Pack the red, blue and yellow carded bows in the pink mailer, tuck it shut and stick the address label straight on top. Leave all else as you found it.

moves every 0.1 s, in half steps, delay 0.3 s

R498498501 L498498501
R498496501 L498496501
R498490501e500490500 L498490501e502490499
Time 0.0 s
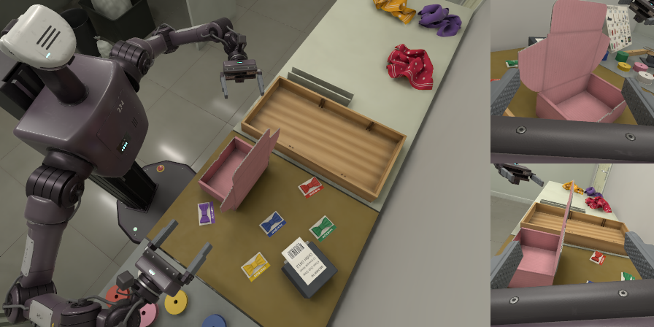C564 R464663281557507582579468448110e356692245 L495676395516507401402490484110e412694484

R498482501e500480500 L498480501e500480500
R496472501e500472500 L496472501e500470500
R496466501e500464500 L496466501e500464500
R498456501e499456498 L498458501e502458501
R498450501e503454497 L498450501e504456501
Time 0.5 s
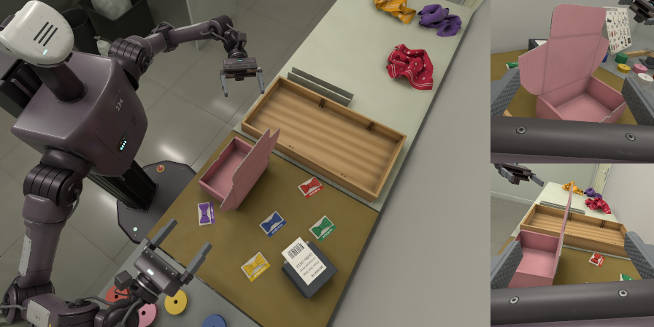C564 R464658281557507582579468448110e357688245 L495671395516507401402490484110e412690484

R498446501e503454497 L498446501e504454501
R498452501e501456498 L498452501e502456501
R496460501e501460498 L498458501e502460501
R496464501e500462500 L496462501e502462499
R498460501e500460500 L496462501e500460500
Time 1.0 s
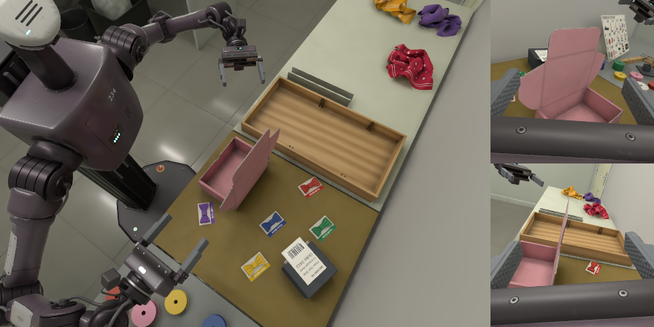C564 R464646281557507582579468448110e357676244 L495659395516507401402490484110e413679485

R498460501e500458500 L498462501e500460500
R498460501e502458499 L498460501e502458499
R498458501e502456499 L499456502e502456501
R498454501e501456498 L499454502e502456501
R496456501e499458498 L498458501e502458501
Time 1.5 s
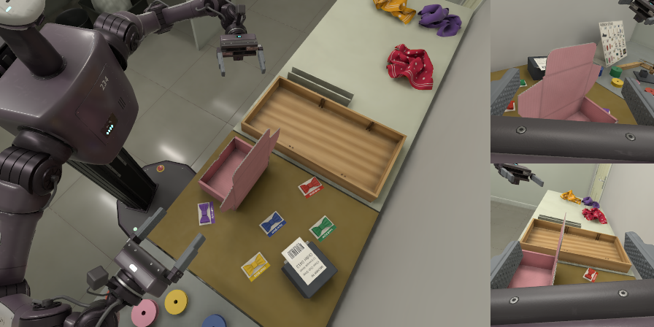C564 R464634281557507582579468448110e357666244 L495647395516507401402490484110e413668484

R497460503e500460500 L496460501e502460499
R499460502e502458499 L496460501e502458499
R498460501e500458500 L498460501e500456500
R498458499e500456500 L498460501e502456501
R496458501e499456498 L498458501e502458501
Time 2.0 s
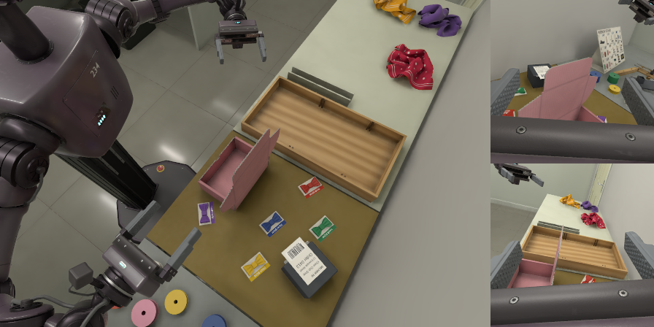C564 R464624281557507582579468448110e357654244 L495637395516507401402490484110e413656484

R496458501e501458498 L496456501e502458501
R498458501e502460499 L496458501e502460499
R498460501e502458499 L498460501e502458499
R498458501e500456500 L498458501e502456501
R496458501e499456498 L496458501e502456501
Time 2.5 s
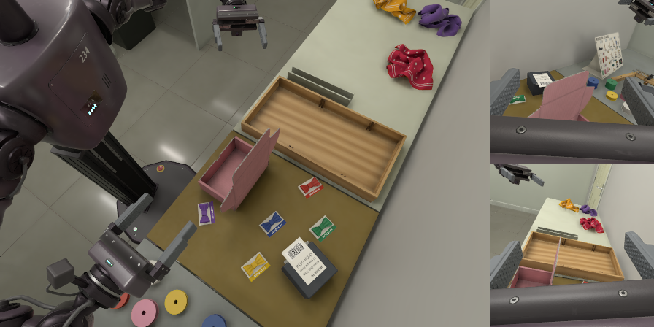C564 R464611281557507582579468448110e357643244 L495624395516507401402490484110e413645484

R496458501e499458498 L496458501e502458501
R496462501e502460499 L498462501e502460499
R498462501e500460500 L498462501e502458499
R498466501e498460501 L498466501e500458500
R498474501e498466501 L496474501e498464501
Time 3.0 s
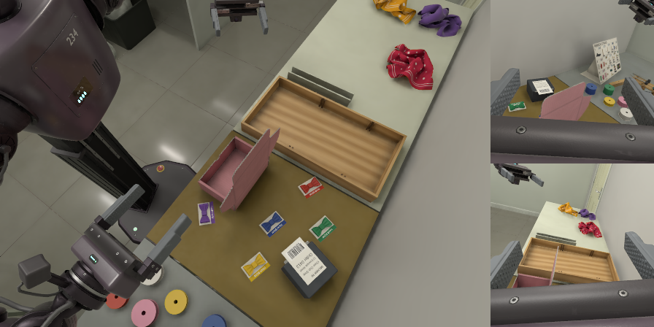C564 R464602281557507582579468448110e357632244 L495614395516507401402490484110e413634484

R496482501e500478500 L497482503e500478500
Re500490500 Le502490499
L498496501
hold
hold
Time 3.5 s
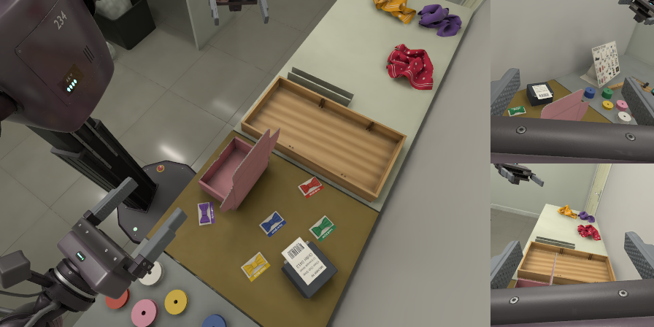C564 R464596281557507582579468448110e356625245 L495608395516507401402490484110e412626484

hold
hold
B503505494
B508516481
B515529465
R508498512 B522539453
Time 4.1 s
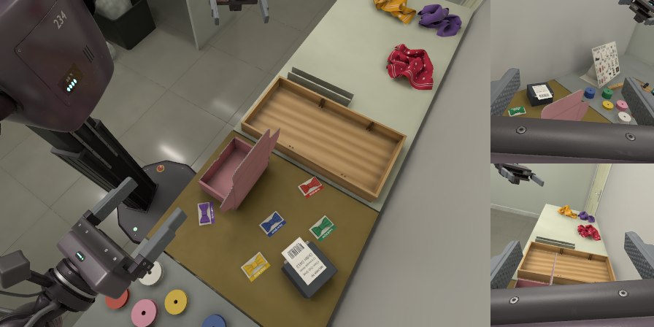C564 R463596281557507582579468447110e356625245 L495608394515507401402490484110e413626485

B527547444
B529551439
B529551438
B527546442
B523539451
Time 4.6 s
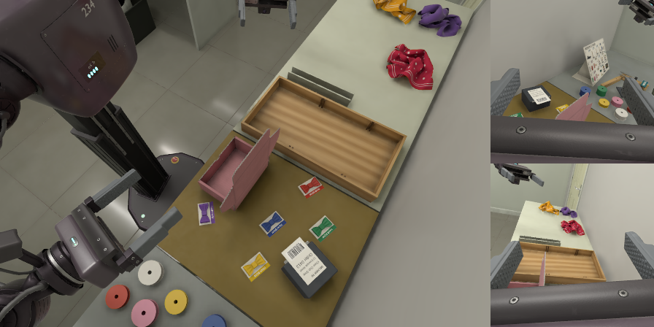C564 R465596284571507570568468434110e352624267 L517609389497507400401490502110e452626493

B517530463
B510519476
B504507491
hold
hold
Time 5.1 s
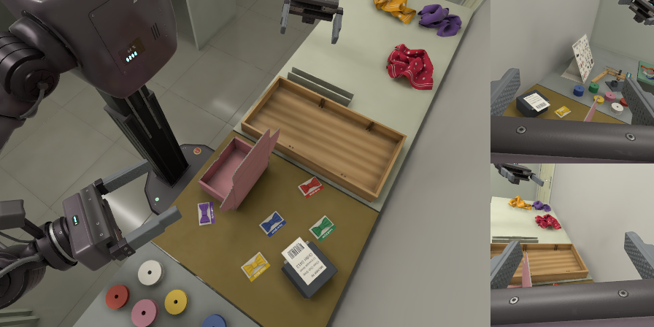C564 R466596285582507556556468423110e351625289 L535609380479507402403489520110e488627493

hold
hold
hold
hold
hold
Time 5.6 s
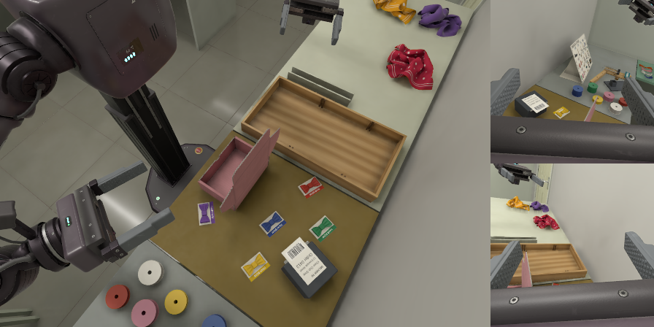C564 R464596284582507557556468423110e351625288 L533608379480507402402490519110e488626493

hold
hold
R502514499499500502460
R509534495498502507460
R517560493497504511460
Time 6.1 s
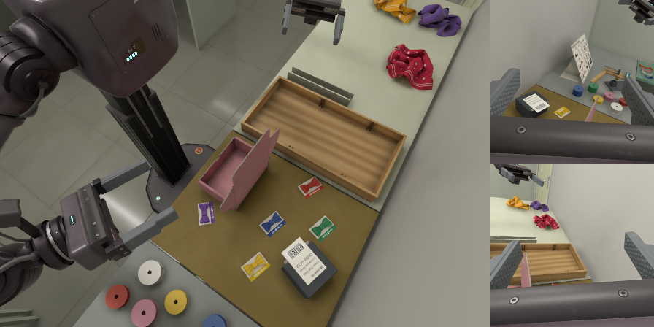C564 R465596285582507557556468423110e351625288 L534608380480507402402490519110e488626493

R522580489496504516500
R525594486497504520460
R527602486495504520460
R527604486495506520472
R527602486495506520500
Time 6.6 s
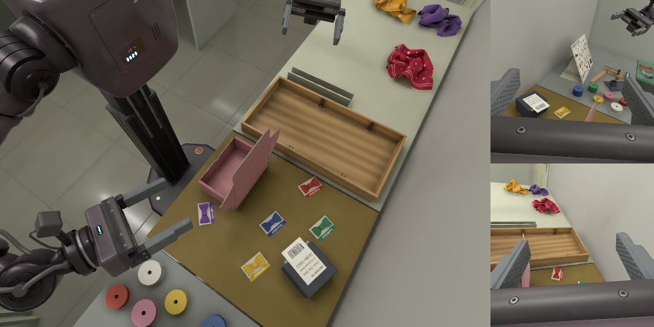C564 R470614282582518554557473423078e350620287 L534608380480507402402490519110e488626493

R527602486495504520500e525472472
R527602484495506520500e533490476
R527604484495506520500e543514481
R527604486493506521500e552534485
R528604488493504521500e557544490
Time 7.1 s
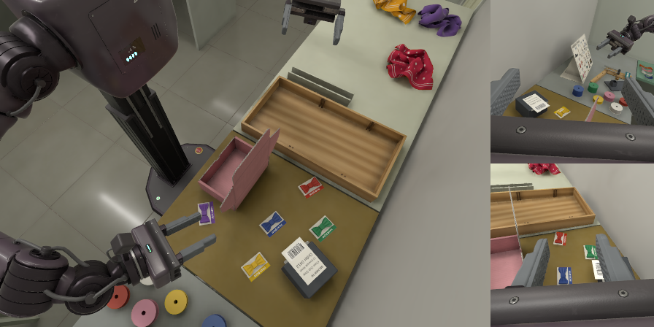C564 R479643277579536550558481421050e355613281 L534608380480507402402490519110e488626493

R526604488496504522500e560542493
R526602488496506522500e562542497
R526602488495506520500
R525602486495504520500
R525602485495504520500
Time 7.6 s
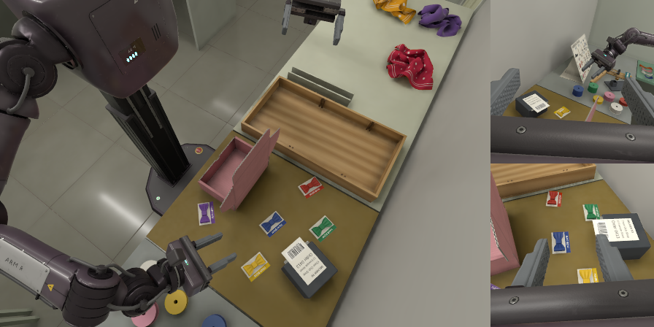C564 R487672273572553544558489419050e370624278 L534608380480507402402490519110e488627493

R525600486493506521500
R525600486493506521500
R523596487495506518500
R522586489497504518500
R514564492496504514500e568496503
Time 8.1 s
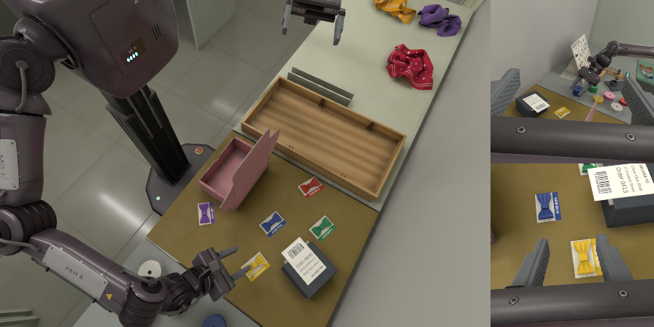C564 R495704268561569538555497417050e390632279 L534608380480507402402490519110e488627493

R508540493496502509500e546486501
R500518494e525490501
hold
hold
hold
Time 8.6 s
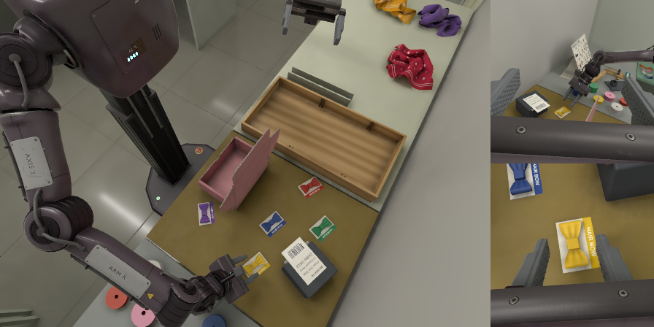C564 R499717266555575536554500416050e404631280 L534608380480507402402490519110e488627493

hold
hold
R499498502
hold
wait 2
R502508506
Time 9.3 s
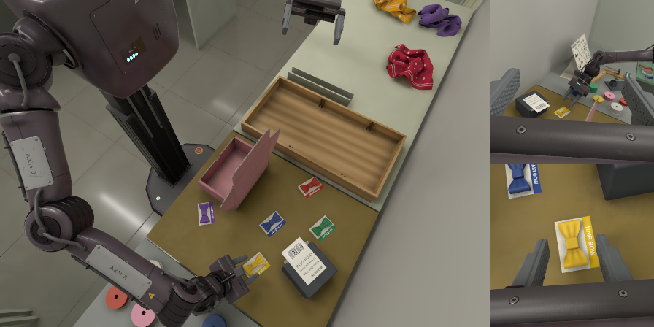C564 R499717266555575536554500416050e404631280 L534608380480507402402490519110e488627493

R507520508500502500500
R512532513e530504510
R514540513e539500514
R511538509e542502515
R507530508e535502513
R504520505e526500511
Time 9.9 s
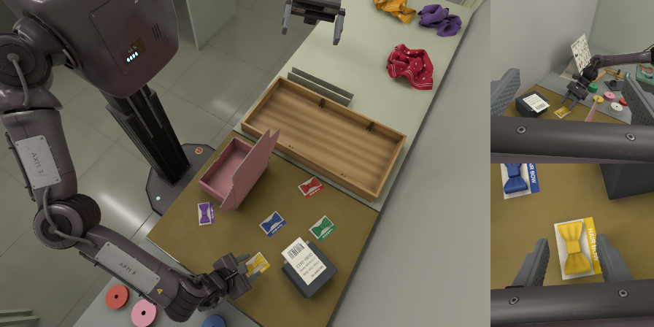C564 R501724269556575535553500415050e409632282 L534608380480507402402490519110e488627493

R501510502
R498504501
hold
hold
R497498503500500500462
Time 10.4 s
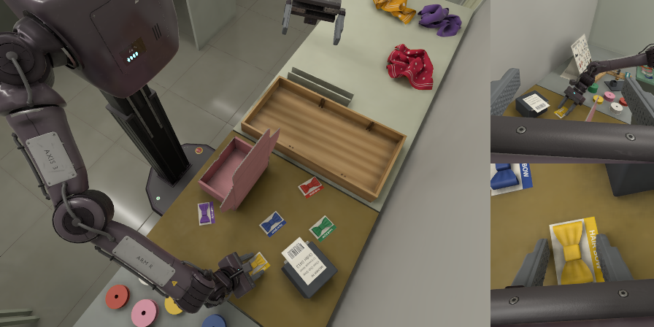C564 R503729270556575535553500415050e415633284 L534608380480507402402490519110e488627493

hold
hold
hold
hold
hold
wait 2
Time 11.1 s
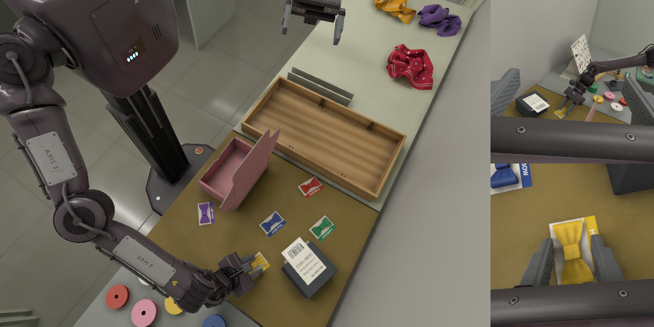C564 R503729270556575535553500415019e415633284 L534608380480507402402490519110e488627493

R496496501
R498488501500500500493
R496478501
R485468504499504498500e454486476
R467462509500508500500
R444460516500514500500
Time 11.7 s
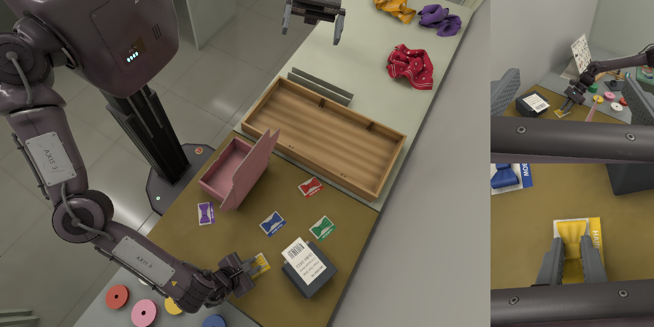C564 R503727269555576535553500415018e413632283 L534608380480507402402490519110e488627493

R428462525500520500500
R423466535500522500500
R424466547502524499500
R432468559502524499500
R439472572500524500500
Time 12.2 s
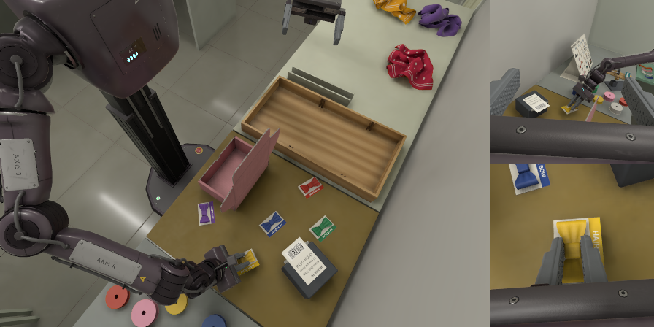C564 R488718275559576525540500408018e383627277 L534608380480507402402490519110e488627493

R446474578500524500500
R446474580500526500500
R447474582500526500500
R449476581500524500500
R458478579500524500500
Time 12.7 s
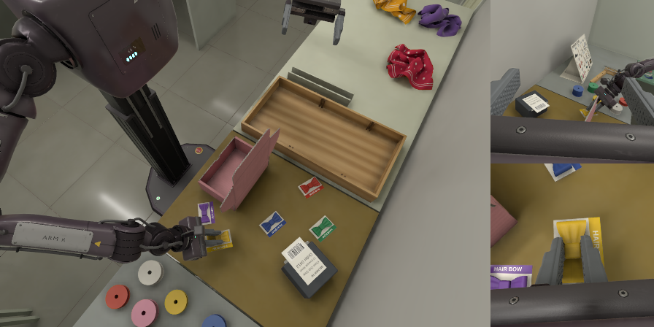C564 R472711291563576512519500402018e362617278 L534608380480507402402490519110e488627493

R473482579500524500500
R501488577500526500500
R529492573500526500500
R550496573500524500500
R563498573500524500500
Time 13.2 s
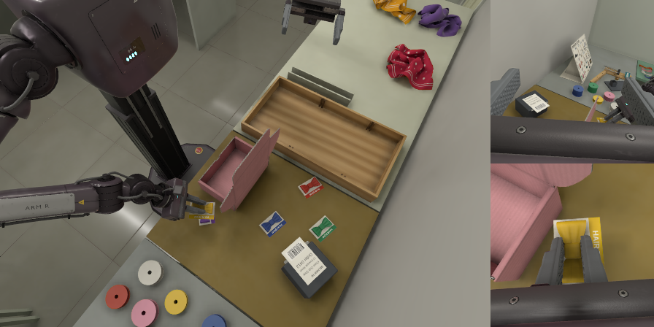C564 R462705313564577496494500400018e357619281 L534608380480507402402490519110e488626493

R568498570500526500500e583610555
R566498570501526502500
R561498568499524502500
R553498562500522500500
R540496545500518500500e618516520
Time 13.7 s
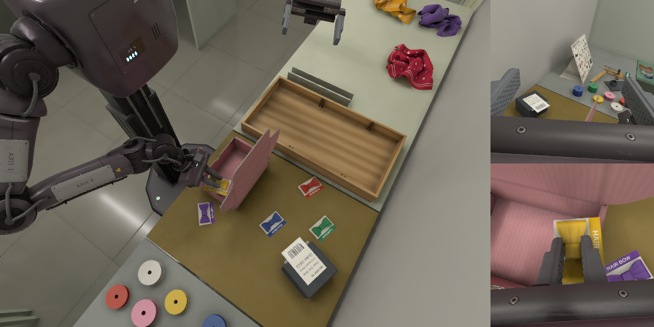C564 R478704333561577481470501405018e376647295 L534608380480507402402490519110e488626493

R524496526500512500500e583500507
R510496512
hold
R496498499
hold
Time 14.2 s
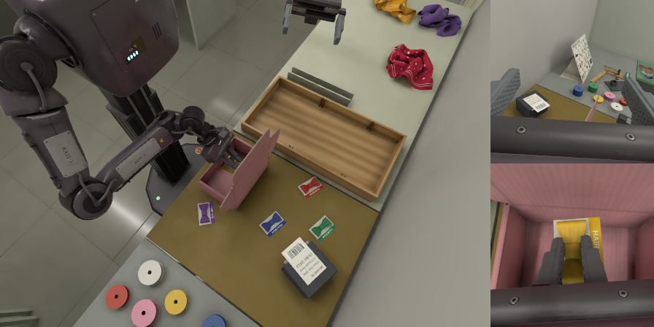C564 R490704346556578472456500410018e402653300 L535609380480507402402490519110e488627493

R500502500
R503518497501504502500
R504536493501506504500
R505558490504508505500
R509574489506512507500
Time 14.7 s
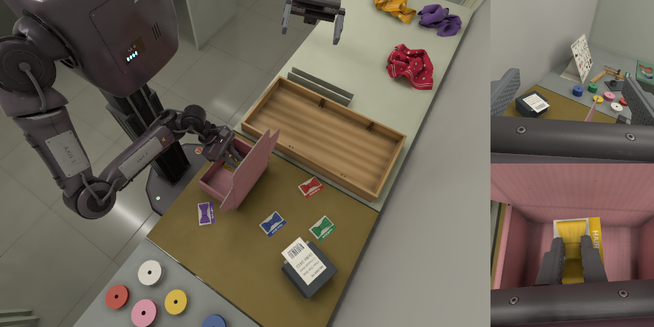C564 R490705346556578472455500411018e401654302 L534608380480507402402490519110e488627493

R507576490506512507500
R506566492504508505500
R503544495
R498524499501500502534
hold
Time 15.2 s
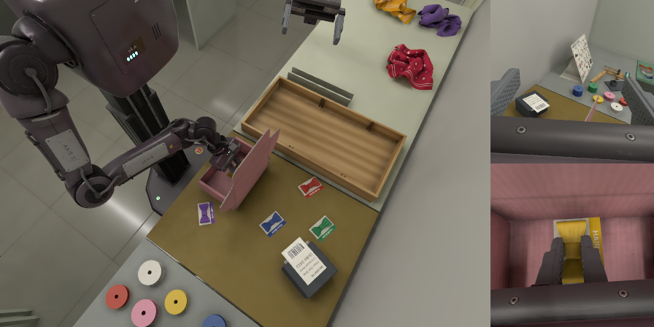C564 R492723343548582470447500415018e395660313 L534608380480507402402490519110e488627493

hold
hold
R498500501
hold
R498496499
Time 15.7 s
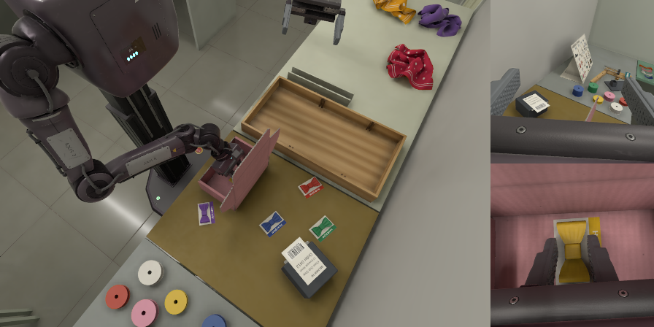C564 R493728343547583470446500416046e395661314 L534608380480507402402490519110e488627493

R498488499e497500503
R496474501499500498500
R493450506498496494500
R488430503496492493500
R479422500496486493500
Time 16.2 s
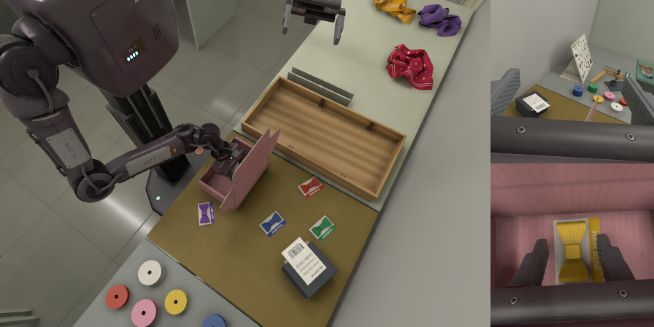C564 R493725343547583470446500416052e395661314 L534608380480507402402490519110e488626493

R470424490495482491500
R461436467495478491500e439466447
R455452444498476494500e390462457
R450466427499476496500
R449472417499474496500
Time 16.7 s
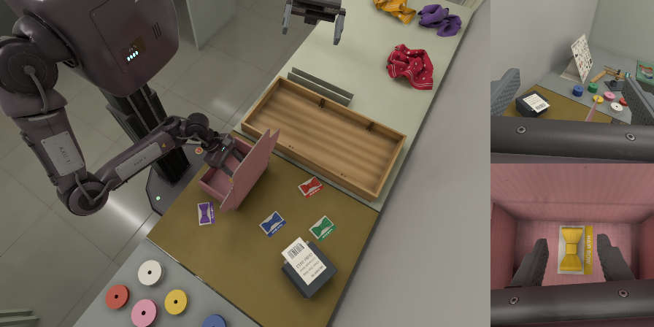C564 R488707342556578473457500410052e390652299 L534608380480507402402490519110e488626493

R448476415501472496500
R448476415501472498500
R451478416502472499500
R457480417500474500500
R477486415499474498500
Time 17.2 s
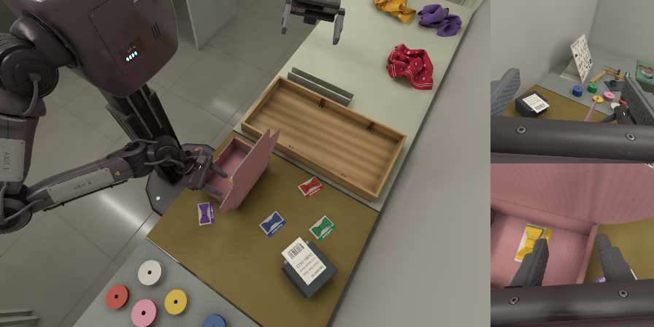C564 R475698320564575488480501402052e360629286 L534608380480507402402490519110e488626493

R500494413501472498500
R520500411501472498500
R537504412499474498500
R550510429499474496500
R560514449501474496500
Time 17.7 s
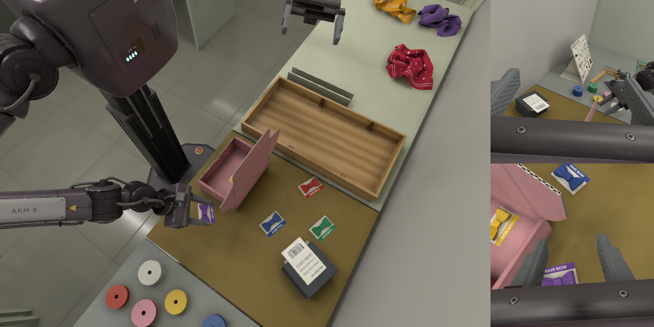C564 R470695294566575507509501400052e356610279 L534608380480507402402490519110e488626493

R573522479501474498500
R587528504499474498500
R593532519499474498500
R593534525499474498500
R586536531499474498500
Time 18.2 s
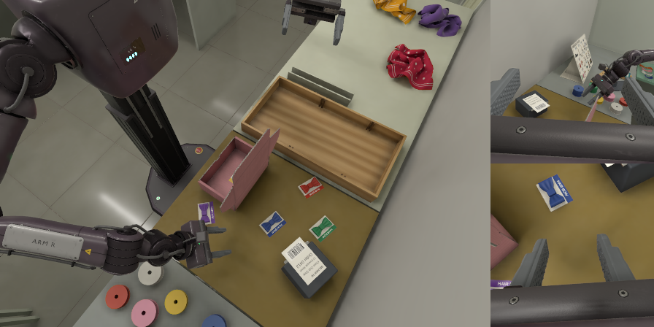C564 R489700283565572524534501406052e374626278 L534608380480507402402490519110e488627493

R573538537499474498500
R551542548499476498500
R531544556499478496500
R512536549499484498500
R503522532499490498500
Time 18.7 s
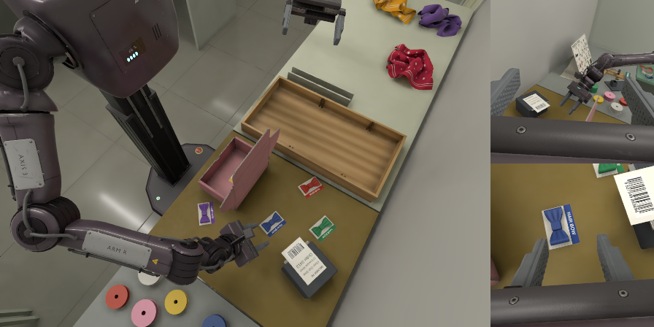C564 R510710291559571539554501416052e403635282 L534608380480507402402490519110e488627493

R498510515
hold
hold
hold
hold
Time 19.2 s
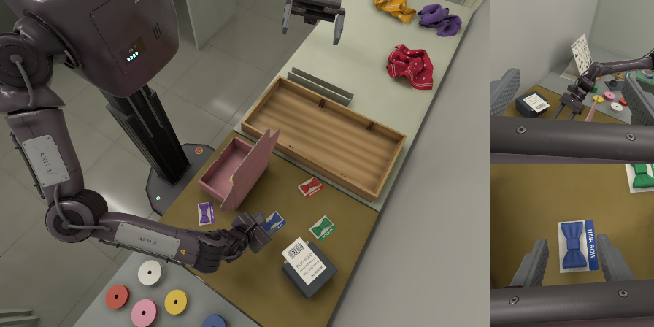C564 R514717300555571545563500423052e408637285 L534608380480507402402490519110e488627493

hold
hold
R496498499
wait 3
R501508504
R507520508
R515532515500498500500
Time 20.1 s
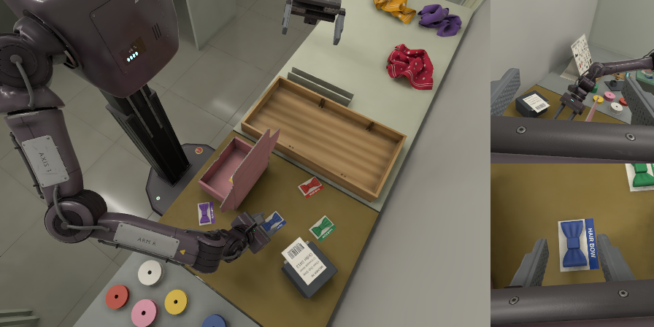C564 R513717300555571545563500423052e408637285 L534608380480507402402490519110e488627493

R517540516
R514538513
R509528508e533498513
R504518505
R499512502
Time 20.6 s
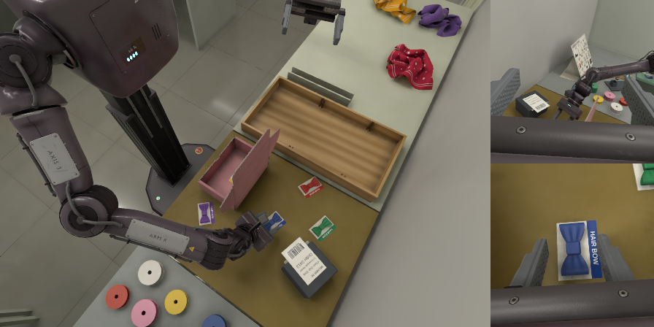C564 R517726303554571545564500423052e416639290 L534608380480507402402490519110e488627493

hold
hold
R498498499500500500460
hold
hold
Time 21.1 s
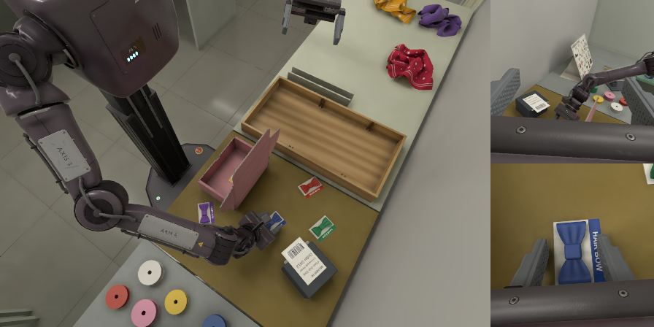C564 R518729304555571545564500423052e419639291 L534608380480507402402490519110e488627493

hold
hold
hold
hold
hold
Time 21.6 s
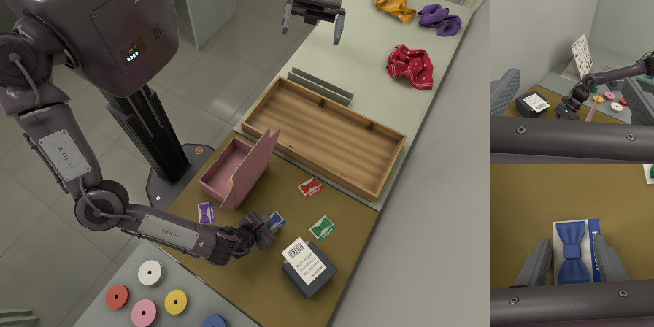C564 R518730304554571545564500423031e419639291 L534608380480507402402490519110e488627493

R496496501
R496488501500500500493
R495478497
R488464489500504500500
R477454478500508500500
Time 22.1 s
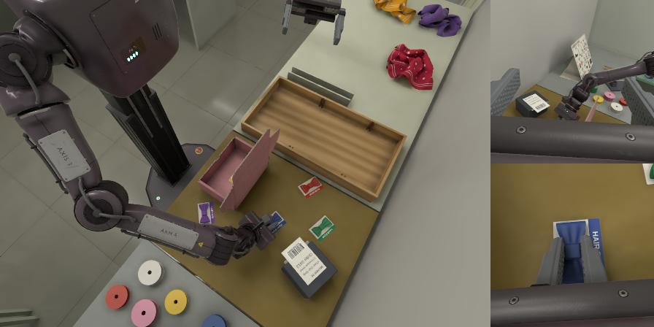C564 R518729304554571545564500423018e418639291 L534608380480507402402490519110e488627493

R459454458501512502500
R445458441501516502500
R438460430501520502500
R434464430501522502500
R429464441500522500500
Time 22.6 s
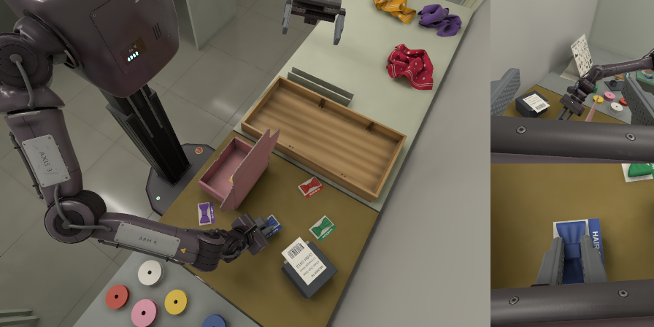C564 R510718295558572539556500417018e403635283 L534608380480507402402490519110e488627493

R423464458500522500500
R415466481501522502500
R409468501501522502500
R409468522499522502500
R413468538499522502500
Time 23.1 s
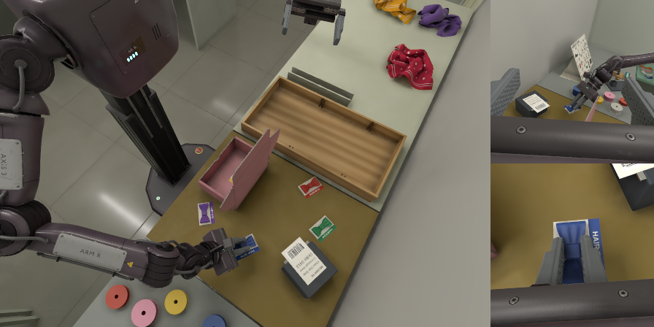C564 R490708281563573526537501407018e378627278 L534608380480507402402490519110e488627493

R418468549500522500500
R422468554500520500500
R432472559501520502500
R449480563501522502500
R481490570501522502500
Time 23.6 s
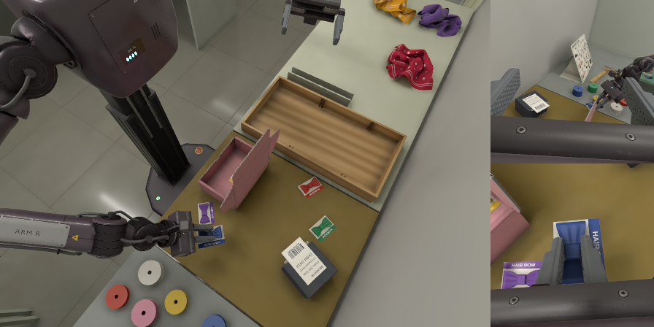C564 R466699291566574512517501401018e356608278 L534608380480507402402490519110e488626493

R510500578501522502500
R531506587501522502500
R542508588499522502500
R544510589498522501500
R544512589500522500500
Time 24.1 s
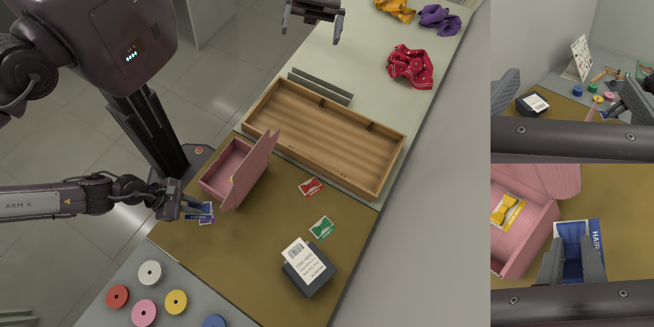C564 R465698313565576497493501400018e355612280 L534608380480507402402490519110e488626493

R544512587501522502500
R544510587499522502500e592610559
R542510588499522502500e636584540
R541510586501522502500e676554526
R540508582501522502500e699522526
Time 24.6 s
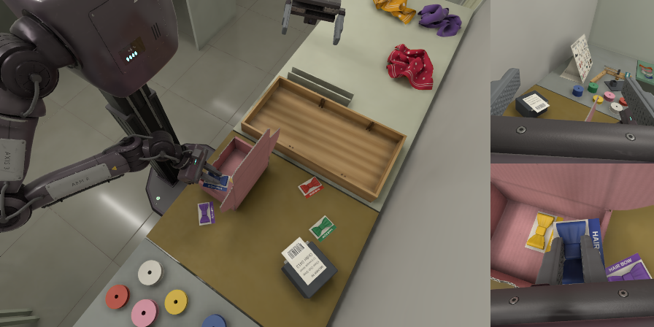C564 R476701336562577484474501403018e370645294 L534608380480507402402490519110e488626493

R537508577499520502500e697492533
R527504557498516501500e651478531
R515502537500510500500e584482526
R502500520e531494514
Re504500505
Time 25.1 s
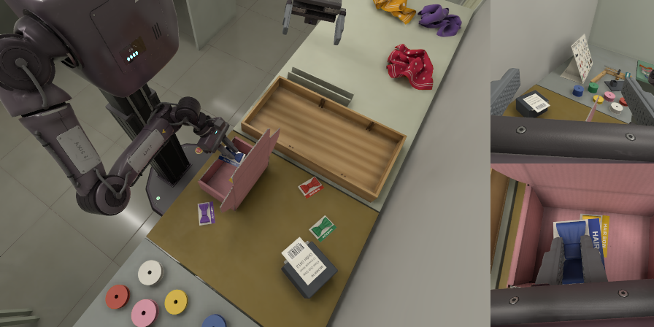C564 R488703357557577472457500410018e419649303 L535609380480507402402490519110e488626493

hold
hold
R499516502503504503500
R499536502505508509500e443538520
R498558501508510512500
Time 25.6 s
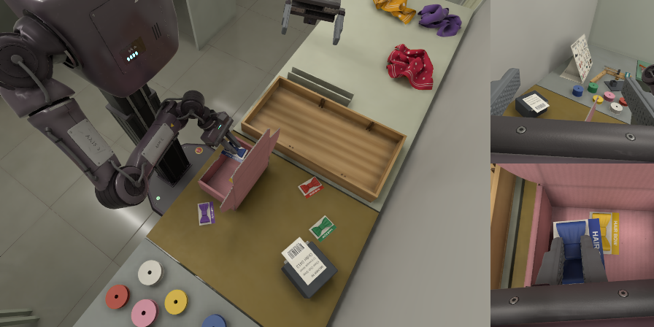C564 R488704359557578472456500410018e423648304 L534608380480507402402490519110e488627493

R498572499508510514500 L496500499500500500460
R493576498508510512500 L496508495502496501460
R496562501507508508500 L501518489506492505460
R496542501 L505534482511484509500
R498522501502500501534 L509548474516478512460
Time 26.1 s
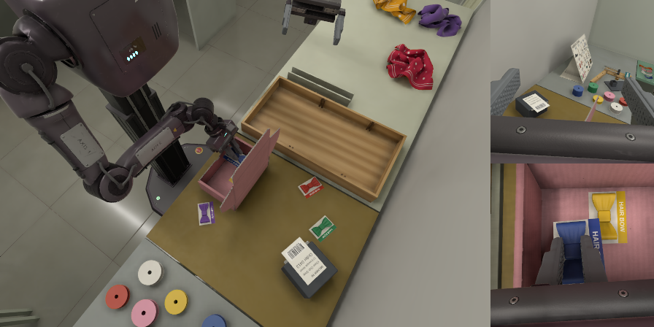C564 R488720359544585472447499415018e405660315 L534609380481508402402489518110e488627493

R498508499 L511556472518476513464
R498502499 L510560470519474515500
R498492499500500500500 L510562470519472515500
R498474501499500498500 L511562472518474513500
R498448501496496493500 L511560472518474513500
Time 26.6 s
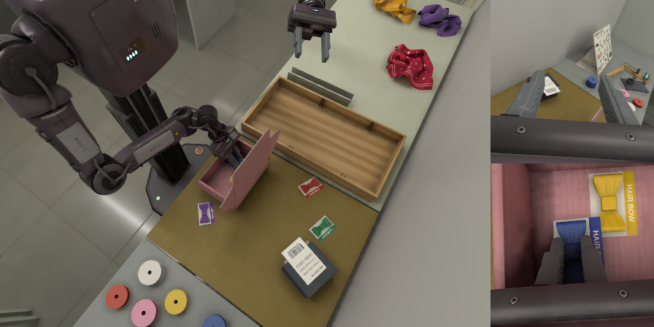C564 R488726359542587473446500416031e401662319 L537623373499520402403476496050e486629492

R498426499494490487470e544472452 L509560473519474515500
R495418491493484483500 L509562474519474515500
R491420484491478484500 L509562474519472515500
R485434469494472487500 L509562473519472515500
R480448458497470490500 L507560473518474513500e524528460
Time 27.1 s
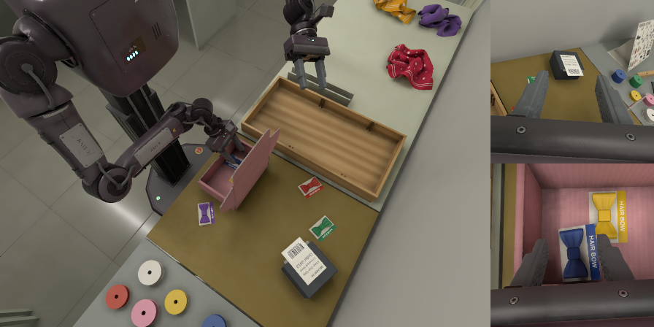C564 R488711359551582473453501412052e410656308 L541641365518539410412466468050e490629490

R476458453500468492500 L505558476518474513500
R475464451502468493500 L504556478517476514500
R475466451502468493500 L507556479517476514500
R475466451500466494500 L509556481517476514500
R473468451501466496500 L508558479518476513500
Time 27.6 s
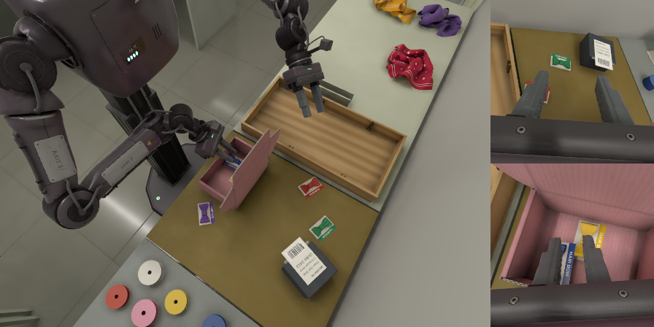C564 R484697347564576488479502402022e386647293 L544658358532557424429462441050e496636480

R473468450501464496500 L508560477519474515500
R470468448501464496500 L508560477519474515500
R470468446503464497500 L506560477518474513500
R470464448503464495500 L504560478518474513500e501530418
R470464448501464496500 L504560478519474515500
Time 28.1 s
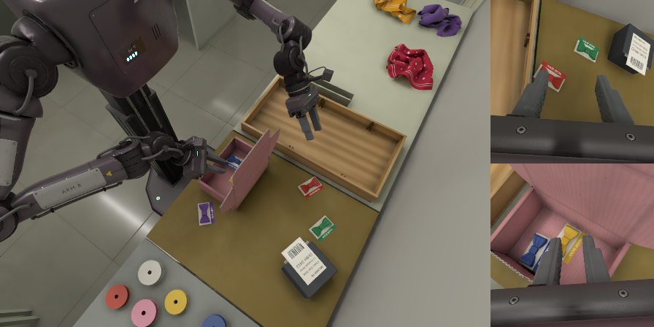C564 R477688333568572510512503401022e365626281 L547675352539573444451465420050e500645463

R475464449501464496500 L505560480519474515500
R479466450501464496500 L507560479517472516500
R495468454503464495500 L507560479517472516500
R514470456503464495500 L505560480519474515500
R528476461500464494500 L505558480519474515500
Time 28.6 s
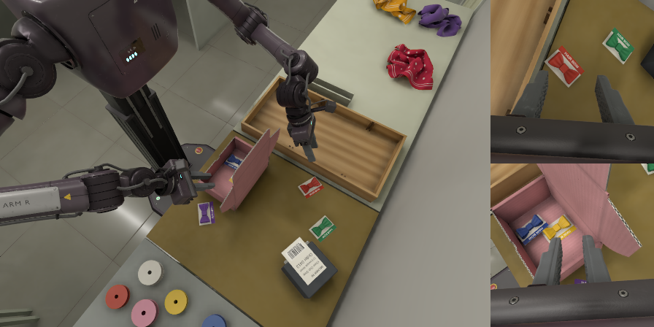C564 R470678318563569534545503411022e357604277 L549692345538587468478475406050e500651441

R536486465500464494500 L504558478519474515500
R531504470503464495500 L503556480517474514500
R520522475501466496500 L503552482516476512500
R508528483501474498500 L503542489513480511500
R499524490499482498500 L500526494509488508500
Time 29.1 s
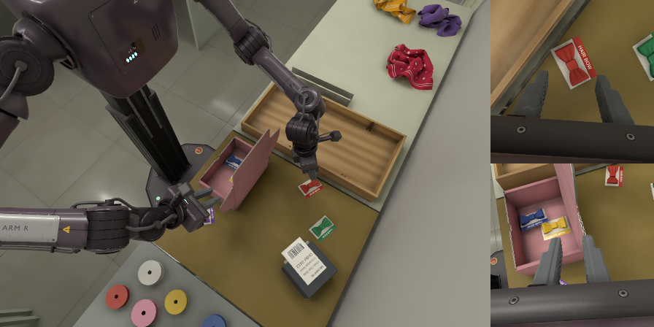C564 R477674306551565556573501431022e367611274 L551709338529595493505492400050e500649419

R495516497499490498500 L498512499503494503500
R497506503
L499498504500498500500
hold
hold
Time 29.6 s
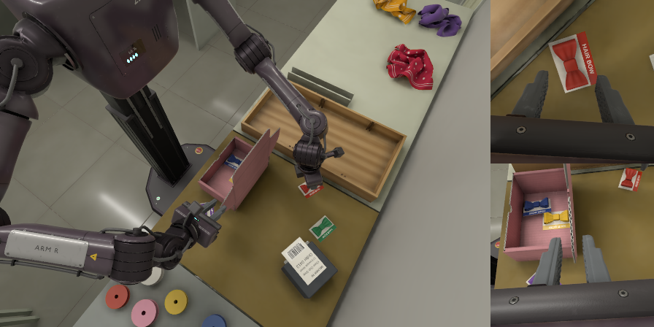C564 R477680303544564563582500443022e375616274 L551716336524597504516500401050e501645409

hold
R501498502
R502498506 L497496505
hold
hold
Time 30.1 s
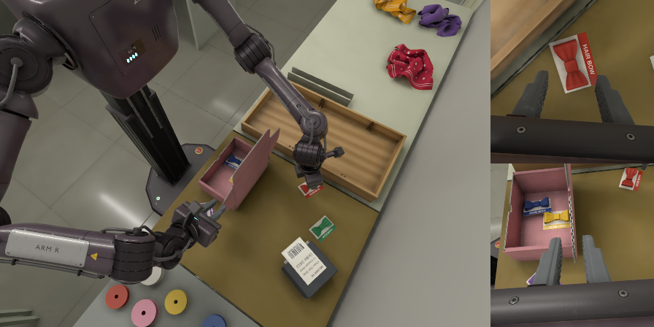C564 R478680303544564563582500443022e375616274 L551716336523597504517500401050e501645409

hold
L501510504
L503526503
L506540505
L507548502
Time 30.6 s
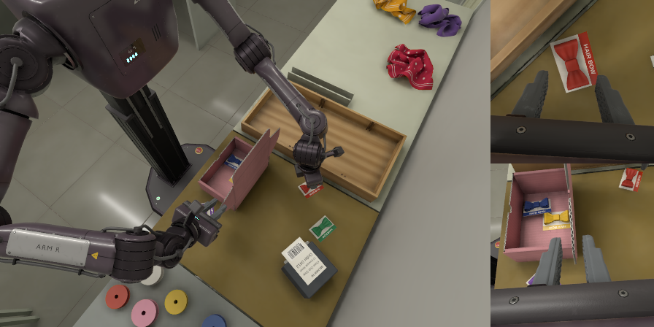C564 R478680303544564563582500443022e375616274 L551718336523597504517500401050e501645409

L505546503
L506534505
L502522506
L499512502
L499504502
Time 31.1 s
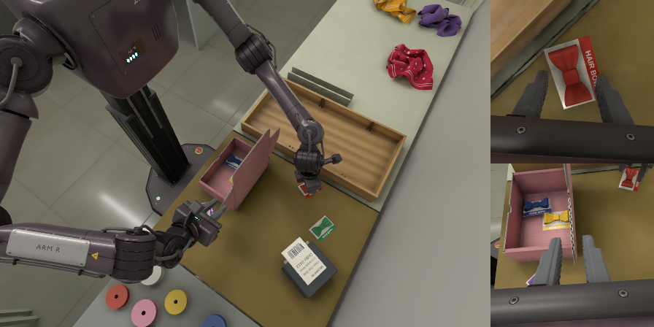C564 R478680303544564563582500443022e375616274 L553729336523597504517500401050e501643406

hold
hold
L497498503500500500461
hold
hold
hold
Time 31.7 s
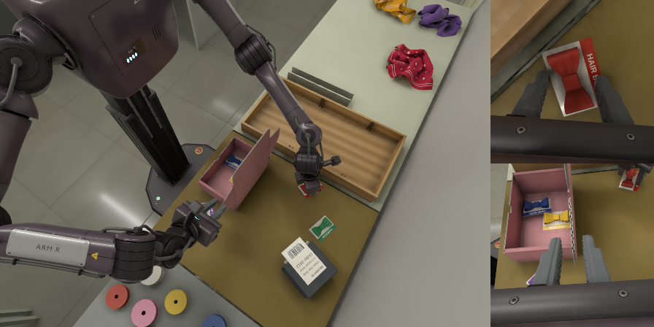C564 R478680303544564563582500443022e375616274 L553731336523597504517500401050e501642405

hold
hold
hold
hold
L499492504500500500492
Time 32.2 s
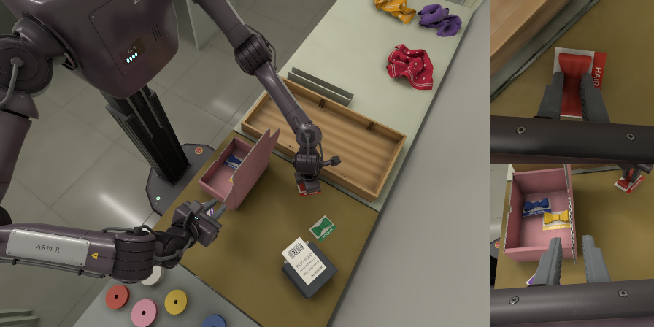C564 R478680303544564563582500443022e375616274 L553731336523597504517500401018e501642405

L499482504
L498462501498502501500
L498438499498504499500
L499416496499508496500
L499402490499512496500e499502502
L501404496498512494500
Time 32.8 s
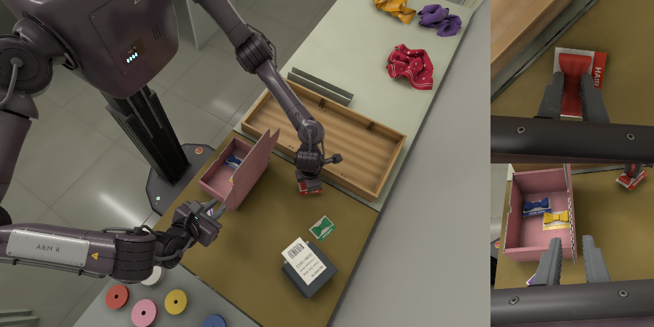C564 R478680303544564563582500443022e375616274 L553722336524597503515499401018e502643408

L499418513498514494500
L501444541500514492500
L503474574500514492500
L504496599498516494500
L503506610498516494500
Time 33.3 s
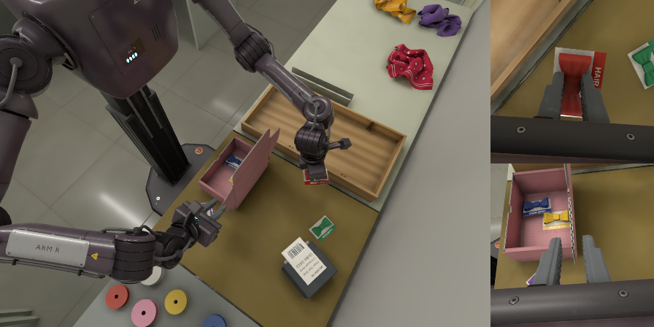C564 R478680303544564563582500443022e375616274 L554700338530595498503497400018e500647413

L503510612498514494500
L503510610498514494500
L503510610498514492500
L500510608498514492500e489480628
L488506597498514494500e482472618
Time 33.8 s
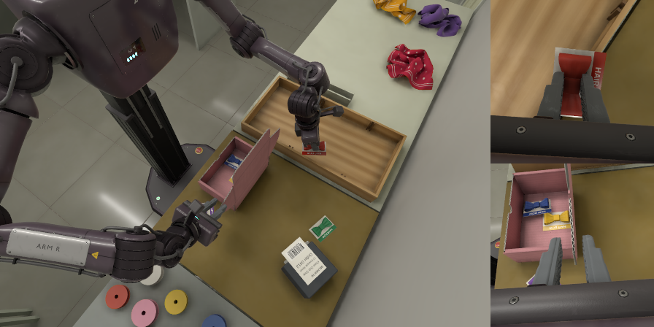C564 R478680303544564563582500443022e375616274 L555701366536593491488496401018e496654441

L469500580498516494500e478466611
L443494556498516492500e473464595
L416490533498514492500
L401488516498514492500
L394488508498514492500
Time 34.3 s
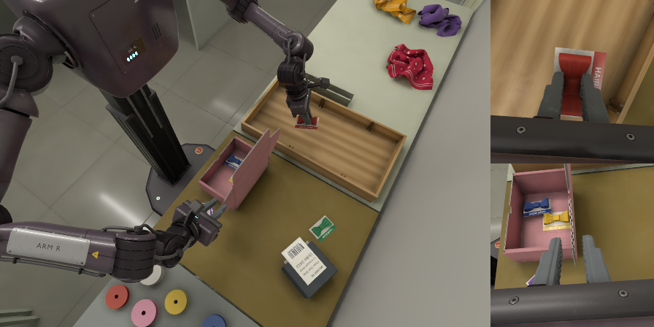C564 R478680304544564563582500443022e375616274 L548702390541590484473495404018e490645474

L397490496498514494500
L404492478496516495500
L420496461496514493500
L438500451498512492500e522504481
L447500447498510494500e531514464
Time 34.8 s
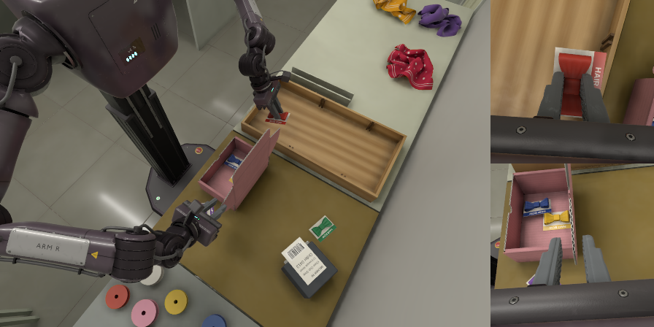C564 R478680304544564563582500443022e375616273 L518699388544586475458495409018e488634488

L449500446497510497500
L451502447497510497500
L448506449497510497500
L442504444498510494500
L433504434498512494500
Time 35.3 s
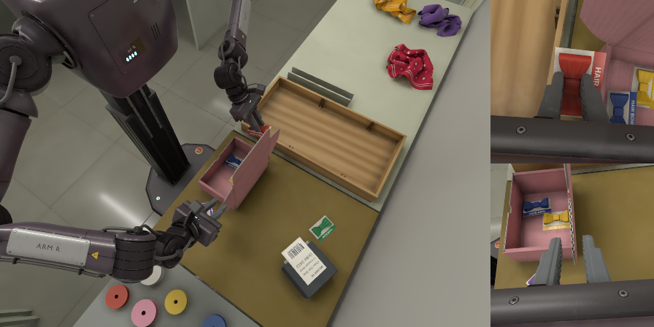C564 R478680303544564563582500443022e375616274 L504699373545584470449496414018e499635478

L428504425498514494500
L423504420498516492500
L421504423498516492500
L426504425498514494500
L436502435499512496500
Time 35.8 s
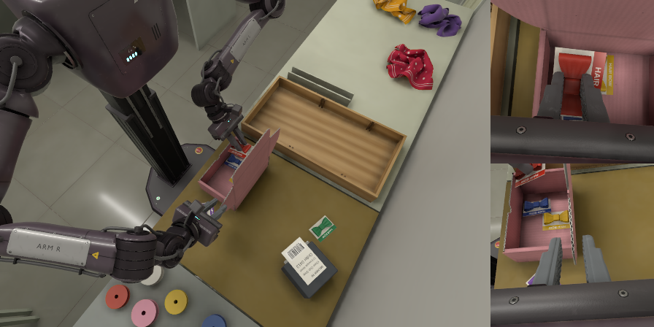C564 R478680303544564563582500443022e375616274 L486700353547580462439499421018e514636445

L454500455497510497500
L472500475
R501498504 L489500491
L496500501500502500500
hold
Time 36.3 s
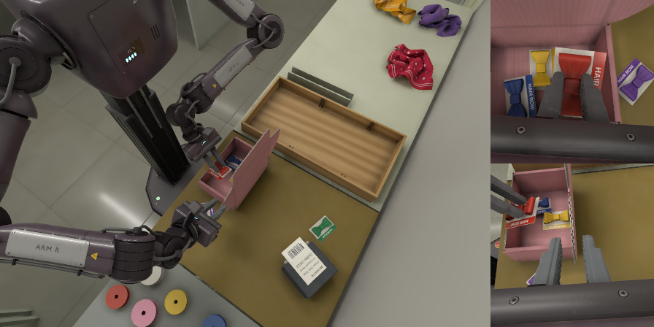C564 R478680303544564563582500443022e375616274 L474701339546578457433500426018e510641425

hold
L499514502504498505500
L499530502510496512500
L497550505516494518500
L495564506519492524500
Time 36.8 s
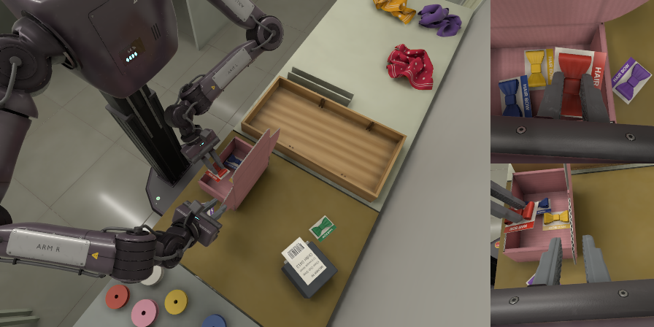C564 R478680303544564563582500443022e375616274 L473704338544580460433500426018e509643426

L496570507520490525500
L498570507519492524500
L498564507516494520500
L497554505513494515500e430526497
L499536504507496508500e458514493
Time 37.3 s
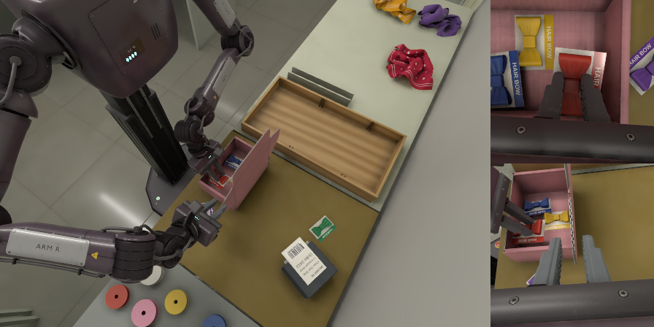C564 R478680303544564563582500443022e375616274 L473720339529593477438500422018e484660438

L499520502502498501534
L501506502500500500500
L501500502
hold
hold
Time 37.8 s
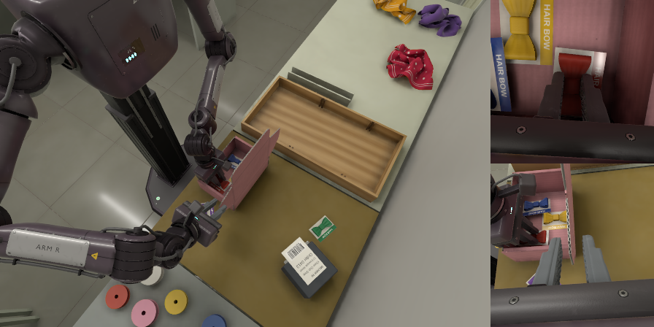C564 R478680303544564563582500443022e375616274 L472729340522596484440500420018e474664437

hold
hold
hold
L499496502
L499488502
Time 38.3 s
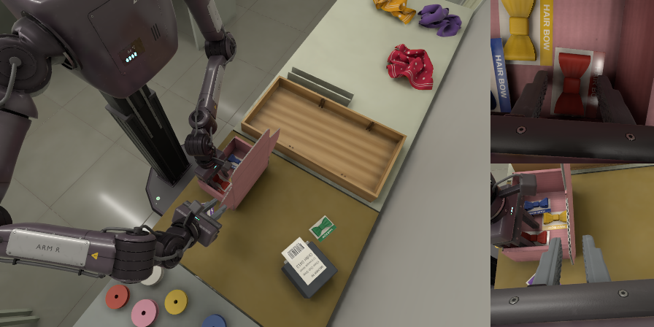C564 R478680303544564563582500443022e375616274 L472729340522596484440500420052e474664438

L501478502498500499500
L502462501494502493500
L502448501490504488500
L502440499484506482500
L503438497481508476500
L504438499480508475500
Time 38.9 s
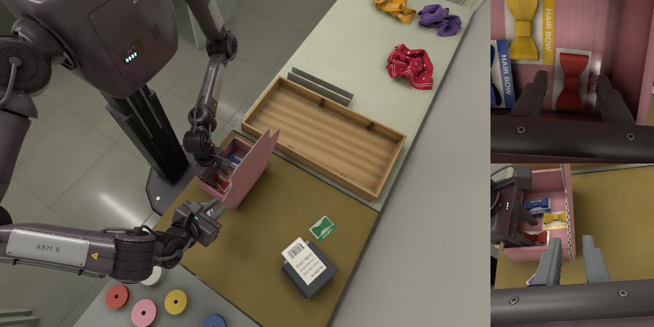C564 R478680303544564563582500443022e375616274 L472723340525595480439500421052e480662439

L504440501479510477470
L511444509482514480500
L518446518485520485500
L524450526489526491500
L531454535493532496500
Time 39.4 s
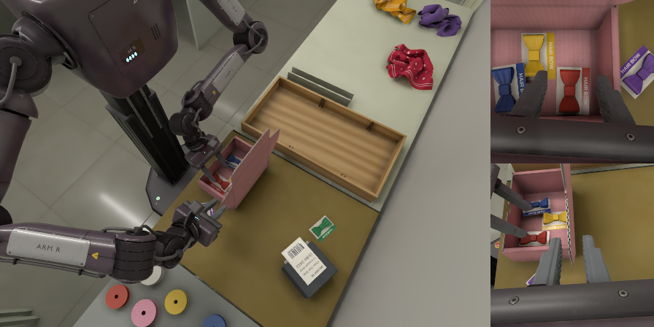C564 R478680303544564563582500443022e375616274 L474704339543581459432499427052e507645430

L534456538494534500500e521462608
L534458540494534500500
L533458541496534499500
L534458540496534499500
L535460542496536499500
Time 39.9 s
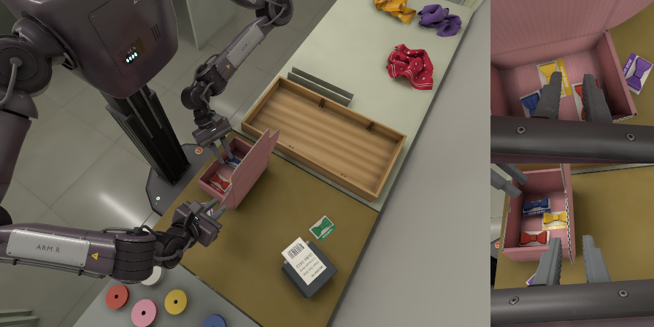C564 R478680303544564563582500443022e375616274 L482693347533575443415498447022e518629451

L534458540496536499500
L534458540494534500500
L534458540494534500500
L534460538496534499500
L537466535496534499500
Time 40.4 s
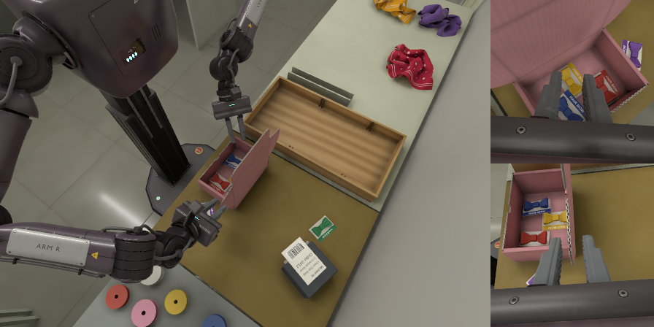C564 R478680303544564563582500443022e375616274 L493680359510572431402497482022e515610477

L545476527494536502500
L553486516494536502500
L559494508496534499500
L562500505496534499500
L559504504494536500500
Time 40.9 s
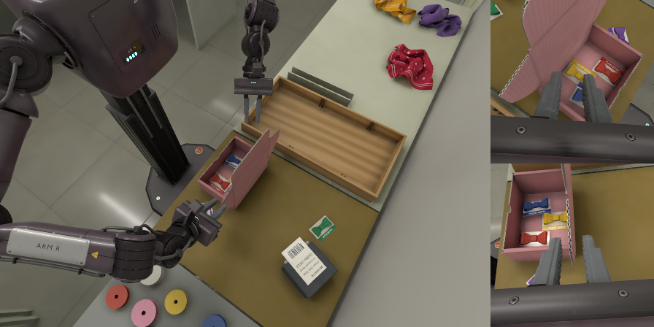C564 R478680304544564563582500443022e375616274 L504672367489569428401497512022e508599488

L553510503494536500500
L540518503496532499500
L528528502496528499500
L513528502498522499500
L501522504498514501500
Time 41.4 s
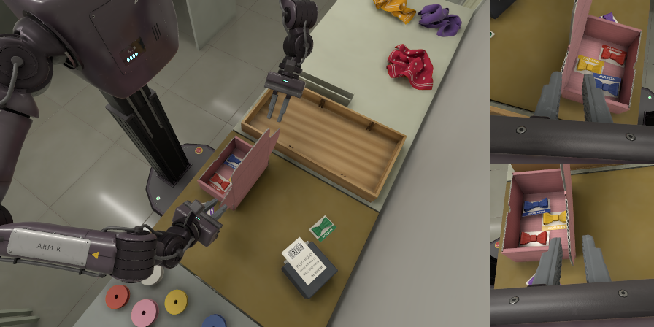C564 R478680303544564563582500443022e375616273 L520674368466565432410499544022e515602480

L497512503
L496504501500502500500
hold
hold
hold
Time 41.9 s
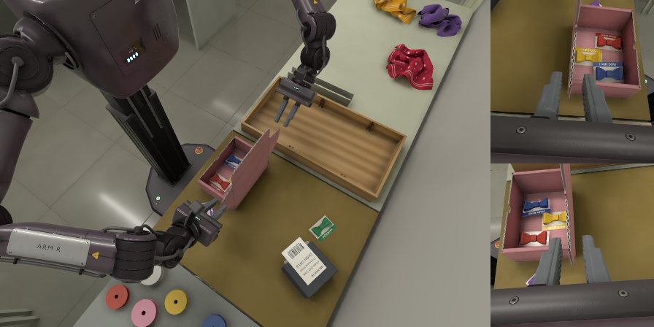C564 R478680303544564563582500443022e375616274 L523680368456564437418500557022e518604474

hold
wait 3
R501506510498502501495 L494506493499502498495
R507514519 L489516484
R514524527 L483524476e513510473
R519530530 L479530471
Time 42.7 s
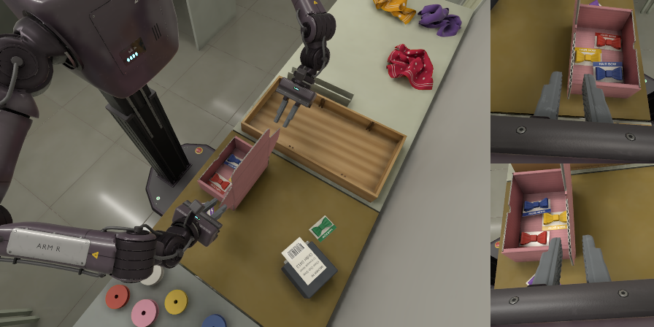C564 R478680304544565562582500443022e375617274 L522680368456564437418500558022e518604474

R516526527 L482526474500500500495
R510518520500502500495 L485518484
R503508512 L491506490
hold
hold
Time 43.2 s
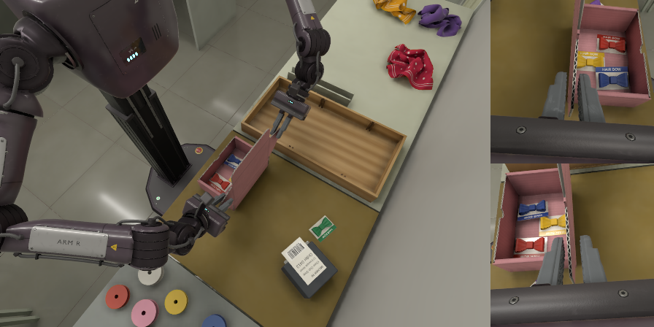C564 R483687311544565562581500442012e379621275 L518687361456564437419500558012e521608468

R498498501500500500497 L499498502500500500497
R498498501500500500497 L499500502500500500497
R499498502500500500497 L499500502500500500497
hold
hold
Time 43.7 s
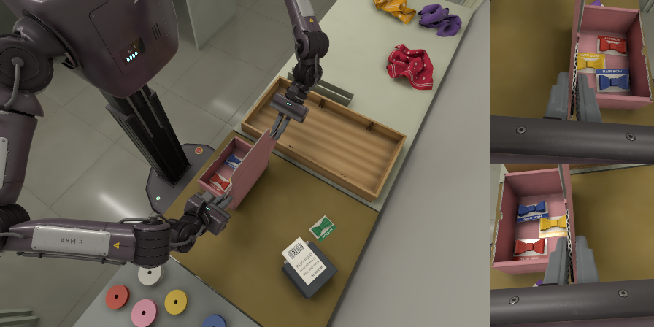C564 R483688311544565562581500442007e379622275 L518687360456564437418500558008e521608468

R499498502499508498500 L496498501500492500500
R497498503499516498497 L494498502500484500497
R493498506500526500500 L490498503500474500500
R492498507500534500500 L491498505500466500500
R492498509500536500505 L490498503499462498505
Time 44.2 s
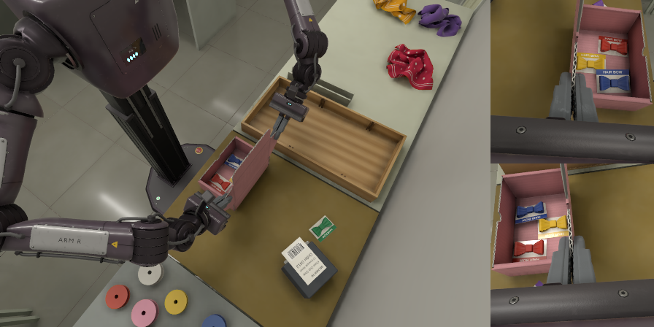C564 R483687311548565559578500437002e376621275 L518688361459564435415500553002e520608470

R494500508500538500500 L490498503499462498500
R496500507500538500500 L490500503500462500500
R496500507500538500500 L492500500500462500500
R496500507499538498500 L492500500500462500500
R496500509499538498500 L490500501500464500500
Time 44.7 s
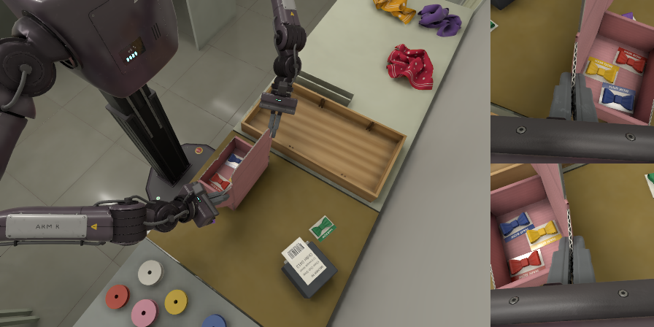C564 R481687313566565537549500413002e365618277 L515687362487564425402500517002e514607480

R496500509500538500500 L490500501500464500500
R498500509500536500500 L489500499500462500500
R498500509500536500500 L491500498500462500500
R498500509499536498500 L491500496500464500500
R501500510499536498500 L491500496499464498500
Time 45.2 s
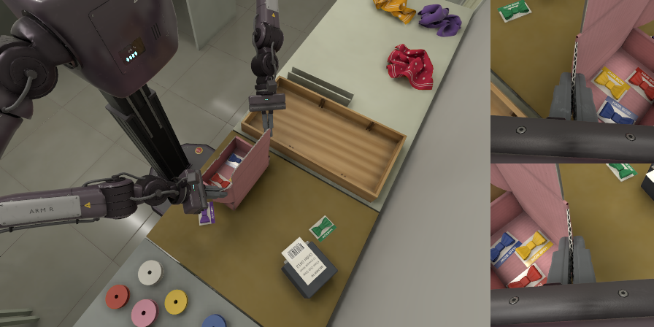C564 R480687315575565514519500402003e360618280 L514687362512564424401500485003e511609483

R501500510499536498500 L489500497498464499500
R499500513499536496500 L489500497498464499500e506542469
R499502513496536495500 L489500497495466497500
R499502513496536493500 L486502496494466495500
R496504514496536493500 L484502496494466493500
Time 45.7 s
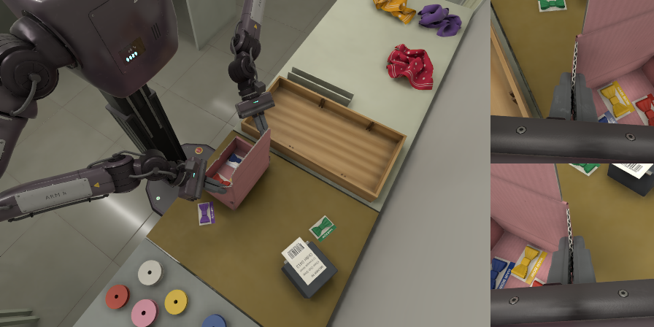C564 R480687317576564487483500401003e360629286 L512687361538564433413501451003e511618478

R494504514495532491500 L483502499491468492500e472596433
R492506517495530489500e548566559 L484504501489470491500e453598437
R491508519492528486500e572544527 L480506502486474487500e421598458
R489510518490524480500e564532521 L478506504482476482500e383594492
R486512517485516475500e515530544 L478510511481482478500e387568512
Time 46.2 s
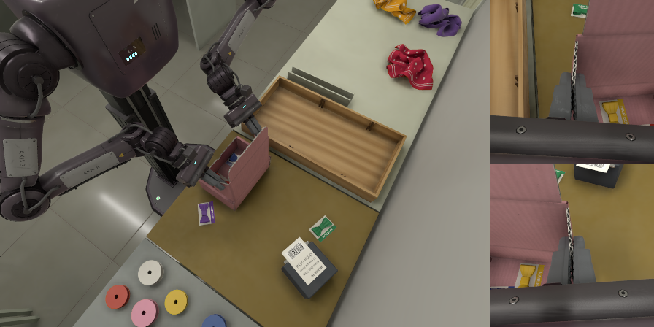C564 R479688321571556457449500414003e369651302 L508688361563556446435501424003e505640463

R481514520482510472500e475526559 L475512515480490475500e415538516
R476518519479504471500e465518558 L476514517479494471500e432522518
R478520519477502471500e466512554 L478518517478498469500e434518515
R480522516477500469500e471512558 L480520516478498469500e434516511
R480524516477500469500e477512563 L479522514477498469500e432516501
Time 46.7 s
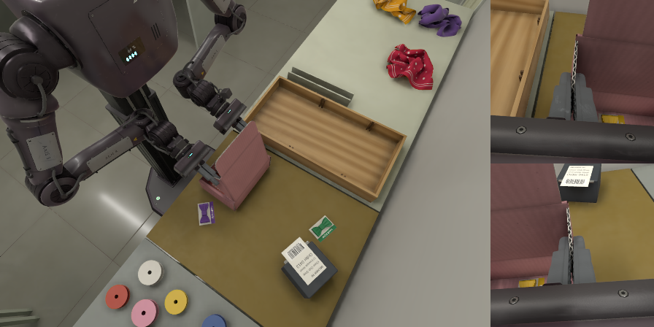C564 R474692325576529442439501420003e371658314 L501692364579529447445499417003e479656464

R481522514480500475500e488510558 L481520514482500474500e442514494
R486516510486500481500e496508543 L486514510488500481500e458510491
R492510507493500490500e499506525 L492506507493498490500
L497502503497498497500
hold
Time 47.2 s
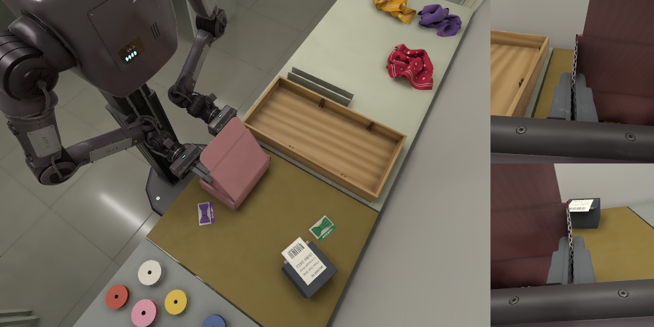C564 R469697328580501440440502420003e366660328 L497697368583501444444498417003e464660465

L500498500
L498498501500500500516
L498498501
hold
hold
hold
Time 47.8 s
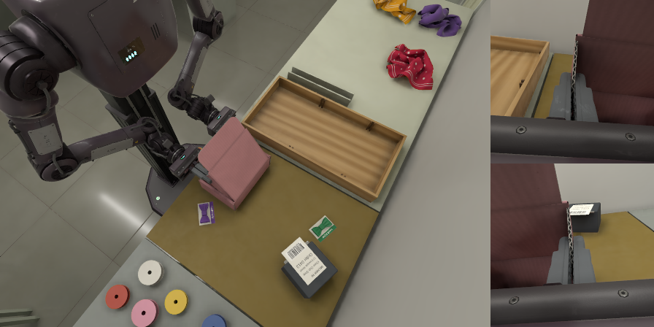C564 R469697328580500440440502420003e366661329 L497697368583500444444498417003e463660464

hold
hold
L488494508500504500500e496494514
L474486518500510500500e492484536
L463478530500518500500e494470560
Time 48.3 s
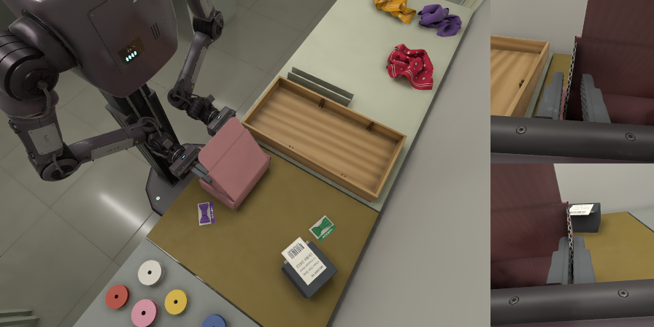C564 R469697328580500440440502420003e366661329 L497697368583500444444498417019e463660464

L454472536500526500495e503458574
L470478534502528499500e524452568
L499488525505524503500
R498502501499500498500 L519492524508524506500
R497506503496500495500e499502517 L525492528512528507500
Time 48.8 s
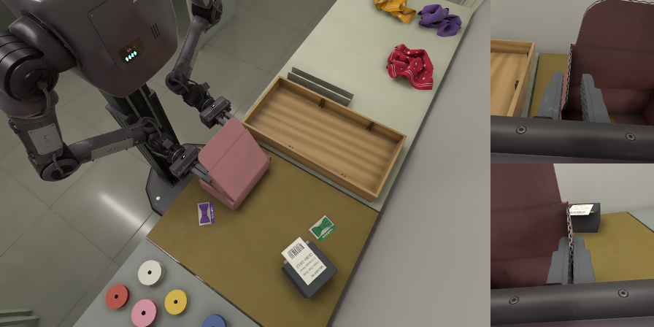C564 R469697329580500440440502420003e366661329 L488692375571501430430499429019e464651480

R495510504495500491500e498504528 L525490528514532506496
R493514504495500491500e501506531 L521486523515530508500
R491516505493500490500e508506533 L516482512519528507497
R489520505493500490500e511506537 L510478497521528507500
R490518503496500493500e507504531 L505476490521528507497
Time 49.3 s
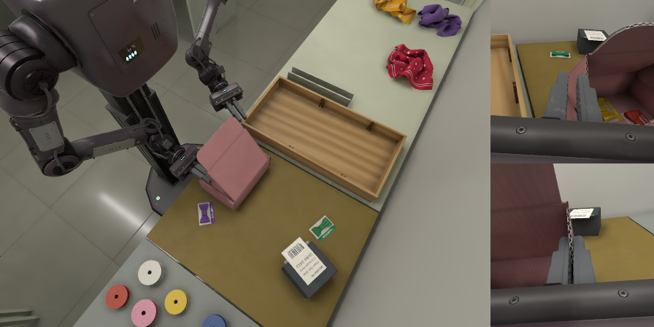C564 R468699329580493440440502420003e366662334 L495690382550514415414500449009e484631492

R492514502499500496500e503502524 L504476491521528507500
R494508502499500498500e501502516 L502474491521528508500
L502474491523528508500
L488480481524526505500
L467484466526524503500
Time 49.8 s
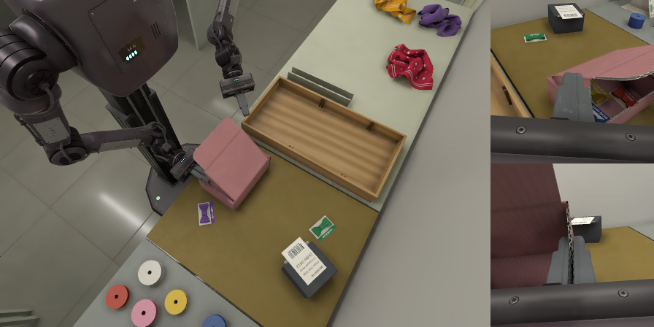C564 R467702331579484441440502420003e368663342 L497683381524535410403501474000e497608496

L449488452528522502500
L438492445528522502500
L431492441528520502500
L426494440525518501500
R498502499 L432498453518514499500
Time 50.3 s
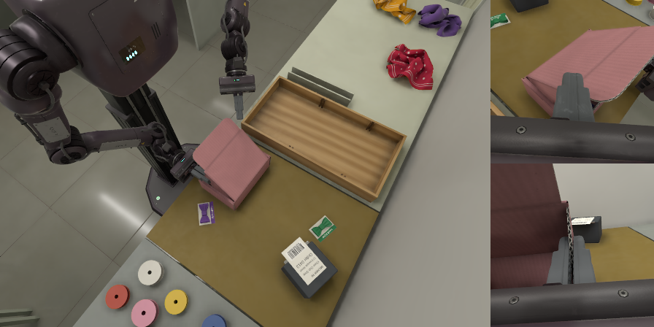C564 R467702331579484441440502420003e368663342 L488680371503557418400501497000e500606494

L443508469512508499500
L455518488502502501500
L468526505490498503500
L479532512484494501500
L485536513481492499500
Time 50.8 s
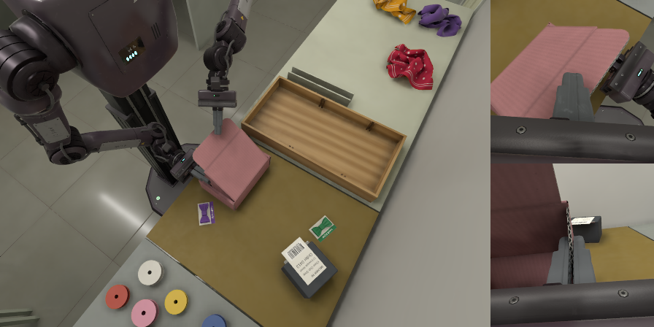C564 R467703330579484441440502420003e368663342 L472681359495568427400500507000e501626484

L490540509485494500500
L495542506492496500500
L500540500
L504534499
L498512501
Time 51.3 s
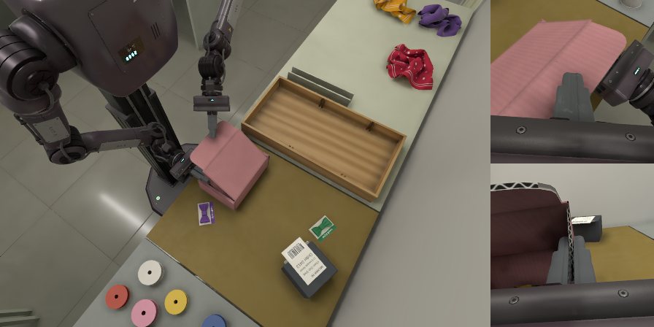C564 R467703331579484441441502420003e368663342 L469691362499557418400500501000e494628488

R498498501500500500515 L493486506
L493480506
hold
hold
hold
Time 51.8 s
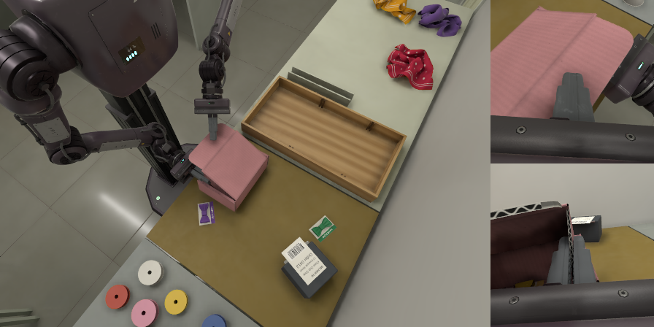C564 R467703330579484441441502420003e368663342 L468690362499557418400500501000e494628488

hold
hold
hold
hold
R486500508500496500500
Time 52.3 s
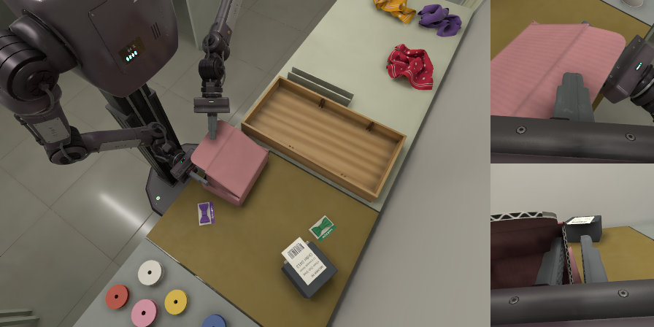C564 R467703330579484441440502420018e368663342 L469691362499557418400500501000e494628488

R470500519500490500500e465488502
R456498527500482500500e444478500
R447498534500474500500e434470488
R460498526502480499500e454476486
R482498511500492500500e481490493
hold
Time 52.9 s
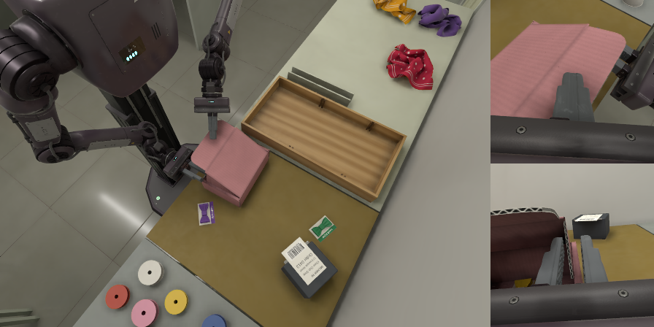C564 R457703337587485454453502412018e357658341 L469691362499557418400500501000e494628488

hold
hold
hold
R498500499
R497500497
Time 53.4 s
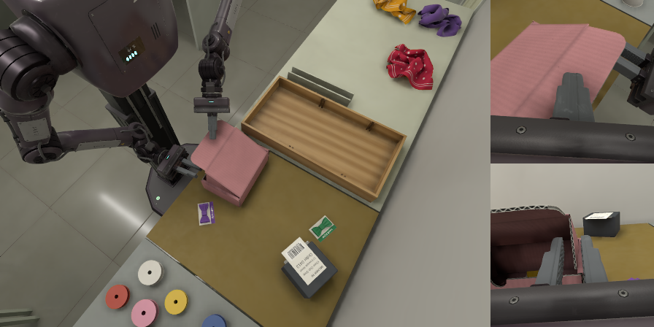C564 R457703338588485455455502411018e355657340 L469691362499557418400500501000e494628488

R497500497
hold
hold
R490498486501492504500 L498500499500496506500
R481498470503484510500 L498500499499490513500
R475498457504478515500 L498502499501486518500
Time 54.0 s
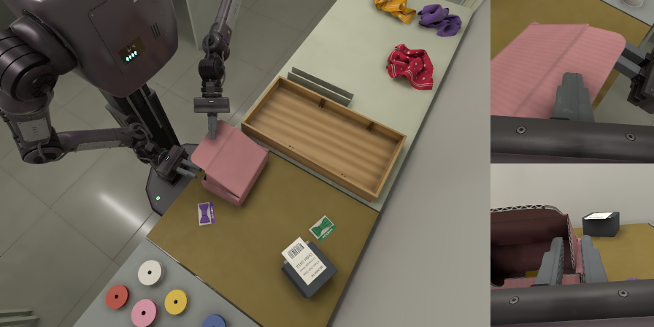C564 R456703337588485455455502411018e355657340 L469691362499557418400500501000e494628488

R471496450506472519500 L499502498500484523500
R477496448506472521500 L500502500501482525500
R492498450505478524500 L500502500501482525510
R522500454506486527500 L501500502500484523509
R550502456507492531500 L501500502500486521514
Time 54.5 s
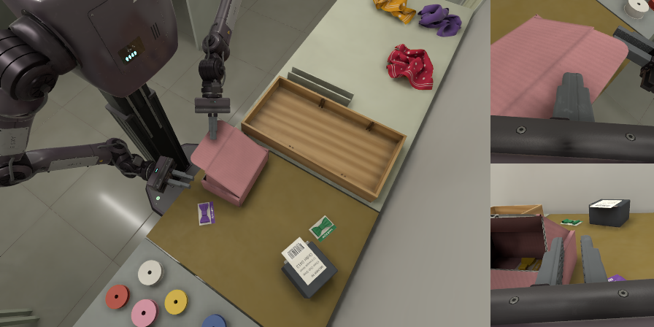C564 R450702324597503476476500403018e346644314 L469691362499557418403479486000e493629488

R563504459506496534500 L498498501500490515500
R564506461506498536500 L494498500500494508511
R564504461506498536500 L492496500
R562504461508498533500 L492496500500500500520
R560506468508500533500 L492496500
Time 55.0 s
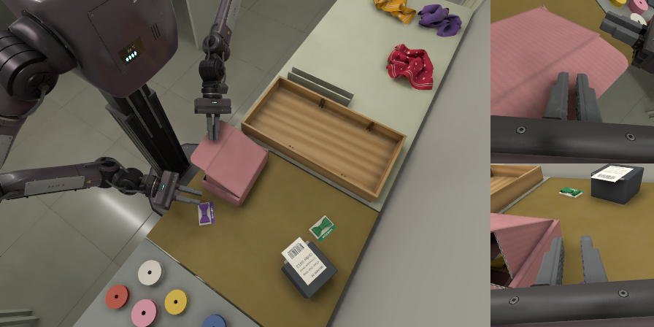C564 R464703313594531483482500402018e349634297 L469691362499557418409466477008e492629488

R557508475508502535500 L489498499500500500507
R556508484508506535500 L489498499
R555510488508508535500 L492496500500500500507
R554510491508508535500 L492496502
R552510493508508533500 L492498500500500500506
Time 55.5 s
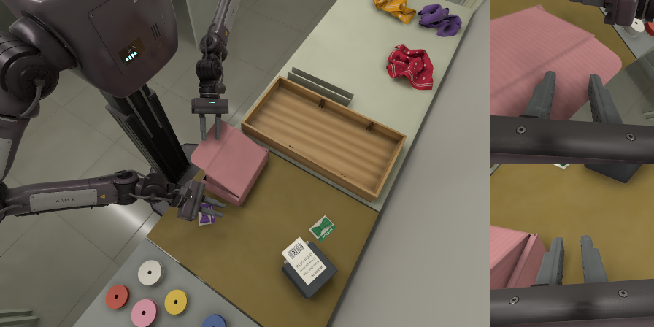C564 R482706305576563485480501402018e359635291 L466690361499557418409466477041e491630488

R549512511507510531500 L492498500499502498500
R545514533509514531540 L492498500
R541514563510516528540 L490498501501504496500
R537516585509518524540 L488498501500506492500
R534518594509520524540 L490500503499510484500
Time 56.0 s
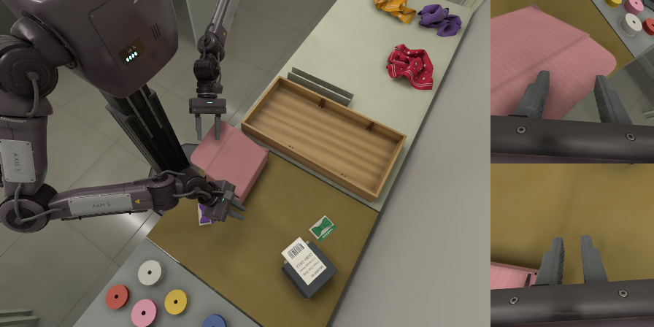C564 R497709308552584483468501405018e380648295 L465690361499557418408467478048e491631488

R531518593509522523540e583544593 L491502505500516477500
R520518575507518519540 L493504504499518475500
R506520557506510515540 L495506504499518475500
R494516531504504507540 L495506504499518475500
R485512513502502501535 L494504502500516477500
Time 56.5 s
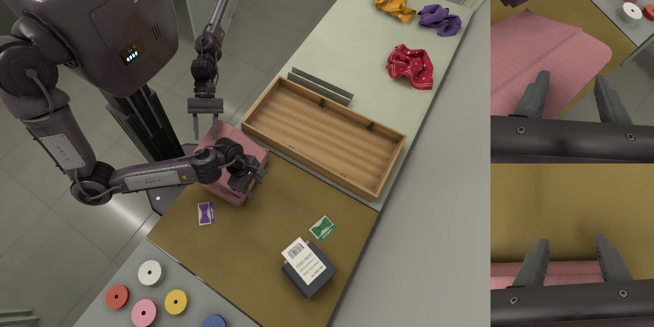C564 R505714329532593483453500412060e402661316 L463690362499557418402482489048e490632488

R488506503 L494502502501508487500
R496500501500500500500
hold
L498498501500500500500
hold
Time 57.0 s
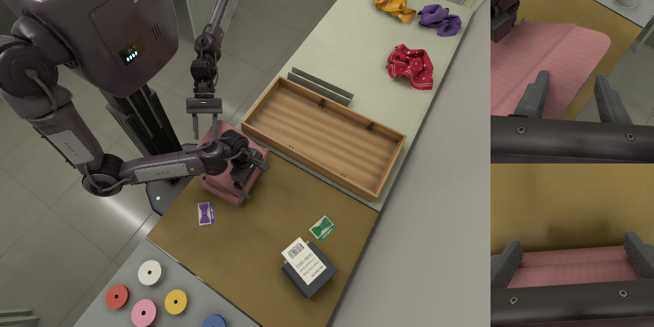C564 R503717334529594484451500413109e403662318 L462691362499557418400497499048e491632488

L498500499
hold
L496500499501502498500
L496502501501508487500
L496504501499512484500
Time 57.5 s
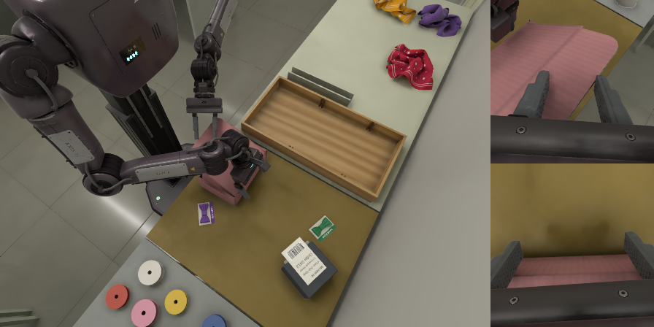C564 R504717334528594484451500413109e403662318 L462691362499557418400498500048e491632488

L496502501499508490500
L496500501
hold
L496500501500500500474
hold
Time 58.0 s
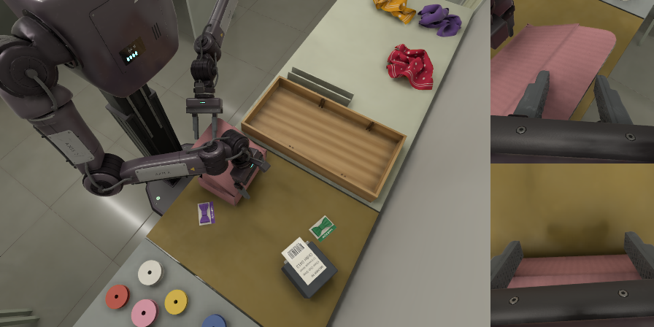C564 R504717334528595484451500413109e403662318 L462692363499557418400506506048e491631488

hold
hold
hold
hold
L499500498499500498500
R498500499501500502500 L499500498500500492500
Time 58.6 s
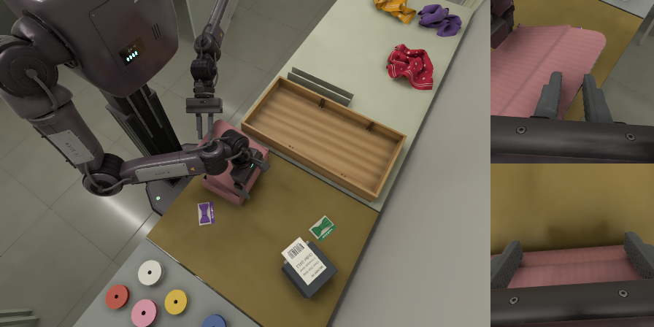C564 R504717334528594484451500413109e403662318 L462692363499557418400506506022e491631488

R496500499501500504500 L497500497499502488500e500508494
R496500501503500503500 L493498492497502488500e528508473
R496500501503500503500 L496500493496502487500e559500452
R498500501504500505500 L505502496499508484500e565486452
R498500501505500509500 L511500495505516482500e551478469
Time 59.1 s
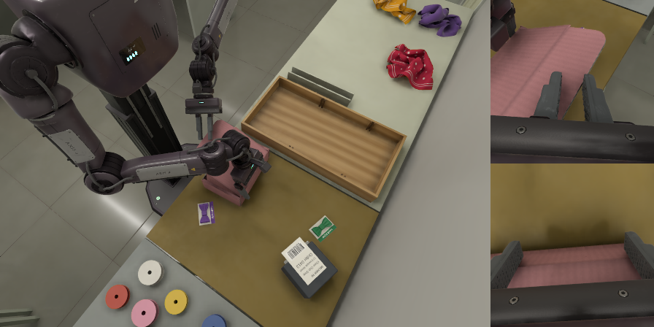C564 R503717334527595485451500413110e404662320 L462692362502556417401513507022e493633485

R494502502505500511500 L512494490511522480500
R493502504505502509500 L511490488515524479500
R491502505504502507500 L513490488515522479500
R491502505504500505500 L515494485517520479500
R492502502504500505500 L516496483516520477500
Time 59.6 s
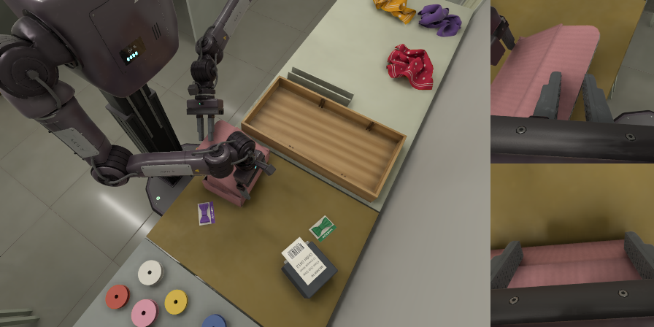C564 R504717334519597489451500413110e407663327 L464690360497562422408529526023e505628478

L516500483516518475500
L516502485512512478500
L515506485507504488500
L513510486
L513516488501498498507
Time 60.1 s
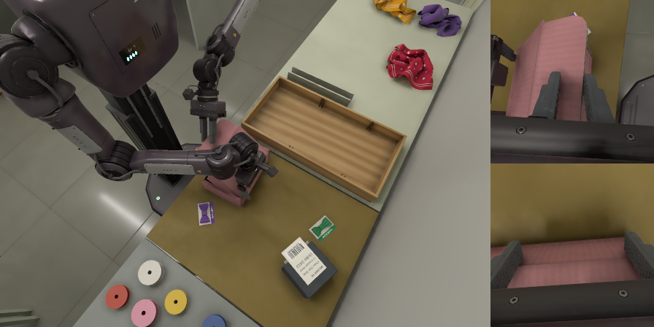C564 R504717333517598491451500413110e408663329 L466689358497572431421540546025e510627472

L513518488500494500500
L513522486498486507500
L515524485494478514500
L516526485493472519500
L520526484492468521490
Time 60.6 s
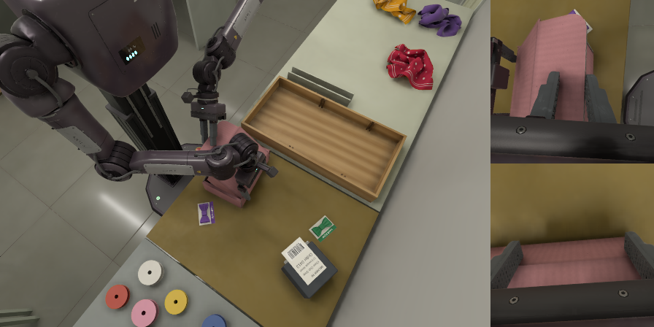C564 R504717333518598490453500412110e408663329 L465691357497571429418538542028e510628471

L526526482492464523492
L530526481492462523500
L536526479492462521500
L539524478492460521500
L545520477493458519500
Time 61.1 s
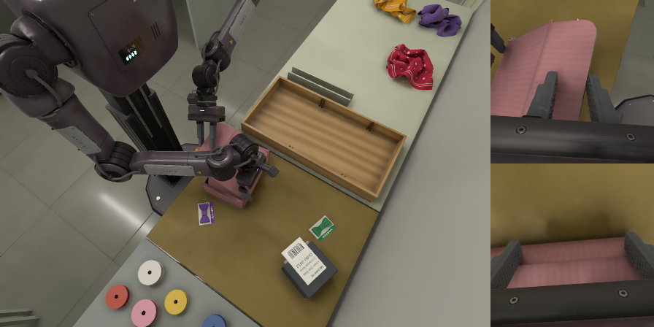C564 R505717332519598491455500411110e409663328 L463693356496564423405521522032e507631473

L547520476492458517500
L551516475492458515500
L541514476494466508500
hold
L511500495
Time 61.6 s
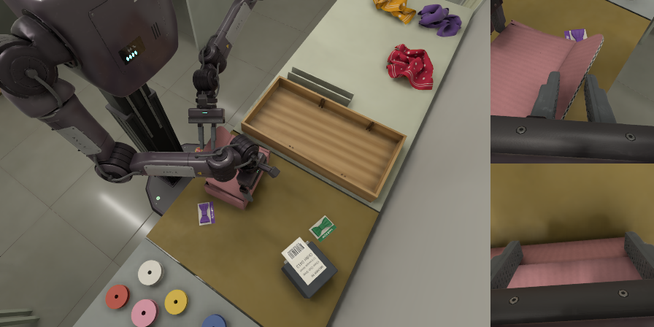C564 R504717334518598491454500411109e408663329 L468697353504558419400501496026e503635473

R490504503
hold
hold
hold
L504498499
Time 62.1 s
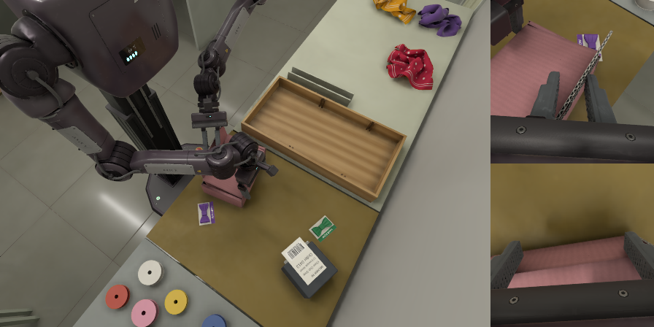C564 R504717334517598491453500412109e408663329 L468697353505558419400501494027e502636473

L501496502498492501521
L501498502496492501500
hold
L501500498
hold
hold
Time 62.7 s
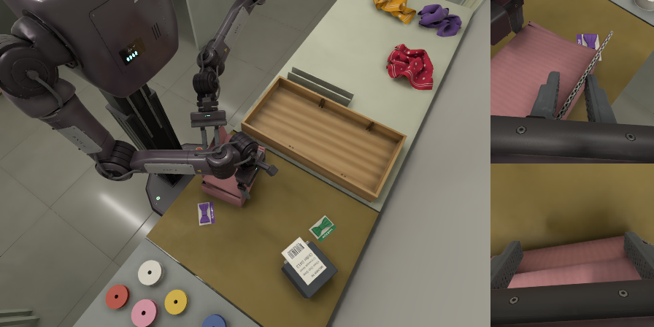C564 R503717334517598490452500412110e408663330 L468696353507558419400500492045e502636473

Le505500494
Le518494482
Le528490473
Le531488470
Le532486466
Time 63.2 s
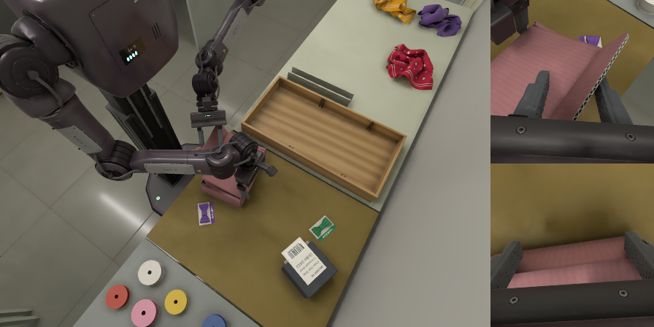C564 R503717334516598490451500413110e408663330 L468696353508557418400500491048e503636472

Le533484463
Le533484461
Le530484460
Le529482456
Le528480454
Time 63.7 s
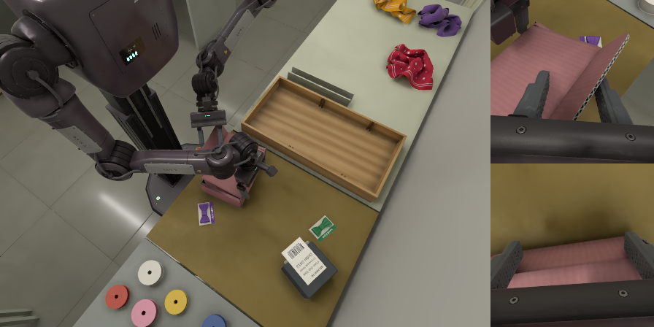C564 R503717334516598490451500413110e408664330 L468696353508557419400500491048e512632463

L499496496e522482462
L497486497e509490487
L496474499e499494513
L494460500e496494524
L492450500
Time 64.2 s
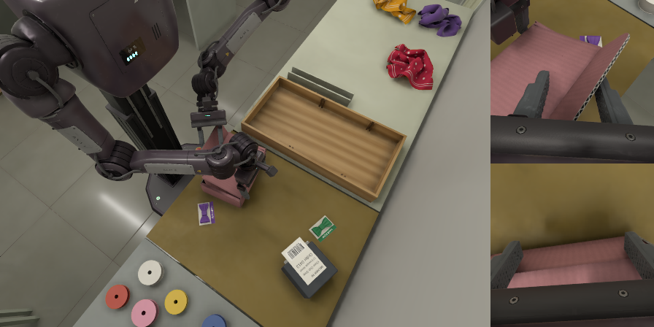C564 R503717334516598491451500413110e408663330 L468695353508558419400500491048e518628454

L494444500500500500500
L498440499
L501436498
L501440498
L498458499e513472496
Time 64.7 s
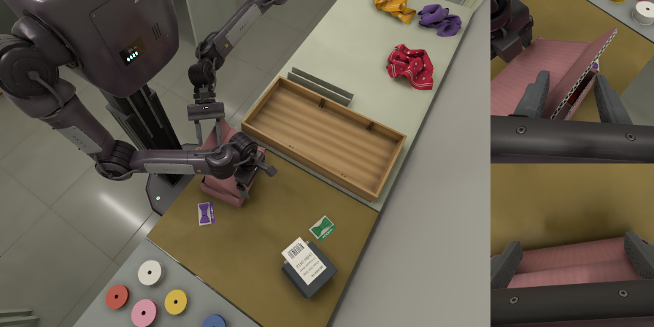C564 R503717334516598491451500413109e408664330 L468683353508558419400500490048e518624459

L495472497e531456458
L498482499e543438431
L501494498e527456455
L500500500e508484485
Le501496498
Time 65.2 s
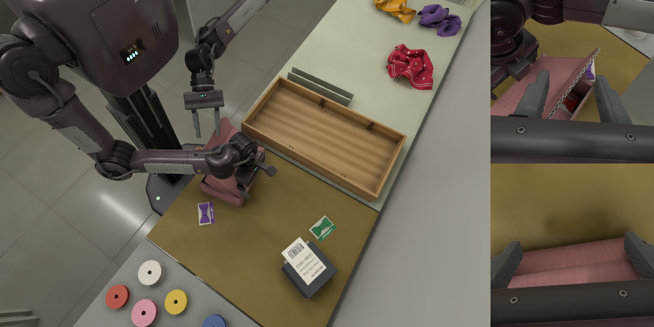C564 R503717334516598491451500413109e408663330 L468671353508557418400500491048e525613453

hold
hold
hold
L495500497
L493500498
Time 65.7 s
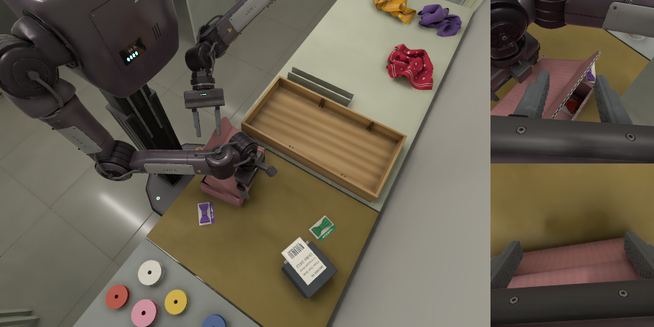C564 R503717334516598491451500413109e407663330 L469671353508557418400500490048e526611451

hold
hold
L497498505496502509468e510464497
L500496508492504521500e513436515
L506492515485508535500e489446578
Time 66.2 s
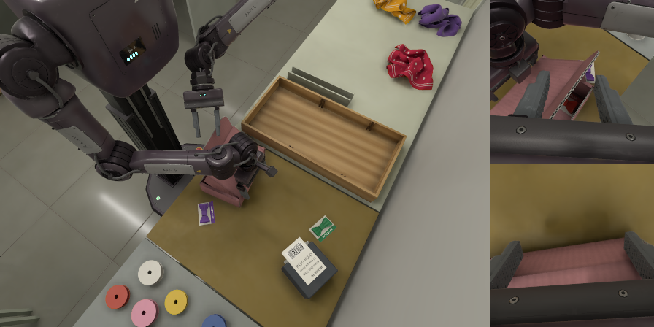C564 R503717334516598491451500413109e408663330 L468671352508557419400500490048e526611451

L509488523481510549500e461468630
L510486528479512558500e444484629
L511486532478514561500e443494604
L513486532480512562500e451502575
L515488531485510565500e463508546
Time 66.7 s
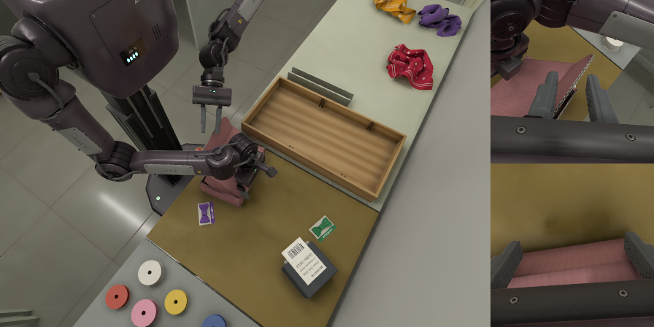C564 R503717334516598491451500413109e407664330 L471668357483543411407463500016e520601472

L518494532496506566500e472508533
L517500539508502564500e476504524
L517506543517498566500
L517508543523498566500
L516508541526498568500
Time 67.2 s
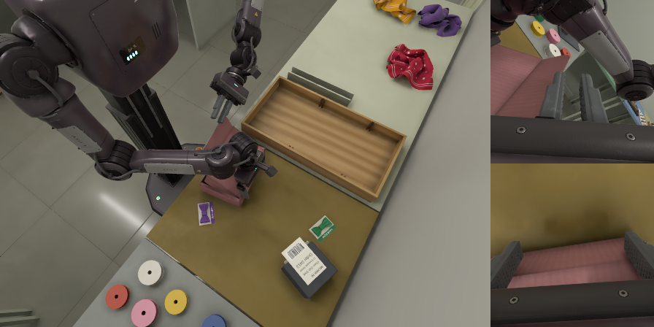C564 R503718334516598491451500413109e408663330 L475667366460518410441420510016e509602486

L518510541526498568500
L517512537526498568500
L515514531525496566500
L508518521525496566500
L500522508526498568500
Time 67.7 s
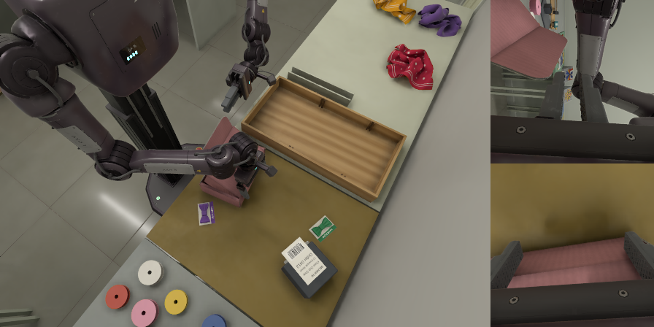C564 R503718334516598491451500413109e407663330 L482670379453508412508401486016e506600490

L498524499524498568500
L496526495525498566500
L496528495525498564500e512536476
L496524495524496560500e508534479
L494518495517498545500
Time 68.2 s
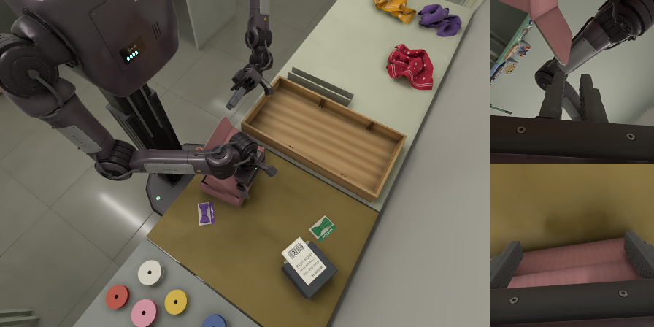C564 R503717334516598491451500413109e407663330 L483675381453499412560427468016e508607486

L497510497510498528500
L498504499506498515500
hold
hold
hold
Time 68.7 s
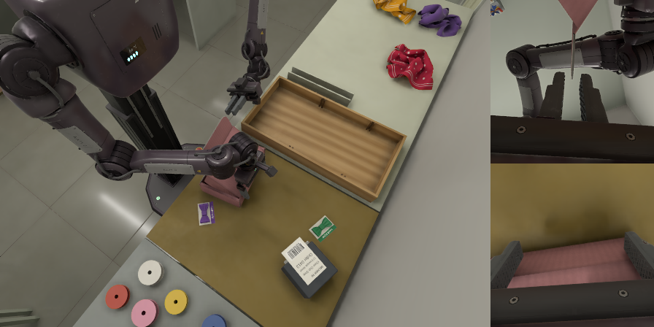C564 R503717334516598491451500413109e407664330 L483681380456493410585465461016e509613483

hold
hold
L498498499
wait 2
L495498491
L491498482
L483496471
L480496466
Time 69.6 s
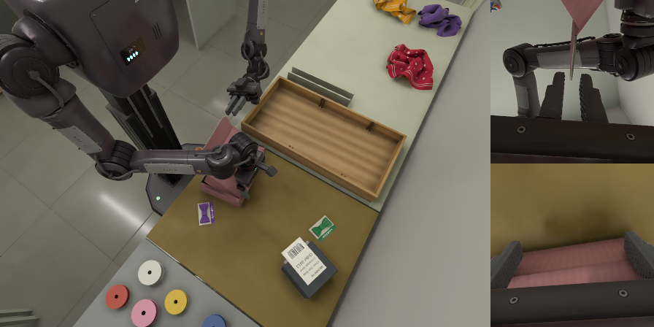C564 R503717334516598491451500413109e408664330 L483680379456494410585465461016e509614482

L483496470
L488496479501500502500
L490498488
hold
hold
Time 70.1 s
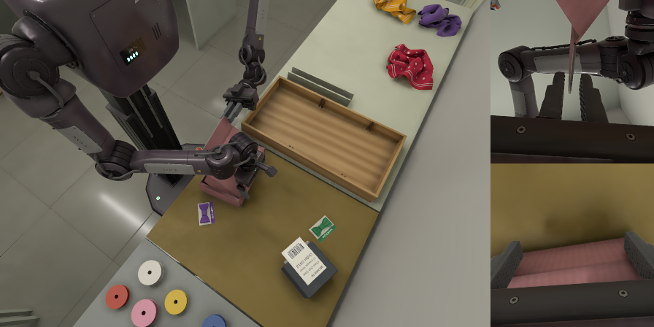C564 R503718334516598491451500413109e407664330 L479680372456493410585466461016e511617479

L498498501500500500484
hold
hold
hold
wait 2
L498500499499502498500
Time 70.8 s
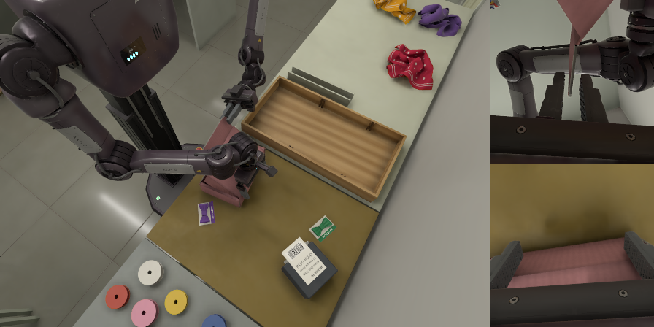C564 R503718334516598491451500413109e408664330 L479680372456493410585466461009e511617479

R498498492499502498500 L501500498499504496500
R497498484499506496500 L505500496498506494500
R496498480499508496500 L507500494495510489500
R496498480497508497500 L510502493492514486500
R494498481498506499500 L510502493491514482500
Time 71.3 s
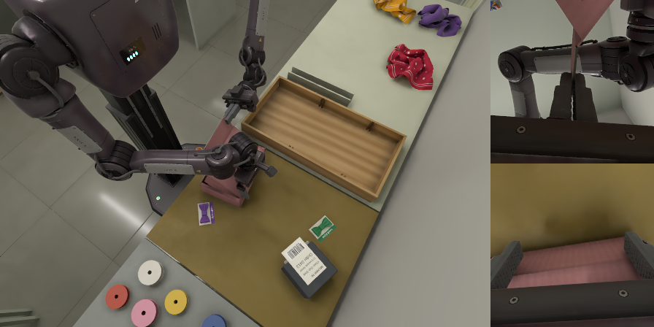C564 R503717333517598490449500414109e407664329 L480680371453493412583463459002e511617478

R492498486499506498500 L510504493488514481500
R492500494 L505506496485510477500
R493500498 L499508498484504473500
L494508500482500472500
L492508502481498470500
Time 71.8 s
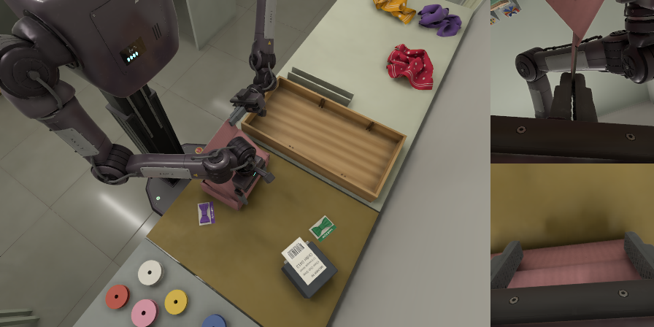C564 R502717328519597488444500417110e405664327 L483681370442494419570446454002e515617473

L494508502480498468500e509496487
L494508502480498468500
L496510499480498468500
L496510499480498468500
L496510499478498469500
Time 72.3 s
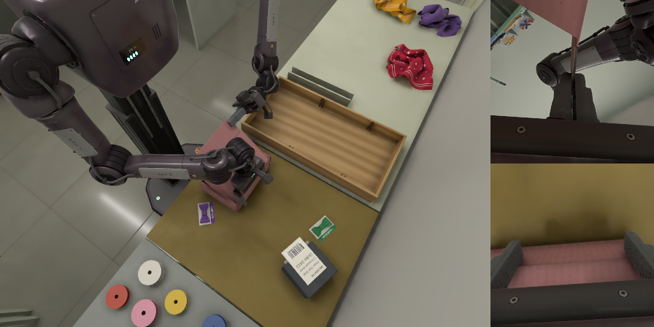C564 R502717328519597487444500417109e405663326 L481683371439495421554424464002e517616470

L496510499479498471500
L498510499481498470500
L498512499480498468500
L499512498478498469500e499508496
L499512498479498471500
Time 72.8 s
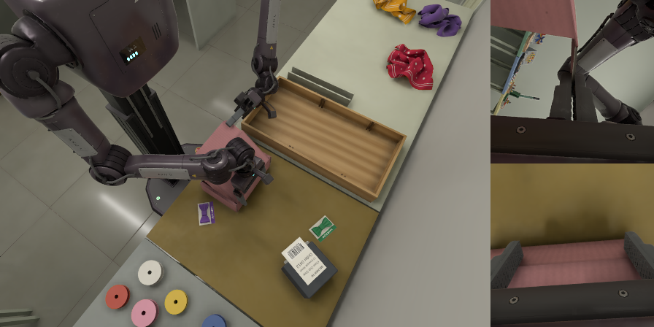C564 R502717328519597487444500417109e405663326 L480686372438497421530407480002e518616468

L499510496481498470500
L501510496481498470500
L501512496478498469500e496510499
L503512495478498469500
L503510495479498471500
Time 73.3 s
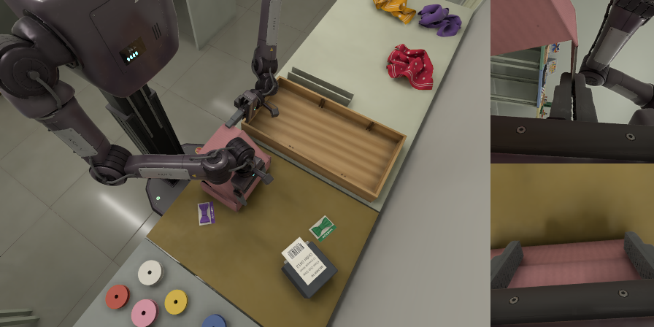C564 R502717328519597487444500417109e405663326 L480689372438500422502400498002e518617467

L504510493479498471500
L504510493478498469500
L506510492478498469500
L506510492479498471500e498508499
L506508492479498471500
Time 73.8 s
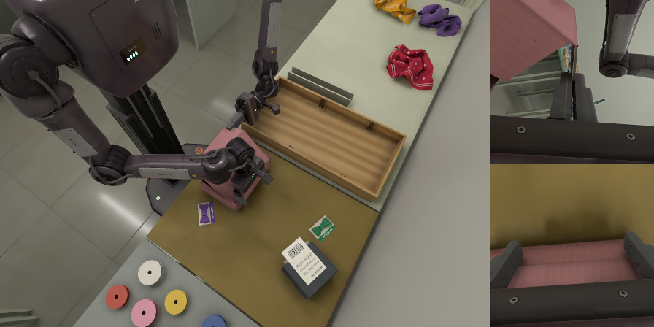C564 R502717328519597487444500417109e405663326 L481692371438502422474405518002e518618465

L506508492479498471500
L506508492479498471500
L508506491479498471500
L508506491478498469500e498508499
L508506491479498471500
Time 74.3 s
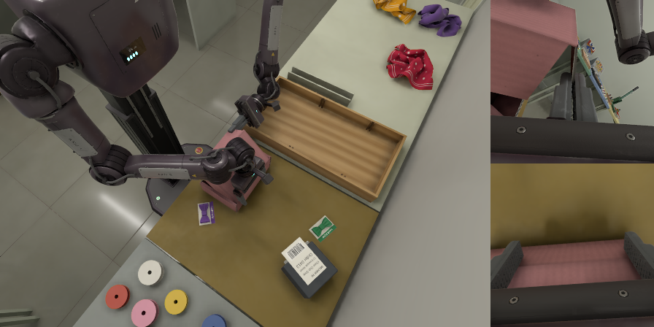C564 R502717328519597487444500417109e405663326 L483695370439505421448423536002e519620463

L508504491480498473500
L504500493487498483500
hold
L498498499
hold
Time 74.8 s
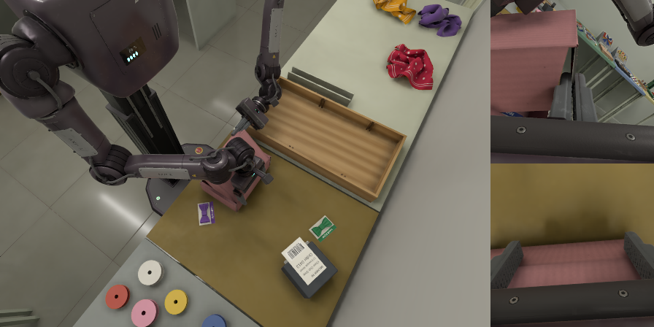C564 R502717328519597488444500417109e405664327 L486697368441506420431444546002e519620462

L498498499501500502500
L492494502508500512500
L485492506515500525500
L482492509520500532500
L482490509520500532500
L484488509520500532500
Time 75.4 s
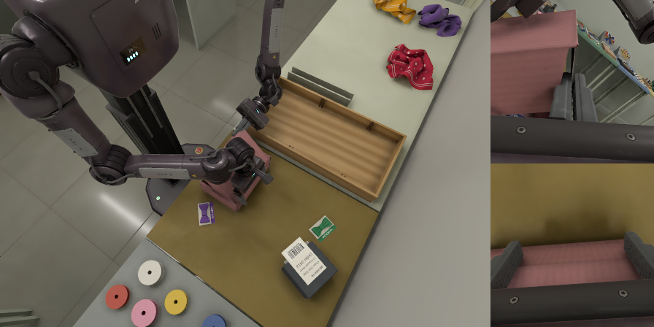C564 R502717328519597488444500417109e405664327 L485697368441506420435438544002e519620463

L484490509518500528526
L489492505511500518500
hold
hold
hold
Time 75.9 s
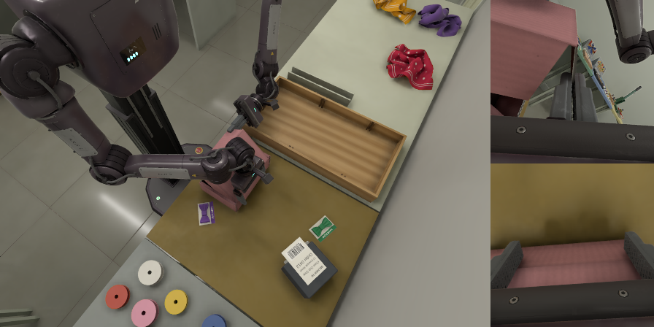C564 R502717329518598488444500417109e405664327 L481694371439504421455416530002e517620467

hold
hold
hold
hold
hold
L498500501
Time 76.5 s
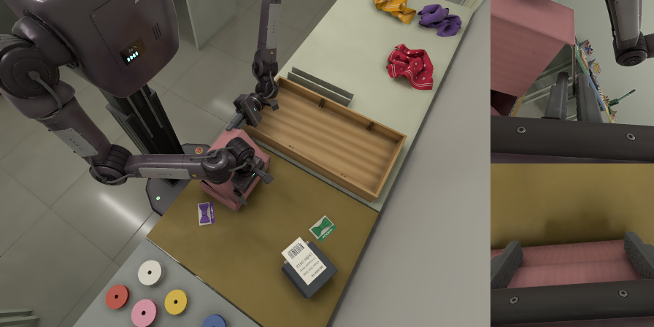C564 R502717328519597488444500417109e405664327 L481694371439504421456415530028e517620467

L503498510
L510496520499500498472
L513492532501498496500
L514486535504496491500
L507480525503494480500
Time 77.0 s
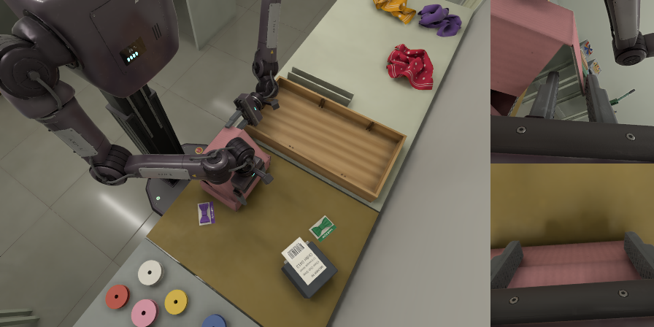C564 R502717328519597488444500417109e405664327 L482694373439504421456415530028e517619468

L496480516504494472500e491452540
L490478509506494469500e480458547
L489478505505492467500e475462549
L487484498505492467500e474474541
R498498501 L482492489506494469500e481488526
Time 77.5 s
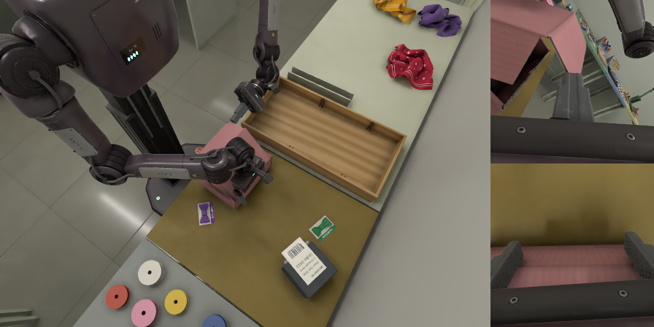C564 R502717328518597488444500417109e405663327 L484689379446518418439425524000e514607479

L477498479505494467500
L477502471505492467500
L476504467505492467500
L475504470505492467500
L475504472507490467500
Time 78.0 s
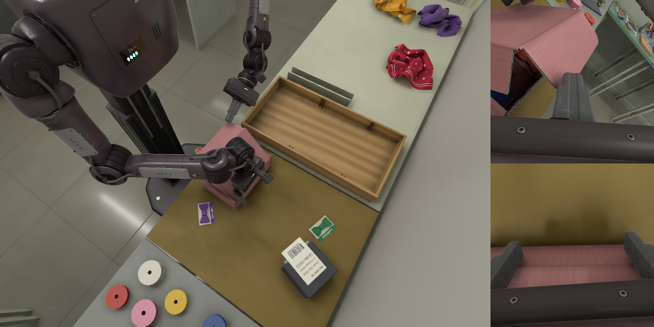C564 R502717329518597488444500417109e405664327 L480688376461537416417447515000e510604486

L477504469507490467500
L477502469506492469500
L477502469506492469500
L477502471505492467500
L478502473505492467500
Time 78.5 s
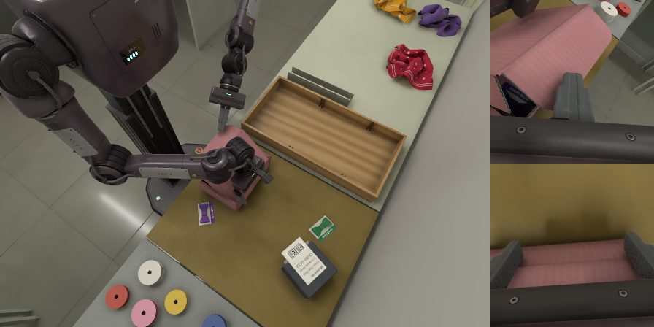C564 R502717329519597488444500417110e405664327 L474689367481551416404474506000e512609481

L481500478503492474500
L485500485503494482500
L492500494
hold
L498500499
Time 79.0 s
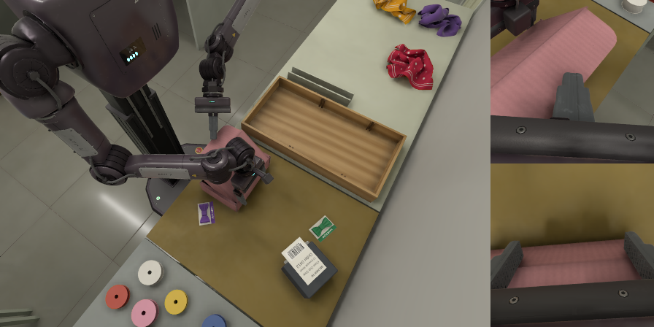C564 R502717329519597488444500417109e405664327 L469689360501557418400500498000e514621471

hold
hold
L496504499
L496512499
L496520501
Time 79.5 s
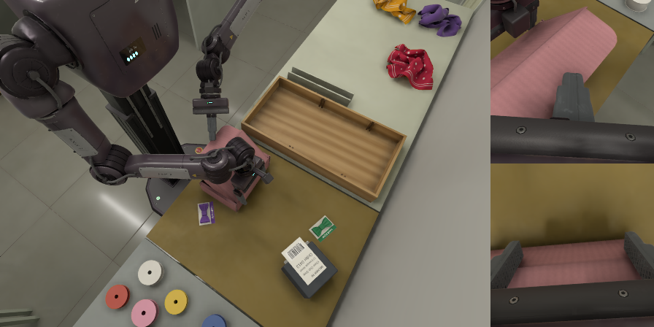C564 R502717329519597488444500417109e405664327 L469689360502557418400500498000e514622471

L494524502e502510485
L496528501
L498528499
L501526498
L505522494
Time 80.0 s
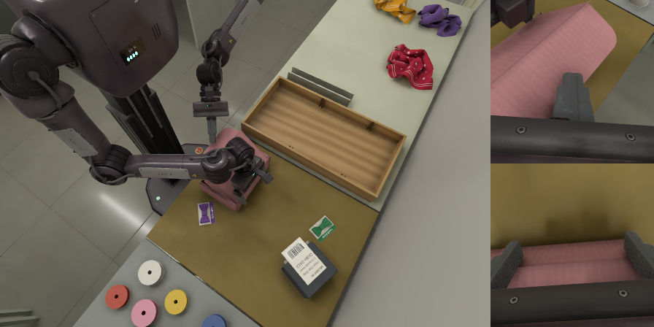C564 R502717329519597488444500417110e405664327 L468696360502557418400500498000e514624468

L510518491
L517510487
L522502483
L522496483
L516494485
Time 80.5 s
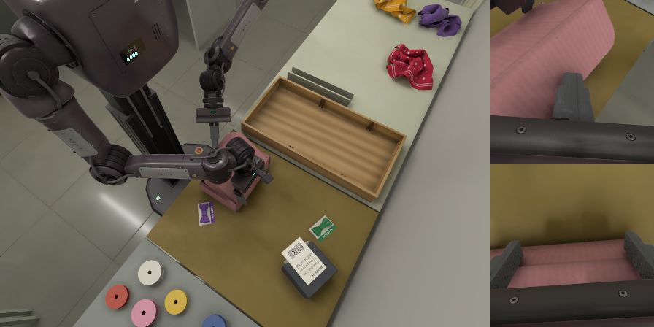C564 R502717328519597487444500417110e405664327 L471701358501557418400500498000e514626466

L512496490
L507496494
hold
hold
hold
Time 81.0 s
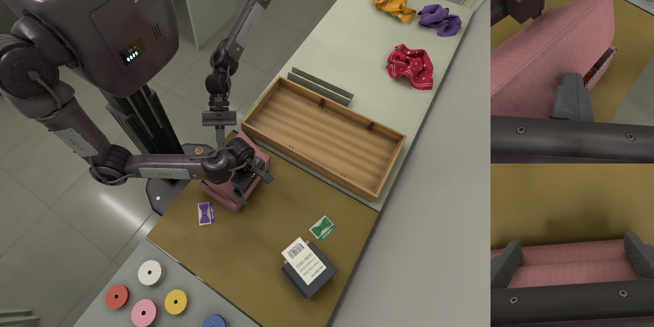C564 R502717328519597487444500417109e405663326 L475700356501557418400500498000e516624465

L501502498
L501508498
L499516498
L498522499
L498524499
L496524501
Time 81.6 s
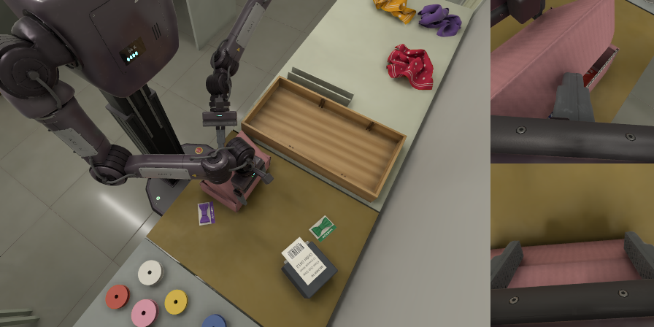C564 R502717328519597487444500417109e405663326 L475701356501557418400500498000e515625465

L498524501
L498524501
L498520499
L499514498
hold
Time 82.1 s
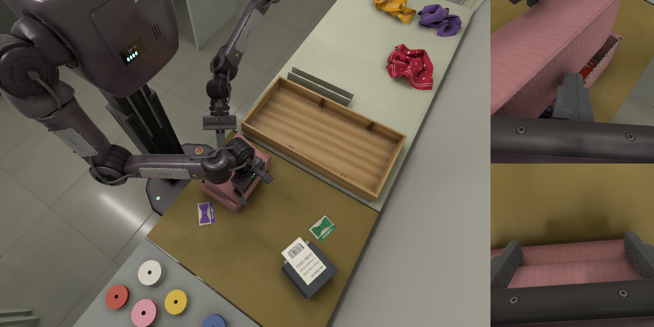C564 R502717328519597487444500417110e405663326 L474708357501557418400500499000e514629463

hold
hold
L495498504
L486496508
R494496502 L477484513501504498500e503492503
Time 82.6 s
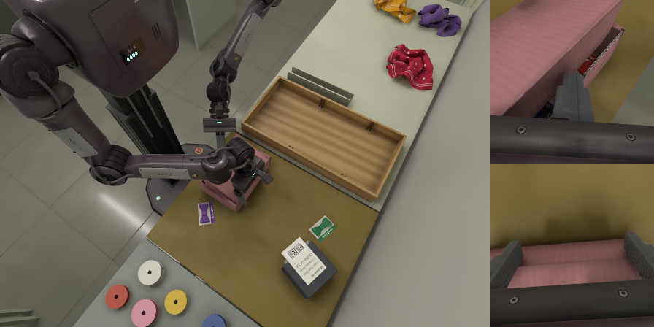C564 R502717328519597487444500417109e405663326 L473710357501557418400500499000e514630462

R494490502 L473466516504510499500e509476510
R496478493496500495500 L477438513508518500500e519448522
R497470482493500490500 L488418503512526499500
R492466465489500482500 L508430491512528497500
R490462451485500475500 L528456482510524497500
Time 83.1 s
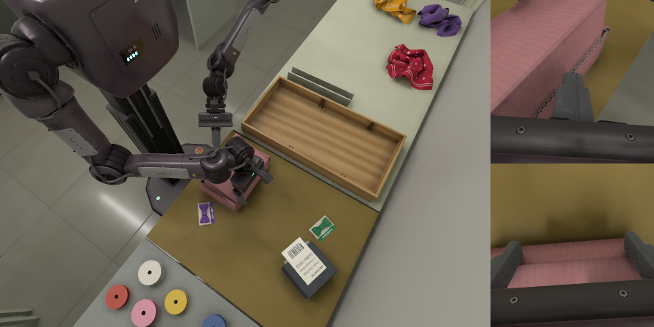C564 R502715328520597486444500417109e404663326 L469703360495560420400500506000e516624465

R488458445482500472500 L544482473506516500500
R488458443479500471500 L553502468506512500500
R486458444478500469500e460428383 L541518476504510501500
R486458444480500468500e468414389 L523528487502506499500
R486458446481500470500 L502538499
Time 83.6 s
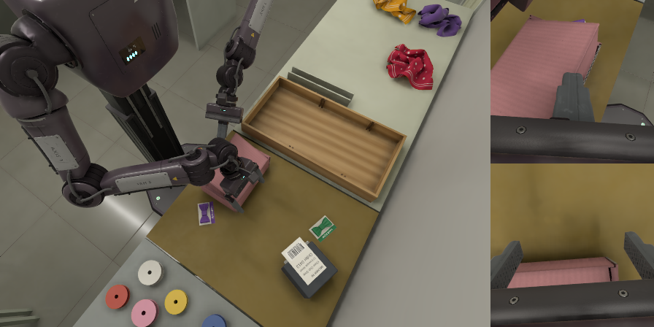C564 R499704315541587472444500417109e393655303 L478693355482566427403500525000e521611465

R487460448483502471460 L488544508
R494474458494506473460 L484544511
R503486468503510474460 L488542510e499518484
R514498477512514478500 L492538509
R523506485521516479460 L495530504
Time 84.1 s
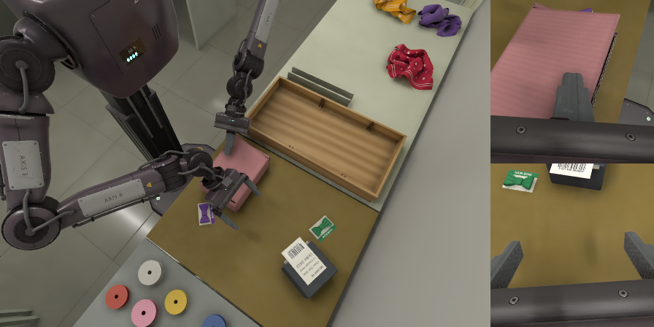C564 R497694301562567460443504418109e387633280 L479703354480567428404500528000e521616461

R524510489525516480460 L497524503
R522510489525516480468 L497518503
R522510489525518480500 L496508501
R524510489527518480500
R524510489527516480500 L502490501
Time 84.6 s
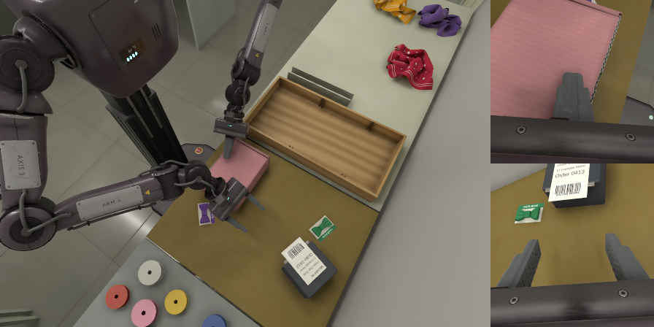C564 R503696296569562462435531431069e386635282 L478712355480567428404500528000e521619458

R524508489525516480500 L507478504500502500500
R524508489525518480500 L524464505502504499500
R524508489525518480500 L543458511504506499500
R524508489525516478500 L565462515504510499500
R523508487525516478500 L580468517504512499500
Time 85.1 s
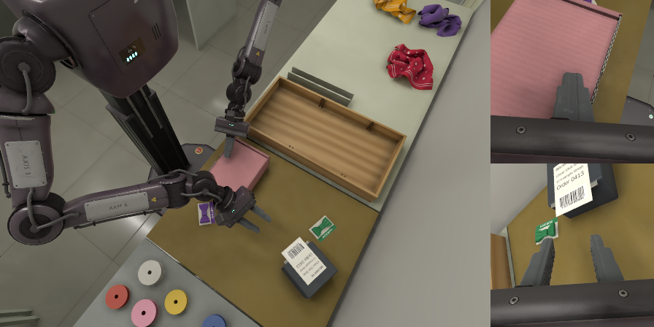C564 R510699292574557466433559454038e387640286 L481707356479567429404500529000e521616461

R522512489525516480500 L584472517504512499500
R522512489525518480500 L576476518504510499500
R518514491525518480500 L555482511502508499500
R516514491525516480500 L533488507502506499500
R516518491525516480500 L514494504
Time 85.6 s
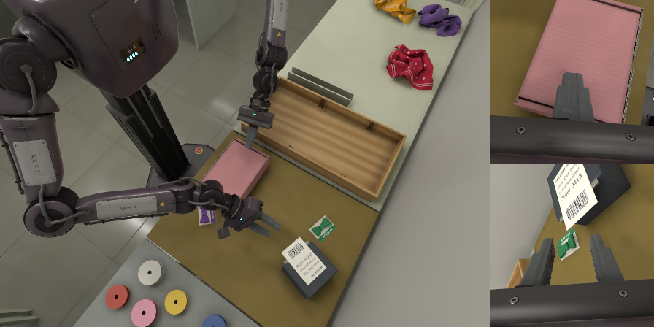C564 R517702289579551466442579482038e389646291 L501699360473570434408500538000e522605467

R516518491525518480500 L502498501
R517518493524518481500 L498500501
R517520493524516481500
R517518493524516481500
R515516494522514481500
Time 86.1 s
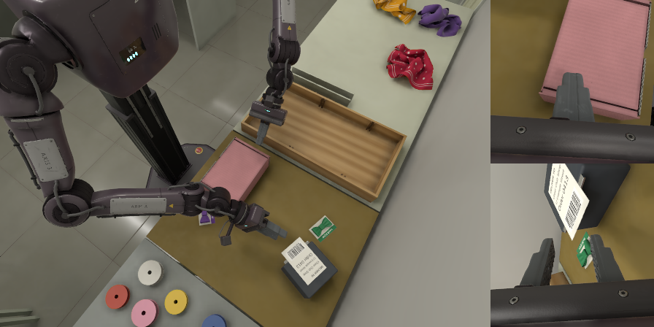C564 R523708286583543464459590514038e393652298 L506697361471571435409500541000e522603467

R509512495517510487500
R503508497512508492500
hold
hold
hold
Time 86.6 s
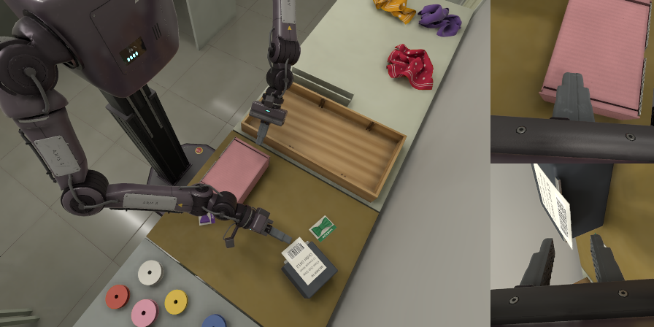C564 R527712285584539462473591533038e397656305 L506698361471571435409500541000e522603467

hold
R503498495499500498500
R507498490
R512498484
R515498479
R515496479
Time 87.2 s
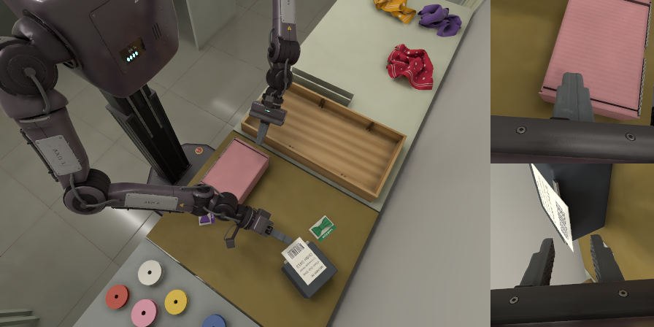C564 R528712283584538462474591533038e398656305 L506698361471571435409500541000e522603467

R513494482
R509494487
R504494491
hold
hold
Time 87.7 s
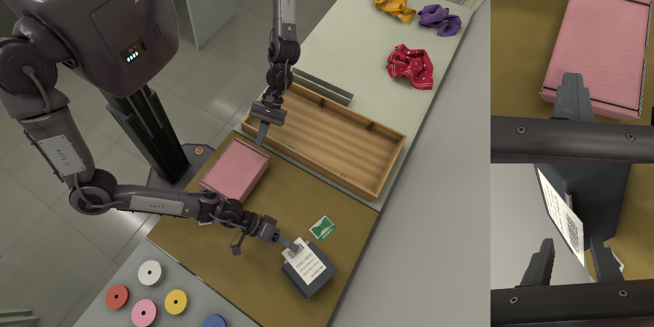C564 R532711279584538462474591533038e403655305 L506698361471571435409500541000e522603467

R496498501500500500462
hold
hold
hold
hold
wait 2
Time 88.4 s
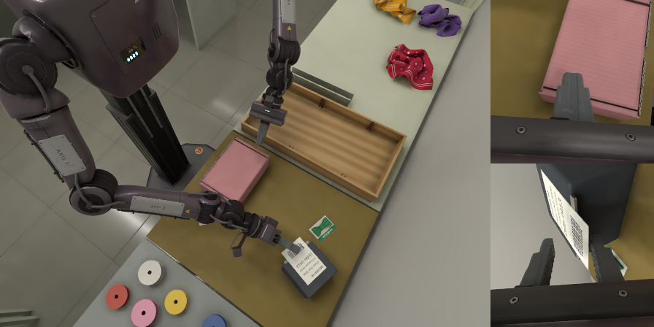C564 R532711278584538462474591533029e403655304 L506698361471571435409500541000e522603467

hold
R498498501
R498494499
R499486498
R501474496
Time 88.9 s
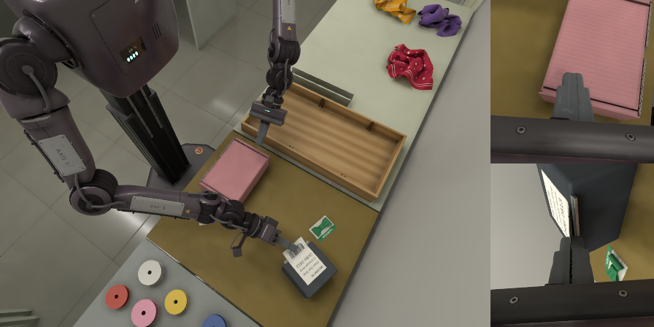C564 R532711278584538462474591533000e403655305 L506698361471571435409500541000e522603467

R501464496
R501452496
R498442501
R491440511500498500500
R479448527502496501500
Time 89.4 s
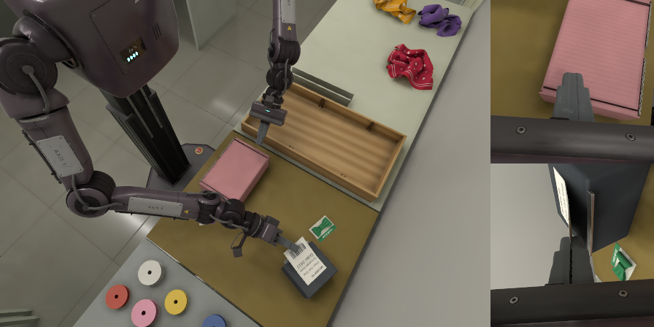C564 R533705277584538462474591533000e401654302 L506698361471571435409500541000e522603467

R464466548502494501500
R453482568502492501500e455494490
R444494581503490503500
R440498582503490503500
R439500584503488503500
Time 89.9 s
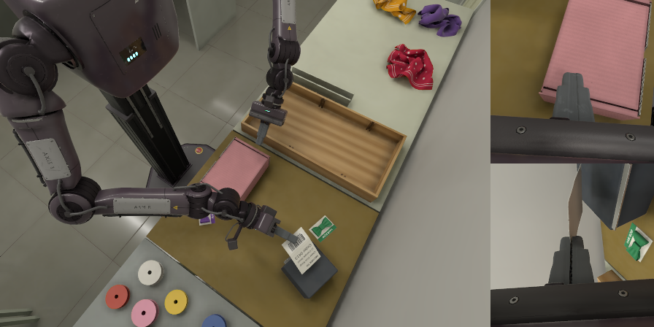C564 R527692285585540466471590533000e390652298 L506698361471571435409500541000e522603467

R440498586502488501500
R440498586502490501500
R439500584503490503500
R439500584503490503500
R440498586503490503500
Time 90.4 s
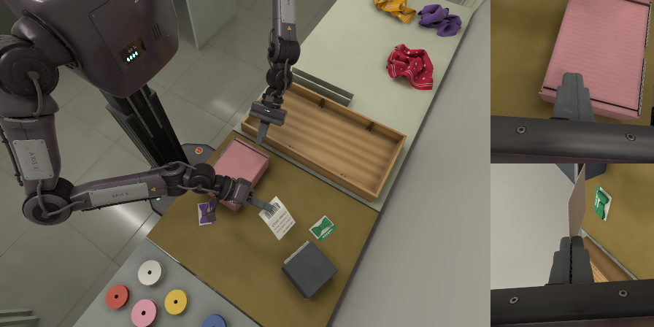C564 R511692309587543476465588532000e377650298 L506698361471571435409500541000e522603467

R440498586503488503500
R439500584503488503500
R442500579503490503500
R448498573503492503500
R462498555502494501500e488502510
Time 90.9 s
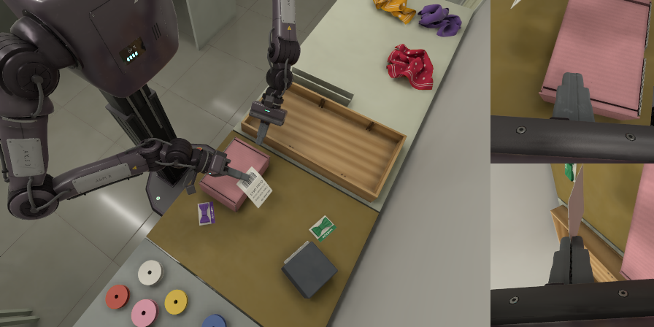C564 R494692332587547486459586531000e367650302 L506698361471571435409500541000e522603467

R475500536502496499500
R488500516500498500500
hold
hold
hold
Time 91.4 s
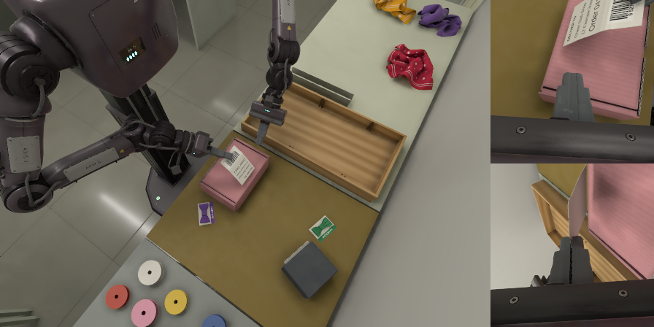C564 R483692347587549492455584530000e363650305 L506698361471571435409500541000e522603467

R496510501
R492520502501498502500
R489532505503498503500
R486540508503500503500 L497500497
R484542511504500505500 L489504484
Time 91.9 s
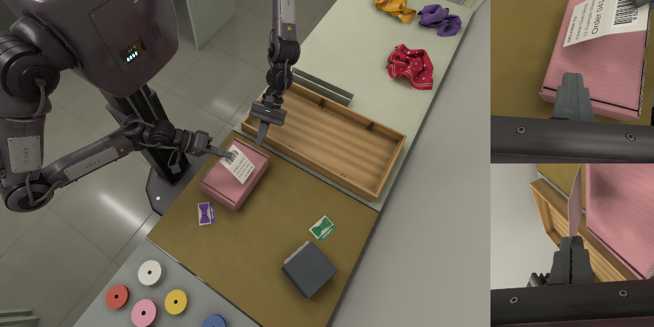C564 R483694348587550493454584530000e363650305 L506698361471571435409500541000e522603467

R486536510504500505500 L479510471e513510465
R487532506504500505500 L465518450e517518445
R489530505504500505500 L455524432
R492524502503500503500 L452526427
R494520502 L453528432
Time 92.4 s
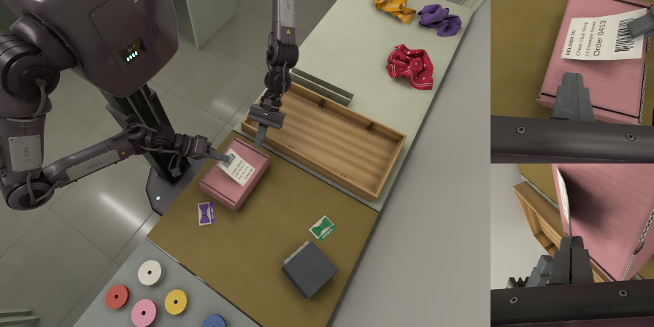C564 R480704350585553495451581532000e363651307 L503699356471571435409500540000e525606460

R496514501501500502500 L466528454
R497508503 L481528476
R499500502 L493526492
R499496502 L498522499
L499514502
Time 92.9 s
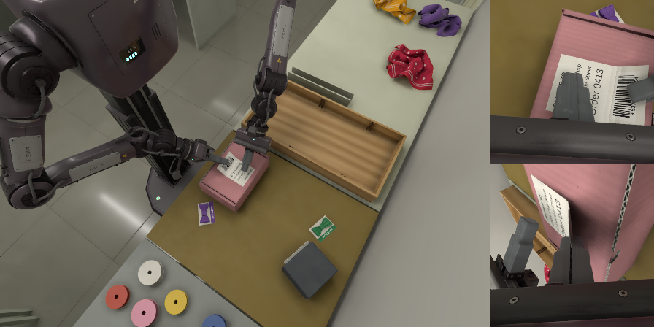C564 R479710350583556495449579534000e363651308 L493708339471571435409500541000e526615444

R498498501500500500512 L499508502
hold
L497508505
hold
hold
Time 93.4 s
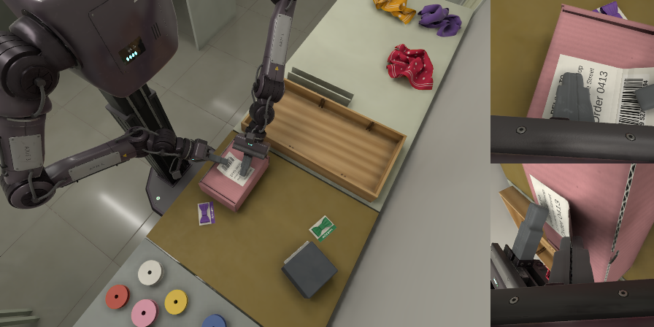C564 R478709350583556495449579534000e363651308 L492711338471570435409500540000e525617443

hold
R498498501
R495498504 L498502507
R490496507 L492494509
R482494511 L478488517
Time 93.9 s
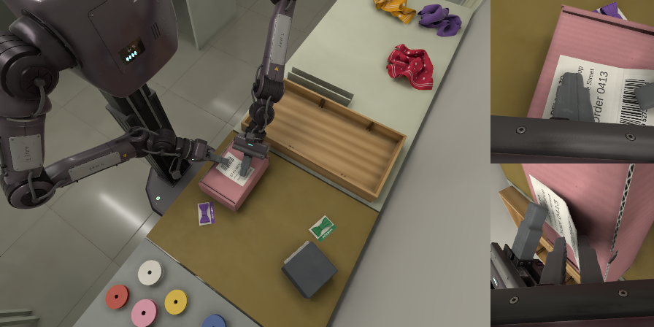C564 R478709350583556496449579534012e363651308 L492711338471570435409500540000e525617443

R475494514500500500540 L465488525
R469490507500500500540 L464500525
R467486495500500500540 L474512518
R464484471500500500540 L488514508
R460480447500500500540 L496512501
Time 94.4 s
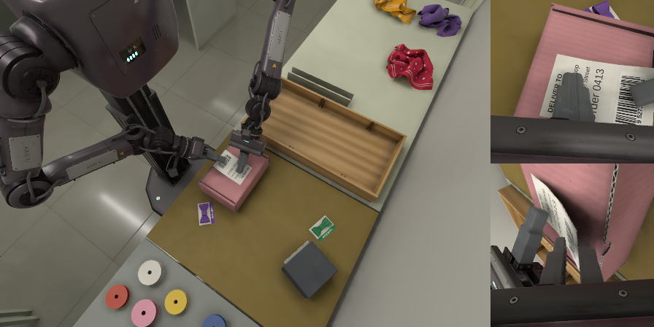C564 R474708352583556496449579534012e360650308 L487710342471571435409500540000e525616446

R455474432499500498540
R454472426499500498540 L499506502
R459474429500500500535 L495498506
R465478435 L490490509
R474482453 L476486517e502492508
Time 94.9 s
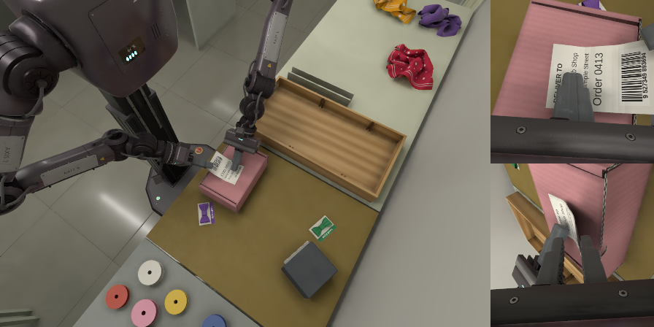C564 R463703340583556495449579534032e352634295 L485712344471570435409500541000e524618447

R482488472 L460490528e499496513
R488494489 L464504527
L476514519
L490514509
L499510502
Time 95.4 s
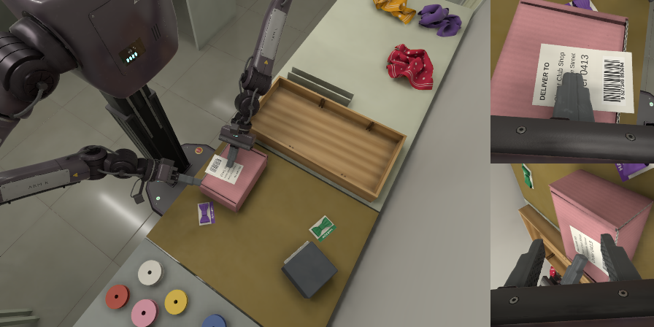C564 R456698326583556496449579534059e349620287 L478710348471571435409500540000e524617449

hold
L499502502
L499486504
L503466510502500499540
L514454527499500498540
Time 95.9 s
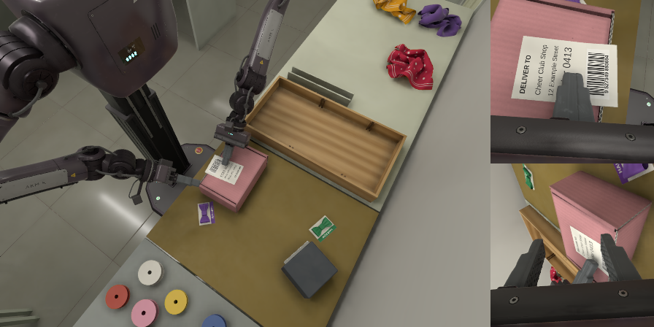C564 R456698326583556496449579534059e349620287 L477712349471570435409500541000e524618450

L524450547499500498540
L532452568500500500540
L540456580501500502540
L543458583500500500530
L539460578
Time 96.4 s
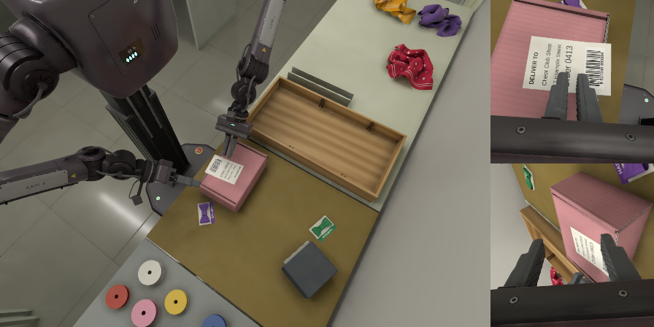C564 R456698326583556496449579534059e349620287 L481702357472571435408501540023e523609463

L530468562
L521476544
L511488522
hold
hold
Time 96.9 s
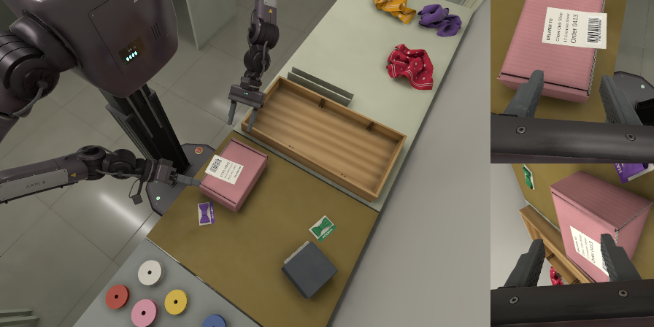C564 R456698326583556496449579534059e349620287 L491691377472571435408501540060e511598485

hold
hold
hold
L499500502
R499498502 L499500504
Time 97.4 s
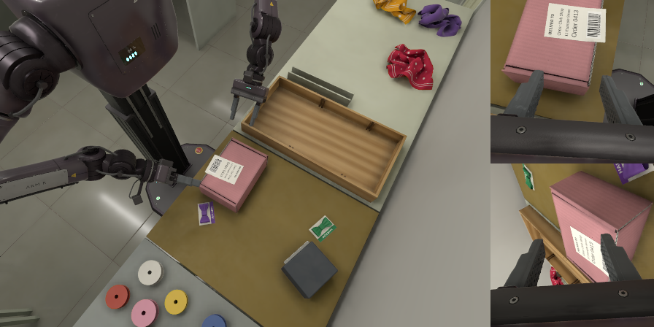C564 R456698326583556495449579534059e349620287 L492691378472571435408501540060e511598486

hold
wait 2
R501508518499496498497 L493508492500500500460
R505518540499492496500 L488520479500498500460
R510530562499488496500 L482534466500496500460e536520450
R512538578499484496500 L475544457
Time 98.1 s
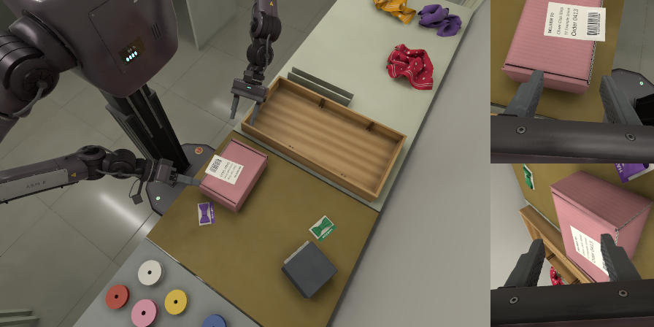C564 R456699328583555496449579533059e349621288 L491691378472571435409500540060e511599485

R517538580496484495500e520562534 L473548451498496501460
R521532573497486497500 L472550452498496501465
R529520550499492498500 L475544457500496500500
R532510530 L480538466500496500500
R526502511 L489532482
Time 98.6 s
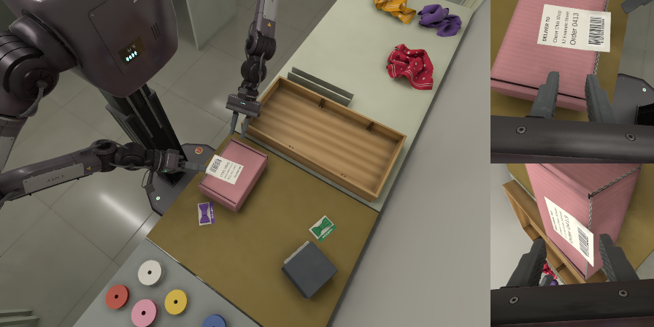C564 R461708347585552506448582525056e353637297 L485704366473570434407500538020e520608469

R515500500 L494524495
R505500496 L498516501
L499510502
R498498501 L499506502
hold
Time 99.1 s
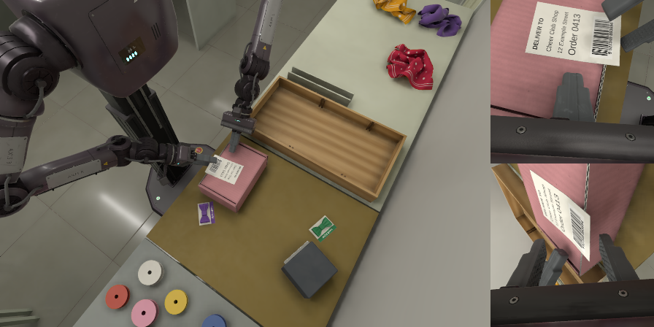C564 R467709351585552507448582524056e356642300 L483712361474570434407500536000e522614461

hold
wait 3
R499500498
hold
hold
hold
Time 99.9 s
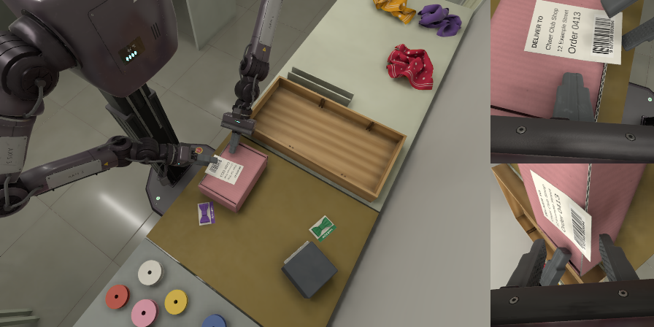C564 R467709350585552507448582524056e356642300 L483712361474570433407500536000e522615461

R500498500
R500496500
R500496500500500500460
R500498500500500500460
R500500500500500500460
R498500501500500500460
R498498501499500498460
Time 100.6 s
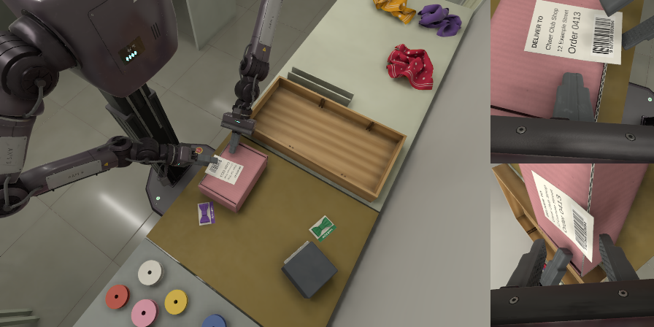C564 R467709350585552507448582524055e357642299 L483712361474570433407500536000e522614461

R501494502499500498500
hold
R502496501
hold
hold
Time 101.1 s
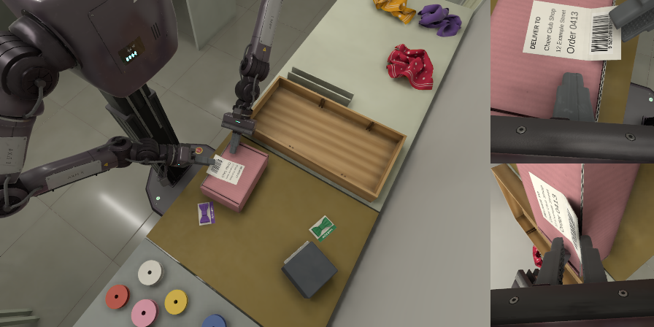C564 R467709350585552507448582524001e356642299 L483712361475570433407500535000e522614461

R501498502
R501492502
R502488501
R502486501
R502484501
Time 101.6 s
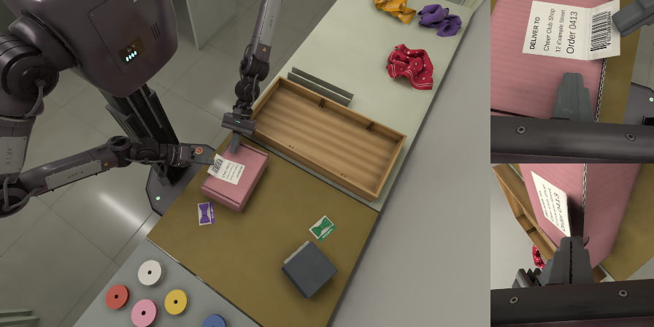C564 R467709350585552507448582523000e356642299 L483712361475570433407500536000e522614461

R504482499
R504482499
R504484499
R504480499
R496498501501500498500 L498500501500500500500
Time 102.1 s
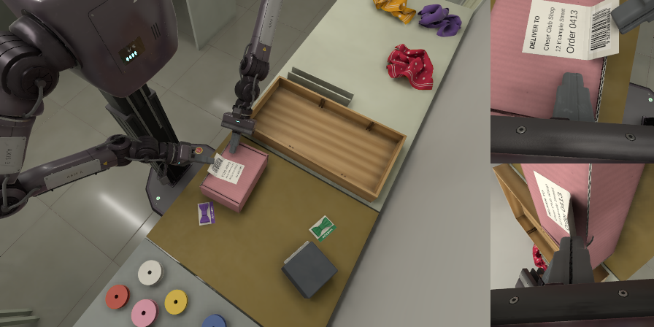C564 R468706350584553507447581523001e356641298 L483711361475570433407500536000e522614461

hold
hold
hold
hold
hold
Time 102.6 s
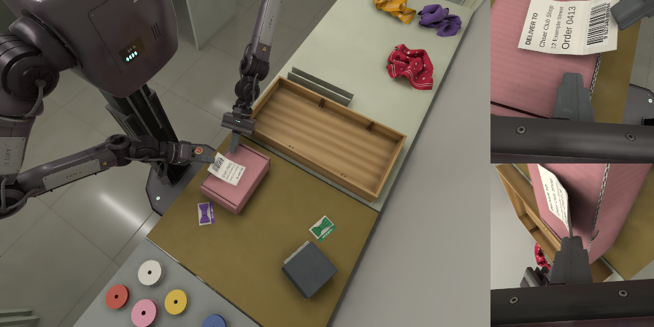C564 R468705350585552507448582524000e356641298 L483712360474569433407500536000e522615461

R499498502501500498500
R501494502
R502490499
R501490498
R502490499
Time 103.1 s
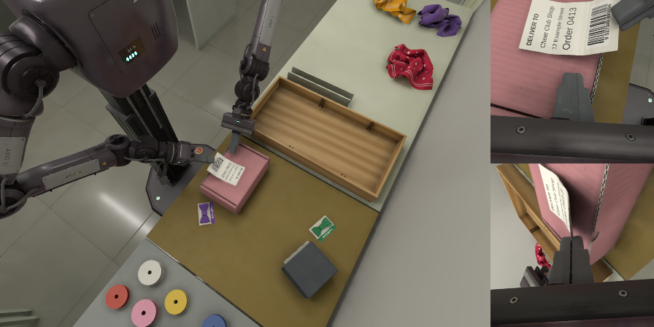C564 R468705350585551508448582524000e356640298 L483711361474570433407500536000e522614461

R504490499
R504490499
R504490499
R502490499
R502490499500500500500
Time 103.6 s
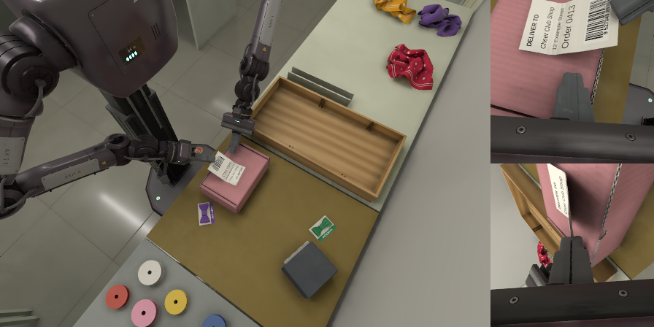C564 R469702349585551507448582524000e356640298 L483711361474570433407500536000e522614461

R502490499
R502490499
hold
R498498501500500500500
hold
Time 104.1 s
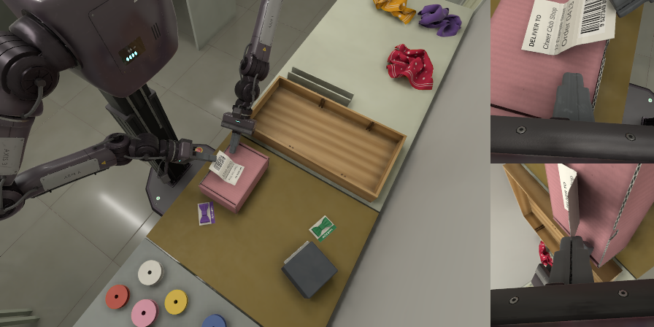C564 R470700349585552507448582524000e356639297 L483711361474570433407500536000e522614461

hold
R498498501500500500514
hold
hold
hold
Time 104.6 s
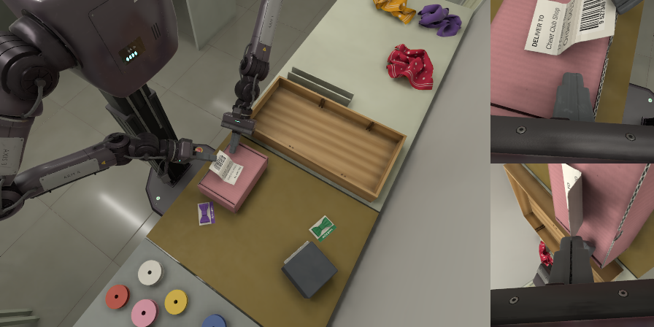C564 R470699349585552507448582524000e356639297 L483711361474570433407500536000e522614461

hold
hold
R501500502501500504500 L500498500
R502504501506500515500 L500494500
R506508498513500523500 L505490494
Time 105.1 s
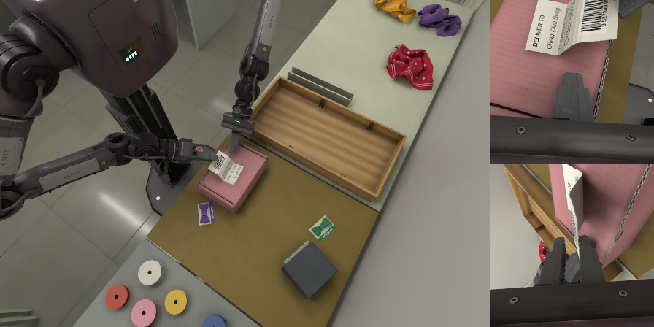C564 R470699349585552507448582524014e356639297 L483711361474570433407500536000e522614461

R507510496515500529500 L516490483502502499500
R505508496515498531500 L525492472502504499500
R505508496515498529500 L528496467502504499500
R503508495512500528500 L525504470
R499504498507500517500 L515510481
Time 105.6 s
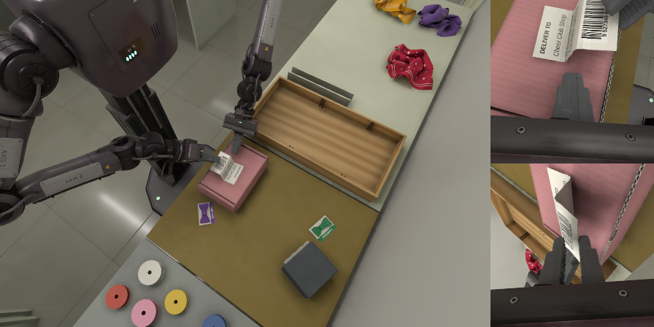C564 R472702348570570515430563533014e361638292 L487710356473570434407500537000e523613459

L505514494
L498512501
L499510502
L499510502502502499500
hold
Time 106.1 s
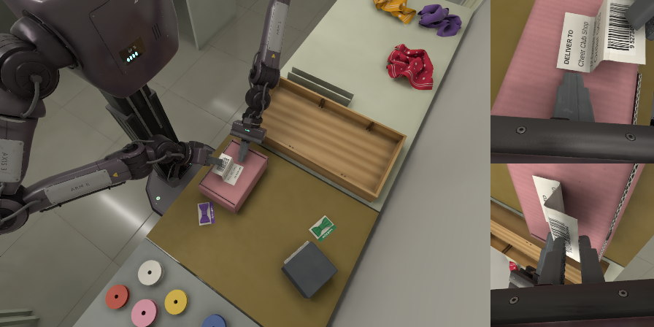C564 R473702347563576518424555535014e364638290 L490712352473570434407500538000e524615455

L499510502502500499500
R500500500500500500486
hold
hold
hold
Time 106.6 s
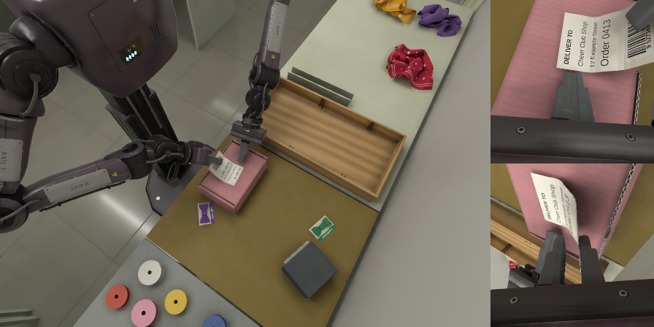C564 R473703347563576518424555535014e365638290 L490712352473570434408500539000e524615454

hold
hold
hold
hold
R500498500
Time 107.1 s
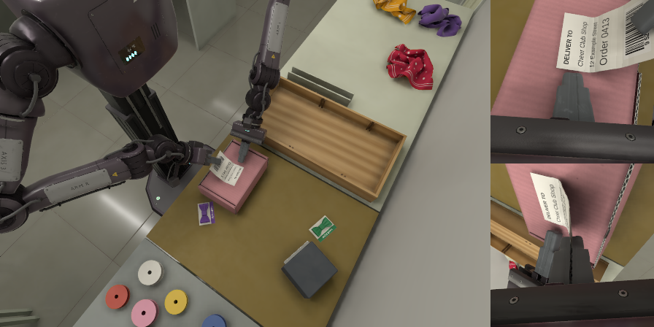C564 R473703347563576518424555535000e365638290 L491712352473570434408500538000e524615454

R502496499
R505492496
R507492496
R507492496
R503492497
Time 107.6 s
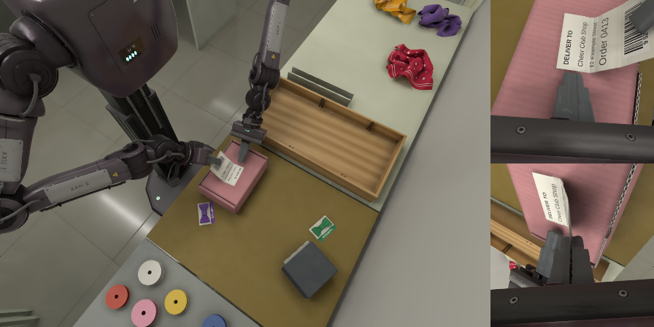C564 R474702347563576518424555535000e365638290 L491712352473570434408500538000e524615454

R500490500
R496488501
R493486504
R493488504
R495488504
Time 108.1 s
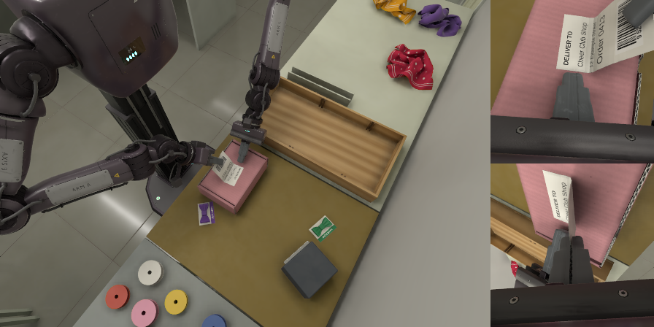C564 R474699346563576518424555535000e366638290 L490712352472570434408500539000e524615454

R496490501
R496490501
R495490504
R495490504
R494490502
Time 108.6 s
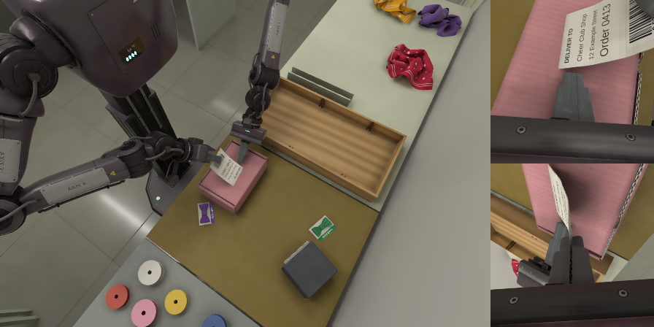C564 R473696347563576518424555535000e365637289 L490712352472570434408500539000e524615454

R496488501
R497490503
hold
hold
R500494500499502496500
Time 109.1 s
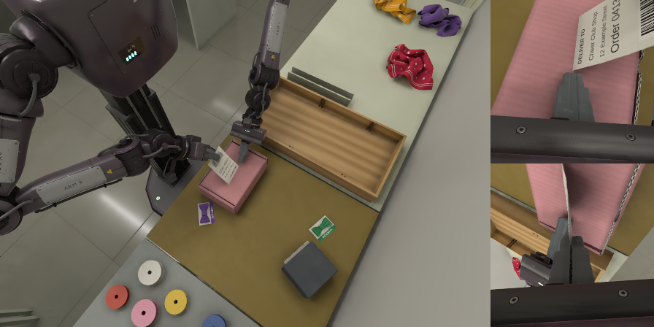C564 R472694348563576518424555535000e364636288 L490712352473570434408500539000e524615454

R504486499495504491500 L500508506
R510486499491506484500 L500502508
R514490498489506478500 L503494510
R518496499486508475500 L508480512
R520502498486508473500 L518464511
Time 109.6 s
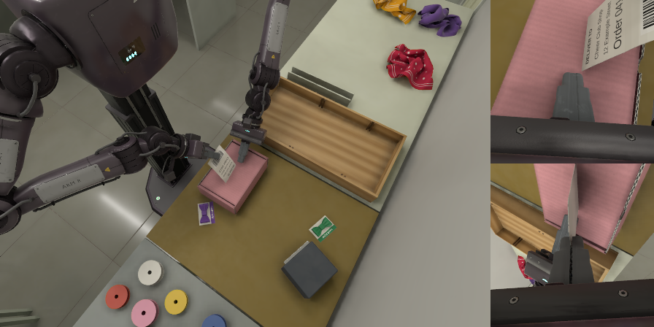C564 R474692347568572514429561535000e363636289 L491712352473570434408500538000e524615455

R520506498486508473500 L536458508
R520506498486508475500 L548460507
R516504497490508480500 L543468504
R510502497492506488500 L530480504
R502502501496502493500 L515490500
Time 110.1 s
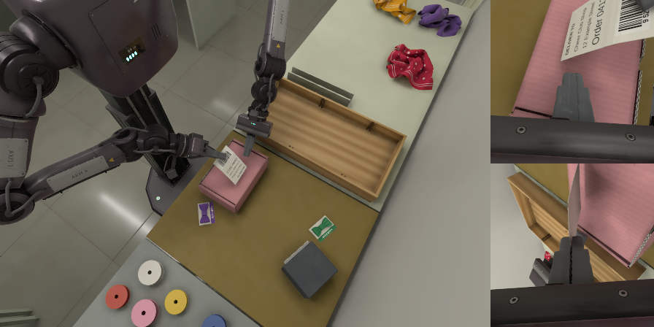C564 R480693346585553500450581531000e362644298 L500702355473571435408500538000e524608460

hold
R498498501
hold
hold
hold
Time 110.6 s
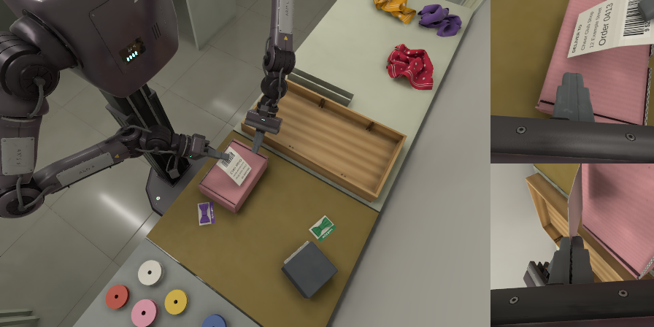C564 R481693346587549498454584529000e362646301 L503701355473571435408500538000e524606461

R501508502
R502516501501500502500
R497528505
R490538507501500504500
R484540511504500505500
R484536511504500507500 L496500499
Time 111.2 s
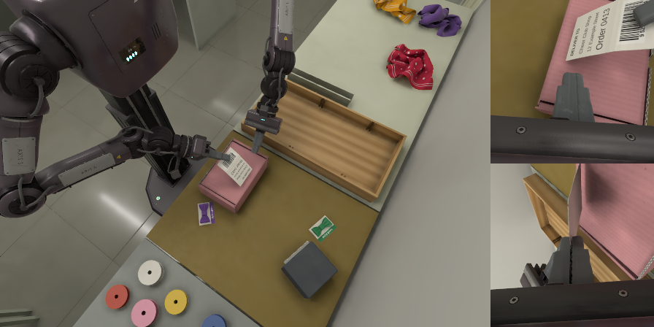C564 R482697347587549498453583530000e363647302 L503701355473571435408500538000e524606461

R488534508504500505500 L487504485
R491530505504500505500 L478510467e510510464
R492524502 L465518444e513522438
R494520500501500502500 L457522429e510532426
R496514501501500502500 L458526439e503534437
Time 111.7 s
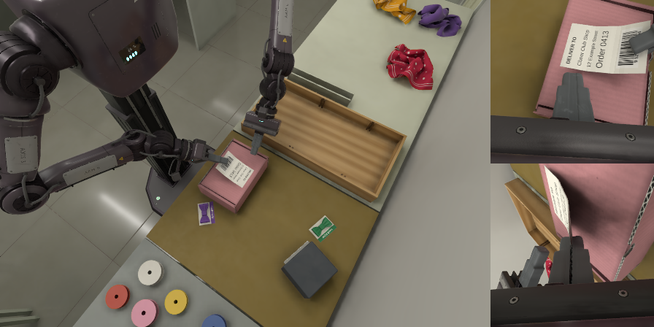C564 R479707349584554499449580532000e363649304 L500702351473571435408500538000e525608457

R497508503 L469528457e498530449
L484528480
L495524497
L501518504
L499512502
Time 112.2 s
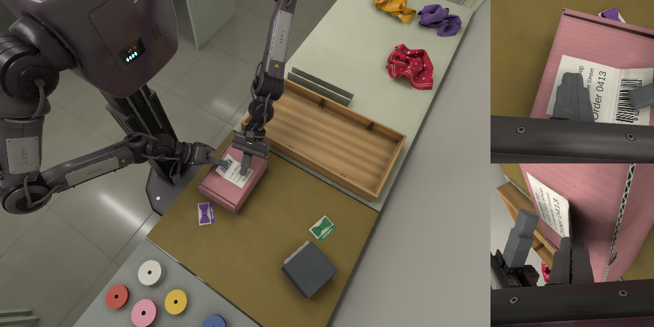C564 R478710349583555499448579533000e363649304 L492710337473571435408500538000e526616442

hold
hold
L497498505
L490490509
R500498500500500500500 L473488516
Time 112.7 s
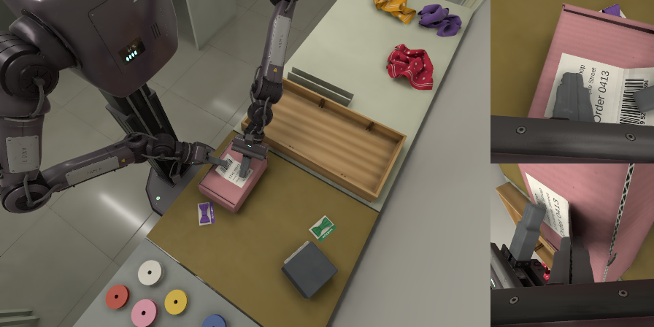C564 R478710349583555499448579533000e363649304 L492711337473570434408500538000e525617442

L461494524
R496500501 L467504522
L483512513
L493514506
L498512501
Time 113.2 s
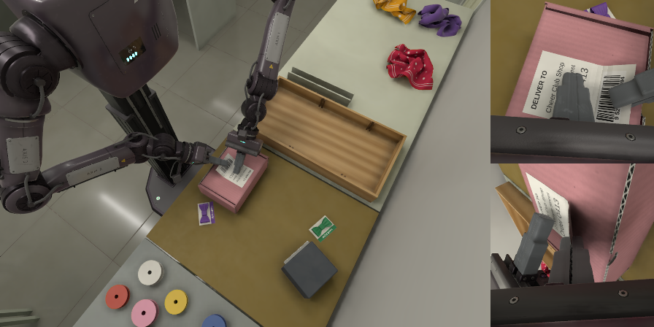C564 R478710349583555500448579533000e363649304 L485710342473571435408500538000e525617445

R500498500
L499510502
hold
hold
R501494502
R501492502499500498513
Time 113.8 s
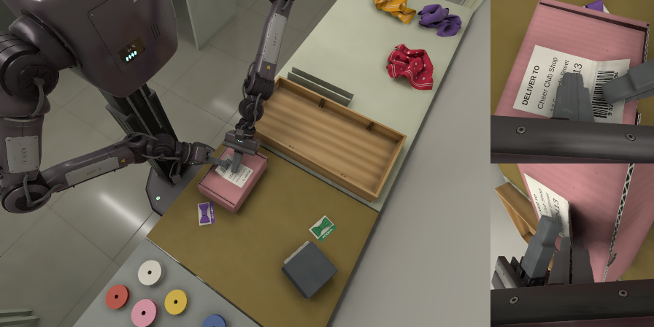C564 R478711349583556500448578533000e363649304 L485712342473570434408500538000e525618445

hold
hold
R499492502
hold
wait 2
R494500500
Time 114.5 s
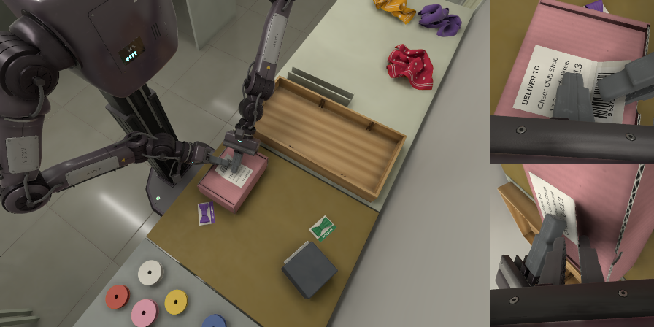C564 R478709349584555499448579533013e363649304 L485712342473570434408500538000e525618445

R491498505
R484496511e499496496
R479494512e494494495
R473490506
R468488497500500500540
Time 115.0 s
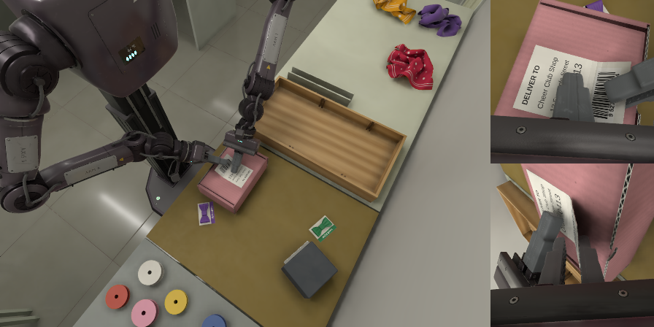C564 R476709351584555499448579533013e362649304 L485712342473570434408500538000e524618445

R464484475500500500540
R461480451500500500540
R458476433500500500540
R457472423500500500540
R459472422500500500529
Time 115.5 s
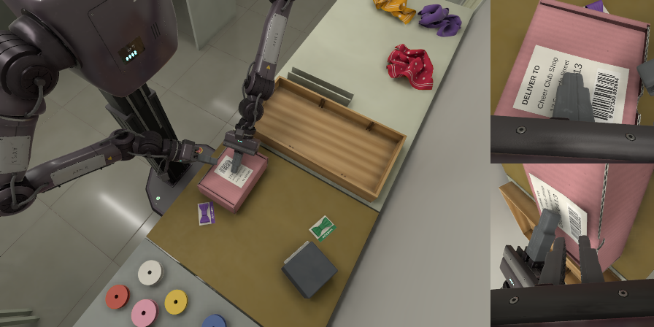C564 R467705346583555499448579533017e356641298 L485712342473570434408500538000e524618445

R462476432
R470482448
R482490468
R492494486
hold
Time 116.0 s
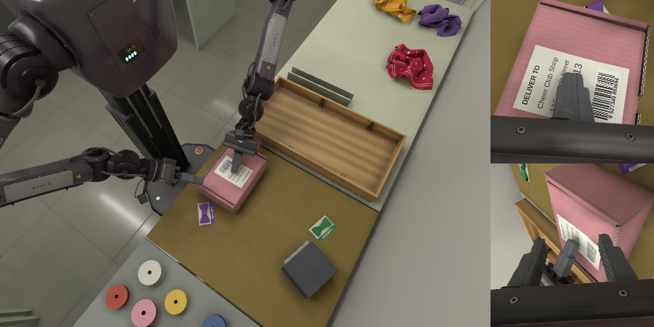C564 R456699326583555500448579533060e351619286 L485712342473570434408500538000e525618445

hold
hold
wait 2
L499502504
L496494507
L481488514
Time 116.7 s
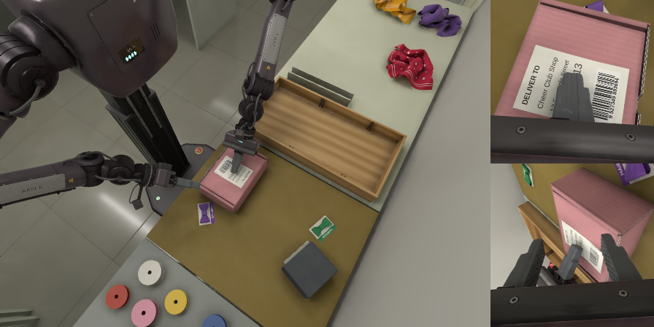C564 R456698325583555500448579533060e350617285 L485712342473570434408500538000e525618445

L465484523
L458492529
L462504528
L477514515
L491518505
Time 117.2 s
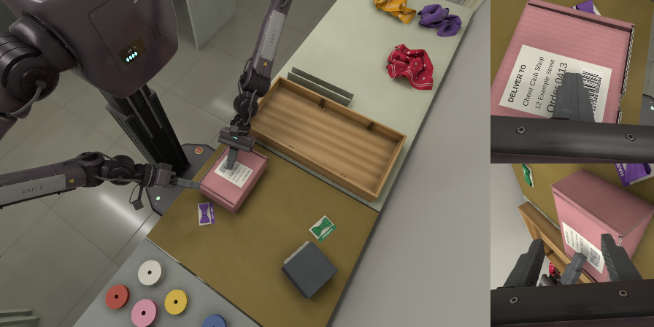C564 R456698324583555500448579533060e350617285 L479710346473571435408500538000e524618448

L499514502
L499508502
L499506504
L501502504
L502484506
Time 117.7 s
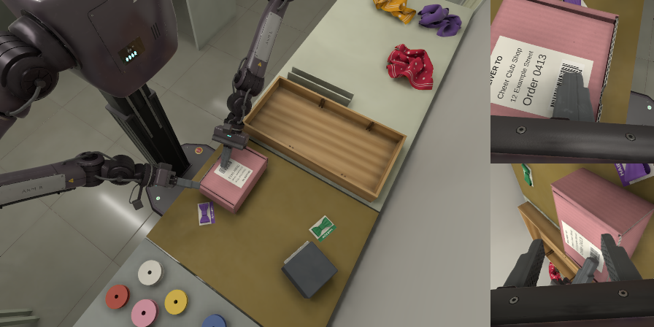C564 R456698324583555500448579533060e350617285 L476712347473570434408500539000e523620449

L503464510502500499540e508474512
L512452528500500500540e508460533
L523452552500500500540
L531454570500500500540
L538454581500500500540
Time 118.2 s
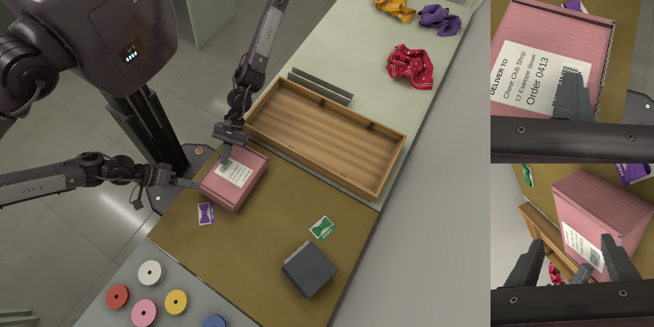C564 R456698324583555500448579533060e350617285 L478704352473571435408500538000e524615453

L541458584500500500540
L537460579500500500528
L528468563
L519478543
L511488522
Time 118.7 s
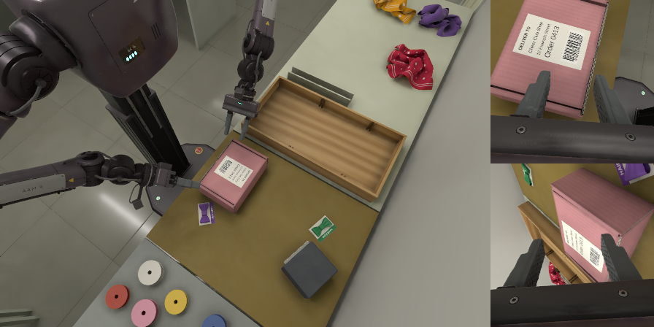C564 R456698325583555500448579533060e350617285 L487693371473571435407500538060e516601478

hold
hold
hold
R490494501 L499506482500500500460
R482486501 L501514460500500500460
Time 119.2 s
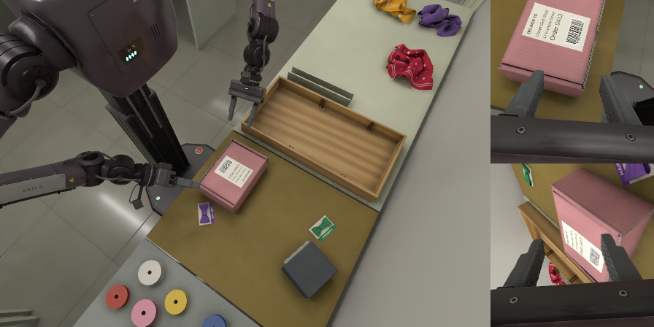C564 R456698324583555500448579533060e350617285 L490690377473571435408500538060e511598485

R472480498 L504524434500500500460
R468476497 L505532415500500500460e553530403
R470478498 L504534405500502500460
R479482498 L504532405499502498471
R487490499 L503532410
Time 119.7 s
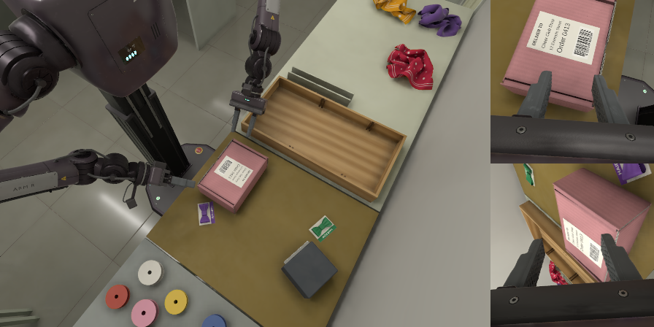C564 R450694324583555500448579533060e349610284 L491697361473571435408500539022e521603470

L505534415
L503534432498500501500
L502534456
L501530481
L501526498
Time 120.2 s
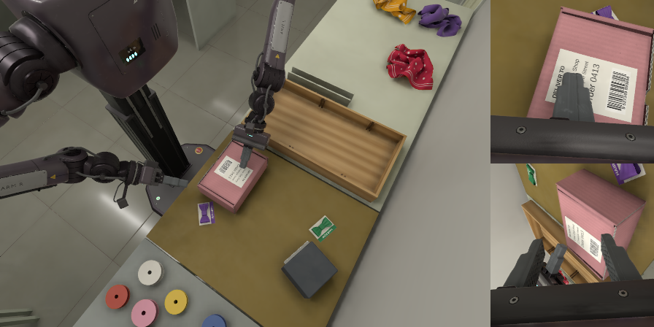C564 R448692323583555500448579533060e349607283 L493706339472571435408500539000e526613445

L501520504
L499514504
L499510504
hold
L499512504
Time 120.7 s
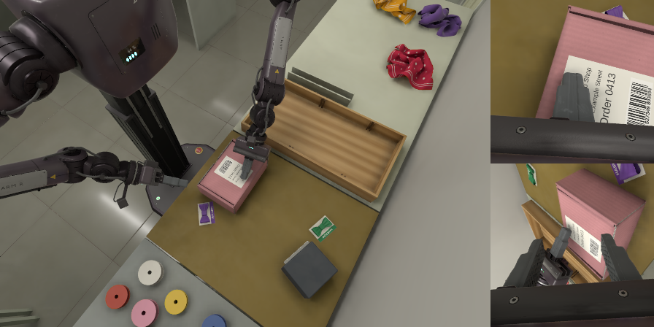C564 R448692324583555500448579533060e349607283 L493711336472570434408500539000e525617441

hold
hold
L498510509
L498498509
L501484510504500499540
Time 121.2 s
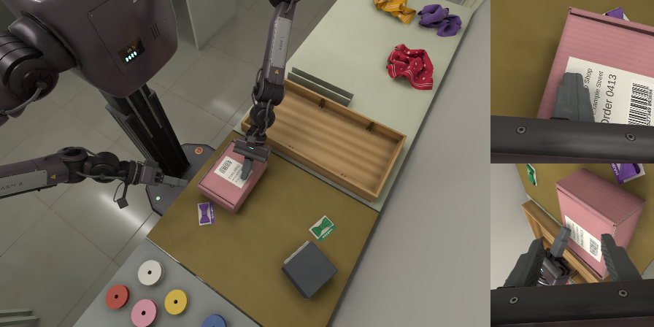C564 R448692324583555500448579533060e349607283 L493711335472569434408501539000e525617441

L503462518502500499540
L508448533500500500540
L515446558500500500540e503454562
L521452581500500500540e495452576
L524456589500500500540
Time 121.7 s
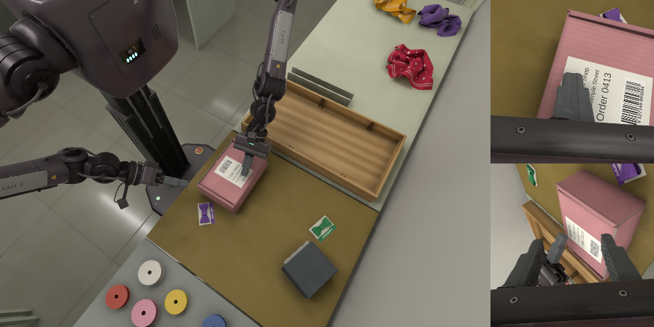C564 R448692323583555500448579533060e349607283 L494705339472571435408500539001e526613446

L523458585500500500530
L518466568
L512476549
L505488524
hold
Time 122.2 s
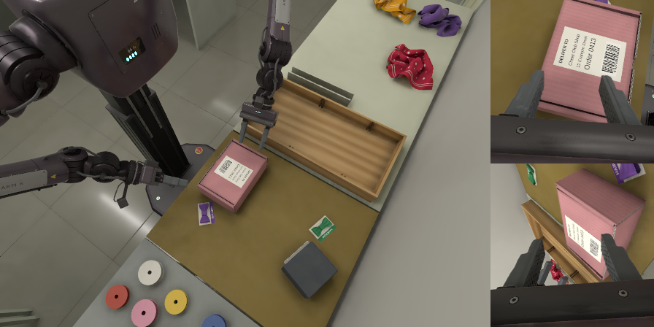C564 R448692324583555500448579533060e349607283 L500692362473571435408501539060e521601469

L498500501
hold
hold
hold
R497500503
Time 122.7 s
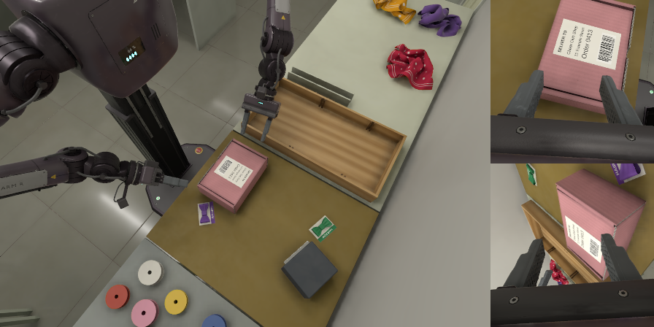C564 R448692324583555499448579533060e349607283 L501691364473571435408500539060e520600472

R497500505
hold
hold
hold
hold
hold
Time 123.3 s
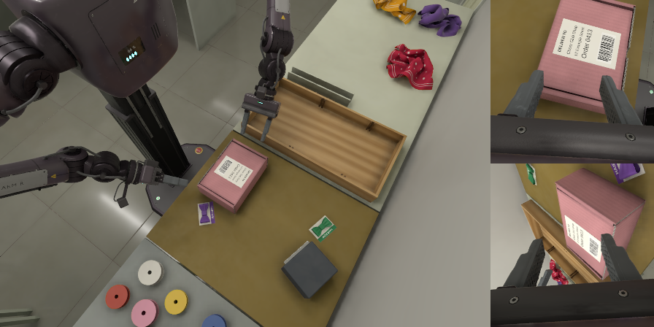C564 R448692324583555499448579533060e349607283 L501691364473571435408500539060e520600472

hold
hold
hold
hold
hold
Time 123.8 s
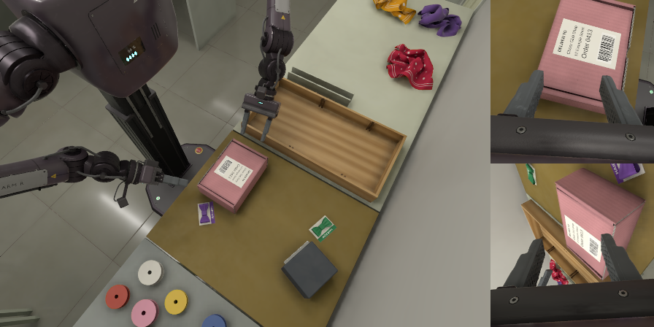C564 R448692324583555500448579533060e349607283 L501691364473571435408500539060e520600472

hold
hold
hold
hold
hold
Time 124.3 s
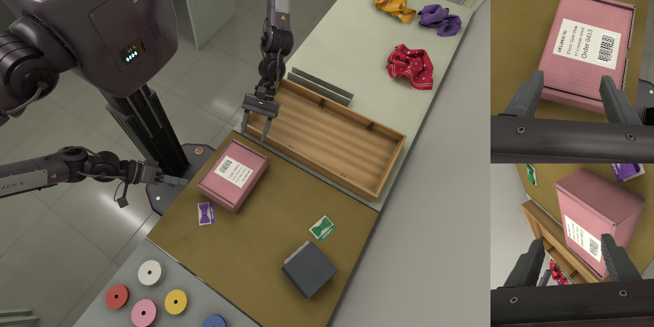C564 R448692324583555500448579533060e349607283 L501691364473571435408500539060e520600472

done
